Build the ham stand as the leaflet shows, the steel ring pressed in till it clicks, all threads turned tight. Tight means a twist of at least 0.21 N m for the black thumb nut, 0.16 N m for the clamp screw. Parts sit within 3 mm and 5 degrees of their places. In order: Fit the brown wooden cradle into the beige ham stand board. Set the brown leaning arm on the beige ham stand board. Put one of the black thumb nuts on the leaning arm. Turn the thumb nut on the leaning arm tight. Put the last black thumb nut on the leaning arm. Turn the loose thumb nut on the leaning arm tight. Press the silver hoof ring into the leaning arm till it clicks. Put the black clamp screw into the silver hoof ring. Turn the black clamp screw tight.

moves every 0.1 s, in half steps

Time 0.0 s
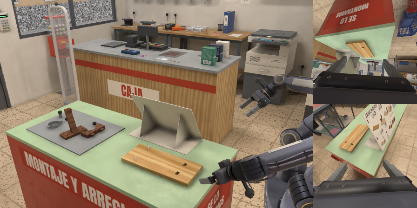C524 R614660584425566495502509600110e715616534 L555678476459563566417504444110e649607431

hold
R500496500 L500496500
R500486500e500488500 L500486500e500488500
R501474502e500472500 L500474500e500472500
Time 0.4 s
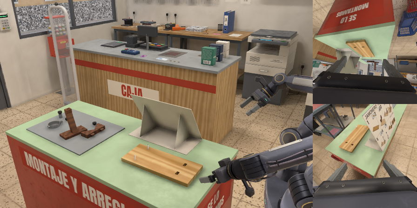C524 R614658583425566495502509600110e715616534 L555675476459563566417504444110e649606431

R501464502e500462500 L501464502e500462500
R500456500e500460500 L501454502e503460501
R500448500e499460498 L500448500e505460501
R500452500e499460498 L500452500e504460500
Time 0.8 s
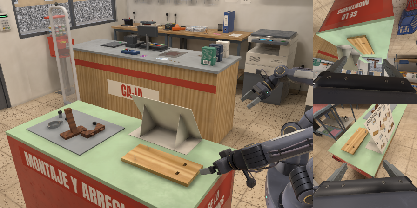C524 R614648584425566495502509600110e715607534 L555665476459563566417504444110e650597431

R501462502e500460500 L501462502e499460498
R501458502e500460500 L501458502e500458500
R500460500e500460500 L500460500e500460500
R502462499e500462500 L502460499e500460500
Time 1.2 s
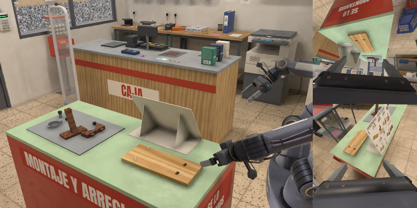C524 R614639583425567495502509600110e715598534 L555657476459563566417504444110e650589431

R502460499e500460500 L501458502e500460500
R501458502e500460500 L501458502e500460500
R501460502e500460500 L500460500e500460500
R500462500e501460502 L500462500e500460500
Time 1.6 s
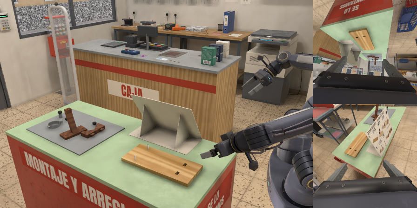C524 R614631584425566495502509600110e715590534 L555648476459563566417504444110e650580431

R500462500e501460502 L500462500e500460500
R500460500e500460500 L501460502e500460500
R501460502e500460500 L500460500e500460500
R501464502e500460500 L500464500e497460499
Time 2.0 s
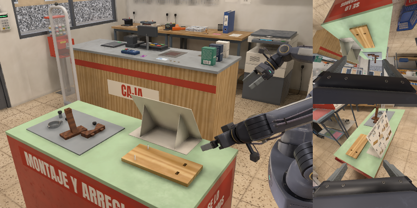C524 R614622584425566495502509600110e715581534 L555639476459563566417504444110e650571431

R500474500e501460502 L501474502e493460500
R500488500e501476502 L501486502e496476500
hold
hold
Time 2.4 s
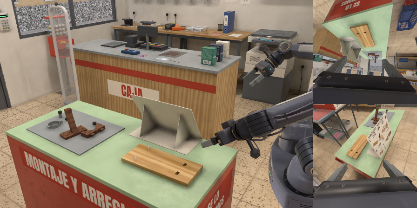C524 R614620584425566495502509600110e715575534 L555637476459563566417504444110e649566431

hold
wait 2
B500498501
B499492505
B497485511
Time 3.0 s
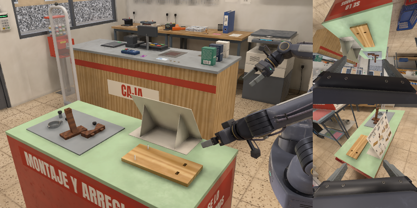C524 R613620584426567495501509600110e716576536 L555637476459563566417504444110e650566432

B495478516
B494470520
B493462525
B493456530
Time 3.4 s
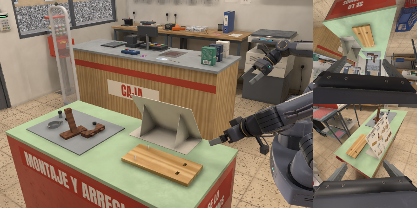C524 R615620592426567490495509599110e720576550 L563637480455563563421504439110e661566442

B492450534
B491445537
B490442540
B490437543
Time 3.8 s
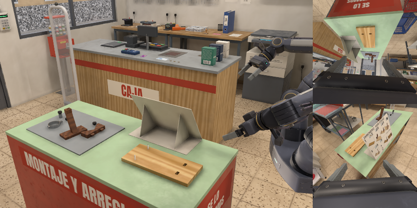C524 R616620607427566482484509598110e724576576 L577637490448563558428504431110e678566463

B490434545
B489431547
B489429548
B489428548
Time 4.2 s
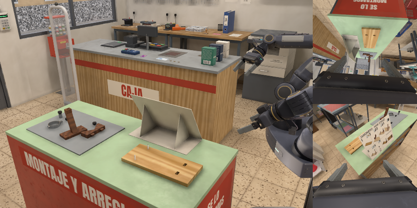C524 R614620625431566472471509595110e726576611 L593637504440563550439504421110e696566491

B489431547
B489432547
B490434545
B490437542
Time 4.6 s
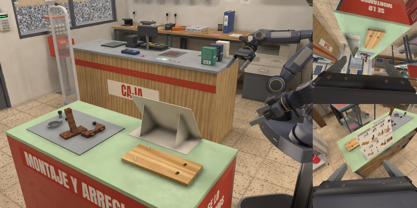C524 R610620644435566462457509590110e723576645 L606637521434563541451504413110e710566523

B490441540
R500498496 B491444539
B492450534
B493456529
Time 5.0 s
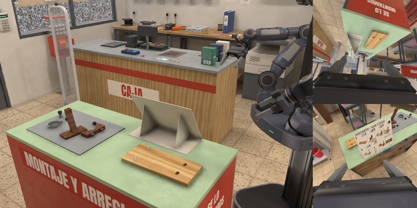C524 R605620659440566455447510584110e717576672 L615636536430563533461504408110e718566549

B493461526
B494469522
B496476517
B497484511
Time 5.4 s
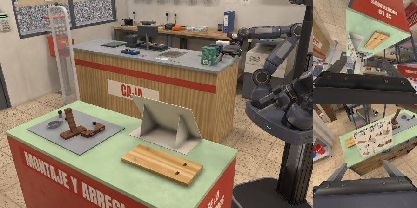C524 R601620666443566451442510581110e712576688 L619636545428563528467504406110e722566565

B498491506
B500496503
B503494504
B505487509
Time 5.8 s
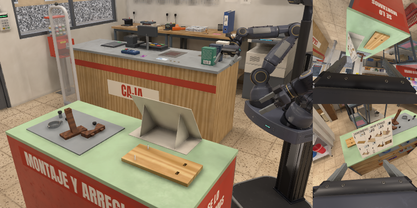C524 R600619667444566451440509580110e710576691 L620637546427563527469504405110e722566568

L498500504 B508479514
B511472518
B514465523
B516460527
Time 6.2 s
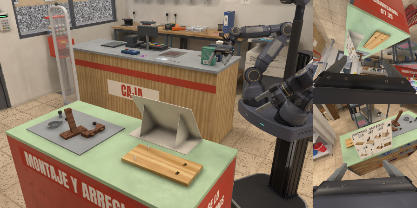C524 R590620672447566448436509577110e699576701 L616637552426563523474504404110e717566579

B519454532
B521450535
B522445537
B524441540
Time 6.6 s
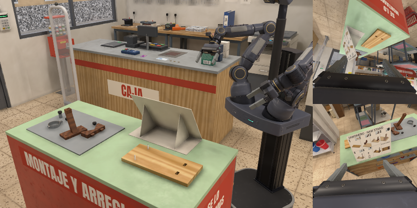C524 R571619677452566442429509570110e677576718 L610637561424563515484504401110e707566599

B526438543
B526437544
B527435545
B527435544
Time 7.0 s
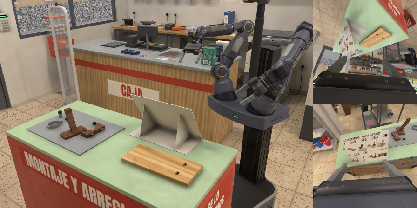C524 R546620683461566436420509559110e645576737 L600637572422563505497504400110e691566623

B528434545
B526437544
B526437543
B525439541
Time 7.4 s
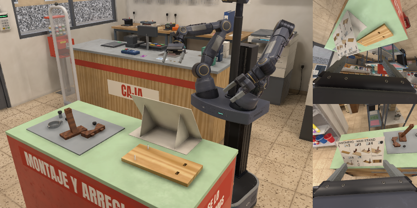C524 R520620684470566432413509548110e611576751 L588637582423563494511504401110e672566644

B524442539
B522447536
B519452533
B517457530
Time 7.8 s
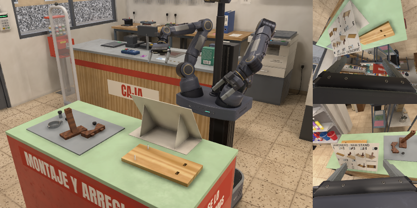C524 R499620683477566429408510538110e582576759 L578637589424563486522504402110e654566660

B515463526
B512470520
B509476516
B507483512
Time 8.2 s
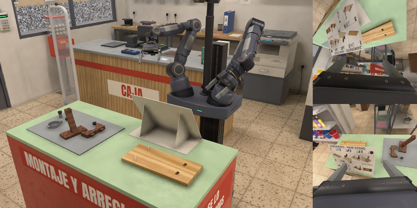C524 R486620681482566427406510532110e564576763 L571637592425563481528504404110e643566668

B504491507
hold
hold
hold
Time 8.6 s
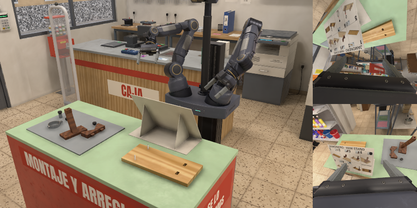C524 R484620680483566427405509531110e561576763 L570637592425563480529504404110e641566670

hold
hold
R476498495500502496460
R452496489498504492460
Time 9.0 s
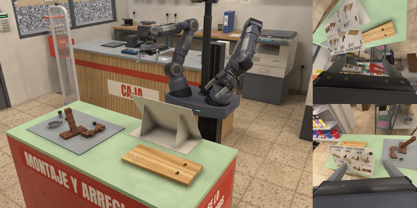C524 R483619680483567427406510531110e559574762 L571637593425563480529504404110e641566670

R425500484498506489460
R411504479499508487500
R401514475501510486500
R399524474502512487462
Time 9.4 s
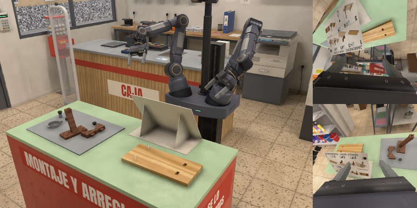C524 R464621675486568428409520536081e539566755 L570637593425563480529504404110e641566670

R402534472504512488500
R404542471506512490500
R411552472507510491500
R416558473509510492500
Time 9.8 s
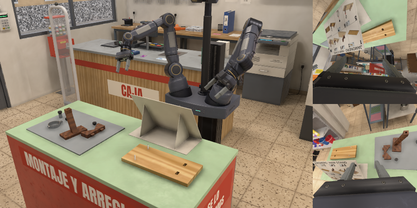C524 R443630669487572432414526544058e515564747 L570637592425563480529504404110e641566670

R421564473510510494500
R425568472510510494500
R431574471511508496500
R436578471512508497500
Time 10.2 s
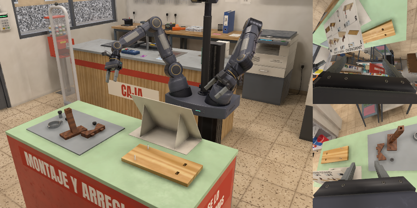C524 R426645662487578439419527552058e494569739 L570637592425563480529504404110e641566670

R441582472513508499500
R444586473516506500500
R449588472517504501500
R456588473515504502500
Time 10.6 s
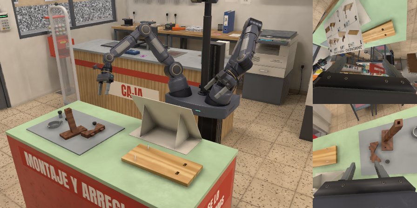C524 R414665656486585449421521558058e477578728 L570637592425563480529504404110e641566670

R460592472515502502500
R465596472518500503500
R469596472517500506500
R474596471519498508500
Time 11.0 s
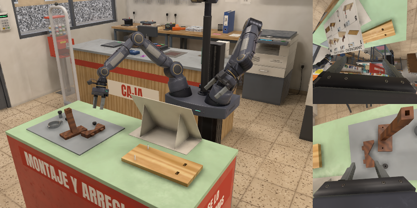C524 R405686650484590461422513561058e466590714 L570637592425563480529504404110e641566670

R480590475516496507500e470558439
R487586475516496507500e475558443
R490568480513498506500
R495544487508498505500
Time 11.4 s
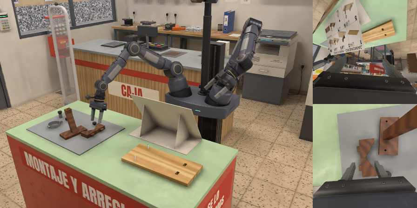C524 R402705644481594471420502560058e461602701 L570637592425563480529504404110e641566670

R499520494504498502500
hold
R501498502
hold
hold
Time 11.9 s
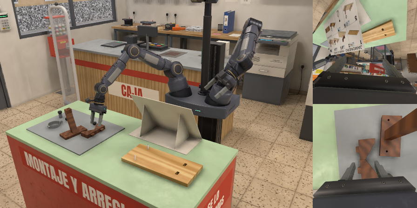C524 R401708643480594472419500559058e460604699 L570637592425563480529504404110e641566670

hold
hold
R504496502
hold
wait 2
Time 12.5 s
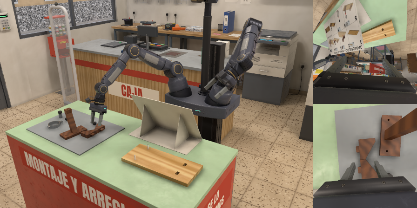C524 R401707643480594472419500559058e461604699 L570637592425563480529504404110e641566670

R498514497
R495530491
R495538487
R495538487
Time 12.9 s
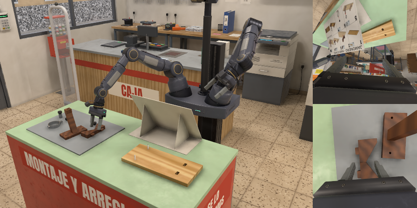C524 R400714641481594472419501559058e459609697 L570637592425563480529504404110e641566670

R497536490
R496528493501500502460
R497516495499500503460
R501504497498500501460
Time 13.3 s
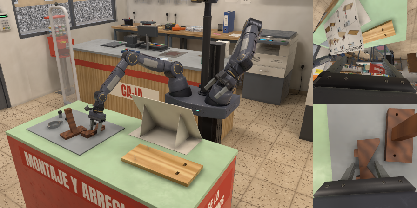C524 R399720639480594472419500559051e458614694 L570637592425563480529504404110e641566670

hold
R501498502500500500460
R501498502500500500471
R501494502 L500496500497502499460
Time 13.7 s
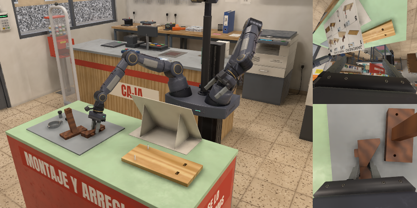C524 R399720639480594472419500559029e457614694 L570637592425563480529504404110e641566670

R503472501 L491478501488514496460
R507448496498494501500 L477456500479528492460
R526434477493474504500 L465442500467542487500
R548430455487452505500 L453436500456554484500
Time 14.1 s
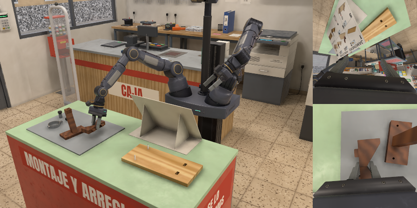C524 R403709636482592466412500548028e459608697 L564627592426566486504483402090e641566668

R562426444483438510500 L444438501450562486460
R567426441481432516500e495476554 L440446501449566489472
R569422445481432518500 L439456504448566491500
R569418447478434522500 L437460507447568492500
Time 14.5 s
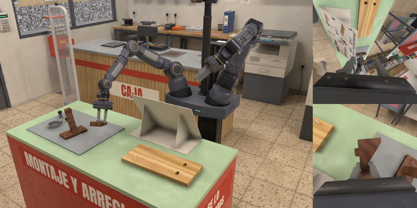C524 R417692623493585448400491500016e459601708 L550616592427569496456449426055e639566659

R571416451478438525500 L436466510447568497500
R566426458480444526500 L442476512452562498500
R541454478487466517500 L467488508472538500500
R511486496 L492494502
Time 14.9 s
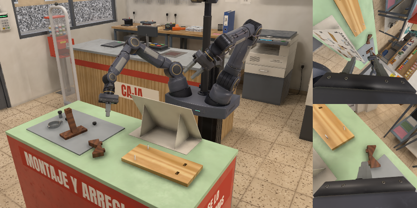C524 R428680616499578437408475470000e460598715 L540612594428570504434434462055e634566651

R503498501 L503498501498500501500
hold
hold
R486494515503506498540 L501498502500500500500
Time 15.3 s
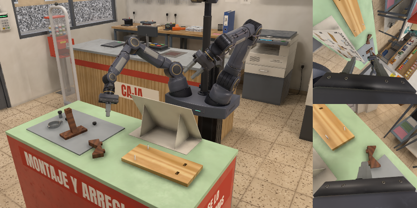C524 R428680617499578437408475471000e460598715 L541612594428570503435434463055e634566651

R468490533507512496540
R454496548509520492540
R443508560513526490540
R439520562513530490540 L503500501
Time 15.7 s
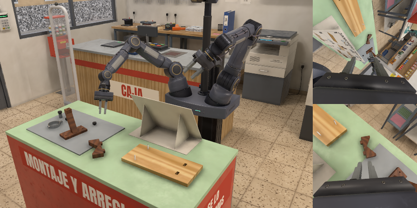C524 R416681627494583444403483485025e461596717 L540612594428570503434434463055e634566651

R439528562513532490540
R448536557512528493500
R455538546510522494500
R470536532507514496500
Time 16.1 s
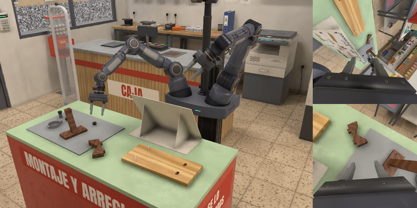C524 R405689638490588453401490503058e459598716 L540612594428570503434434463055e634566651

R482530520504508500500e488520503
R493516511e491512505
Re498504501
hold
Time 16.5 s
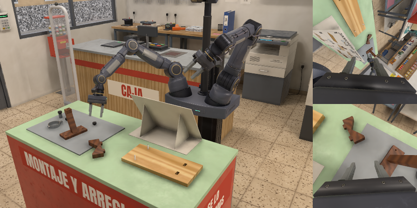C524 R404692640488588454401489505058e458601716 L540612594428570503434434463055e634566651

hold
hold
B498496506
B494490516
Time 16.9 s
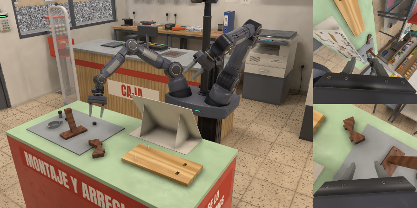C524 R404692639489588454401489503058e457601716 L542612594428570502435434462055e634566652

B489483527
B485476538
B482469549
B480463556
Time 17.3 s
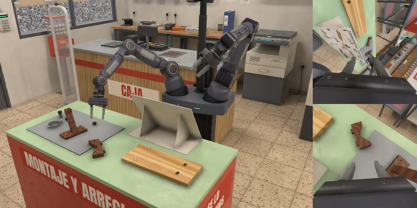C524 R409692630495588453401489491058e453601713 L551612602429570493440434454055e635566669

B477458565
B474454571
B473451576
B473450577
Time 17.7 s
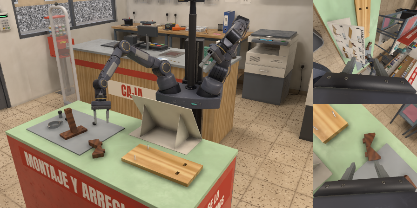C524 R419692615505588453405489469058e444601706 L564612620432570478452434442055e632566702

B473450577
B473451576
B473451576
B475454572
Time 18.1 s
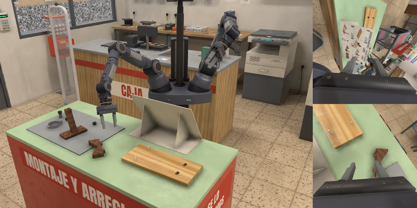C524 R434692602516588455415489448058e437601696 L573612640439570463466434433055e620566736

B477459563
B479464556
R503498501 B483469547
B486475539
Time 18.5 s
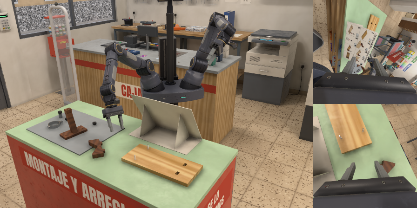C524 R445692595523588459424489435058e433601688 L576612655446570453478434428055e607566759

B489482528
B493490516
hold
hold
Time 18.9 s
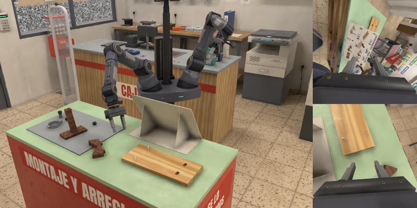C524 R448692594524588460427489432058e432601686 L577612659448570451481434427055e601566766

hold
hold
hold
hold
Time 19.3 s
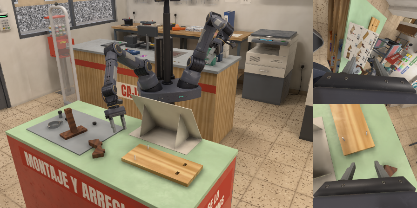C524 R448692594525588460427489432058e432601686 L577612659448570451481434427055e601566766

hold
R479496503503506501500
R452496505507514500500
R430504507514522501500
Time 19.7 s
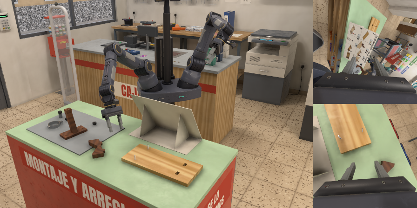C524 R441692594522590461423492437058e431601686 L577612659448570451481434427055e601566766

R417518505517530501500
R413530506517534501500
R415540506515532502500
R427546506514526503500
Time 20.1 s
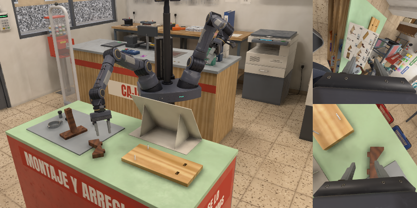C524 R422700595512594469410498457058e431607682 L577612659448570451481434427055e601566766

R441548507509522504500
R462540506504514502500
R477530504503506501500
R489514502
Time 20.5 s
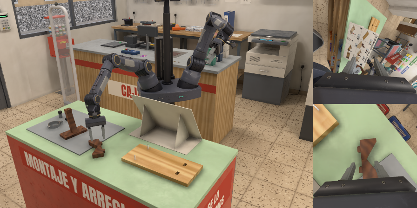C524 R414708596509596472406499465058e430614679 L577612659448570451481434427055e601566766

hold
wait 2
R501498502
hold
R502506499
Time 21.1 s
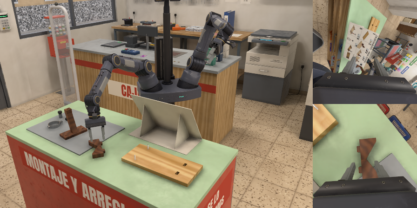C524 R414708596509596472406498465058e430615679 L577612659448570451481434427055e601566766

R504522495
R505534492
R506538490
R503536489e498538489
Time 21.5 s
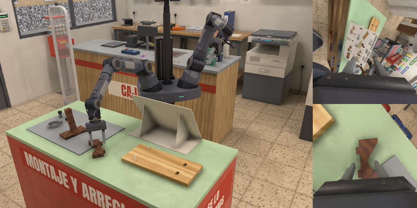C524 R415715594509596472406498465058e430621676 L577612659448570451481434427055e601566766

R504534491498500501500
R501522495498500501460
R502508499498500501460
R501500502500500500460
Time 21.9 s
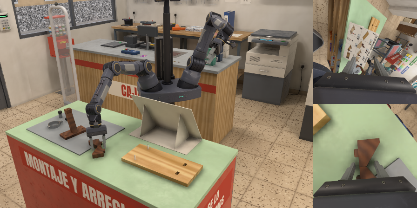C524 R415720592508596472407498465058e430626675 L577612659448570451481434427055e601566766

hold
R501498502500500500460
R501496502500500500460
hold
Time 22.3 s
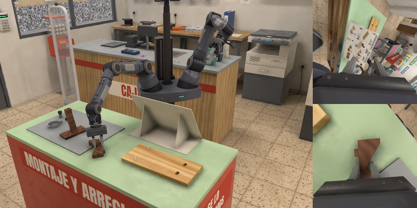C524 R415720592509596472407498464028e430626675 L577612659448570451481434427055e601566766

hold
R501484502 L492492498499502498500
R501462502 L473480490495508496500
R517440501496486498500 L451474480489518490500
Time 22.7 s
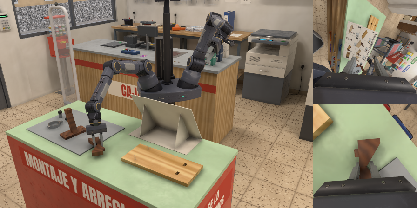C524 R416715592509596472407498463028e430624675 L573609657447570452476433430055e602566765

R545432501491460493500 L429476470484528481500
R566430500485442490500 L416480464479538477500
R575430502479434489500 L408486459476544475500
R579428504473430490500 L405494459473548474500
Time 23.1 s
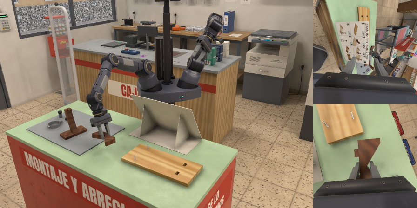C524 R430700592528590468431496427028e427616680 L554606648446572456446431453055e601566753

R583424506469428491500e474482530 L401500459472552473500
R584418508465430493500e474484530 L402504461470552474500
R582416512464432494500 L405508461471552475500
R579416516459434494500 L406512460470552476500
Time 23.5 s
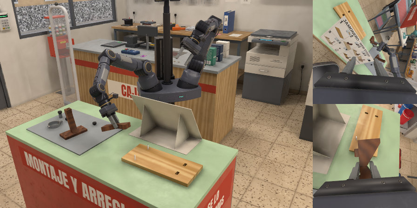C524 R448683594550580466476475406028e422611687 L532608639445575463421439494055e597569735

R580414517456436493500 L405518459470552476500
R579412523455438494500 L406524460472550480500
R578410526451440496500 L408530459473548481500
R573412529450444498500 L418534465476542484500
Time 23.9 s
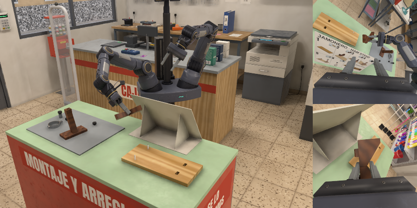C524 R465665598568566467517443419028e418607693 L511614629444576468419455537055e587575718

R574412535447444497500e480502521 L427540471480534486500
R569416538447446497500 L447536478486522492500
R570416542444448496500 L466530486492512498500
R566420544446452495500 L484520493497504499500
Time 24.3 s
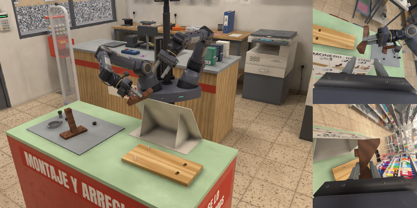C524 R480647606581552473540417461028e414607698 L500622625443577471423463552055e578582708

R563422546447456497500 L496508500
R552434544454462497500 L501498502498500501500
R539452535466472497500 L502498503
R524472521477484497500
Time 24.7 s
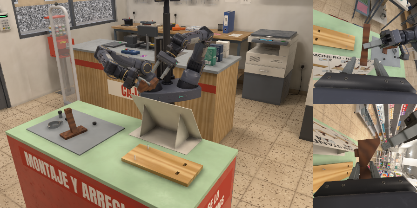C524 R489634614588543479544410498028e412607700 L500622625443577470423464553055e578582707

R511486510
hold
hold
R502498503500500500500
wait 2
R504498502 L504496507
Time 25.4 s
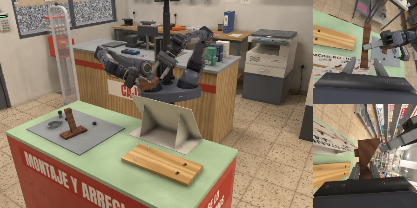C524 R490634614588542479543410501028e412607701 L500622624443577470423463553055e578582707

hold
hold
R502498503
hold
L501500502
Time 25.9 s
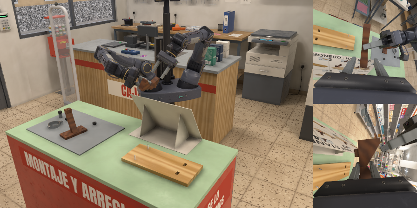C524 R490634614588542479543410501028e412607701 L500622625443577470423463553055e578582707

L495508499
L487520494502500499500
L480528491
L479530489
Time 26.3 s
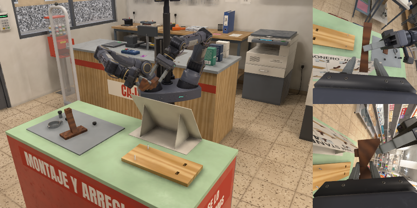C524 R490634614588542479543410501028e412607701 L497627623443577471423463552055e575584705

L478530490
L478530490499502498500
L480526491
L486522492
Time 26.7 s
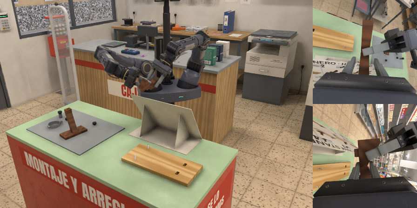C524 R490634614588542479543410501028e412607701 L492633620444578471423464553055e571588701

L493512497
L498502501
hold
L502498503500500500460
L502498503500500500460
L502498503500500500460
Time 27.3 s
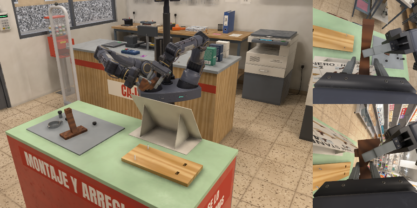C524 R490634614588542479543410501028e412607701 L491634620444578471423464553055e570589700

hold
hold
L502498503500500500460
L502498503500500500471
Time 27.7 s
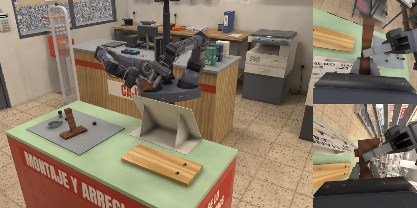C524 R490634614588542480543410501028e412607701 L491635620444578471423464553025e570589700

hold
L502498503
hold
hold
R502498503500500500518
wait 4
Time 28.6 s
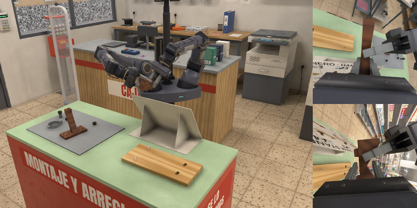C524 R490634615588542480543410501046e412607701 L491635620444578472423464553025e570589700

hold
L512500500501496497500
L531504498502492492500
R493494504 L554506496505486485500
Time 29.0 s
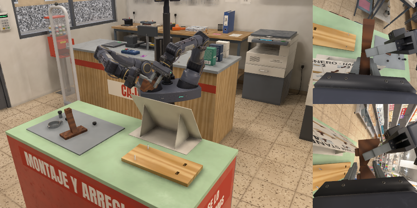C524 R490634614588542480543410501046e412607701 L494635619447580471421466551025e570588701

R475486508e491506508 L578510493507478480500
R459476513500500500516 L592508494506472475500
R449472516 L602506495508470474500
R441472519499500503500 L607500496507468473500
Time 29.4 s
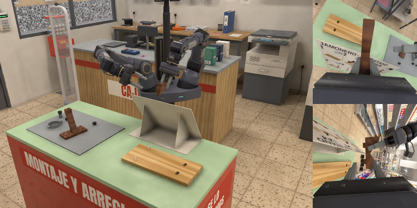C524 R482630616588542480543410500046e410607704 L512638617468589467408478532025e571584705

R431476520501502506500 L612498496505466474500
R421484524505506513500 L602492502505466476500
R409496527509510523500 L589490505505470481500
R401508529512514528500 L571490506502476485500
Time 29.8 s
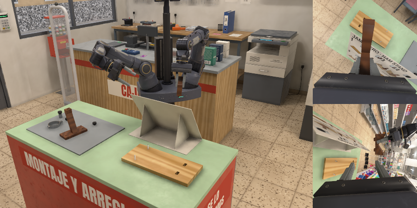C524 R464627621582552477552415495062e409601713 L534637617492594466400494508025e572581708

R399516530514516531500e507468535 L554492505500482488500
R396522529513518534500 L535494505500490493500
R399526530512518535500
R396528529512520535500
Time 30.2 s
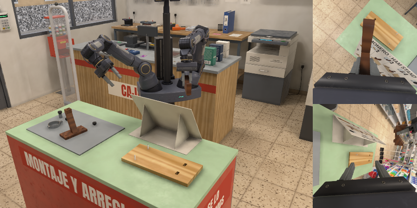C524 R441632627564572473569431479062e412593721 L542636617500594466400500499025e572580709

R401528529511522533500
R401532529511522533500
R399534530509522534500e509484518 L502496503
R396536529509522534500
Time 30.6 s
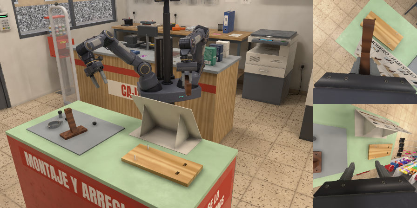C524 R418639633539588471579452462062e415587726 L542636617500594466400500499025e572580709

R403536528508522533500
R401540529507522535500
R404542530506520534500
R404546530505520532500
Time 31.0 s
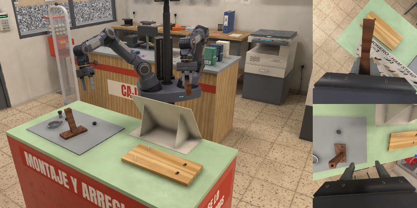C524 R396648639511595472581475447062e417585729 L542636617500594466400500499025e572580709

R408548529503520528500e494504506
R410552528501520530500e490508503
R417556524501518525500
R424560525502514522500
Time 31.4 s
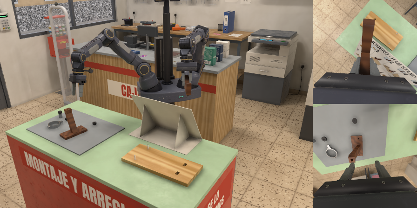C524 R376660644488596474576492435062e415586729 L542636617500594466400500499025e572580709

R436562522500512519500
R452556517498508513500
R466546513500504507500
R484528508
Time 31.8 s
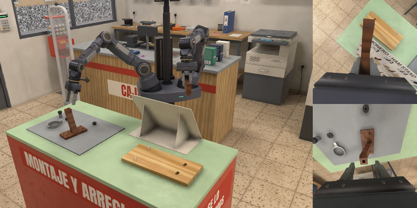C524 R365673648477594476572500431062e412590728 L542636617500594466400500499025e572580710

R495510503
hold
R502498503
hold
R500504500
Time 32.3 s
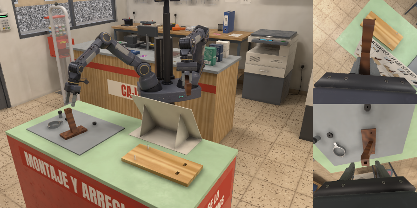C524 R364674648477594476572500431062e411591728 L542636617500594466400500499025e572580710

R495520496
R492532491
R491536489
R492536491e480530486
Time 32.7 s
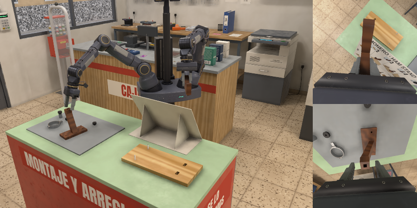C524 R362681646477594476572500431062e408595725 L542636617500594466400500499025e572580709

R493530492e484528489
R494522494498502501460e489520490
R499508498498502501460
R501500502501500502460
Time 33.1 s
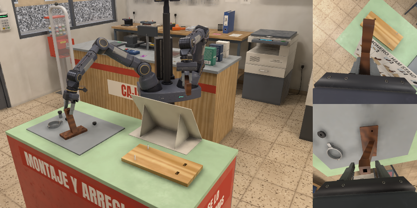C524 R360686644476594475571500430062e406599723 L542636617500594466400500499025e572580710

hold
R502498503500500500460
R502498503499500498460
hold
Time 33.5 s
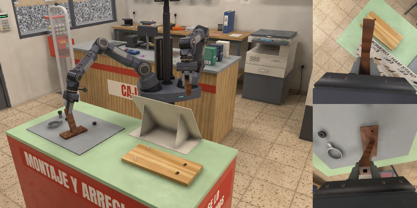C524 R360686644476594476571500430030e406599723 L542636617500594466400500499025e572580710

hold
R501486502
R501466502
R511444498500498500500
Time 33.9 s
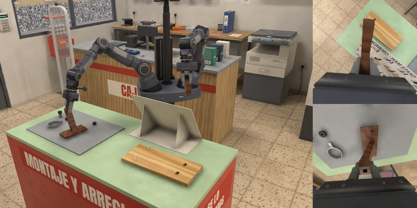C524 R360684644477594476572500430030e407598724 L542636617500594466400500499025e572580710

R529428494500494500500
R553426487500488500500
R574436479502480499500
R585448475502472499500e520476502
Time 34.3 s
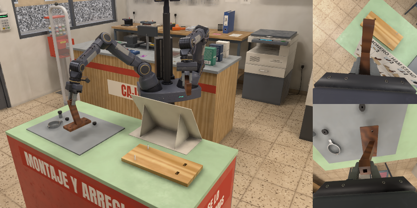C524 R371670641479595475578501437030e413590725 L542636617500594466400500499025e572580710

R593456472502468499500e515482502
R594464474502466499500
R601468470501462497500
R602472472501462497500
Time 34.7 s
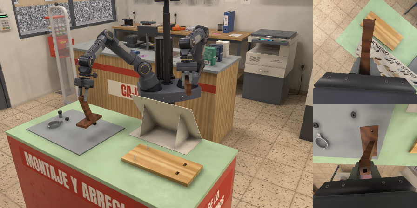C524 R391662634487595472591500459030e416586725 L542636617500594466400500499025e572580710

R602478472500460500500
R601482470499460498500
R601488470499462498500e498508480
R604492471497462499500e496512477
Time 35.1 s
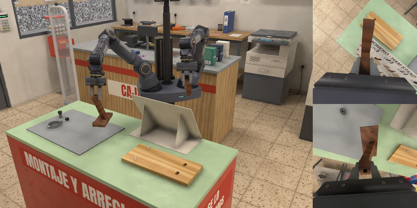C524 R413659627496595470599500488030e418585722 L542636617500594466400500499025e572580710

R604496471496462500500
R600502473496464498500
R592510475496470498500
R574516479497478499500
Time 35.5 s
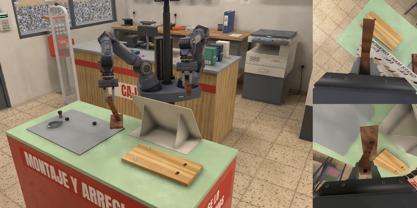C524 R434660621505594467599500514030e418588716 L542636617500594466400500499025e572580710

R553516487498486501500
R531512493
R514504501499498498500
hold
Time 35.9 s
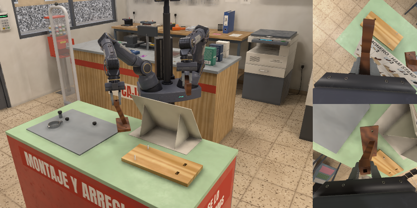C524 R442663618507594467598500521030e419590712 L542636617500594466400500499025e572580710

hold
R501496502
B501501498
B504507492
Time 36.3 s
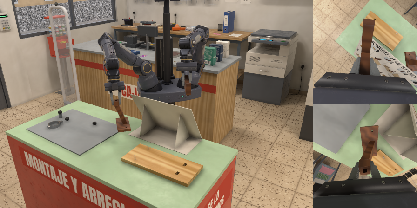C524 R441663618507594467598500520030e419590712 L542636617500594466400500500025e572580709

B509515482
B514523472
B519530463
B523537455
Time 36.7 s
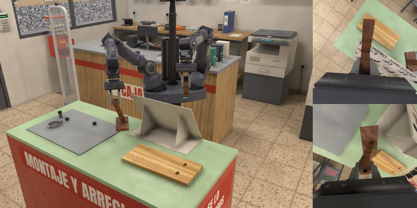C524 R440663622504594467599500511030e425590716 L540636610497594467400500509025e578580701

B527543447
B531548440
B534551436
B537555431
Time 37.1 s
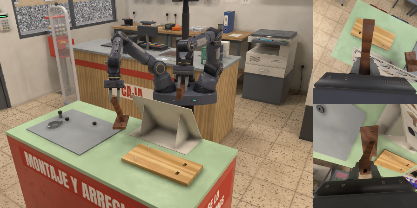C524 R437663629498594466600500493030e439590724 L533636599491594468404500527025e587580683

B538557428
B537557428
B538557428
B537555431
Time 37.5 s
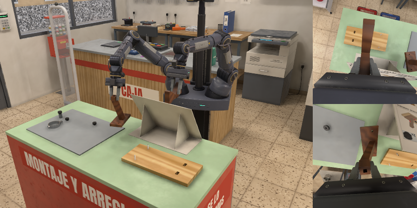C524 R436663637490594468596500471030e458590730 L523636587484594470412500548025e593580657

B534551435
B532549438
B528544446
B525539452
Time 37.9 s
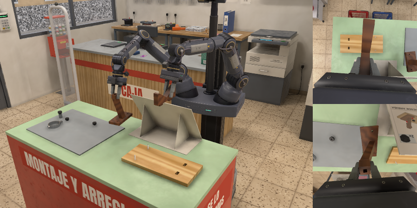C524 R436663644485594470589500455030e475590731 L513636580479594474422500562025e595580635

B521532460
B515525469
B510517480
B505509489
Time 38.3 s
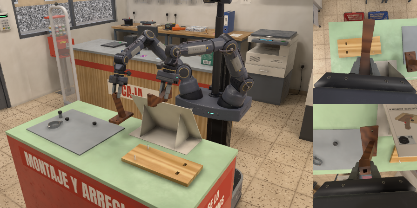C524 R437663647482594471585500447030e485590731 L508636577477594476427500569025e594580623

hold
hold
hold
hold
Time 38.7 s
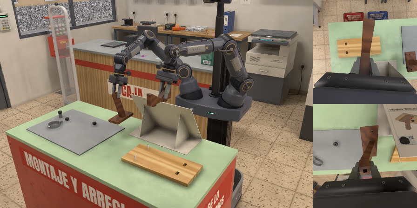C524 R437663647482594471585500447030e485590731 L508636577477594476428500569025e594580623

hold
hold
hold
L518496483
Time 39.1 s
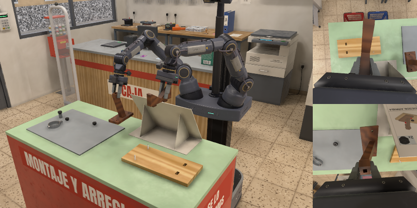C524 R437663647482594471585500447030e485590731 L508636577477594476428500569025e594580623

L533492462
L548494441500498500500
L557500431500496500500
L561514426500496500500
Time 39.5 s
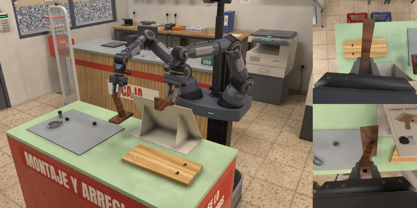C524 R437663647482594471585500447030e485590731 L518636563477594475426500568025e599580618

L559530427498496501500
L553554436498494501500
L546572445500492500500
L534586459500492500500
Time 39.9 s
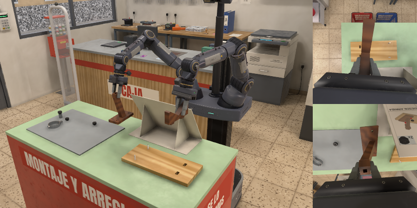C524 R437663647482594471585500447030e485590731 L529649549479594474423500564025e603582612

L528596469498492501500
L519596482498492501500
L514598489500492500500
L509600492500492500500
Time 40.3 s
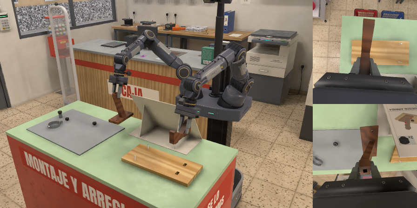C524 R437663647482594471585500447030e485590731 L532671545480594473419500559025e601587608

L507602496498492501500
L504604500498494501500
L504600500498494501500
L504592500
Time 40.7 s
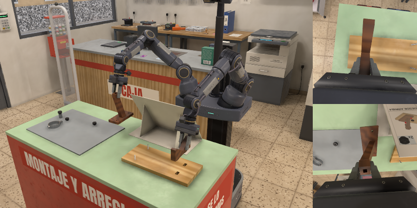C524 R437663647482594471585500447030e485590731 L532694545482594471417500555025e595595604

L505586501501498502500
L503564501
L503544501
L501520502
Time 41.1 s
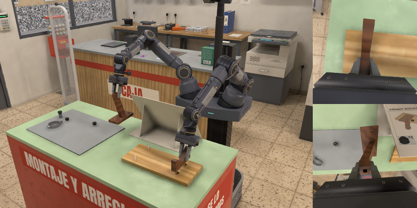C524 R437663647482594471585500447030e485590731 L532707545481594472416500555025e591602600

hold
hold
hold
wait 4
L503508501
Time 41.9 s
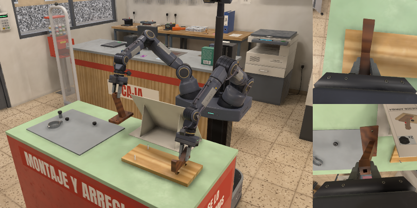C524 R437663647482594471585500447030e485590731 L532707545481594472416500555025e591603600

L503516501
L504516500
L504510500500500500500
L503506501
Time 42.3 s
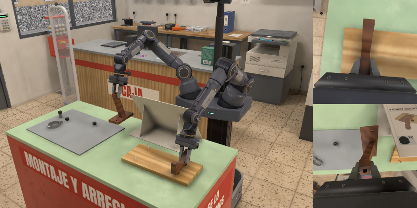C524 R437663647482594471585500447030e485590731 L533711545481594472416500555025e590605599

L503504501
L503502501
hold
L501500502
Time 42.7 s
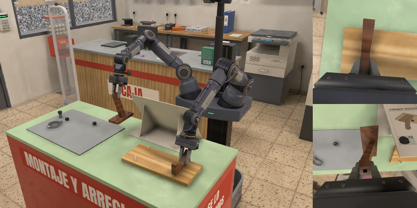C524 R437663647482594471585500447030e485590731 L533712544481594472416500555025e590605599

hold
L501500502500500500500
L501506502
L503514501500500500520
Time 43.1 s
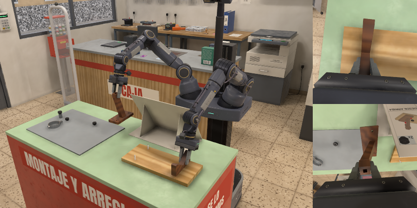C524 R437663647482594471585500447030e485590731 L533713544482594472416500555025e589606599

L503512501
hold
hold
hold
hold
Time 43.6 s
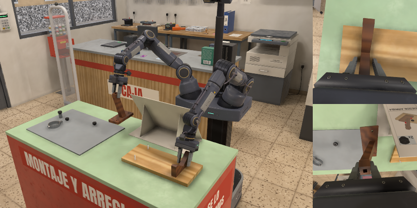C524 R437663647482594471585500447030e485590731 L533714544482594472416500555045e588607599

R503496498 L503494501
R505498476 L507476508
R508498451497500499500 L511454514500500500507
R514500426496500498500 L513442518
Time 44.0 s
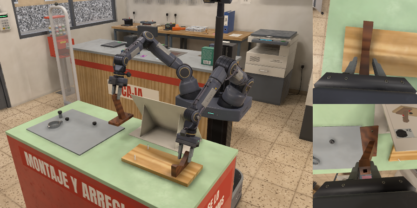C524 R437663640483594470585499447030e483591727 L534708546482594472416500555045e590603601

R519502412496500498500 L513436518
R525504401496500498500 L510420513500498500500
R531506400 L509406507500496500500
R538506400e484532419 L505396504501492502500
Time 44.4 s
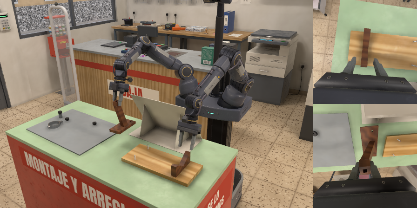C524 R442665618485594469585497447030e478597712 L535690549482594471415500553052e596592606

R545508401 L504394502503486501500
R549508403500502500500 L504392502503476498500
R552508408 L506394499503466498500e504474526
R561510410 L506398499502448499500e489482528
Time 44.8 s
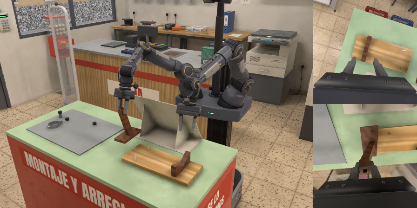C524 R453668597484594470584497446030e478602694 L536667548489595470406500533052e599584613

R563510418499500503500 L509416499499434498500
R563510425502500503500 L507452500497432499500
R560508434502502503500e527520428 L505488501497436499500
R549506450e521520446 L506520499497456499500
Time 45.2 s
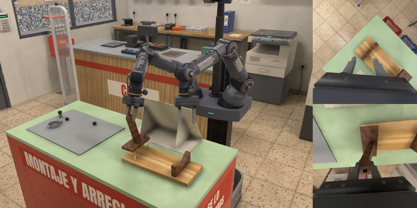C524 R466671581482594471584500445030e483605677 L537659548505594467401500486052e592584618

R537504464499500503500e517514462 L504530500497476499500
R522500482 L504520502
L502506503
hold
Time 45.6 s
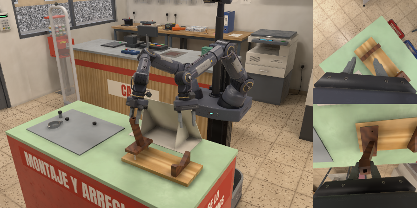C524 R469671578481594471584501446030e486607672 L537663548507594467402500479052e590585618

hold
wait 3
R499496503
hold
hold
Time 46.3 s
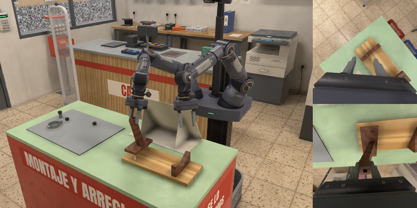C524 R469671578481594471584501446030e485607673 L537663548507594467402500480052e590585618

hold
R504508502
R507520503
R505520504
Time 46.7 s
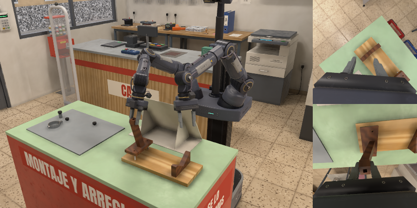C524 R469674578481594471584501446030e485607673 L537663548507594467402500480052e590585618

R503510501
R503506501
R504506502
R504506502
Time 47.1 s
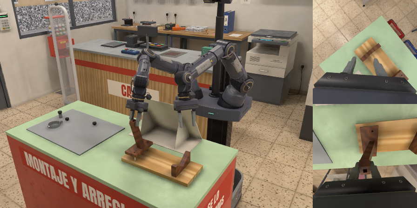C524 R469675578481594471584500446030e485608673 L537663548507594467402500480052e590585618

hold
hold
R503504501
R503500501
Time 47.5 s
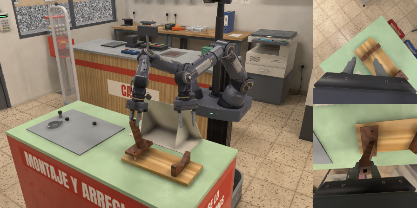C524 R469675578481594471584500446030e485608673 L537663548507594467402500480052e589585618

hold
hold
R504500500
R505500501
hold
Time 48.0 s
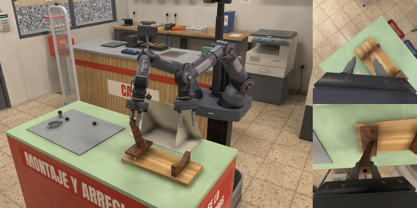C524 R469675578481594472584501446030e485608672 L537663548507594467402500480052e590585618

hold
R502498503
hold
R500496504
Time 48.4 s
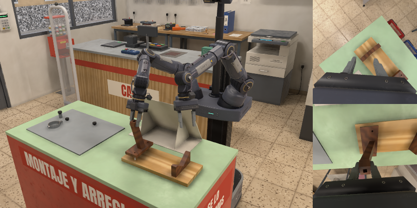C524 R470676578481594471584500446030e485608673 L537663548507594467402500480052e590585618

hold
R499496503
R498496501
hold
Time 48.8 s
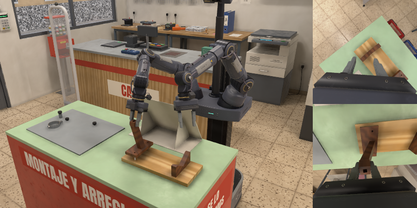C524 R469676578481594471584500445030e485608673 L537663548507594467402500480052e590585618

R500496500
R502496499501500502500
hold
R504498500
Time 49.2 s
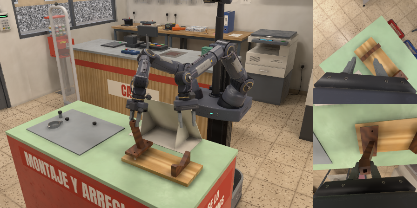C524 R469675578481594472584500445030e485608672 L537663548507594467402500480052e590585618

R505498501
R507498503
R505496504
R503496505
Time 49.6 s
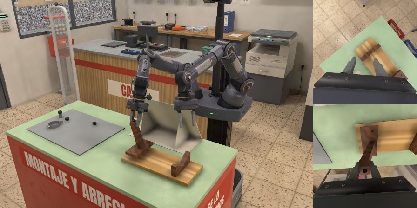C524 R470676578481594472584501445030e485608672 L537663548507594467402500480052e590585618

hold
R500498504
R499498503
R500500500
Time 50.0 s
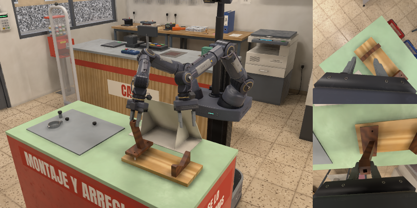C524 R469676578481594471584500445030e485608673 L537663548507594467402500480052e590585618

R501502502
hold
hold
hold
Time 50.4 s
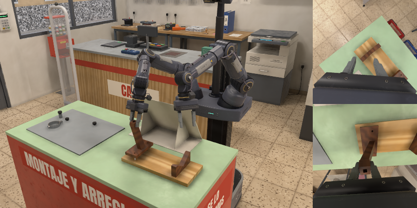C524 R469676578481594471584500445030e485608673 L537663548507594467402500480052e590585618

R503510501
R503522501
R503528501
R501528502500500500522
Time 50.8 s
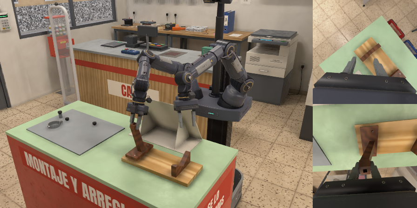C524 R469681578481594472584500445030e484610672 L537663548507594467402500480052e590585618

R501516502
hold
hold
hold
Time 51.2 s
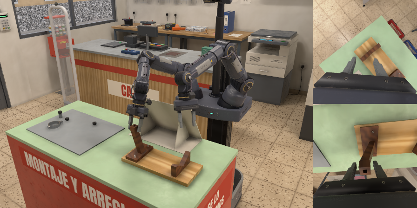C524 R469683578481594471584500445052e484611671 L537663548507594467402500480052e590585618

hold
R504494502
R507476508
R509456515e500480516
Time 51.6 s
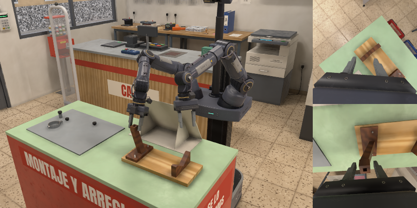C524 R470680579481594472584500445052e484609672 L537663548507594467402500480052e590585618

R507442524e498474524
R499442533502496503500e497472530
R473458553507482508500
R445478572512466512500
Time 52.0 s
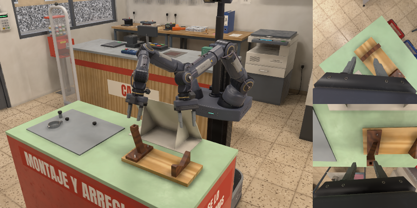C524 R466670588480594473588506454052e483603680 L537663548507594467402500480052e589585618

R430494582518456515500
R431502583520450518500
R433508582522446517500e478504553
R431512583525444518500e477510551
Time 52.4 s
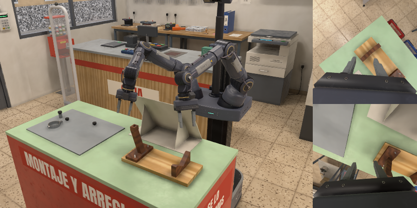C524 R451671606477595479597522492052e478601693 L537663548507594467402500480052e589585618

R431518583525442518500e480510549
R431520583524442516500e484510547
R431522583525442515500e484512544
R434522581527442514500e486514539
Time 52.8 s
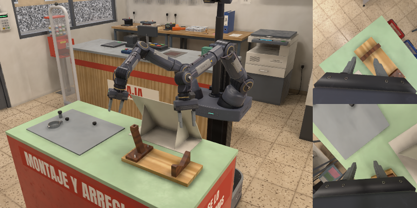C524 R435676624474595486587530539052e475603704 L537662548507594467402500480052e590585618

R434526581526442512500e485516537
R435528578526444512500e486520534
R433532579528444511500
R435536578527444510500
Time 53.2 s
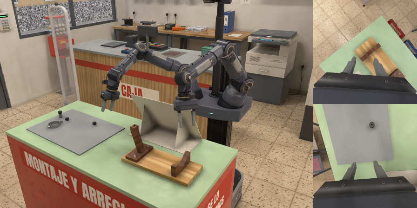C524 R420683642470595493559524577052e472607713 L537663548507594467402500480052e590586618

R438540576526448508500
R440544575525450506500
R441546573524454505500e484538524
R443554572524456505500e483544522
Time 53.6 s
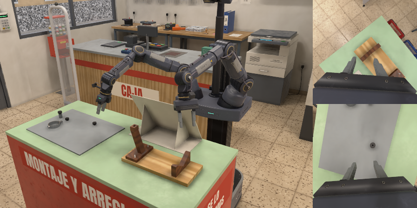C524 R406693658468595500527509596052e469613719 L537663548507594467402500480052e590585618

R449558563519464505500e484544516
R457558553514472503500e486544511
R470550539508484502500e488540507
R482538525504492502500
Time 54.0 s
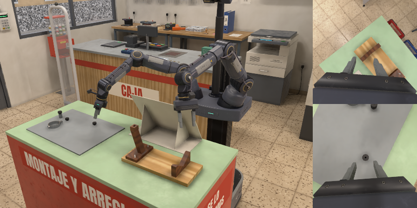C524 R397706668467594502509501600052e466622722 L537663548507594467402500480052e590586618

R493518511
hold
hold
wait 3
R503496498
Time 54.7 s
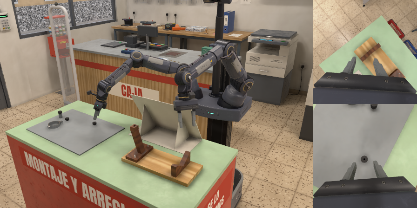C524 R397707669466594502508500600052e465624723 L537663548507594467402500480052e590585618

hold
hold
hold
R497514502
R491530501
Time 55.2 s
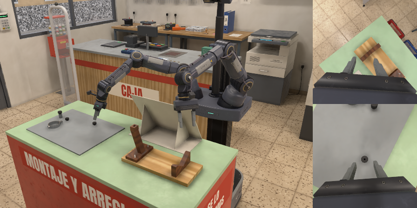C524 R396708669466594502508501600052e465624722 L537663548507594467402500480052e590585618

R488538500
R488536500
R491534501
R493526500500500500460
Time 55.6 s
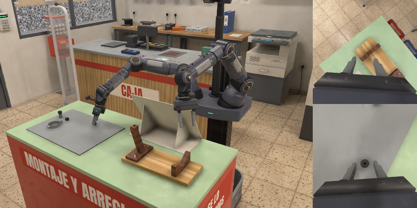C524 R393717669466594502508500600052e464631720 L537663548507594467402500480052e590585618

R497512502500500500460
R501504502500500500460
R501498502501500502460
R503496501501500502465
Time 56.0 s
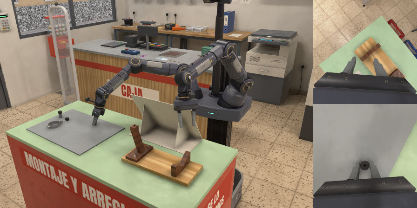C524 R393719669466594503508500600027e463633719 L537663548507594467402500480052e590585618

R503496501
R503494501 L504496502
R503474501 L512482509500508500500
R503448501 L526468517502520499500
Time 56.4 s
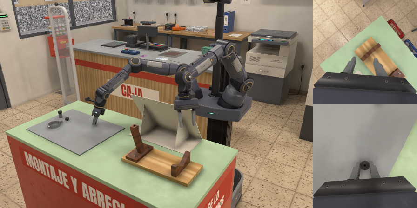C524 R392717669466594503508500600027e464631719 L538661549507594467402501482052e591584619

R503422501e507466508 L542460528504540500500
R503408501e510460508 L552462536505556501500
R503394501e513452506 L558468542504568502500
R503390501e513454502 L561476543503572501500
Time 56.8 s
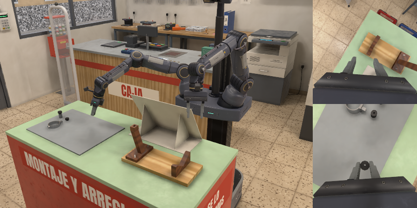C524 R393698669466594503508500600027e466621721 L548654556493595469402500522052e610573622

R503394501 L557484541498568501500
R502398499 L553492538497564502500
R502412499 L547500535497550502500
R502436499 L537506527498532501500
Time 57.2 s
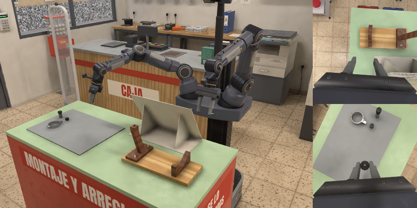C524 R393677669466594503508500600027e469612721 L559652565479594474422500563052e629568626

R501466502 L521506515500516500500
hold
hold
hold
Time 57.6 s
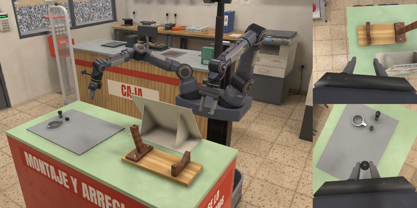C524 R392673669466594503508500600027e470610720 L561653566477594475427500568052e632568627

L503498501
R503496501
B499499502
B498497508
B495493518
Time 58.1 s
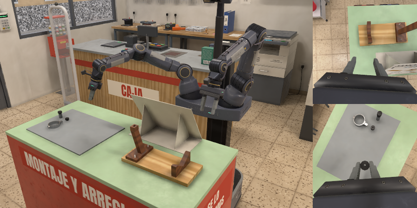C524 R393673666466594502506500600027e470610720 L563653567478594475426500567052e632568628

B492490528
B489486536
B487483544
B485479553
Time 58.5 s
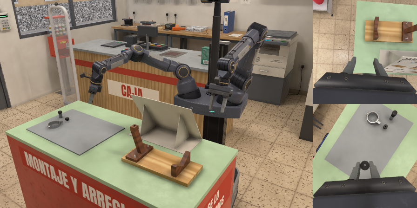C524 R396673650466594498494500600027e466610713 L577653572481594472418500558052e638568639

B484477560
B482474568
B481472571
B479470576
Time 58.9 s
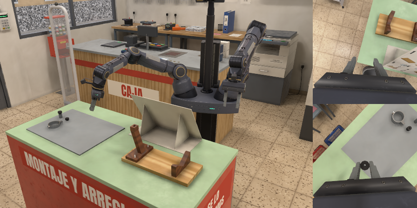C524 R405673622467594491474500596027e460610699 L598653583487594469408500539052e643568660

B479469578
B479469579
B479469580
B478469581
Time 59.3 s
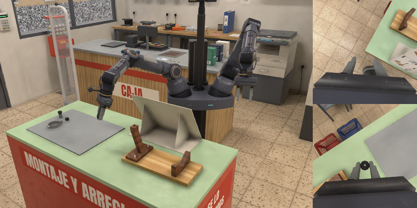C524 R423673592470594483451500587027e458611680 L620653602495594467401500516052e645568688

R500498504500500500500 B479470576
B480471575
B481472573
B482474566
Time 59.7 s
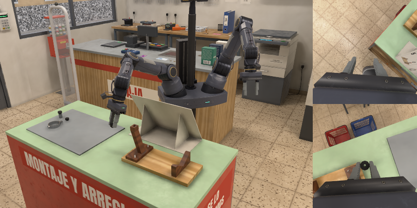C524 R445673570475594477433500574027e460611664 L635653623502594466400500494052e640568713

B483476560
B486480551
B488483545
B490487536
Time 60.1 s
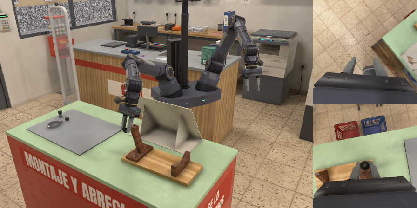C524 R462673558478594474422500563027e463611652 L642653639507594467402500479052e633568730

B492490527
B495493517
B498497508
hold
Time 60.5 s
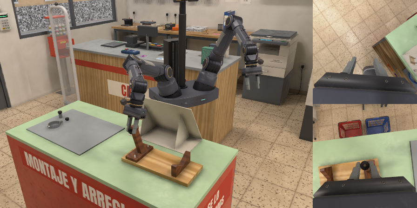C524 R468673555480594473420500560027e465611648 L644653644509594467403500474052e630568736

hold
hold
R499496503
hold
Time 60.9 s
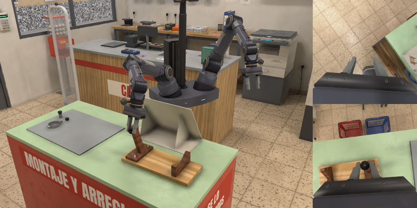C524 R468673555480594473420500560027e465610648 L644653644509594467403500474052e630568736

hold
R514478508500506500500
R532462514501516497500
R554460528504530495500
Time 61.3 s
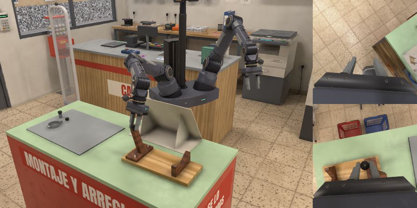C524 R472668557479594475425501566027e467608648 L644653644509594467403500474052e630568736

R568478543506544494500
R567508558505556497500
R552542567504560500500e512494497
R534566568503558501500
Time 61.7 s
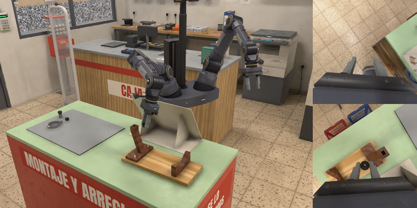C524 R485673569473595488458500591027e472604648 L644653644509594467403500474052e630568736

R517580564503552501500
R506586557501548502500
R501590553499544505500
R499586545499536505500e495530484
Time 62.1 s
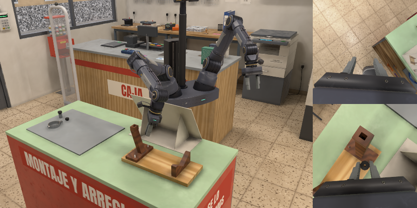C524 R486692581468595498491499600027e472606647 L644653644509594467403500474052e630568736

R497578534498528504500
R495564526498522504500
R497544518499514503500
R501520509
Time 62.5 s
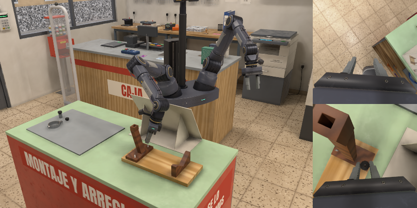C524 R485705585466594502506500600027e471611644 L644653644509594467403500474052e630568736

R500504504500502500500
hold
hold
R502508503
R502516503
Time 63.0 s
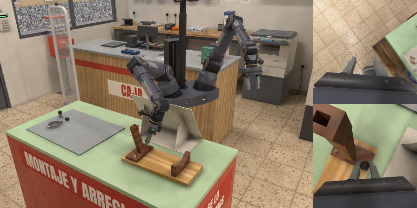C524 R486706586466594503506500600027e471612643 L644653644509594467403500474052e630568736

R501514502
R501508502497500499500
R501506502
R499504503
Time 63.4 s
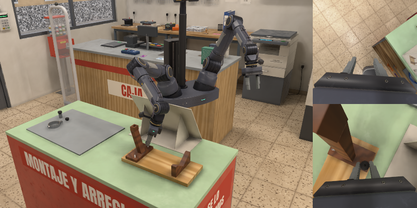C524 R486709586466594502506501600027e471613643 L644653644509594467403500474052e630568736

R499502503
hold
hold
hold
R501504502
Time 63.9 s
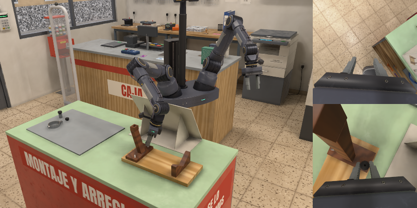C524 R486709586466594502506501600027e471614643 L644653644509594467403500474052e630568736

R501510502
hold
R501500502500500500510
R499498503500500500504
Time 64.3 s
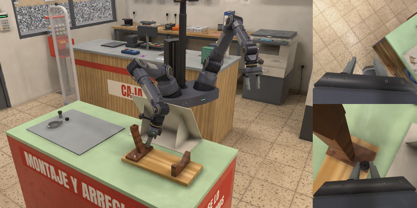C524 R486711585466594502506500600027e471615642 L644653644509594467403500474052e630568736

hold
hold
hold
hold
R504498502
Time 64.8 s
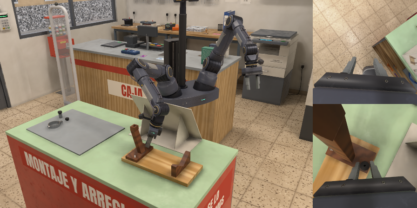C524 R486711586466594502506500600031e471615642 L644653644509594467403500474052e630568736

R517500501
R526504501
R519504505
R502500508
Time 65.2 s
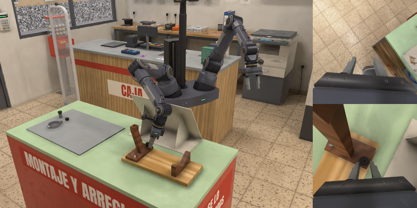C524 R489712586466594502506500600031e473615641 L644653644509594467403500474052e630568736

R473498509
R449496507e473500514
R456498501
R486498492
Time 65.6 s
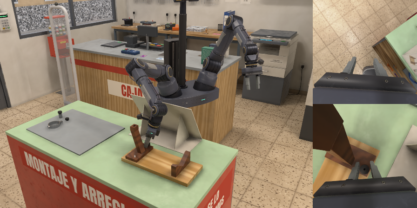C524 R482711586466594502506500600031e469615643 L644653644509594467403500474052e630568736

R527498491
R552498497
R543498502
R515498510
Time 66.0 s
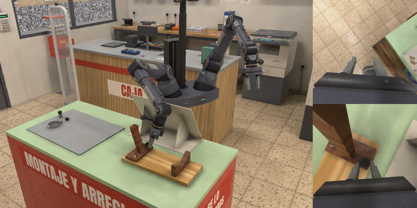C524 R489712585466594502506500600031e473616641 L644653644509594467403500474052e630568736

R473496514
R450496509
R459498501
R488498491
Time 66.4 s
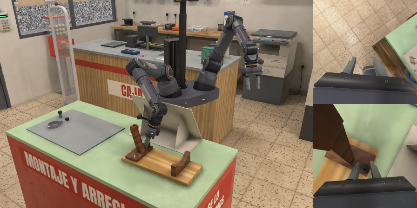C524 R482711586466594502506500600031e470614643 L644653644509594467403500474052e630568736

R527498491e512514488
R552498494
R543498502
R515498510
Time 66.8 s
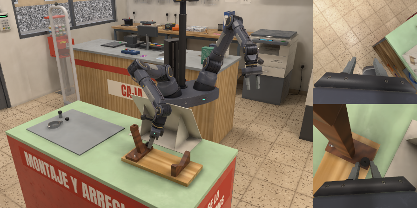C524 R489712585466594502506500600031e473616641 L644653644509594467403500474052e630568736

R475498513
R450498509
R458498500
R488498491
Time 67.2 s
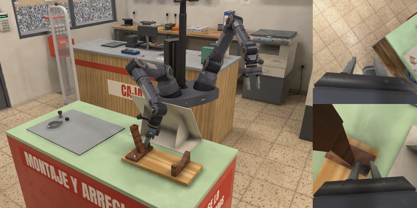C524 R482712586466594502506500600031e470615643 L644653644509594467403500474052e630568736

R529498490
R555498495
R545498501
R515496510e500500500
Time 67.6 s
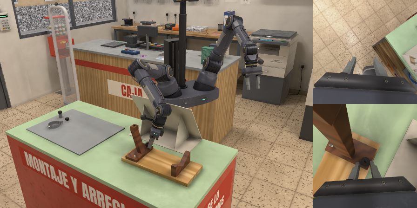C524 R489712585466594502506500600031e473616641 L644653644509594467403500474052e630568736

R473496514e481498511
R450498509e473498516
R461498500
R489498493
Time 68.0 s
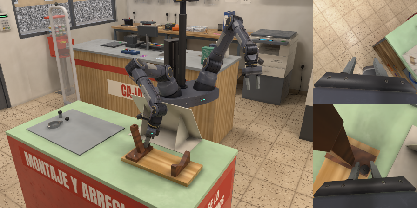C524 R482711586466594502506500600031e469615643 L644652644509594467403500474052e630568736

R527498491
R554498496
R543498502
R518498510
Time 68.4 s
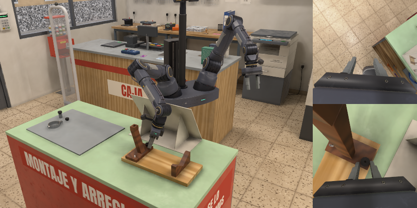C524 R489712585466594502506500600031e473616641 L644653644509594467403500474052e630568736

R475498513
R449498507
R456498501
R490498492
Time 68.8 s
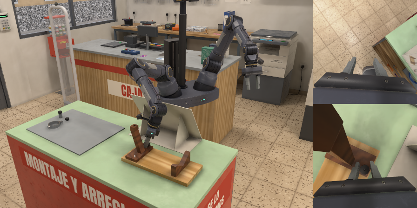C524 R482712586466594502506500600031e470615643 L644653644509594467403500474052e630568736

R527498491
R552498494e524512481
R545498501e516508488
R515498510
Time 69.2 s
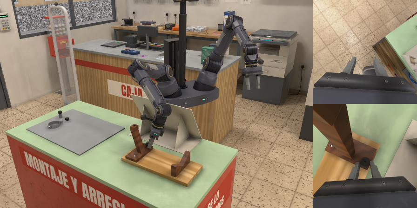C524 R489712585466594502506500600031e473616641 L644653644509594467403500474052e630568736

R475498513
R450496509
R461496500
R490498492
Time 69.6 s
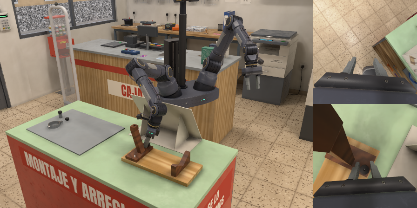C524 R482711586466594502506500600031e469615643 L644653644509594467403500474052e630568736

R527500491
R551498495
R543498502
R515496510
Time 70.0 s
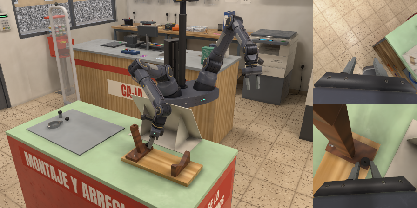C524 R489712585466594502506500600031e473616641 L644653644509594467403500474052e630568736

R475496513e481496511
R450498509e472500515
R458500500
R488498491
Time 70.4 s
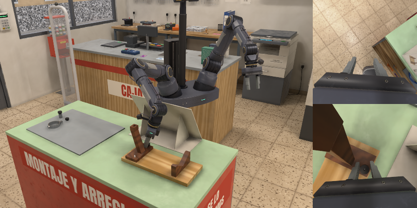C524 R482712586466594502506500600031e469615643 L644653644509594467403500474052e630568736

R529498490
R551498495
R530496499
R496496505
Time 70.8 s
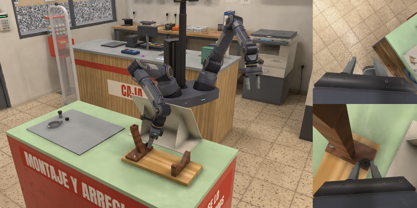C524 R488712585466594502506500600031e472616641 L644653644509594467403500474052e630568736

R484496508
R491498505
hold
hold
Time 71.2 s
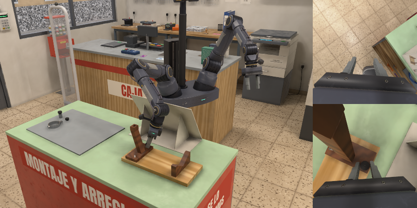C524 R486712586466594502506500600031e471615642 L644653644509594467403500474052e630568736

R515498502
R527498502
R522498506
R504498507
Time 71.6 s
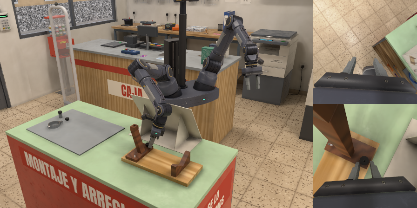C524 R490712586466594502506500600031e473615641 L644653644509594467403500474052e630568736

R472498507
R446498507e472502515
R456498501
R489498493
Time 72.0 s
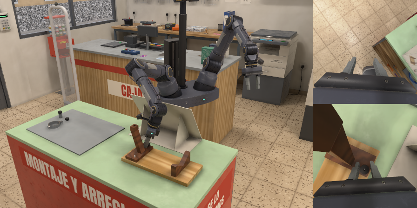C524 R482712586466594502506500600031e469615643 L644653644509594467403500474052e630568736

R529498490
R552498497
R541496503
R513496511
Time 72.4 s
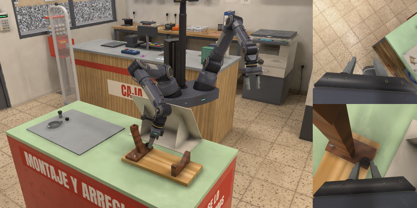C524 R489712585466594502506500600031e473616641 L644653644509594467403500474052e630568736

R473498514
R450498509
R456498501
R487498494
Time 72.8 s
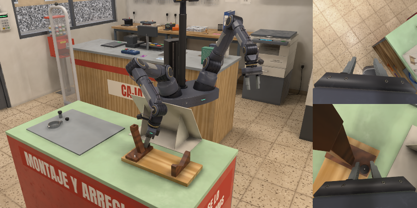C524 R482711586466594502506500600031e470614643 L644653644509594467403500474052e630568736

R527498491
R552498497e524514481
R543498502
R513498511
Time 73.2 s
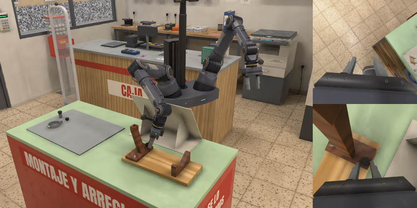C524 R489712585466594502506500600031e473616641 L644653644509594468403500474052e630568736

R475498513
R450498509
R458498500
R487498494
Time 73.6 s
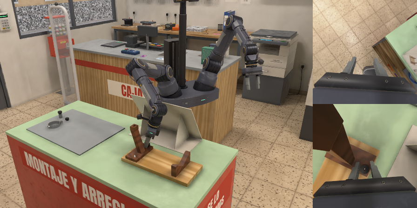C524 R482712586466594502506500600031e469615643 L644653644509594467403500474052e630568736

R527498491
R552498497
R543496502
R513496511
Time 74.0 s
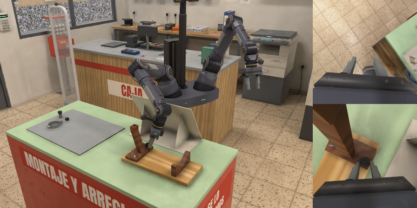C524 R489712585466594502506500600031e473616641 L644653644509594467403500474052e630568736

R473498514
R449498507e472500515
R456498501
R484500493
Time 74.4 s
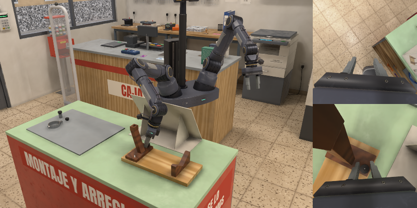C524 R482711586466594502506500600031e469615643 L644652644509594467403500474052e630568736

R527500491
R554498496
R546498503
R516496511
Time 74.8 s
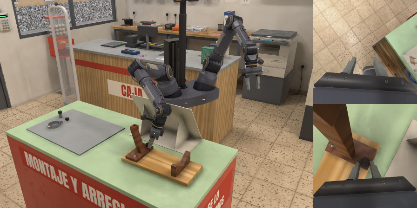C524 R489712585466594502506500600031e473616641 L644653644509594467403500474052e630568736

R475496513
R449498507
R456500501
R486500492
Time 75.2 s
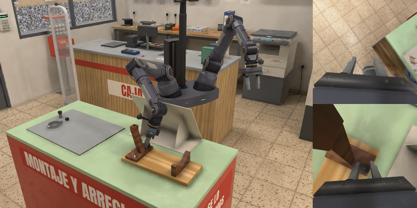C524 R482712586466594502506500600031e470614643 L644653644509594467403500474052e630568736

R527498491e512516486
R552498497
R546498503
R516498511
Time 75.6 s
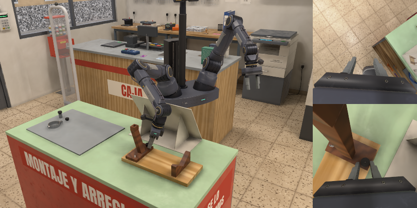C524 R489712585466594502506500600031e473616641 L644653644509594467403500474052e630568736

R475496513
R450496509
R456498501
R486500492
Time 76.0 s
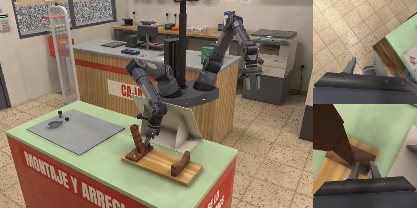C524 R482711586466594502506500600031e470615643 L644653644509594467403500474052e630568736

R527500491
R554498496
R544496504
R514496512
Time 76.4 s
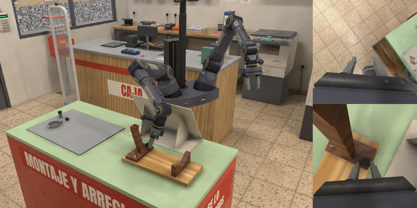C524 R489712585466594502506500600031e473616641 L644653644509594467403500474052e630568736

R473498514e481498511
R449498507e472502515
R456498501
R486498492
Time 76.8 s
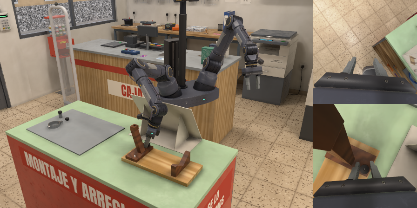C524 R482711586466594502506500600031e469615643 L644653644509594467403500474052e630568736

R529500490
R551498495
R531498500
R494498506
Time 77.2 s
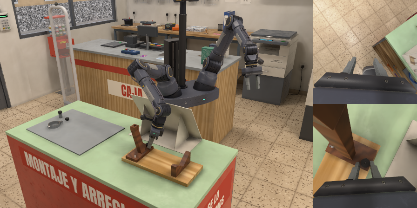C524 R488712585466594502506500600031e472616641 L644653644509594467403500474052e630568736

R484498508500500500469
hold
R499496503
hold
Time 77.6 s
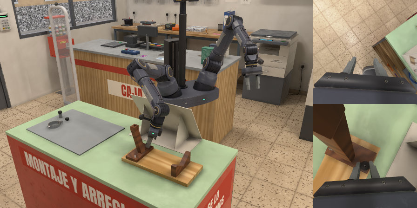C524 R486712586466594502506500600026e471615642 L644653644509594467403500474052e630568736

hold
hold
R499496503500508500500
R499496503500524500500
R499496503500536500500
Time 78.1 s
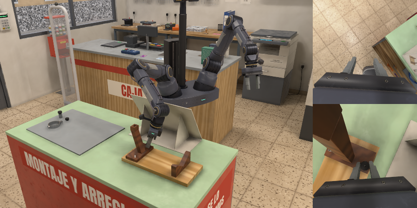C524 R486712586466594505513500599026e472616641 L644653644509594467403500474052e630568736

R499496503500538500500
R499496503500538500500e506518490
R499496503500540500500
R501496502500532500500
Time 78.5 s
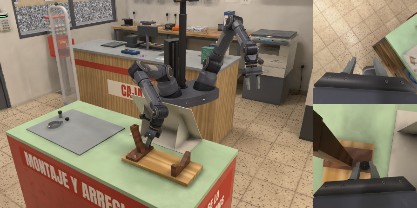C524 R486712586469594514539500592026e473619640 L644653644509594467403500474052e630568736

hold
hold
R499496503498506501516
hold
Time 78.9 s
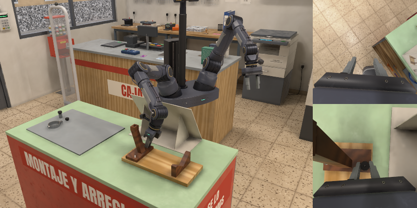C524 R486712586470594515545500589026e473619639 L644653644509594467403500474052e630568736

hold
hold
hold
hold
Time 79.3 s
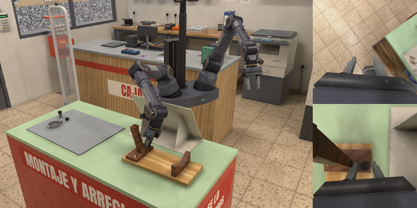C524 R486711586470594516546500589042e473619639 L644653644509594467403500474052e630568736

R503496501
R504476500
R507452500500500500510
R505434509500510500500
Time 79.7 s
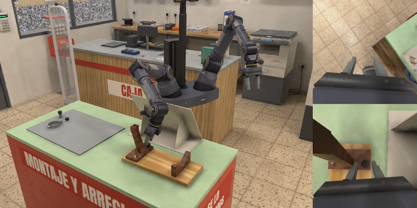C524 R487705586470594516547500588042e474616640 L644653644509594467403500474052e630568736

R500426519497524499500
R487420533493546500500e479452536
R473414549490564499500
R460414554491572501500
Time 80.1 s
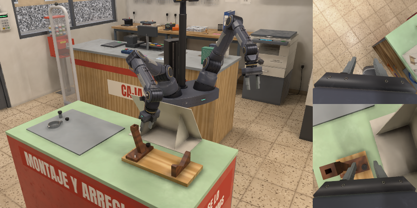C524 R483687594477595520577505564052e470604648 L644653644509594467403500474052e630568736

R454416551493574500500
R446422546493574500500
R440428543492572502500
R433430544493576504500e484458559
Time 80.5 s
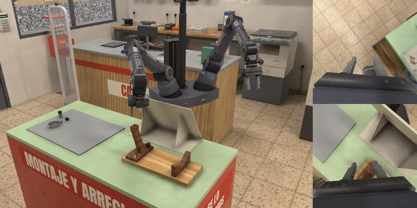C524 R470671603489596524599508513052e467592662 L644653644509594467403500474052e630568736

R429436549493576504500
R426444551493576504500
R422448553493576504500
R423456555496572505500
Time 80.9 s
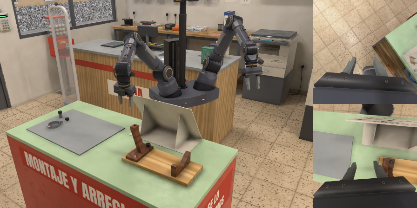C524 R454659614500598522589510456052e465583675 L644653644509594467403500474052e630568736

R418462558496576505500
R420470557496574505500
R418474561497576507500
R416480562497576507500
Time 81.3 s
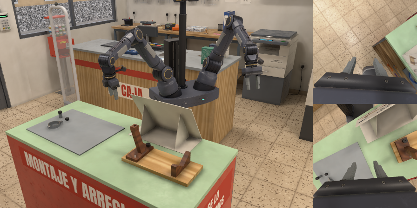C524 R436653626507598517551511415052e466578684 L644653644509594467403500474052e630568735

R416486562495576508500
R416492562495576508500e492498526
R417496564497574507500
R417502564497574507500
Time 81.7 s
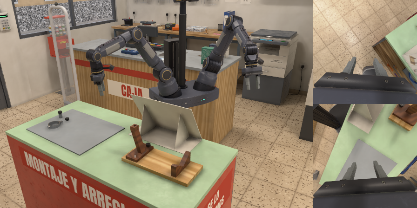C524 R417652640510599509495510401052e465577689 L644653644509594467403500474052e630568735

R416506562495576508500
R416512562494576506500
R417516564496574505500
R415522565494576506500
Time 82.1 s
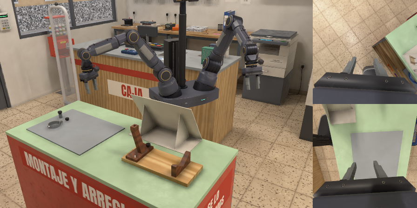C524 R398655653508600500440505420052e461579691 L644653644509594467403500474052e630568735

R419526560494574506500
R419534560494574506500
R419542560492576507500e462528514
R421548559492576507500e461530516
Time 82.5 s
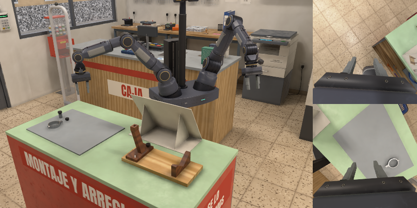C524 R381664666502600492406499466052e453585693 L644653644509594467403500474052e630568735

R426552556492576507500e462534514
R430560551490574506500
R431566548488574507500
R434572546488576507500
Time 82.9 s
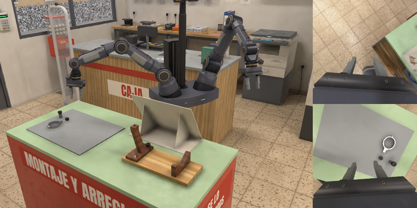C524 R365678677492599486403495522052e444594695 L644653644509594467403500474052e630568735

R439574541488574507500
R442578539486572508500
R445582537485572509500
R452580533485568509500
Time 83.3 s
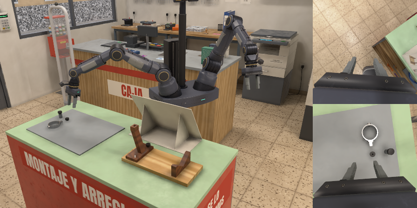C524 R352695685478596484430496571052e437605697 L644653644509594467403500474052e630568735

R458574527486562508500
R467558522488548507500
R476542514491534505500
R489520509495518503500
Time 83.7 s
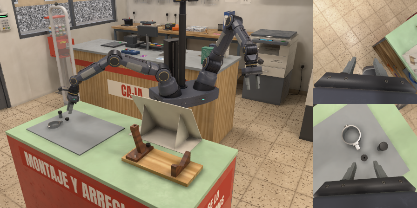C524 R345707689470594486457500590052e432614697 L644653644509594467403500474052e630568735

hold
hold
R502498499
hold
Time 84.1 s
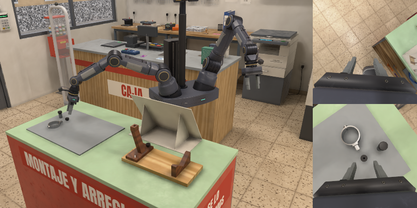C524 R345707689469594485457500590052e432614697 L644653644509594467403500474052e630568735

hold
hold
R500500500
hold
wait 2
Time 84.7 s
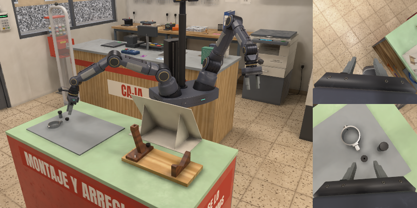C524 R345708689469594485457500590052e432615697 L644653644509594467403500474052e630568735

R496512498
R491528493
R489538493
R487536494
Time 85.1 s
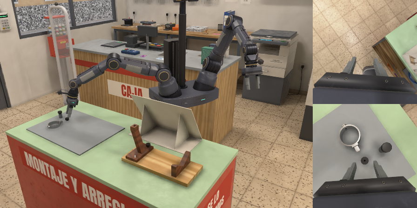C524 R343713688469594485457500590052e430620696 L644653644509594467403500474052e630568735

R488532496
R490528494500500500460
R496516498500500500460
R500504500500500500460
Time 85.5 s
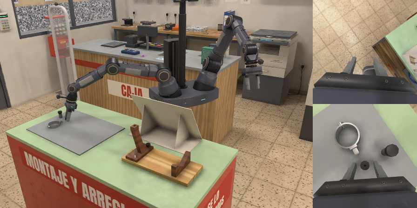C524 R341719687470594486457500590052e428627696 L644653644509594467403500474052e630568735

hold
hold
R501498502500500500462
hold
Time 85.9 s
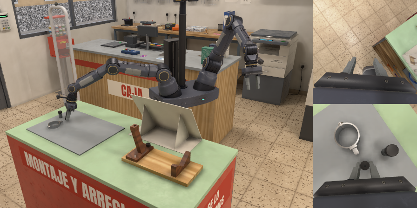C524 R341719687469594486457500590026e428628696 L644653644509594467403500474052e630568735

hold
R500494500
R499474498498500501500
R495450491496502505500
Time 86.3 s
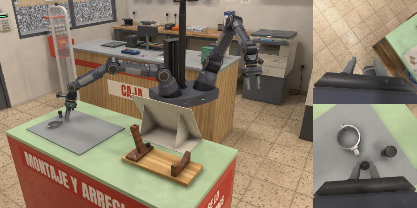C524 R340716686469594485457500591026e428626696 L644653644509594467403500474052e630568735

R475444466484504516500
R451444438474508530500
R437444426469512537500e502488511
R433440426465518539500
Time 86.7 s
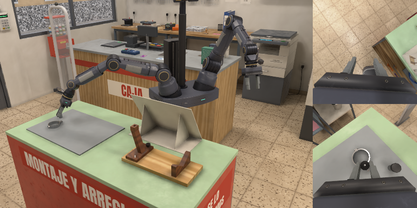C524 R329704672448580471463509593026e430621697 L644653644509594467403500474052e630568735

R434434440464524540500
R437428454465528539500
R442424469466536537500
R450424486467544531500
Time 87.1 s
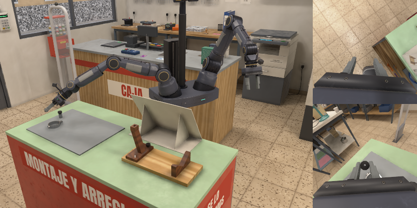C524 R316689663422554470482526595026e430621698 L644653644509594467403500474052e630568735

R463432504470548525500
R474442518474550518500
R487464522481542511500e519502423
R499474517487530505500
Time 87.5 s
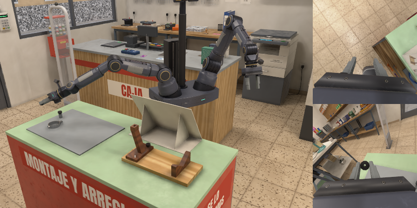C524 R311679666409541490509541591026e433620686 L644653644509594467403500474052e630568735

R505484520491526501500
R507488519492524498500
R509492518491524496500
R517494525489530493500
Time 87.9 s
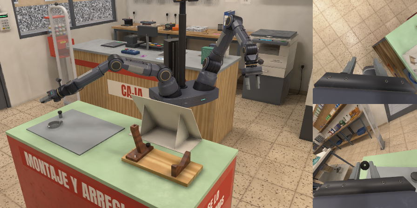C524 R312676670409542504525547584026e434618684 L644653644509594467403500474052e630568735

R535502531486542485500
R554512533486548476500
R571520525487546466500
R584524515488542461500
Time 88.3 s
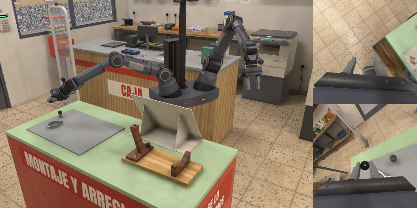C524 R325680675425560527561546565026e435613686 L644653644509594467403500474052e630568735

R595522504488536456500
R603520492490528452500
R607514485491522450500
R610508481491516450500
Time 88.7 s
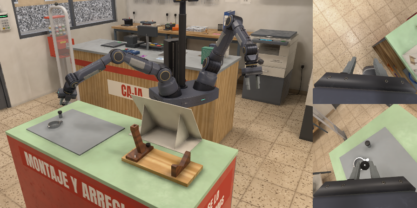C524 R347684672457584534584524548026e437609687 L644653644509594467403500474052e630568735

R604498480492510451500
R589492482493506457500
R568490485495504468500
R542494491498502480500
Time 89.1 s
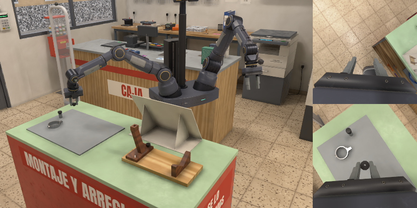C524 R365683668483594531590501544026e439605689 L644653644509594467403500474052e630568735

R518496499
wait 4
R500498504
hold
R500498504
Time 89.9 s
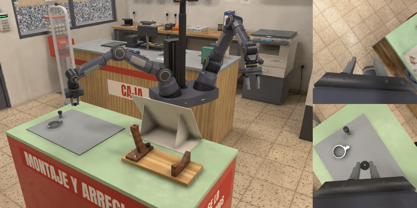C524 R366683668485594531590500544026e439605689 L644653644509594467403500474052e630568735

hold
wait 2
B501501505
B503503518
B505506535
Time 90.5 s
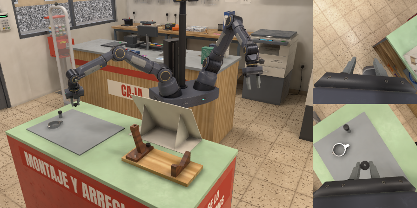C524 R368683664485594531589500546026e441605686 L647652646510594468404500472052e631568737

B508509549
B509510558
B509510558
B508510554
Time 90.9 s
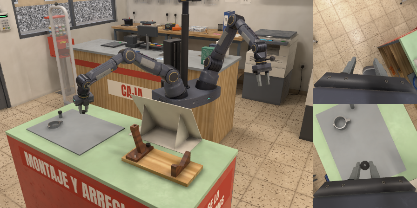C524 R390683634479594528580500560026e457605668 L668653662515594470410500456052e637568749

B506508541
B504504526
B502500512
B504494517
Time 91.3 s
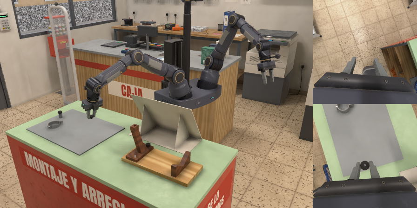C524 R402683620477594526574500567026e467605659 L677653672517594471414500449052e639568756

B509487533
B513482548
B515480556
B516479558
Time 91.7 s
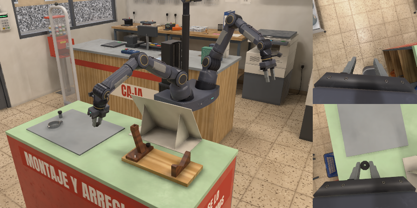C524 R418683591474594522565500576026e477605639 L684653680521594474422500438052e635568758

B514481552
B511486540
R499496505 B506492524
hold
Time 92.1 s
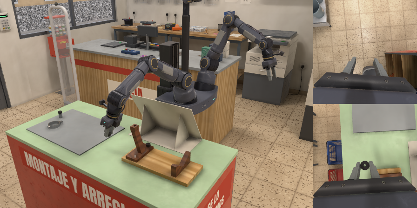C524 R437683567471594520555500583026e489605623 L689653688524594477430500429052e631568760

hold
hold
hold
hold
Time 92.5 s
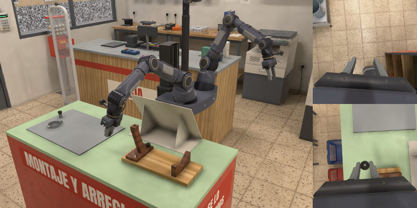C524 R437683568471594519555500584026e489605623 L689653688524594476430500429052e631568760

hold
hold
R526498496
R553502492
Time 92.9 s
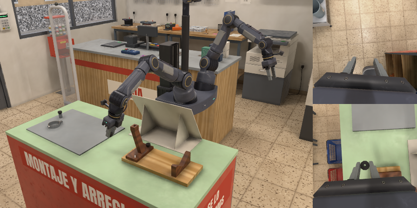C524 R440683567471594519555500584026e490604623 L689652688524594476430500429052e631568760

R576514487
R585532486
R589546484
R582556486
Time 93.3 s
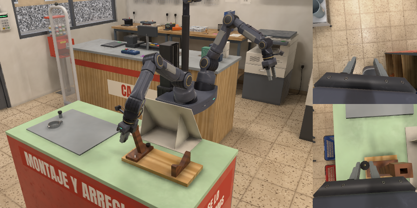C524 R458691563471594519555500584026e496601620 L689653688524594476430500429052e631568760

R570564488
R555564490499500498500
R535550496
R521538499
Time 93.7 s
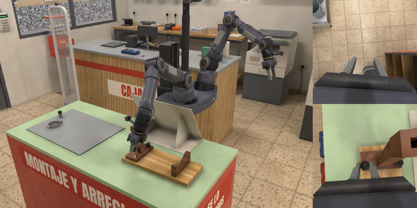C524 R469704561471594519555500584026e498606615 L689653688524594476430500429052e631568760

R510518501
R501504502
hold
hold
R499506503
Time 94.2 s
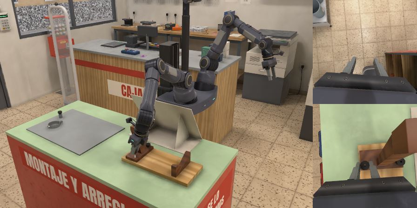C524 R470705561472594519555500584026e498607614 L689653688524594476430500429052e631568760

R499514503
R499514503
R501508502
R501506502
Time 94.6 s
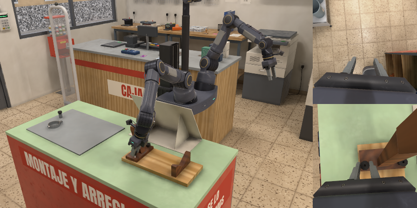C524 R470708561472594519555500584026e498608614 L689653688524594476430500429052e631568760

R499506503
hold
hold
R499498503
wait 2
R499504503
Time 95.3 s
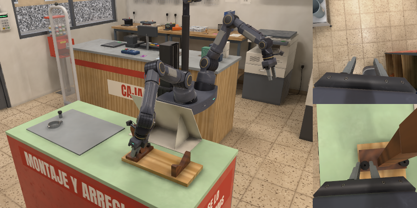C524 R470709561472594519555500584026e498609613 L689653688524594476430500429052e631568760

R499510503
hold
R499500503500500500510
R499500503500500500505
hold
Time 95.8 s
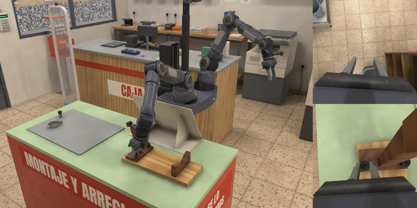C524 R470710561472594519555500584026e498610613 L689653688524594476430500429052e631568760

hold
hold
hold
R501496502
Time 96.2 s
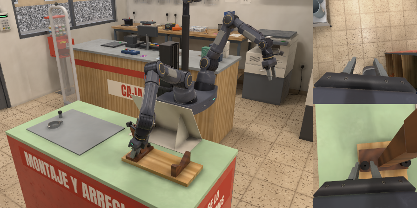C524 R470711561472594519555500584031e498610613 L689653688524594476430500429052e631568760

R511500496
R522502489
R518502494
R506500506
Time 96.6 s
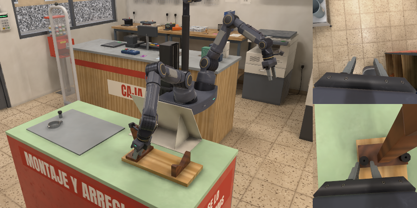C524 R473711559472594519555500584031e499611612 L689653688524594476430500429052e631568760

R478498522
R457498533500502500500
R462498523
R484498500
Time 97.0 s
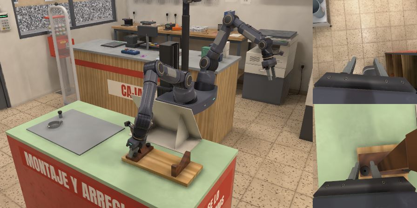C524 R466711563472594519556500583031e497610614 L689652688524594476430500429052e631568760

R517498478
R541498471
R538498482
R516498504
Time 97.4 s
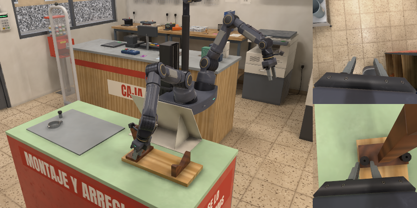C524 R473712559472594519556500583031e499611611 L689653688524594477430500429052e631568760

R480498526
R457498533
R461498524
R484496500
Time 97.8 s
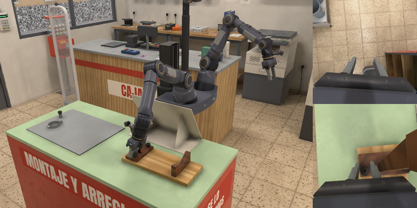C524 R466711563472594519555500583031e497610614 L689652688524594476430500429052e631568760

R518498480
R541498471
R538498482
R515498505
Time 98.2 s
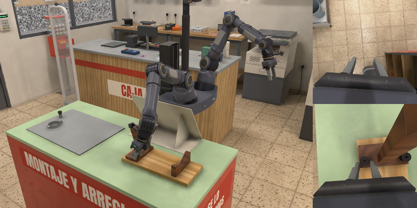C524 R473711559472594519556500583031e499611611 L689653688524594477430500429052e631568760

R480498526
R457498533
R462498523
R484498500
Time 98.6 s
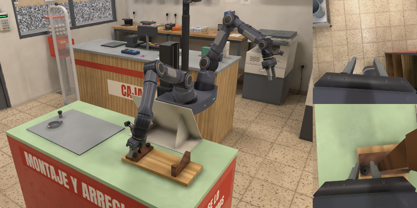C524 R466711563472594519555500583031e497609614 L689652688524594476430500429052e631568760

R518498480
R542498473
R538498482
R515498505
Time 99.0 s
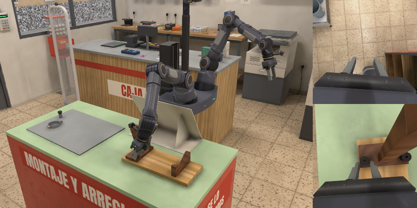C524 R473711559472594519556500583031e499611611 L689653688524594477430500429052e631568760

R481498527
R458498535
R461498524
R482498501
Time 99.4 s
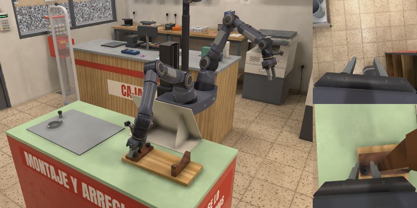C524 R466711563472594519555500583031e497609614 L689652688524594476430500429052e631568760

R518498480
R541498471
R538498482
R516498504
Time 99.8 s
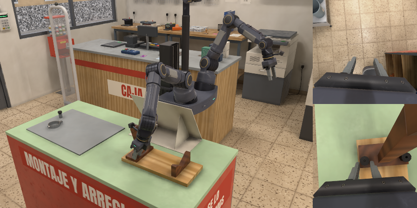C524 R473711559472594519556500583031e499611611 L689653688524594477430500429052e631568760

R482498525
R457498533
R461498524
R484498500
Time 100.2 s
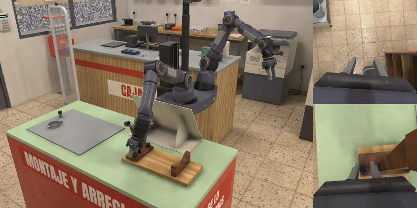C524 R466711563472594519555500583031e497609614 L689652688524594476430500429052e631568760

R518498480
R541498471
R538498482
R516498504
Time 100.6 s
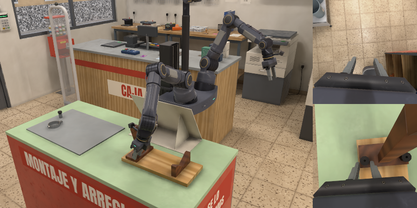C524 R473712559472594519556500583031e500611611 L689653688524594477430500429052e631568760

R483498526
R457498533e475492520
R461498524
R482498501
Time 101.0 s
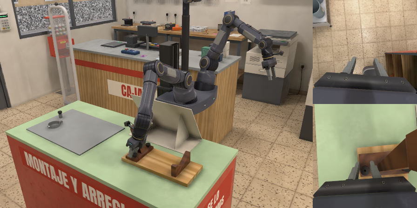C524 R466711563472594519556500583031e496610614 L689652688524594476430500429052e631568760

R520498479
R543498470
R536498483
R515498505
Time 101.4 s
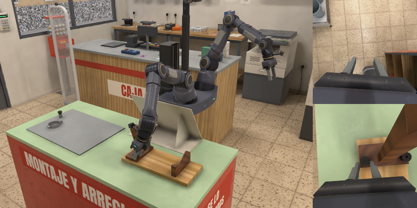C524 R473712559472594519555500583031e499612611 L689653688524594477430500429052e631568760

R481498527
R458498535
R461498524
R486498499
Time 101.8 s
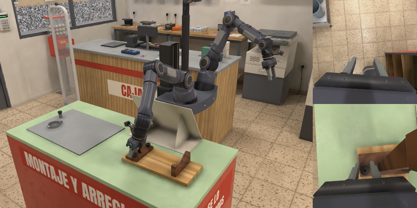C524 R466711563472594519556500583031e496610614 L689652688524594476430500429052e631568760

R519498477
R539498472
R522498487
R494498510
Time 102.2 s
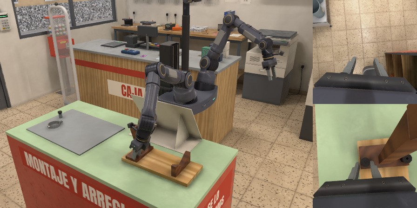C524 R471712560472594519556500583031e499612612 L689653688524594477430500429052e631568760

R487498517
hold
R499498503
hold
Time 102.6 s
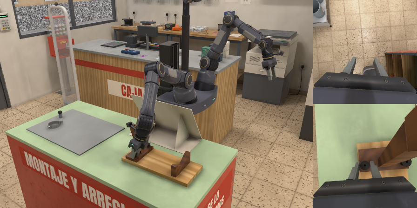C524 R470711561472594519555500583031e498610613 L689653688524594476430500429052e631568760

R501498502
R511498496
R522498489
R520498495
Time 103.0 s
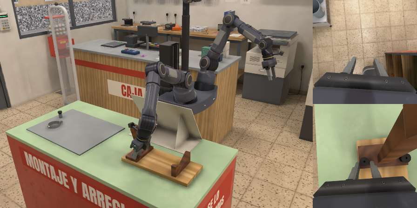C524 R473711559472594519555500583031e499611612 L689653688524594476430500429052e631568760

R506498506
R478498522
R457498533
R461498524
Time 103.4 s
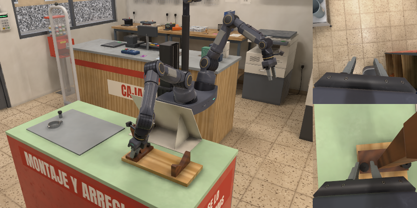C524 R468712563472594519555500583031e497609613 L689653688524594476430500429052e631568760

R482498501
R517498478
R541498471
R538498482
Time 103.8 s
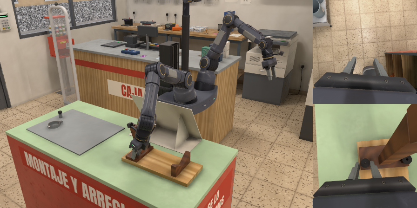C524 R472712559472594519555500583031e498611612 L689653688524594476430500429052e631568760

R515498505
R480496526
R457496533
R461498524
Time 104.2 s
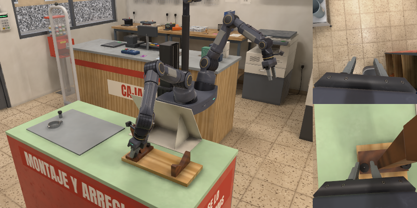C524 R467711563472594519555500583031e497609613 L689653688524594476430500429052e631568760

R486498499
R519498477
R541498471
R538498482
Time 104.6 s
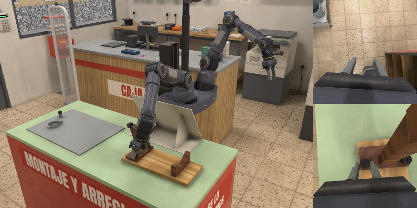C524 R472711559472594519555500583031e499611612 L689653688524594476430500429052e631568760

R516498504
R481498527
R458498535
R461498524
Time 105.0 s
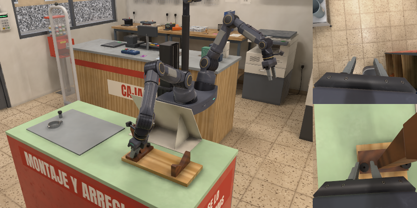C524 R468711563472594519555500583031e498609613 L689653688524594476430500429052e631568760

R484498500
R516498481
R541498471
R536498483
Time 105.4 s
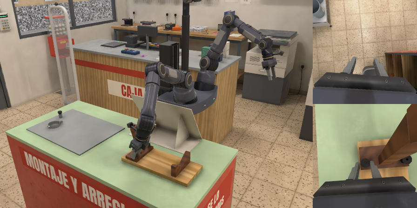C524 R472711559472594519555500583031e499611612 L689653688524594476430500429052e631568760

R515498505
R480498526
R458498532
R462498523
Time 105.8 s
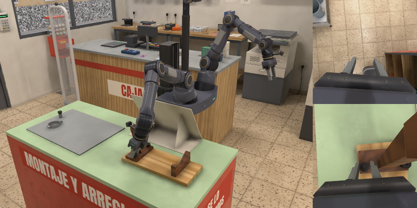C524 R468711563472594519555500583031e498609613 L689653688524594476430500429052e631568760

R482498501
R518498480
R541498471
R538498482
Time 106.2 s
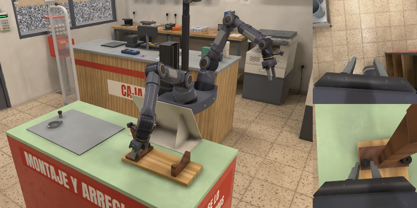C524 R472711559472594519555500583031e499611611 L689653688524594476430500429052e631568760

R516498504
R482498525
R457498533
R461498524
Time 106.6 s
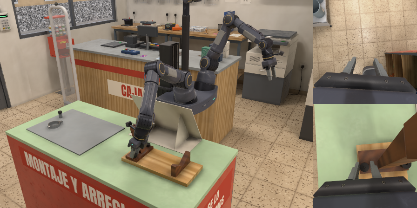C524 R467711563472594519555500583031e498609613 L689653688524594476430500429052e631568760

R485498502
R518498480
R541498471
R536498483
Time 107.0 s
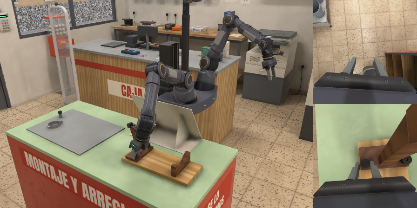C524 R472711559472594519555500583031e499611611 L689653688524594476430500429052e631568760

R516498504
R481498527
R458498535
R457498526
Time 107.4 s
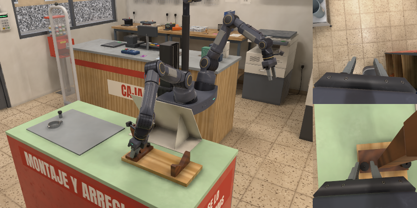C524 R467711563472594519555500583031e498609613 L689653688524594476430500429052e631568760

R482498501
R519498477
R543498467
R540500481e511506491
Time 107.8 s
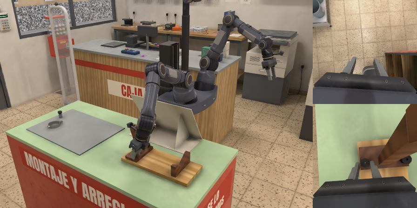C524 R472711559472594519555500583031e499611611 L689653688524594476430500429052e631568760

R517498506e499494503
R480496526
R457496533
R459500525
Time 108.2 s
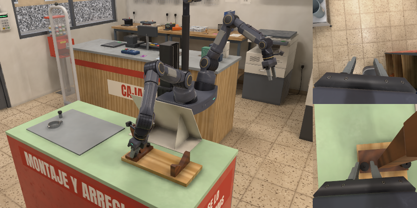C524 R467711563472594519556500583031e497609613 L689653688524594476430500429052e631568760

R484500500
R519498477
R540496469
R526498485
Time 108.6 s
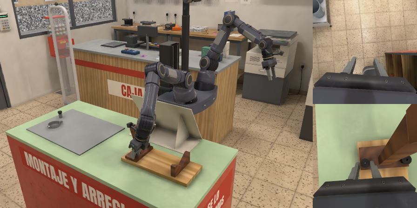C524 R471711559472594520555499583031e498612612 L689653688524594476430500429052e631568760

R497498511498500501469
R485498518
hold
hold
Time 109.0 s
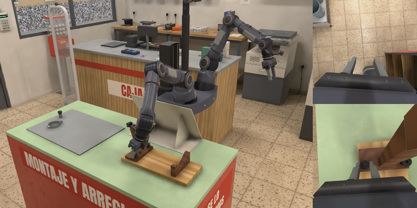C524 R469711561471594519556500583027e498610612 L689653688524594476430500429052e631568760

hold
hold
R502498503499504498500
R502498503499522498500
R502498503500542500500
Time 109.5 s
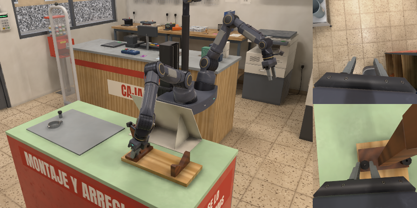C524 R469711561473594520560500580027e498611612 L689653688524594476430500429052e631568760

R502498503500552500500
R502498503500554500500
R500498504500554500500
R500498504500550500500
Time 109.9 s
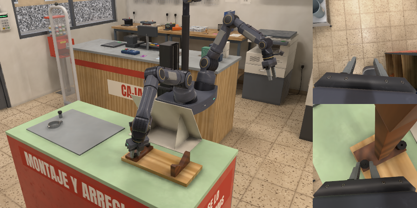C524 R470711561482594529586500551026e498617609 L689653688524594476430500429052e631568760

R500498504500532500500
hold
hold
R500498504500504500516
hold
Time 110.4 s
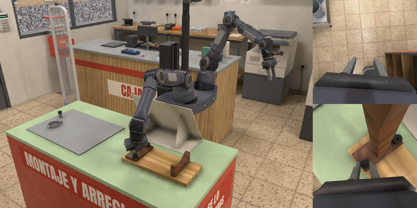C524 R470711561486594532592500539026e497619609 L689653688524594476430500429052e631568760

hold
hold
hold
hold
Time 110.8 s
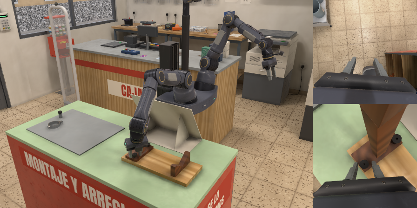C524 R470711561487594532592500538042e497619609 L689653688524594476430500429052e631568760

R498494501
R499476498
R501454495498498501500
R502442492498488504500
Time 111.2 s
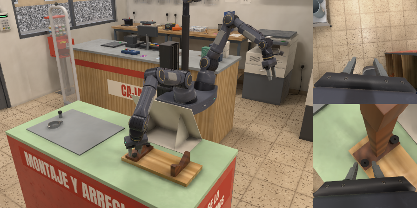C524 R470707560486594531592501538042e498617610 L689653688524594476430500429052e631568760

R502444492496474509500
R498458492493458516500
R493468492492444521500
R493474492493440523500
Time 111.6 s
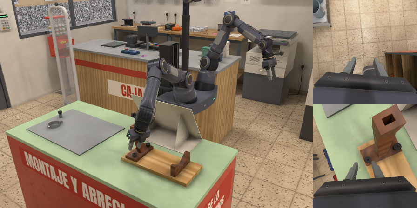C524 R470697558468593521576512563042e502605613 L689653688524594477430500429052e631568760

R495472491494438525500
R498472492499438526500
R498472492503438528500
R498472489504436530500
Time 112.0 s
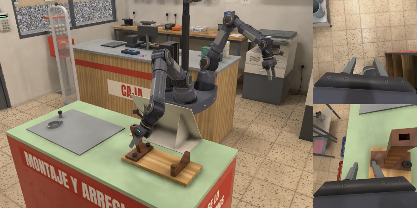C524 R469692556446584499535524591042e508594618 L689653688524594477430500429052e631568760

R498470489507436531500
R503470489511438533500e516476516
R504472488512440535500
R504474488514440536500
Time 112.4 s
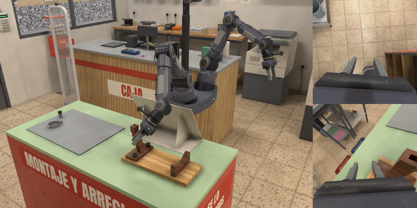C524 R469686553433570475484519597042e512588621 L689653688524594477430500429052e631568760

R506472487518440538500
R509472488519442540500
R511474487520442542500
R511476487521442543500
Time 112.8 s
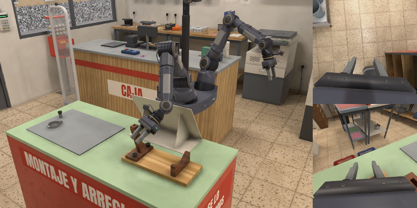C524 R471681549431555453441494580042e515585623 L689653688524594476430500429052e631568760

R511476487523442547500
R507474489524442548500
R502472492526444547500
R501472495526444547500
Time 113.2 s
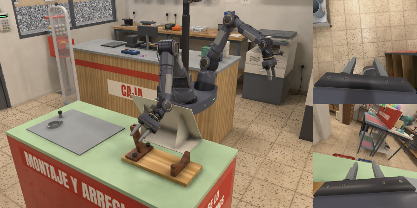C524 R473676546438542433422456545042e515583625 L689653688524594476430500429052e631568760

R504472495527444549500
R506472494526446552500
R509474495526448552500
R511476496527446554500
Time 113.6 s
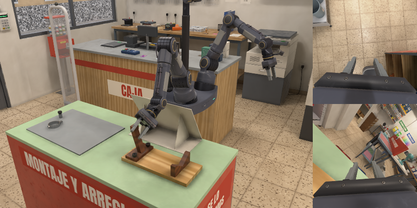C524 R474670545454537419436423501042e515580629 L689653688524594476430500429052e631568760

R512476497527446554500
R508478502526448552500
R503480505529446553500
R500482507529446553500
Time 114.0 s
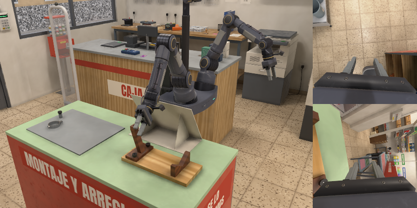C524 R476666544473540413479409465042e514577634 L689653688524594476430500429052e631568760

R497482511527446554500
R497484514526446552500
R495484515528446551500
R495484515529446548500
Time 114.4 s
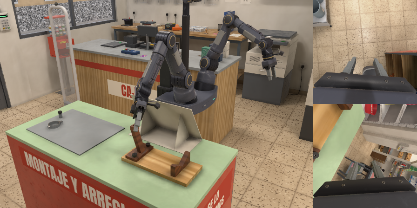C524 R475662547490551415532421449042e513575639 L689653688524594476430500429052e631568760

R495484515529444548500
R493484516529444548500
R495484515529444545500
R498484515530444543500
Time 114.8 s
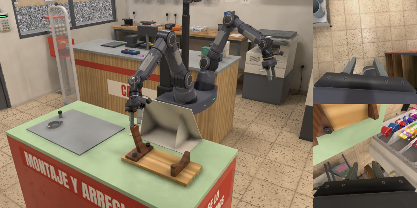C524 R474659549503568426576451458042e514573640 L689653688524594476430500429052e631568760

R496484516532444542500
R494484517531444537500
R493482516532444534500
R495482515531448533500
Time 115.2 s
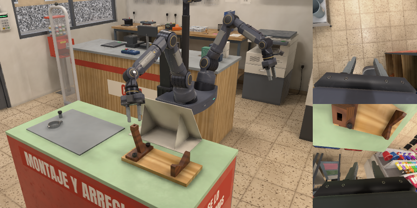C524 R473655552508584447598483488042e515575638 L689653688524594476430500429052e631568760

R495482515528452527500
R494486513524462521500
R496490509517474513500
R499494505509486507500
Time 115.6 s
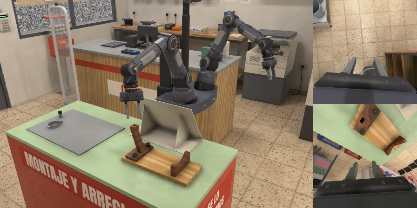C524 R472653554506594466599499516042e515577634 L689653688524594476430500429052e631568760

hold
hold
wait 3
R502498503
hold
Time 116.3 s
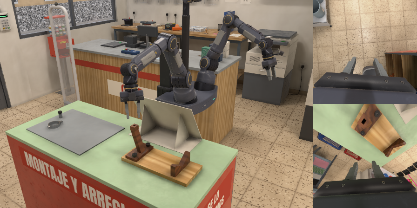C524 R472653554506594467598500517042e515577634 L689653688524594476430500429052e631568760

hold
hold
B497501499
B488502497
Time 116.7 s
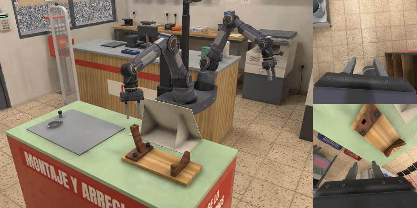C524 R472653555506594467599500517042e514577634 L689653688524594477430500429052e631568760

B475505493
B463507489
B453509486
B446511484
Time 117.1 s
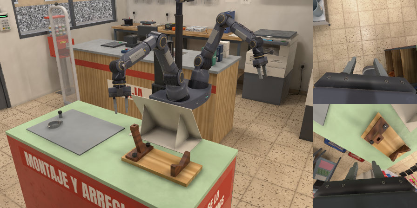C524 R453652571505594466599500514042e501577647 L674652697523594476427500432052e621568769

B441513482
B440513481
B441512482
B446511484
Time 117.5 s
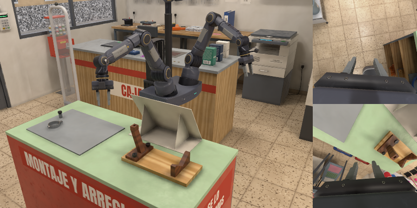C524 R426652597503594466600500508042e479577669 L654652710522594474424500436052e605568785

B453509486
B462507488
B475505492
B488503496
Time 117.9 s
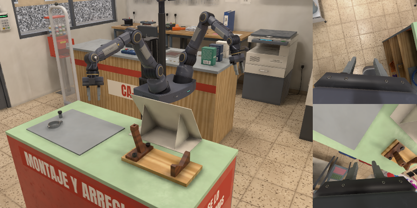C524 R412652611502594466600500505042e465577684 L643652718521594473422500438052e595568795

B493499497
B486495495
B473491491
B460487487
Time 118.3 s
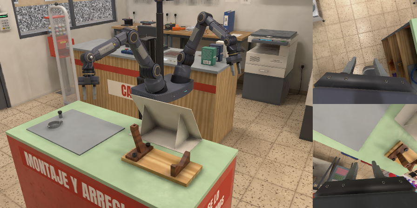C524 R402652616501594466600500503042e457577688 L635653718520594473420500440052e589568797

B451484483
B446482481
B443481479
B444482480
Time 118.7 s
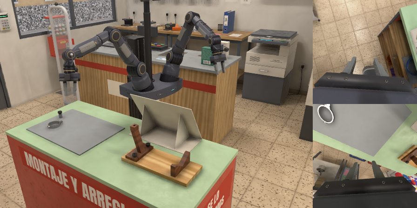C524 R368653634499594466600500497042e430577702 L608652721519594472417500445052e568568803

B446483481
B451484483
B462487486
B473491490
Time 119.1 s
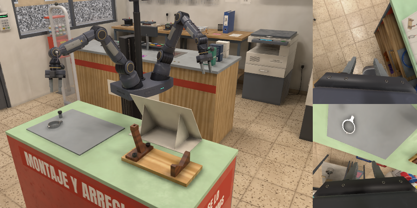C524 R343653650498594466600500492042e407577715 L586652726518594471414500448052e550568809

B486495495
hold
hold
hold
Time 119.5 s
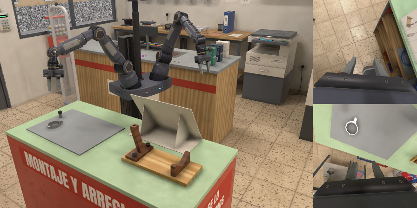C524 R342652651497594466600500492042e403577718 L585653726517594471414500449052e547568810

hold
hold
hold
hold
R493494476489502502500
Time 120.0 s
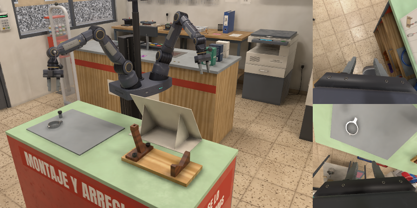C524 R341652651497594466600500492042e403577718 L585653726517594471414500449052e547568810

R484490446476506503500
R476486421463510504500
R467480406455514506500
R458472402450520506500
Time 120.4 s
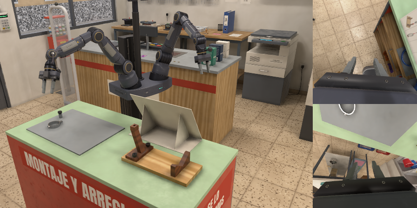C524 R336650635491583444599500485042e400580715 L585653726517594471414500449052e547568810

R448466410449524507500
R437462421448530506500e472524491
R427462436451538504500e468526493
R416466457453544500500
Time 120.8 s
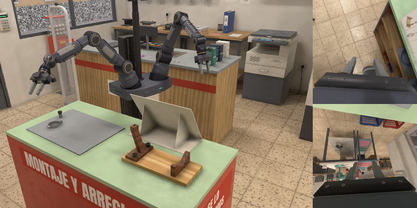C524 R323643617474558423593495464042e394585712 L585653726517594471414500449052e547568810

R410474474457550498500
R404488499462554495500
R406500519467556492500
R422512530477550488500
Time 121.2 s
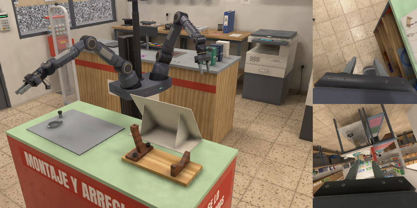C524 R303641615446537425573477436042e388592711 L585653726517594471414500449052e547568810

R437522535485542486500e495522480
R449526535488538488500e518522456
R459528534491532489500e536526439
R474522527494522490500e544528434
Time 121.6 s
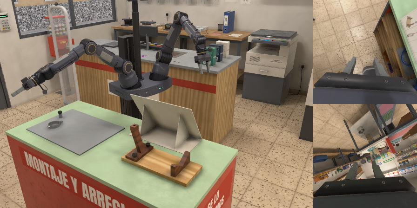C524 R292647622430537440549464421042e391597702 L585653726517594471414500449052e547568810

R483514522497518490500e540528446
R485516525498518492500e532530455
R483518526498518492500e524532462
R482522529497518490500e523544453
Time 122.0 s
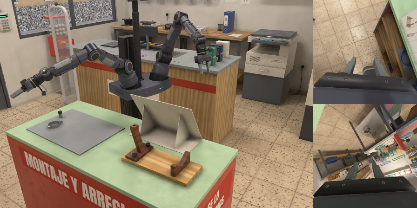C524 R288651626425541448536460416042e398603692 L585653726517594471414500449052e547568810

R485522525497516490500e533560446
R492512514497512495500e534568447
R499500505e522548466
Re509518488
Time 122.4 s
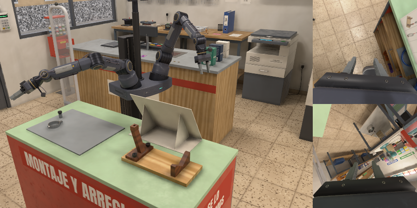C524 R286655629423544454527457414042e404615682 L585653726517594471414500449052e547568810

hold
hold
hold
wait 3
R499496505
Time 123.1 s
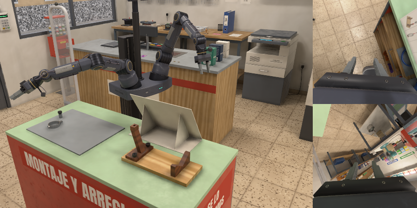C524 R286654629423543454527457414042e404615682 L585653726517594471414500449052e547568810

hold
hold
R500498504
hold
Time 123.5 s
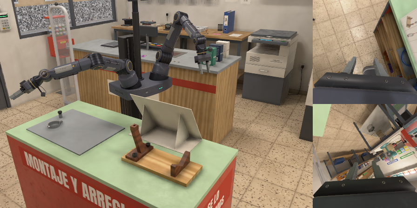C524 R286654630423543454527457414042e404615682 L585653726517594471414500449052e547568810

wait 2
R498498504
R490498503497502502500
R484498505491504505500
R477500509488508507500e482500509
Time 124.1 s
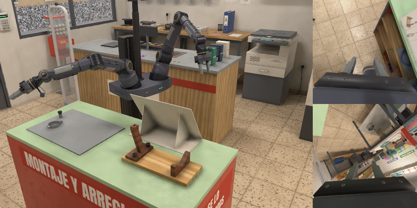C524 R284654630421541454526455415042e403616683 L585653726517594471414500449052e547568810

R470500516484512508500e478498513
R464504526482518509500e472500515
R462512541484526508500e473498516
R459520557485534502500e467502519
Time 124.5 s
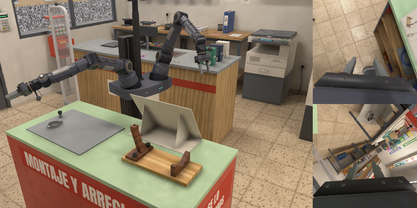C524 R276656635413531461518446418042e397615686 L585653726517594471414500449052e547568810

R462534574488540496500
R472550586492544486500
R488568593496548477500e463498527
R508588595500548465500e464502526
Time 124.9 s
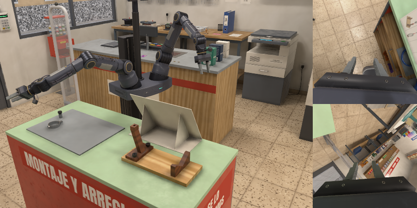C524 R270667652408537489485441421042e389615692 L585652726517594471414500449052e547568810

R533602583502544452500e464502529
R557602568503536442500e464498533
R579598551502526433500e467496534
R596586529500518430500
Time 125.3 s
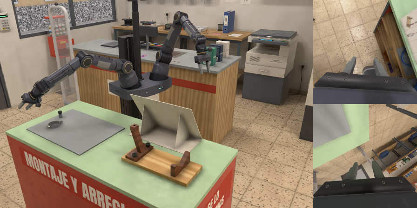C524 R282690667431571513443458430042e382614698 L585653726517594471414500449052e547568810

R606566506496510430500
R610548490492500432500
R604528480488494437500
R591510476487492447500
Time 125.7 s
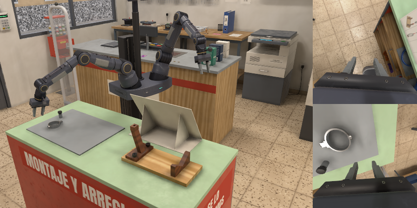C524 R305701665474596510428487432042e376614704 L585653726517594471414500449052e547568810

R575500478486490457500
R559494481488490468500
R538492489492494479500
R518494494496498489500
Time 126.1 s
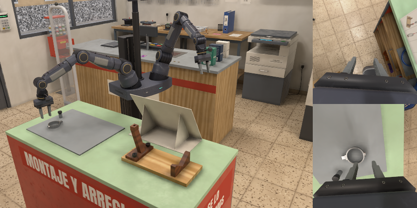C524 R318701661499600501431500428042e374613707 L585653726517594471414500449052e547568810

hold
hold
hold
R501518502500498500500
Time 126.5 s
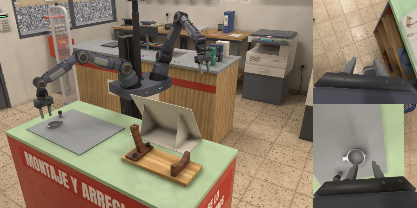C524 R318701660500600500431500428042e374613708 L585653726517594471414500449052e547568810

R503538501500494500500
R503548501500494500500
R503546501498494501500
R503546501
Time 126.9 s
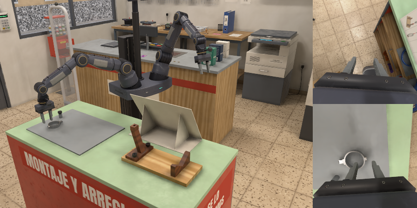C524 R319710660500600500434500425042e373618706 L585653726517594471414500449052e547568810

R501546502500496500500
R498542501
R499538503500500500460
R501520502498500501460
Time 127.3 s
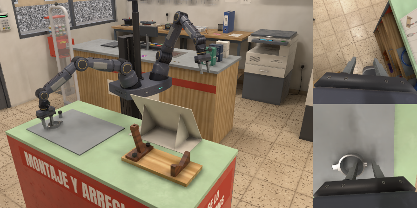C524 R319720660501600500435501424042e371625705 L585653726517594471414500449052e547568810

R501504502498500501460
hold
R499496503500500500462
hold
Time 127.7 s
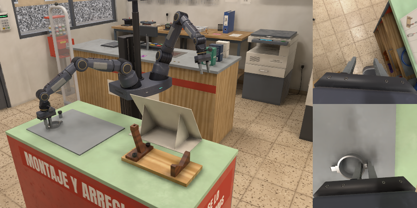C524 R319721660500600500435500424012e371625705 L585653726517594471414500449052e547568810

hold
R501498502
R501494502
R503472501
R506446499
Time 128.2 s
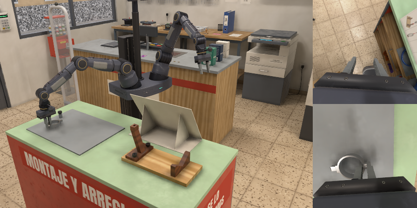C524 R319717659500600500435500424012e372623705 L585653726517594471414500449052e547568810

R523426491499498498500
R543416482497494495500
R561416470494486490500
R573422466491482485500e518450515
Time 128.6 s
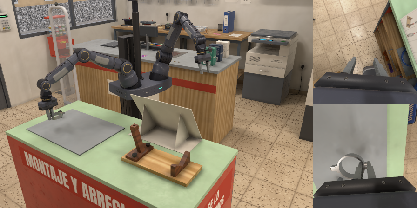C524 R330701654505600496441500419012e377610706 L585653726517594471414500449052e547568810

R581430461487478482500e515456517
R585434459484476481500
R589438454482474481500
R592442455480472482500
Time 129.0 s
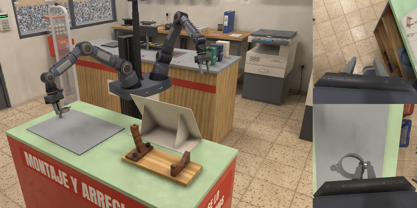C524 R348687644519597486457496410012e380601710 L585653726517594471414500449052e547568810

R592448455477470481500
R595448452474470480500
R595450452473470481500
R597452451471470482500e501492509
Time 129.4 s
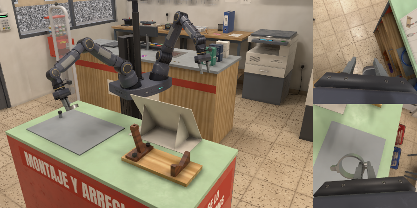C524 R369676633537589474477482404012e383595712 L585653726517594471414500449052e547568810

R592456452471472482500
R595456452468472482500
R595456452465474484500
R597458451463474485500
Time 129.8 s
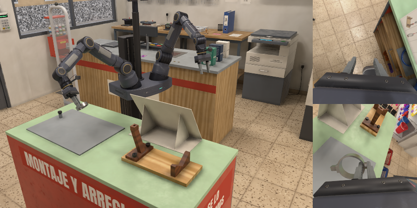C524 R390667622553576463493460409012e383595713 L585653726517594471414500449052e547568810

R595460452464476487500
R597460451462476488500
R599460450460478487500e487522489
R600462452458478488500e483530487
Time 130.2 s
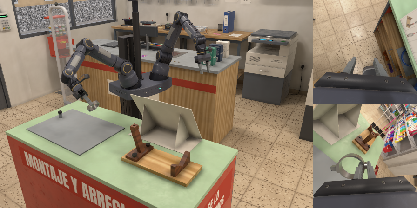C524 R412659610567558454504435424012e382597711 L585653726517594471414500449052e547568810

R595464452456482489500
R597464451456484489500
R595466452457486491500
R600468452455486492500
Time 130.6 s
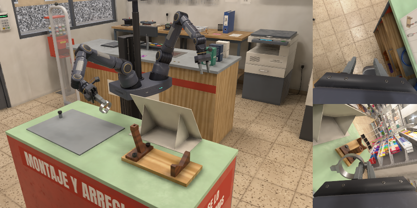C524 R433652599577536447506414450012e380606705 L585653726517594471414500449052e547568810

R597470451455490492500
R597472451455492492500
R595476452458494492500
R593478454461496493500
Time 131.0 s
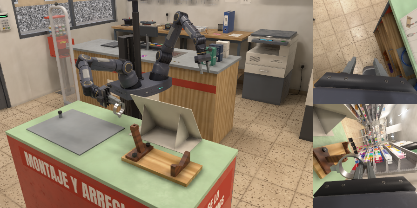C524 R454647588582514444503402480012e382620695 L585653726517594471414500449052e547568810

R589484458466498494500
R582490462472498496500
R561496470482500497500
R543500482489500497500
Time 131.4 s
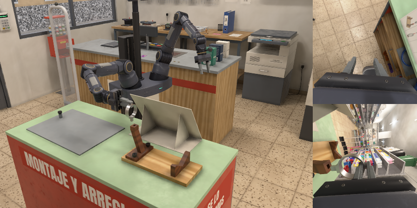C524 R470646580583501444500400498012e390633685 L585653726517594471414500449052e547568810

R521498492
hold
hold
hold
R501512502
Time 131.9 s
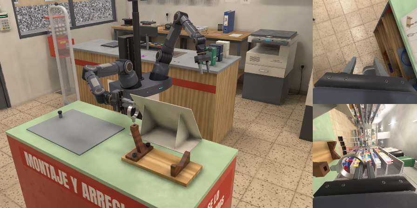C524 R471646579583500444500400499012e392634683 L585653726517594471414500449052e547568810

R503524501498498501500
R503524501
R501514502
R500510504
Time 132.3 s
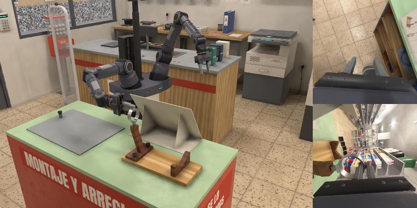C524 R472651578583500444501400500012e393638682 L585653726517594471414500449052e547568810

R500506504
R499502503
R499498503
hold
hold
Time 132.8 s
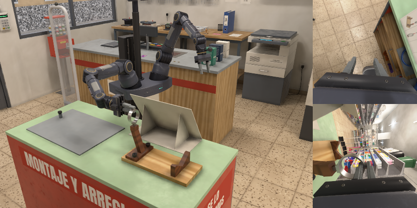C524 R472652578583500444500400500012e392639682 L585653726517594471414500449052e547568810

R500504504
R499512503
R499516503
R499514503
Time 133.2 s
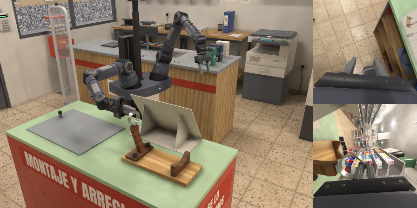C524 R472655578583500444500400500012e393641682 L585653726517594471414500449052e547568810

R499510503
R499512503
R501518502e502514499
R501522502e500518500
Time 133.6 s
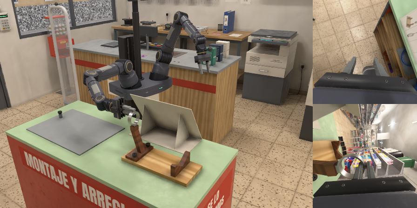C524 R471656578583499444499400501012e393643682 L585653726517594471414500449052e547568810

R501526502
R501530502
hold
hold
hold
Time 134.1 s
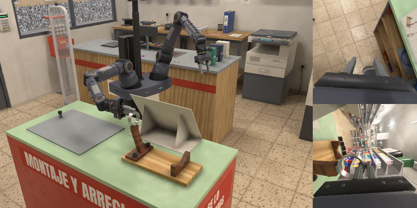C524 R471656578583498444499400502012e393644682 L585653726517594471414500449052e547568810

R501520502
R501512502
R499502503
R500494504
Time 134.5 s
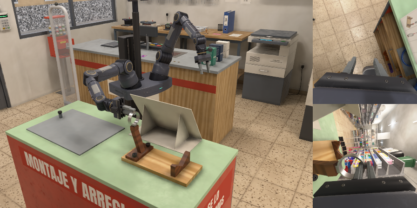C524 R472656578583500444500400500012e393643682 L585653726517594471414500449052e547568810

R500492504
R500492504501500502500
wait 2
R500494504
R500496504500500500522
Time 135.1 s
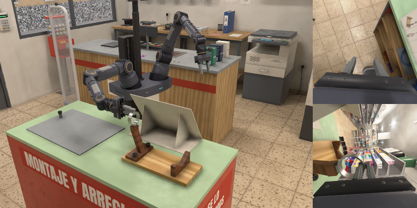C524 R472656578583500444500400500012e392642682 L585653726517594471414500449052e547568811

R500498504
hold
R499500503
hold
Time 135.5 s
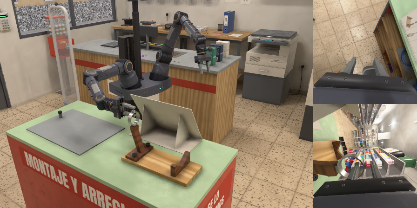C524 R471655578583500444500400500034e392642682 L585653726517594471414500449052e547568810

hold
R499500505
R481498516
R461496528500500500520
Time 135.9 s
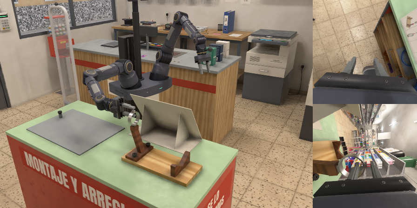C524 R470656579583500444500400500034e391642683 L585653726517594471414500449052e547568810

R442494535505500504500
R431496537512500509500
R417504533524504516500
R405514531531506521500
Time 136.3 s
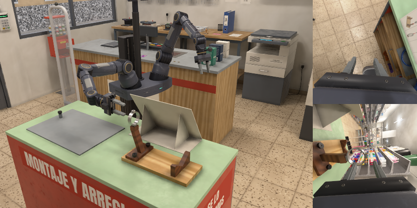C524 R455656586582512444507401490054e382631692 L585653726517594471414500449052e547568810

R401524533536508521500
R400534536536510521500
R403538537533512520500
R404538539531512517500
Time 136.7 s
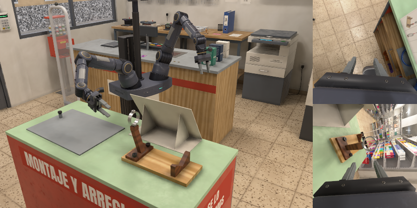C524 R433663593574538444520409463054e380615700 L585653726517594471414500449052e547568810

R403538544532514514500
R405536548532516514500
R405536552530516515500
R410534552529516513500
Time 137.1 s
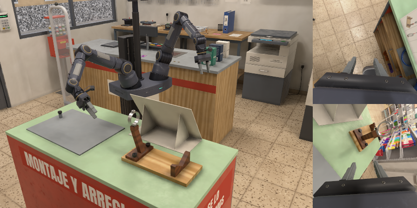C524 R412672603562558448523423441054e380606706 L585653726517594471414500449052e547568810

R409534554528518511500e498476524
R409532559526520512500e497478525
R411530562525520511500
R413528566525520511500
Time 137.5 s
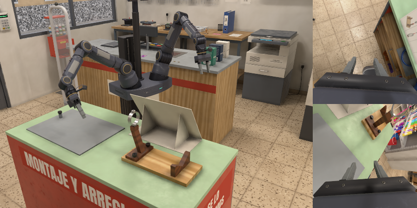C524 R392679616549573453518438424054e380600711 L585653726517594471414500449052e547568810

R416528566525520511500
R414526570525522511500
R419524572524524509500
R421522575524524509500
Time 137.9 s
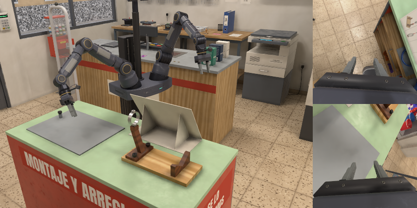C524 R373686630536584460508455411054e381596715 L585653726517594471414500449052e547568810

R422522579524524509500
R423520581523526507500
R428518583521526508500e497490518
R427518588522526510500
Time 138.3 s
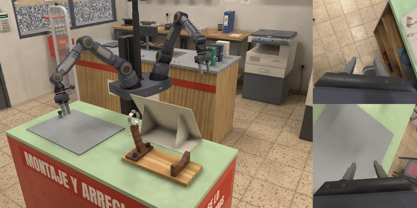C524 R356691648524592470492471405054e381593718 L585653726517594471414500449052e547568810

R432516589521526508500
R434514593521528508500
R438514595521530508500
R441514596520530509500
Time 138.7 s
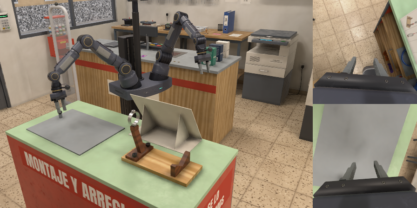C524 R342694667513597481473485405054e381591721 L585653726517594471414500449052e547568810

R445512596520528509500
R450514600520530509500e497496514
R457516596517528509500
R463518587516526507500
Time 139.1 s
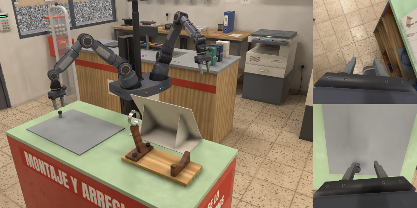C524 R331698688504600493453496412054e381590724 L585653726517594471414500449052e547568810

R473514568513520506500
R482510548508514505500
R490504527504508502500
R497500511
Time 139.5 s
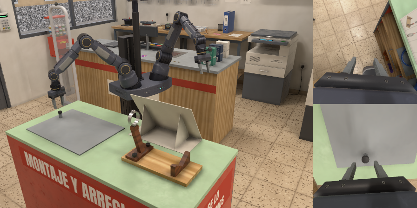C524 R326700699500600500443500418054e380591724 L585653726517594471414500449052e547568810

hold
hold
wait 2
R502500499
hold
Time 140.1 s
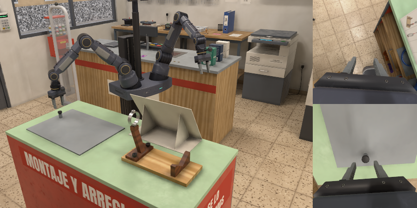C524 R327701699500600500443500418054e380591724 L585653726517594471414500449052e547568810

hold
hold
R501514502
R501530502
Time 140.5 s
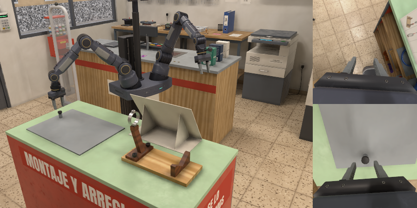C524 R327703699500600500443500418054e380591723 L585653726517594471414500449052e547568810

R500538500
R500540500
R500536500
R500530500
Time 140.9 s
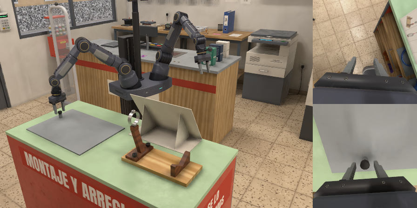C524 R326711698500600500443500418054e376596722 L585653726517594471414500449052e547568810

R501516502
hold
hold
R501498502500500500460
R501498502500500500460
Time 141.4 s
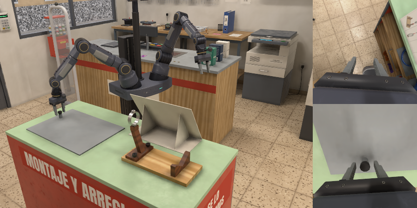C524 R327713698500600500443500418054e375598721 L585653726517594471414500449052e547568810

R499498503500500500460
R499498503
hold
R501498502500500500462
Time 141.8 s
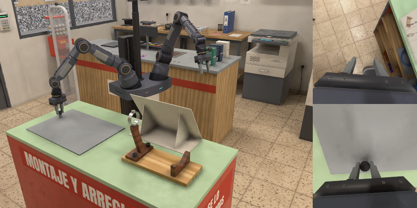C524 R326713698500600500443500418028e375598721 L585653726517594471414500449052e547568810

hold
hold
R501494502
R501478502
R501458502
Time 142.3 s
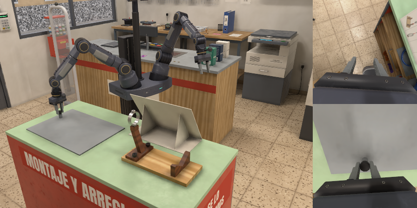C524 R326711698500600500443500418028e376597721 L585653726517594471414500449052e547568810

R502444503
R503440501
R511430491e528464511
R522422478500502500500e536460509
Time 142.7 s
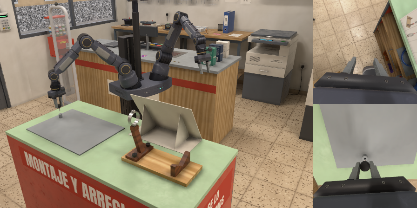C524 R327698697500600500443500418028e382589723 L585653726518594471414500449052e547568810

R534418463500504500500
R546420449500506500500
R553426440500508500500
R557436436500510500500
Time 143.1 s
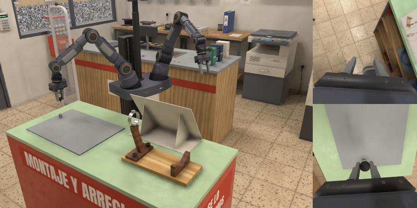C524 R337681686499600500440500420028e392581723 L585653726518594471414500449052e547568810

R559450432499510498500
R559462432499510498500
R549480445500508500500
R538492459
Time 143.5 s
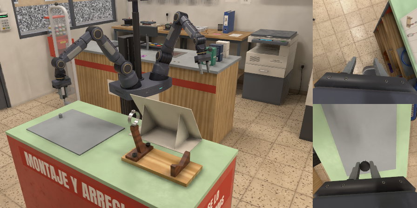C524 R349673672500600500434500425028e398578721 L585653726517594471414500449052e547568810

R520498479
hold
hold
hold
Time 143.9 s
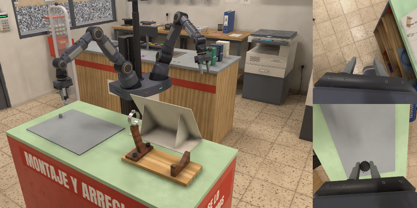C524 R351673669500600500434500425028e398578720 L585653726517594471414500449052e547568810

hold
hold
R500500504
hold
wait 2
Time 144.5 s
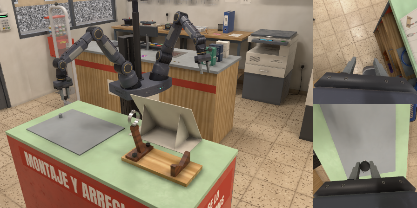C524 R351673669500600500434500425028e398578720 L585653726517594471414500449052e547568810

B503500502
B512500507
R501498502500502500500 B524500513
B536501520
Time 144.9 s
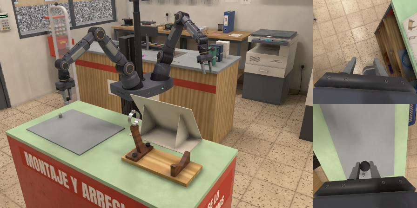C524 R359673661500600500435500424028e403578715 L591652724519594471416500447052e550568808

B547502527
B555502532
B559502534
B562502535
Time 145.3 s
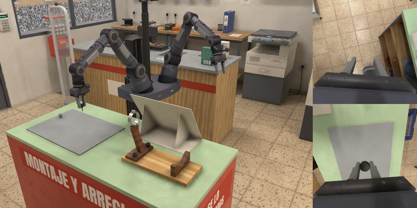C524 R390673633500600500443500418028e427578693 L615653719521594474421500438052e564568799

B562502536
B559502534
B553502530
B546502527
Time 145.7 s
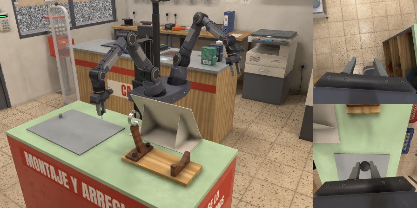C524 R424673608500600500451500413028e456578671 L640653716523594476428500431052e582568791

B534501520
B523500513
B510500506
hold
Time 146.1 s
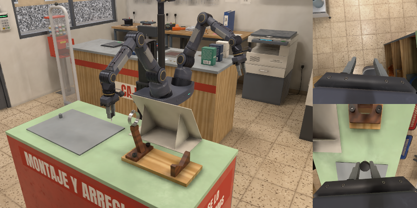C524 R436673601500600500454500411028e468578663 L647653716524594477430500429052e589568788

hold
hold
hold
R503498501
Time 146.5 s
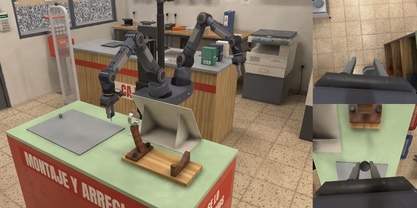C524 R436673601500600500454500411028e468578663 L647653716524594477430500429052e589568788

hold
hold
R506480499500480500500
R514460492502458499500
R521446488502438499500
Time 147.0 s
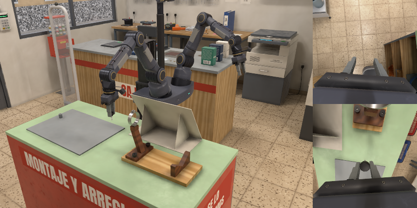C524 R437669600500600501468501405028e469577664 L647653716524594477430500429052e589568788

R526442485501424497500
R527442484502418496500
R529446483502414496500
R527452484501412497500
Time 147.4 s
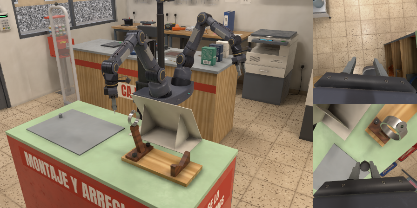C524 R443657596501600502529502404028e470576665 L647653716524594477430500429052e589568788

R526456485501412497500
R527458486501414497500
R527460486501414497500e493504497
R527464486500414496500
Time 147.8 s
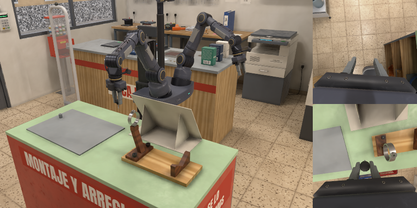C524 R449648592501600504582501442028e470577664 L647653716524594477430500429052e589568788

R522466487500412496500
R524468486500412496500
R525470487499412498500
R523474488499412498500
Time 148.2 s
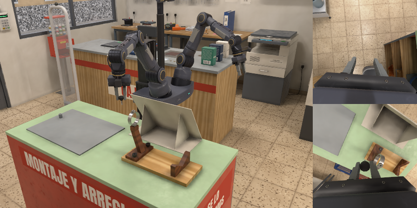C524 R455641589501600504600499505028e470578663 L647653716524594477430500429052e589568788

R523478488498412497500
R522480489498412497500
R520482490498414497500
R520486490498414497500e489510490
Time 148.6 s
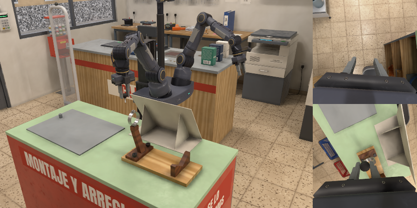C524 R460637586501600504575497566028e469579661 L647653716524594477430500429052e589568788

R520488490498412497500
R518492491499412498500
R518494491497412499500
R518498491496412498500
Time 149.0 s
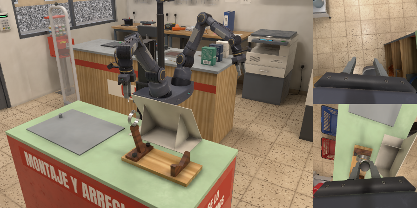C524 R464636583500600503518497598028e468581659 L647653716524594477430500429052e589568788

R516502492498412497500
R515506494497414499500
R515512494497414499500
R513518495497416499500e486508497
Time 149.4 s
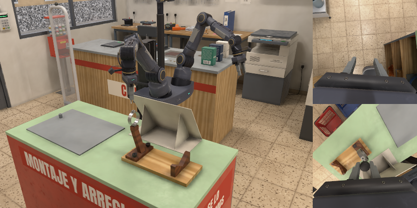C524 R468638580500600502454498589028e467582658 L647653716524594477430500429052e589568788

R510524497497424499500
R508524498497440499500
R507520500499458498500
R504510502499478498500
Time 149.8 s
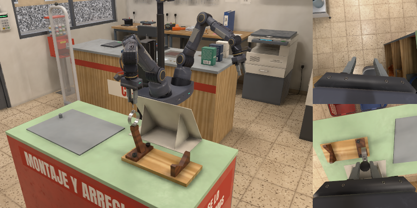C524 R470643579500600500419500559028e465583658 L647653716524594477430500429052e589568788

hold
hold
hold
hold
R498508504
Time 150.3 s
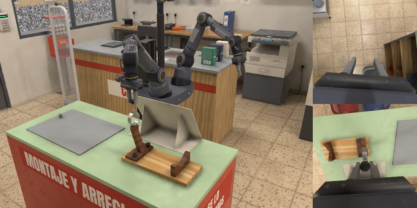C524 R470644579500600500417500556028e465583658 L647653716524594477430500429052e589568788

R498516504
R498516504
R499508503
R500506504
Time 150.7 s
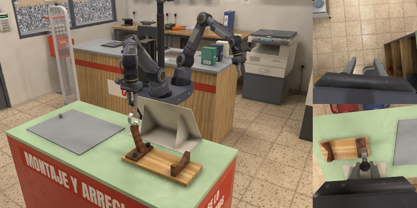C524 R469647579500600500418500557028e464584658 L647653716524594477430500429052e589568788

R500506504
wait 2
R499498503
hold
R499500503
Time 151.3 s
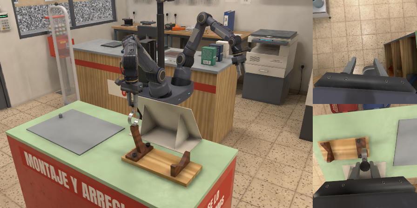C524 R469648580500600500418500557028e464584658 L647653716524594477430500429052e589568788

R499508503
R499516503
R499520503
R499518503
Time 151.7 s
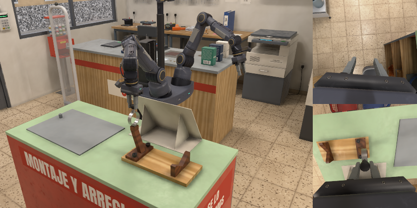C524 R469651579500600500418500557028e464584657 L647653716524594477430500429052e589568788

R499510503
R499502503500508500500
R498498504500548500500
R498498504500590500500
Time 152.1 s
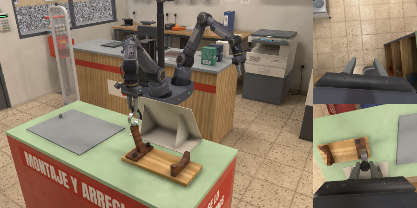C524 R469653579501600500427500569028e464584657 L647653716524594477430500429052e589568788

R498498504501608502500
R499498503501614502500e511498498
R499498503500614500500
R499498503500616500500
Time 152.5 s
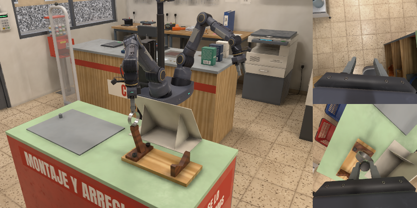C524 R469653580500600500502500600028e467583657 L647653716524594477430500429052e589568788

R499498503500616500500
R499498503500616500500
R499498503500614500500
R499498503500616500500
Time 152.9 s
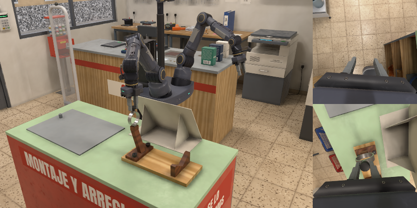C524 R469653580500600500577500564028e470581657 L647653716524594476430500429052e589568788

R498498501502616499500e505500497
R498500501500616500500
R499500503500614500500
R499500503500612500500
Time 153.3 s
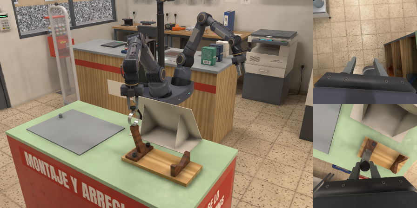C524 R470653580500600500598500481028e472580657 L647653716524594476430500429052e589568788

R498500501500612500500
R498500501500614500500
R498500501500616500500
R498500501498614501500e504500500
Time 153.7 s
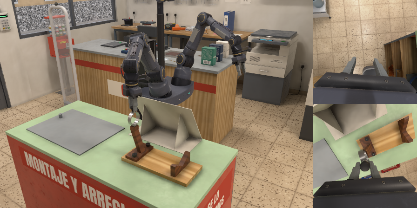C524 R470653580500600501550500413028e475580656 L647653716524594476430500429052e589568788

R497500502498614501500
R497500502499614498500
R497500502500612500500
R497500502500614500500
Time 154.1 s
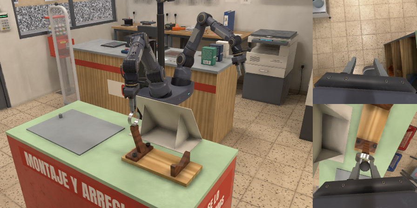C524 R470653580500600500467500406028e477580656 L647653716524594476430500429052e589568788

R497500502498616501500
R497500502499608503500
R498500504500566500500
R498500504500524500500
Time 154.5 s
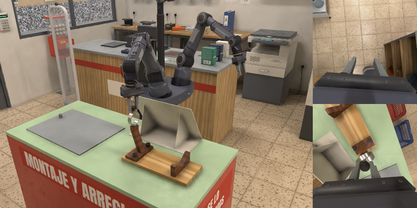C524 R470653579500600500413500451028e479579656 L647653716524594476430500429052e589568788

hold
hold
R498500504500498500510
hold
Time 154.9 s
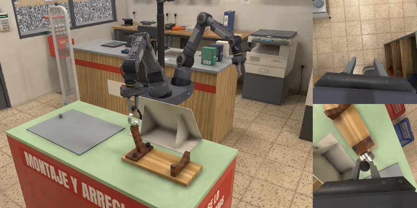C524 R470653579501600500412500452031e479579656 L647653716524594477430500429052e589568788

hold
R499498503
R501496502500492500500
R499496503500452500500
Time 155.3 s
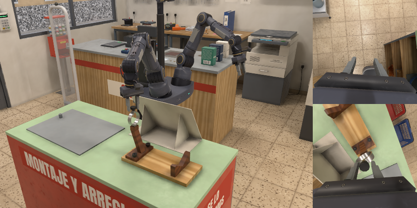C524 R469653579500600500416500446038e479579656 L647653716524594477430500429052e589568788

R499498503498410501500e485502502
R499498503498388501500
R500498504500384500500
R500498504500386500500
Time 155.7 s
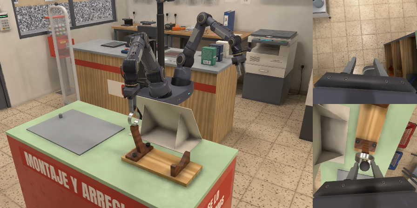C524 R470653580500600500483500402038e477580656 L647653716524594477430500429052e589568788

R499498503500386500500
R499496503500386500500
R499498503500388500500
R499498503500386500500e484506500
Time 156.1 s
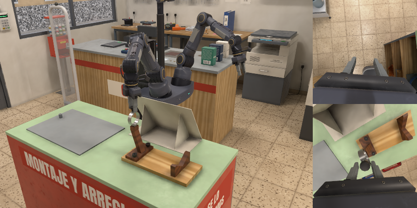C524 R469653580500600500563500422038e475580657 L647653716524594477430500429052e589568788

R499498503500386500500
R499498503500386500500
R502498503500386500500
R499498503500388500500
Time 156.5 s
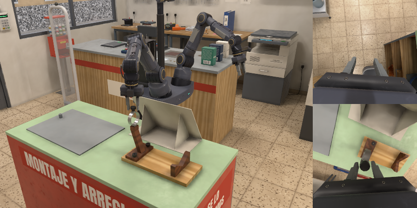C524 R470653580500600500600500497038e472581657 L647653716524594477430500429052e589568788

R498498504500384500500
R498498504500384500500
R499498503500386500500e482506501
R499498503500388500500
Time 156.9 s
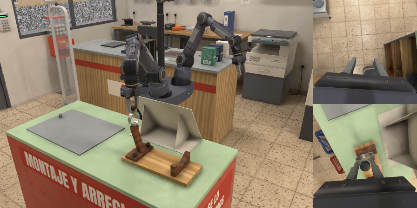C524 R469653579500600500567500575038e470582657 L647653716524594476430500429052e589568788

R499498503500386500500
R499498503500386500500
R499498503500384500500
R499498503500384500500
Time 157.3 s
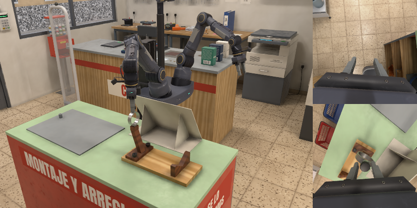C524 R469653579500600501486499599038e467583657 L647653716524594477430500429052e589568788

R500498504499386498500e482508501
R500498504499386498500
R499498503498394501462
R501498502498436501500
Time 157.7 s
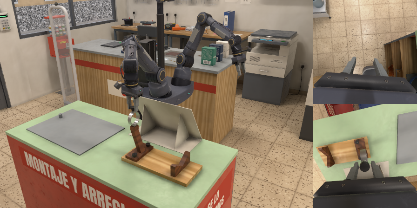C524 R469653579500600500420500560038e464584657 L647653716524594477430500429052e589568788

R499498503500476500500
hold
hold
hold
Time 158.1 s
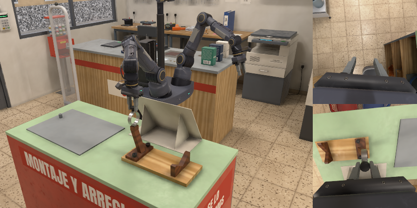C524 R469653579500600500417500556028e464585657 L647653716524594477430500429052e589568788

R499498503500508500500
R499498503500548500500
R499498503500590500500
R499498503500610500500
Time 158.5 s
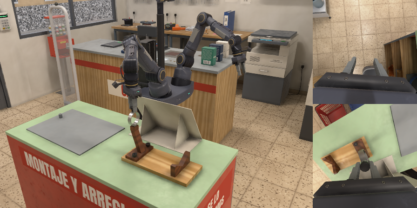C524 R469653579500600500450500587028e465584657 L647653716524594476430500429052e589568788

R499498503500614500500e510496501
R499498503500616500500
R499498503500614500500
R499498503500616500500
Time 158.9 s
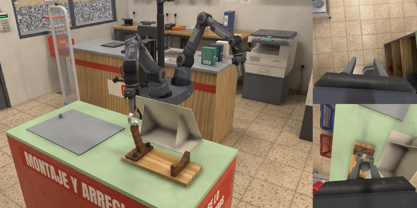C524 R469653580500600500534500594028e468583657 L647653716524594477430500429052e589568788

R499498503500616500500
R499498503500614500500
R498498501500614500500e506498499
R498498501500612500500
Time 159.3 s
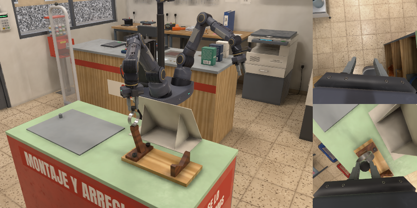C524 R469653580500600500594500535028e471581657 L647653716524594476430500429052e589568788

R498498501500614500500
R498498501500616500500
R498498501500614500500
R498498501500614500500
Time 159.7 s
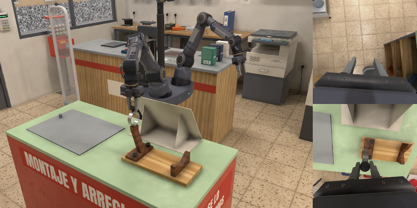C524 R470653580500600500588500452028e473581657 L647653716524594477430500429052e589568788

R498498501500616500500e506498499
R498498501500616500500
R497498502500614500500
R497498502500614500500
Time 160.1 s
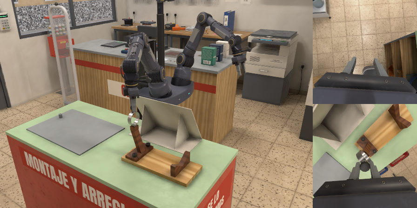C524 R470653580500600500519500402028e475580656 L647653716524594477430500429052e589568788

R497498502500612500500
R497498502500614500500
R498498504501616502500e506500499
R498498504501614502500
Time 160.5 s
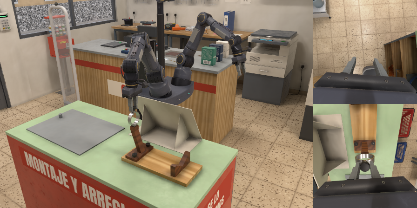C524 R470653579500600500439500421028e478579656 L647653716524594477430500429052e589568788

R498498504500608500500
R498498504500568500500
hold
hold
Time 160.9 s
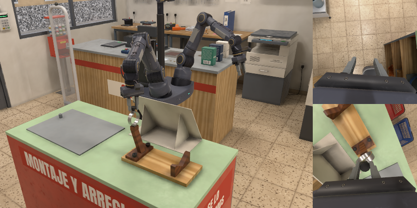C524 R470653579500600500412500452028e479579656 L647653716524594477430500429052e589568788

hold
R498498504500500500510
hold
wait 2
R499498503500474500500
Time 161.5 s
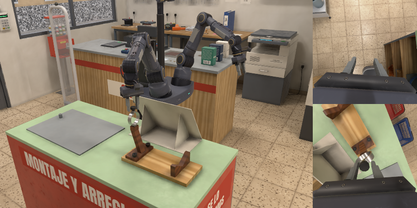C524 R469653580500600500412500452038e479579656 L647653716524594476430500429052e589568788

R499498503500428500500
R499498503500396500500
R502498503500386500500
R499498503500386500500
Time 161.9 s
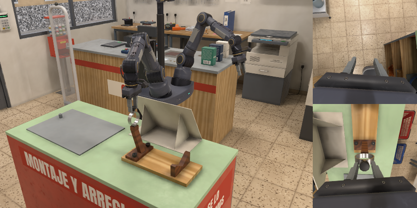C524 R469653580500600500462500408038e478579656 L647653716524594477430500429052e589568788

R499498503500386500500e484504500
R499498503500384500500
R499498503500386500500
R499498503500388500500
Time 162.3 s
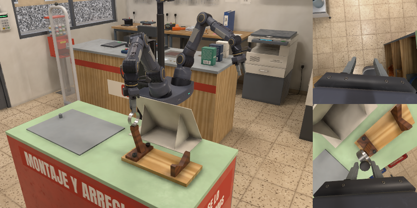C524 R469653579500600500545500411038e475580656 L647653716524594477430500429052e589568788

R500498504500386500500
R500498504500386500500
R499496503500386500500e484506500
R499498503500384500500
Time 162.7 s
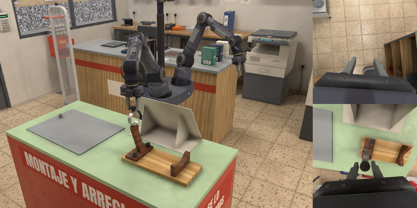C524 R470653580500600500597500477038e472581657 L647653716524594477430500429052e589568788

R499498503500388500500
R499498503500384500500
R499498503500386500500
R499498503500388500500
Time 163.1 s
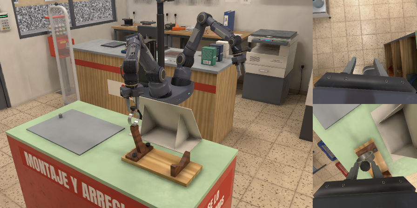C524 R469653580500600500581500559038e470582657 L647653716524594477430500429052e589568788

R499498503500386500500e484508500
R498498504500386500500
R499498503500388500500
R501498502500384500500
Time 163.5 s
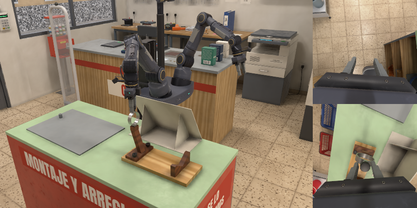C524 R469653579500600500508500600038e467583657 L647653716524594477430500429052e589568788

R499498503500386500500
R499498503499388498500
R498498504499386498500e480508502
R500498504500410500462
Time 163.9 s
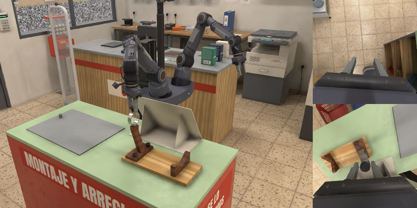C524 R469653579500600500430500571038e464584657 L647653716524594476430500429052e589568788

R500498504498456501500
hold
R499496503500500500500
hold
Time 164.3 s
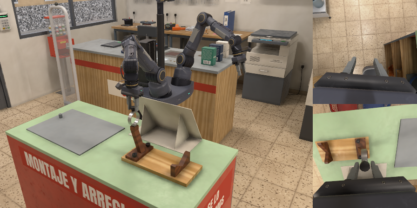C524 R470653580500600500417500556029e463585657 L647653716524594477430500429052e589568788

hold
hold
hold
R499498503500526500500
R499498503500572500500
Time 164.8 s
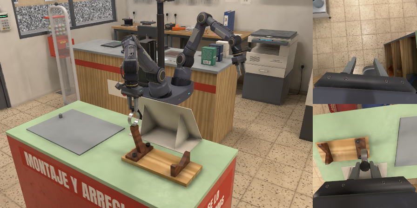C524 R470653580500600500422500562028e464584657 L647653716524594477430500429052e589568788

R499498503500604500500
R499498503500614500500
R499498503500616500500
R499498503500616500500e509498499
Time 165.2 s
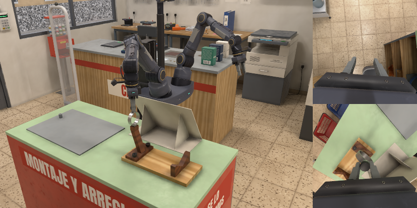C524 R470653580500600500492500600028e467583657 L647653716524594477430500429052e589568788

R499498503500614500500
R498498504500612500500
R499498503500614500500
R498498501500616500500
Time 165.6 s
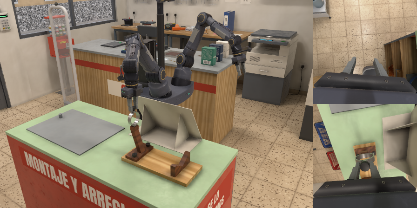C524 R470653580500600500571500570028e470582657 L647653716524594477430500429052e589568788

R498498501500612500500
R499498503500612500500e506498499
R499498503500614500500
R498498501500614500500
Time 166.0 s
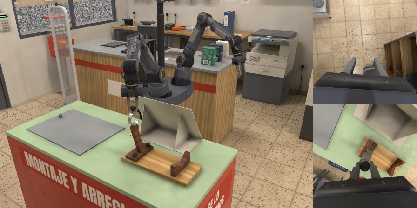C524 R470653580500600500600500493028e472581657 L647653716524594477430500429052e589568788

R498498501500616500500
R498498501500614500500
R498498501500616500500
R498498501500614500500
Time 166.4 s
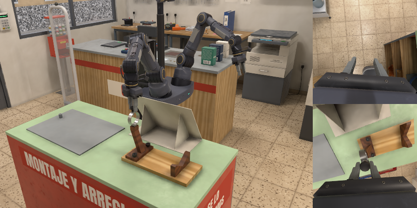C524 R470653580500600500559500419028e475580656 L647653716524594476430500429052e589568788

R498500504500614500500e504498500
R498500504500614500500
R497500502500616500500
R498500501500614500500
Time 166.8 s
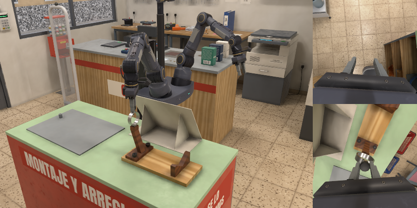C524 R470653580500600500478500403028e477580656 L647653716524594476430500429052e589568788

R498500501500616500500
R499500503500614500500
R498500504500590500500
R498500504500544500500
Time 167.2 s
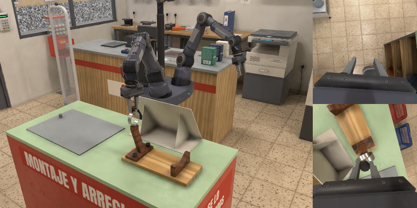C524 R470653580500600500415500448028e479579656 L647653716524594477430500429052e589568788

R498498504500512500500
hold
hold
R499498503500498500510
hold
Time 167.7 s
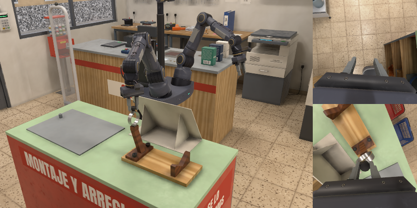C524 R470653580500600500412500452028e480579656 L647653716524594477430500429052e589568788

hold
hold
hold
R499498503
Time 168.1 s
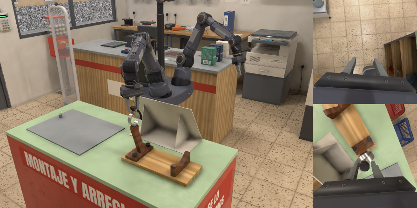C524 R469654580500600500412500452038e479579656 L647653716524594477430500429052e589568788

R499498503500474500500
R499498503500428500500e488504500
R499498503500398500500
R499498503500390500500
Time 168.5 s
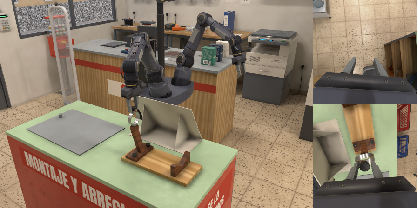C524 R469654579500600500443500418038e478580656 L647653716524594477430500429052e589568788

R499498503500388500500
R499498503500386500500
R499498503500384500500
R500498504500384500500e483502503
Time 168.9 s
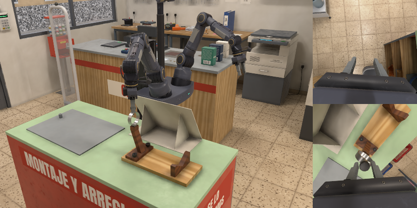C524 R469654579500600500525500403038e476580656 L647653716524594477430500429052e589568788

R500498504500384500500
R498498504500388500500
R499498503500386500500
R499498503500386500500
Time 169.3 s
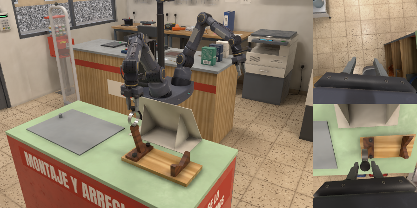C524 R469654580500600500590500457038e473581657 L647653716524594477430500429052e589568788

R501498502500386500500
R499498503500386500500
R499498503500388500500e484506500
R499498503500386500500
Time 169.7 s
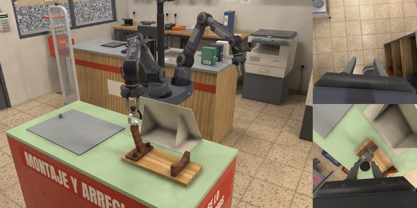C524 R470654579500600500592500540038e471581657 L647653716524594477430500429052e589568788

R499498503500386500500
R499498503500384500500
R500498504500388500500
R499498503500386500500e482508501
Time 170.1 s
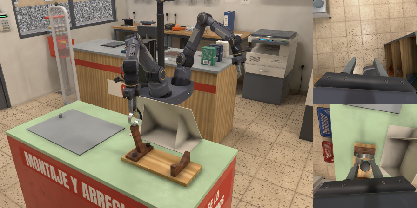C524 R469654579500600500529500596038e468582657 L647653716524594477430500429052e589568788

R499498503500386500500
R498498504500386500500
R499498503500388500500
R499496503499384498500
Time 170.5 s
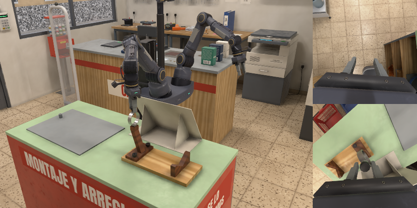C524 R469654579500600500447499585038e465584657 L647653716524594477430500429052e589568788

R499496503499410498462
R500498504500458500500
hold
hold
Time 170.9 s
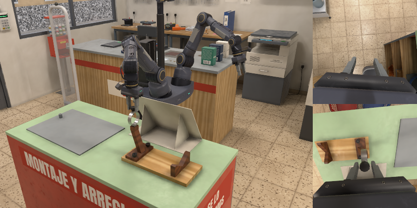C524 R469654580500600500417500556038e464584657 L647653716524594477430500429052e589568788

hold
hold
hold
hold
R499498503500526500500
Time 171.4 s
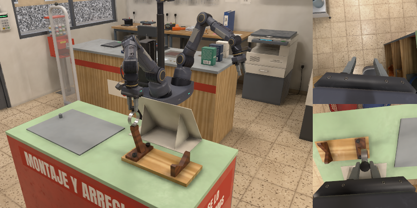C524 R470654580500600500419500558028e464584657 L647653716524594477430500429052e589568788

R499498503500572500500e504498500
R499498503498602501500
R499498503498612501500
R499498503500614500500
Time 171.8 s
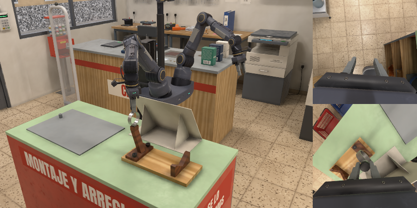C524 R470654580500600500482500598028e466583657 L647653716524594477430500429052e589568788

R499498503500614500500
R499498503500612500500
R499498503500612500500e506498499
R499498503500616500500
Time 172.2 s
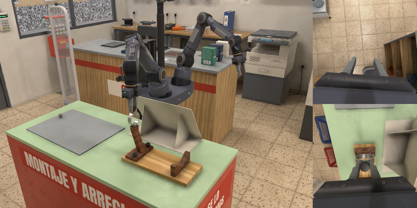C524 R470654580500600500562500578028e469582657 L647653716524594477430500429052e589568788

R498498501500616500500
R498498501500614500500
R498498501500614500500
R498498501500614500500
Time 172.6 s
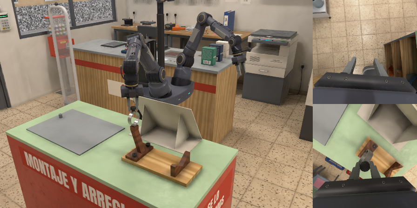C524 R470654580500600500600500503028e472581657 L647653716524594476430500429052e589568788

R498498501500616500500
R498498501500614500500e506500499
R498498501500614500500
R498498501500612500500
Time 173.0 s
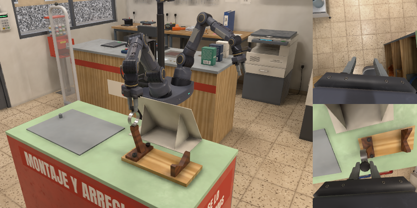C524 R470654580500600500567500426028e474581656 L647653716524594477430500429052e589568788

R498498501500616500500
R497498502500614500500
R498498504501616502500
R498498504501614502500
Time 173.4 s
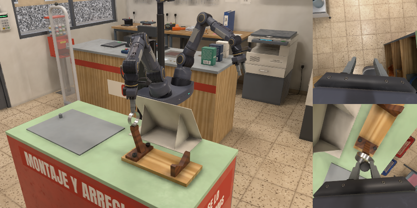C524 R470654580500600500487500401028e477580656 L647653716524594476430500429052e589568788

R497498502500614500500e504500500
R497498502500614500500
R497498502500614500500
R498498504500586500500
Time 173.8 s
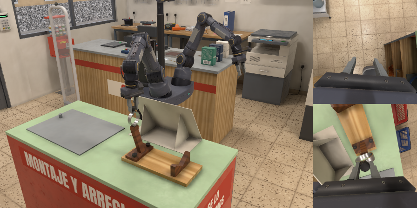C524 R470654580500600500418500443028e479579656 L647653716524594477430500429052e589568788

R498498504500542500500
hold
hold
R498498504500500500510
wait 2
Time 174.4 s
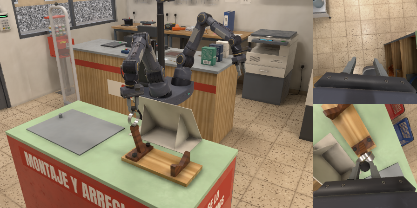C524 R470654580500600500412500453028e479579656 L647653716524594477430500429052e589568788

hold
hold
R501498502
R501498502500490500500
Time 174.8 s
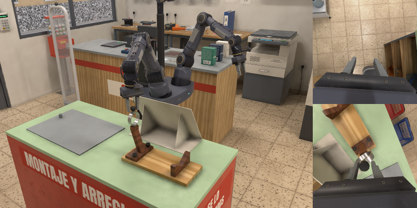C524 R469654580500600500412500453038e479579656 L647653716524594476430500429052e589568788

R501498502500450500500
R499498503500410500500
R498498504500390500500
R499498503500386500500e485504502
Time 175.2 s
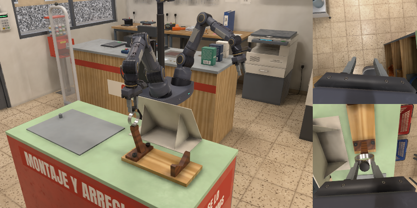C524 R469654579500600500452500412038e478579656 L647653716524594477430500429052e589568788

R499498503500386500500
R499498503500386500500
R500498504500388500500
R500498504500386500500
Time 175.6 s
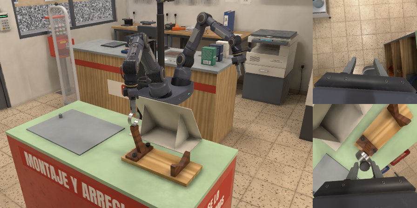C524 R470654579500600500535500407038e475580656 L647653716524594477430500429052e589568788

R499498503500386500500
R499498503500386500500e484504500
R499498503500386500500
R499498503500386500500
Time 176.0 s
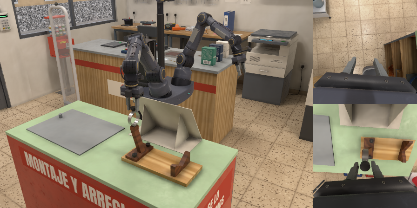C524 R469654580500600500594500466038e473581657 L647653716524594476430500429052e589568788

R499498503500386500500
R499498503500386500500
R499498503500388500500
R499498503500384500500e484506500
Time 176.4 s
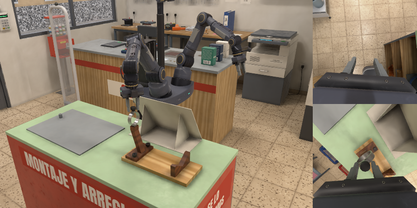C524 R469654579500600500587500550038e471582657 L647653716524594477430500429052e589568788

R500498504500386500500
R499498505500386500500
R499496503500386500500
R499496503500386500500
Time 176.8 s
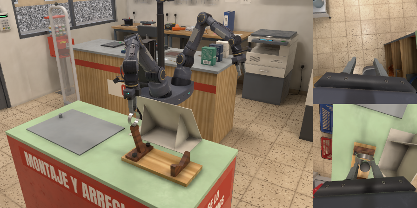C524 R469654580500600501518500598038e468583657 L647653716524594477430500429052e589568788

R499498503499386498500e482510501
R499500503499386498500
R499498503500386500500
R499496503498392501462
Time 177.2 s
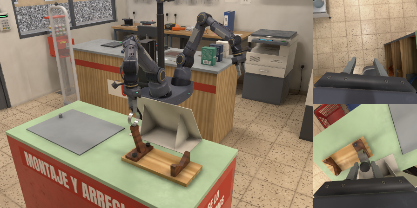C524 R469654579500600500438500578038e464584657 L647653716524594477430500429052e589568788

R499498503498432501500
R499498503500478500500
hold
hold
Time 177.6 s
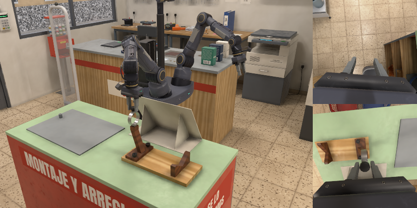C524 R469654579500600500417500556029e464585657 L647653716524594477430500429052e589568788

hold
R500498504500508500500
R500498504500548500500
R500498504500590500500
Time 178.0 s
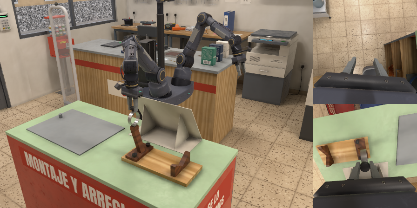C524 R469654579500600500427500569028e464584657 L647653716524594477430500429052e589568788

R500498504500608500500e509496499
R500500504500616500500
R499500503500616500500
R499500503500612500500
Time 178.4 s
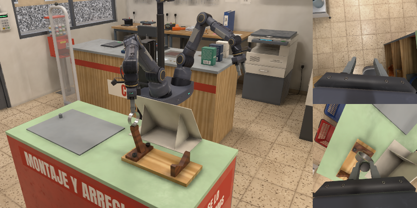C524 R469654580500600500503500600028e467583657 L647653716524594476430500429052e589568788

R501500502500612500500
R501500502500614500500
R501500502500616500500e507496500
R500500500500614500500
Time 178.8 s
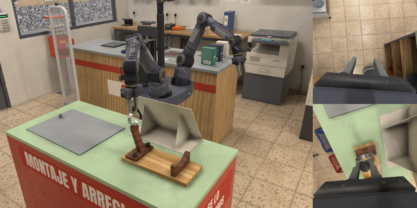C524 R469654580500600500578500563028e470582657 L647653716524594476430500429052e589568788

R500500500500614500500
R500500500498614501500
R498500501498614501500
R497500499498614501500
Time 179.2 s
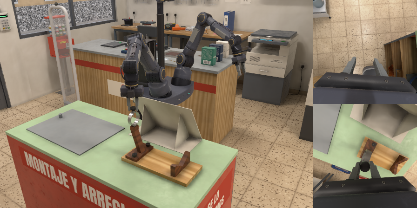C524 R470654580500600500598500482028e473581657 L647653716524594477430500429052e589568788

R497500499500616500500
R497500499500614500500e506500499
R498500501498614501500
R497500502498612501500
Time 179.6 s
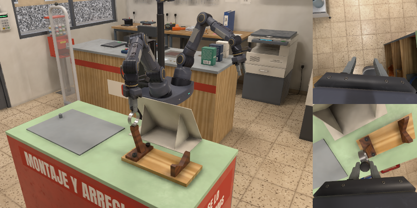C524 R470654580500600500549500413028e475580657 L647653716524594476430500429052e589568788

R496500500500612500500
R497500502500616500500
R497500502501616502500
R497500502501616502500e505502497
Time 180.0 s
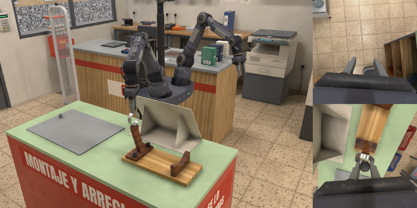C524 R470654579500600500467500406029e478579656 L647653716524594477430500429052e589568788

R497500502500616500500
R497500502500610500500
R500500500498568501500
R498500501498528501500
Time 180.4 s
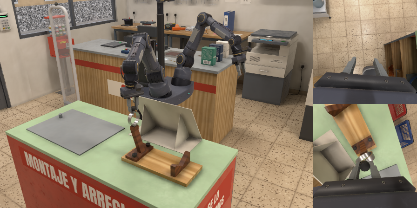C524 R470654580500600500414500449028e479580656 L647653716524594476430500429052e589568788

hold
hold
R498498501500502500518
hold
hold
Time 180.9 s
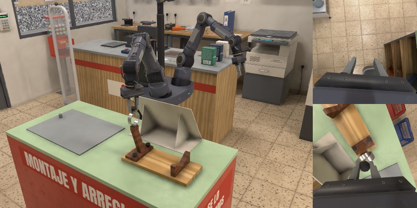C524 R470654580500600500413500451028e479579656 L647653716524594476430500429052e589568788

hold
hold
R500498504
R500488504
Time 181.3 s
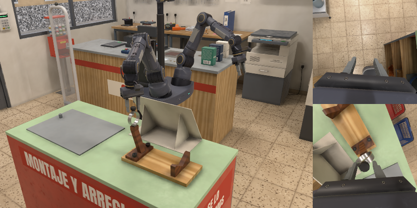C524 R469654579500600500412500452046e479580656 L647653716524594477430500429052e589568788

R499466503
R499448505500500500534
R500440507
R504440523
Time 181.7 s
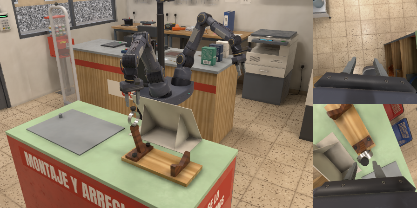C524 R469645580500600500412500452046e480578657 L647653716524594477430500429052e589568788

R513444548
R517454571
R519466582
R516484574
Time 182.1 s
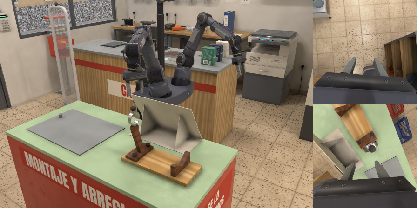C524 R473635593500600500412500452066e480570671 L647653716524594477430500429052e589568788

R512498558
R508504537
R503502517
hold
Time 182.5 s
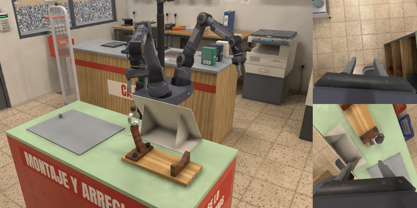C524 R475636601500600500412500452080e481567679 L647653716524594477430500429052e589568788

hold
hold
hold
R499498503
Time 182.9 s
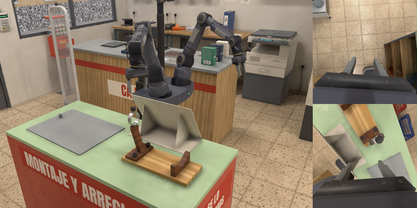C524 R475636601500600500412500452080e481567679 L647653716524594476430500429052e589568788

hold
hold
hold
hold
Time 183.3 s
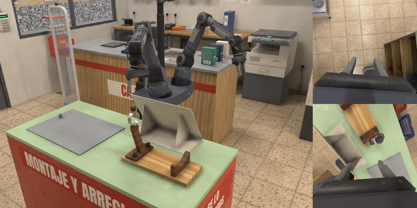C524 R475635601500600500412500452080e481567679 L647653716524594476430500429052e589568788

done
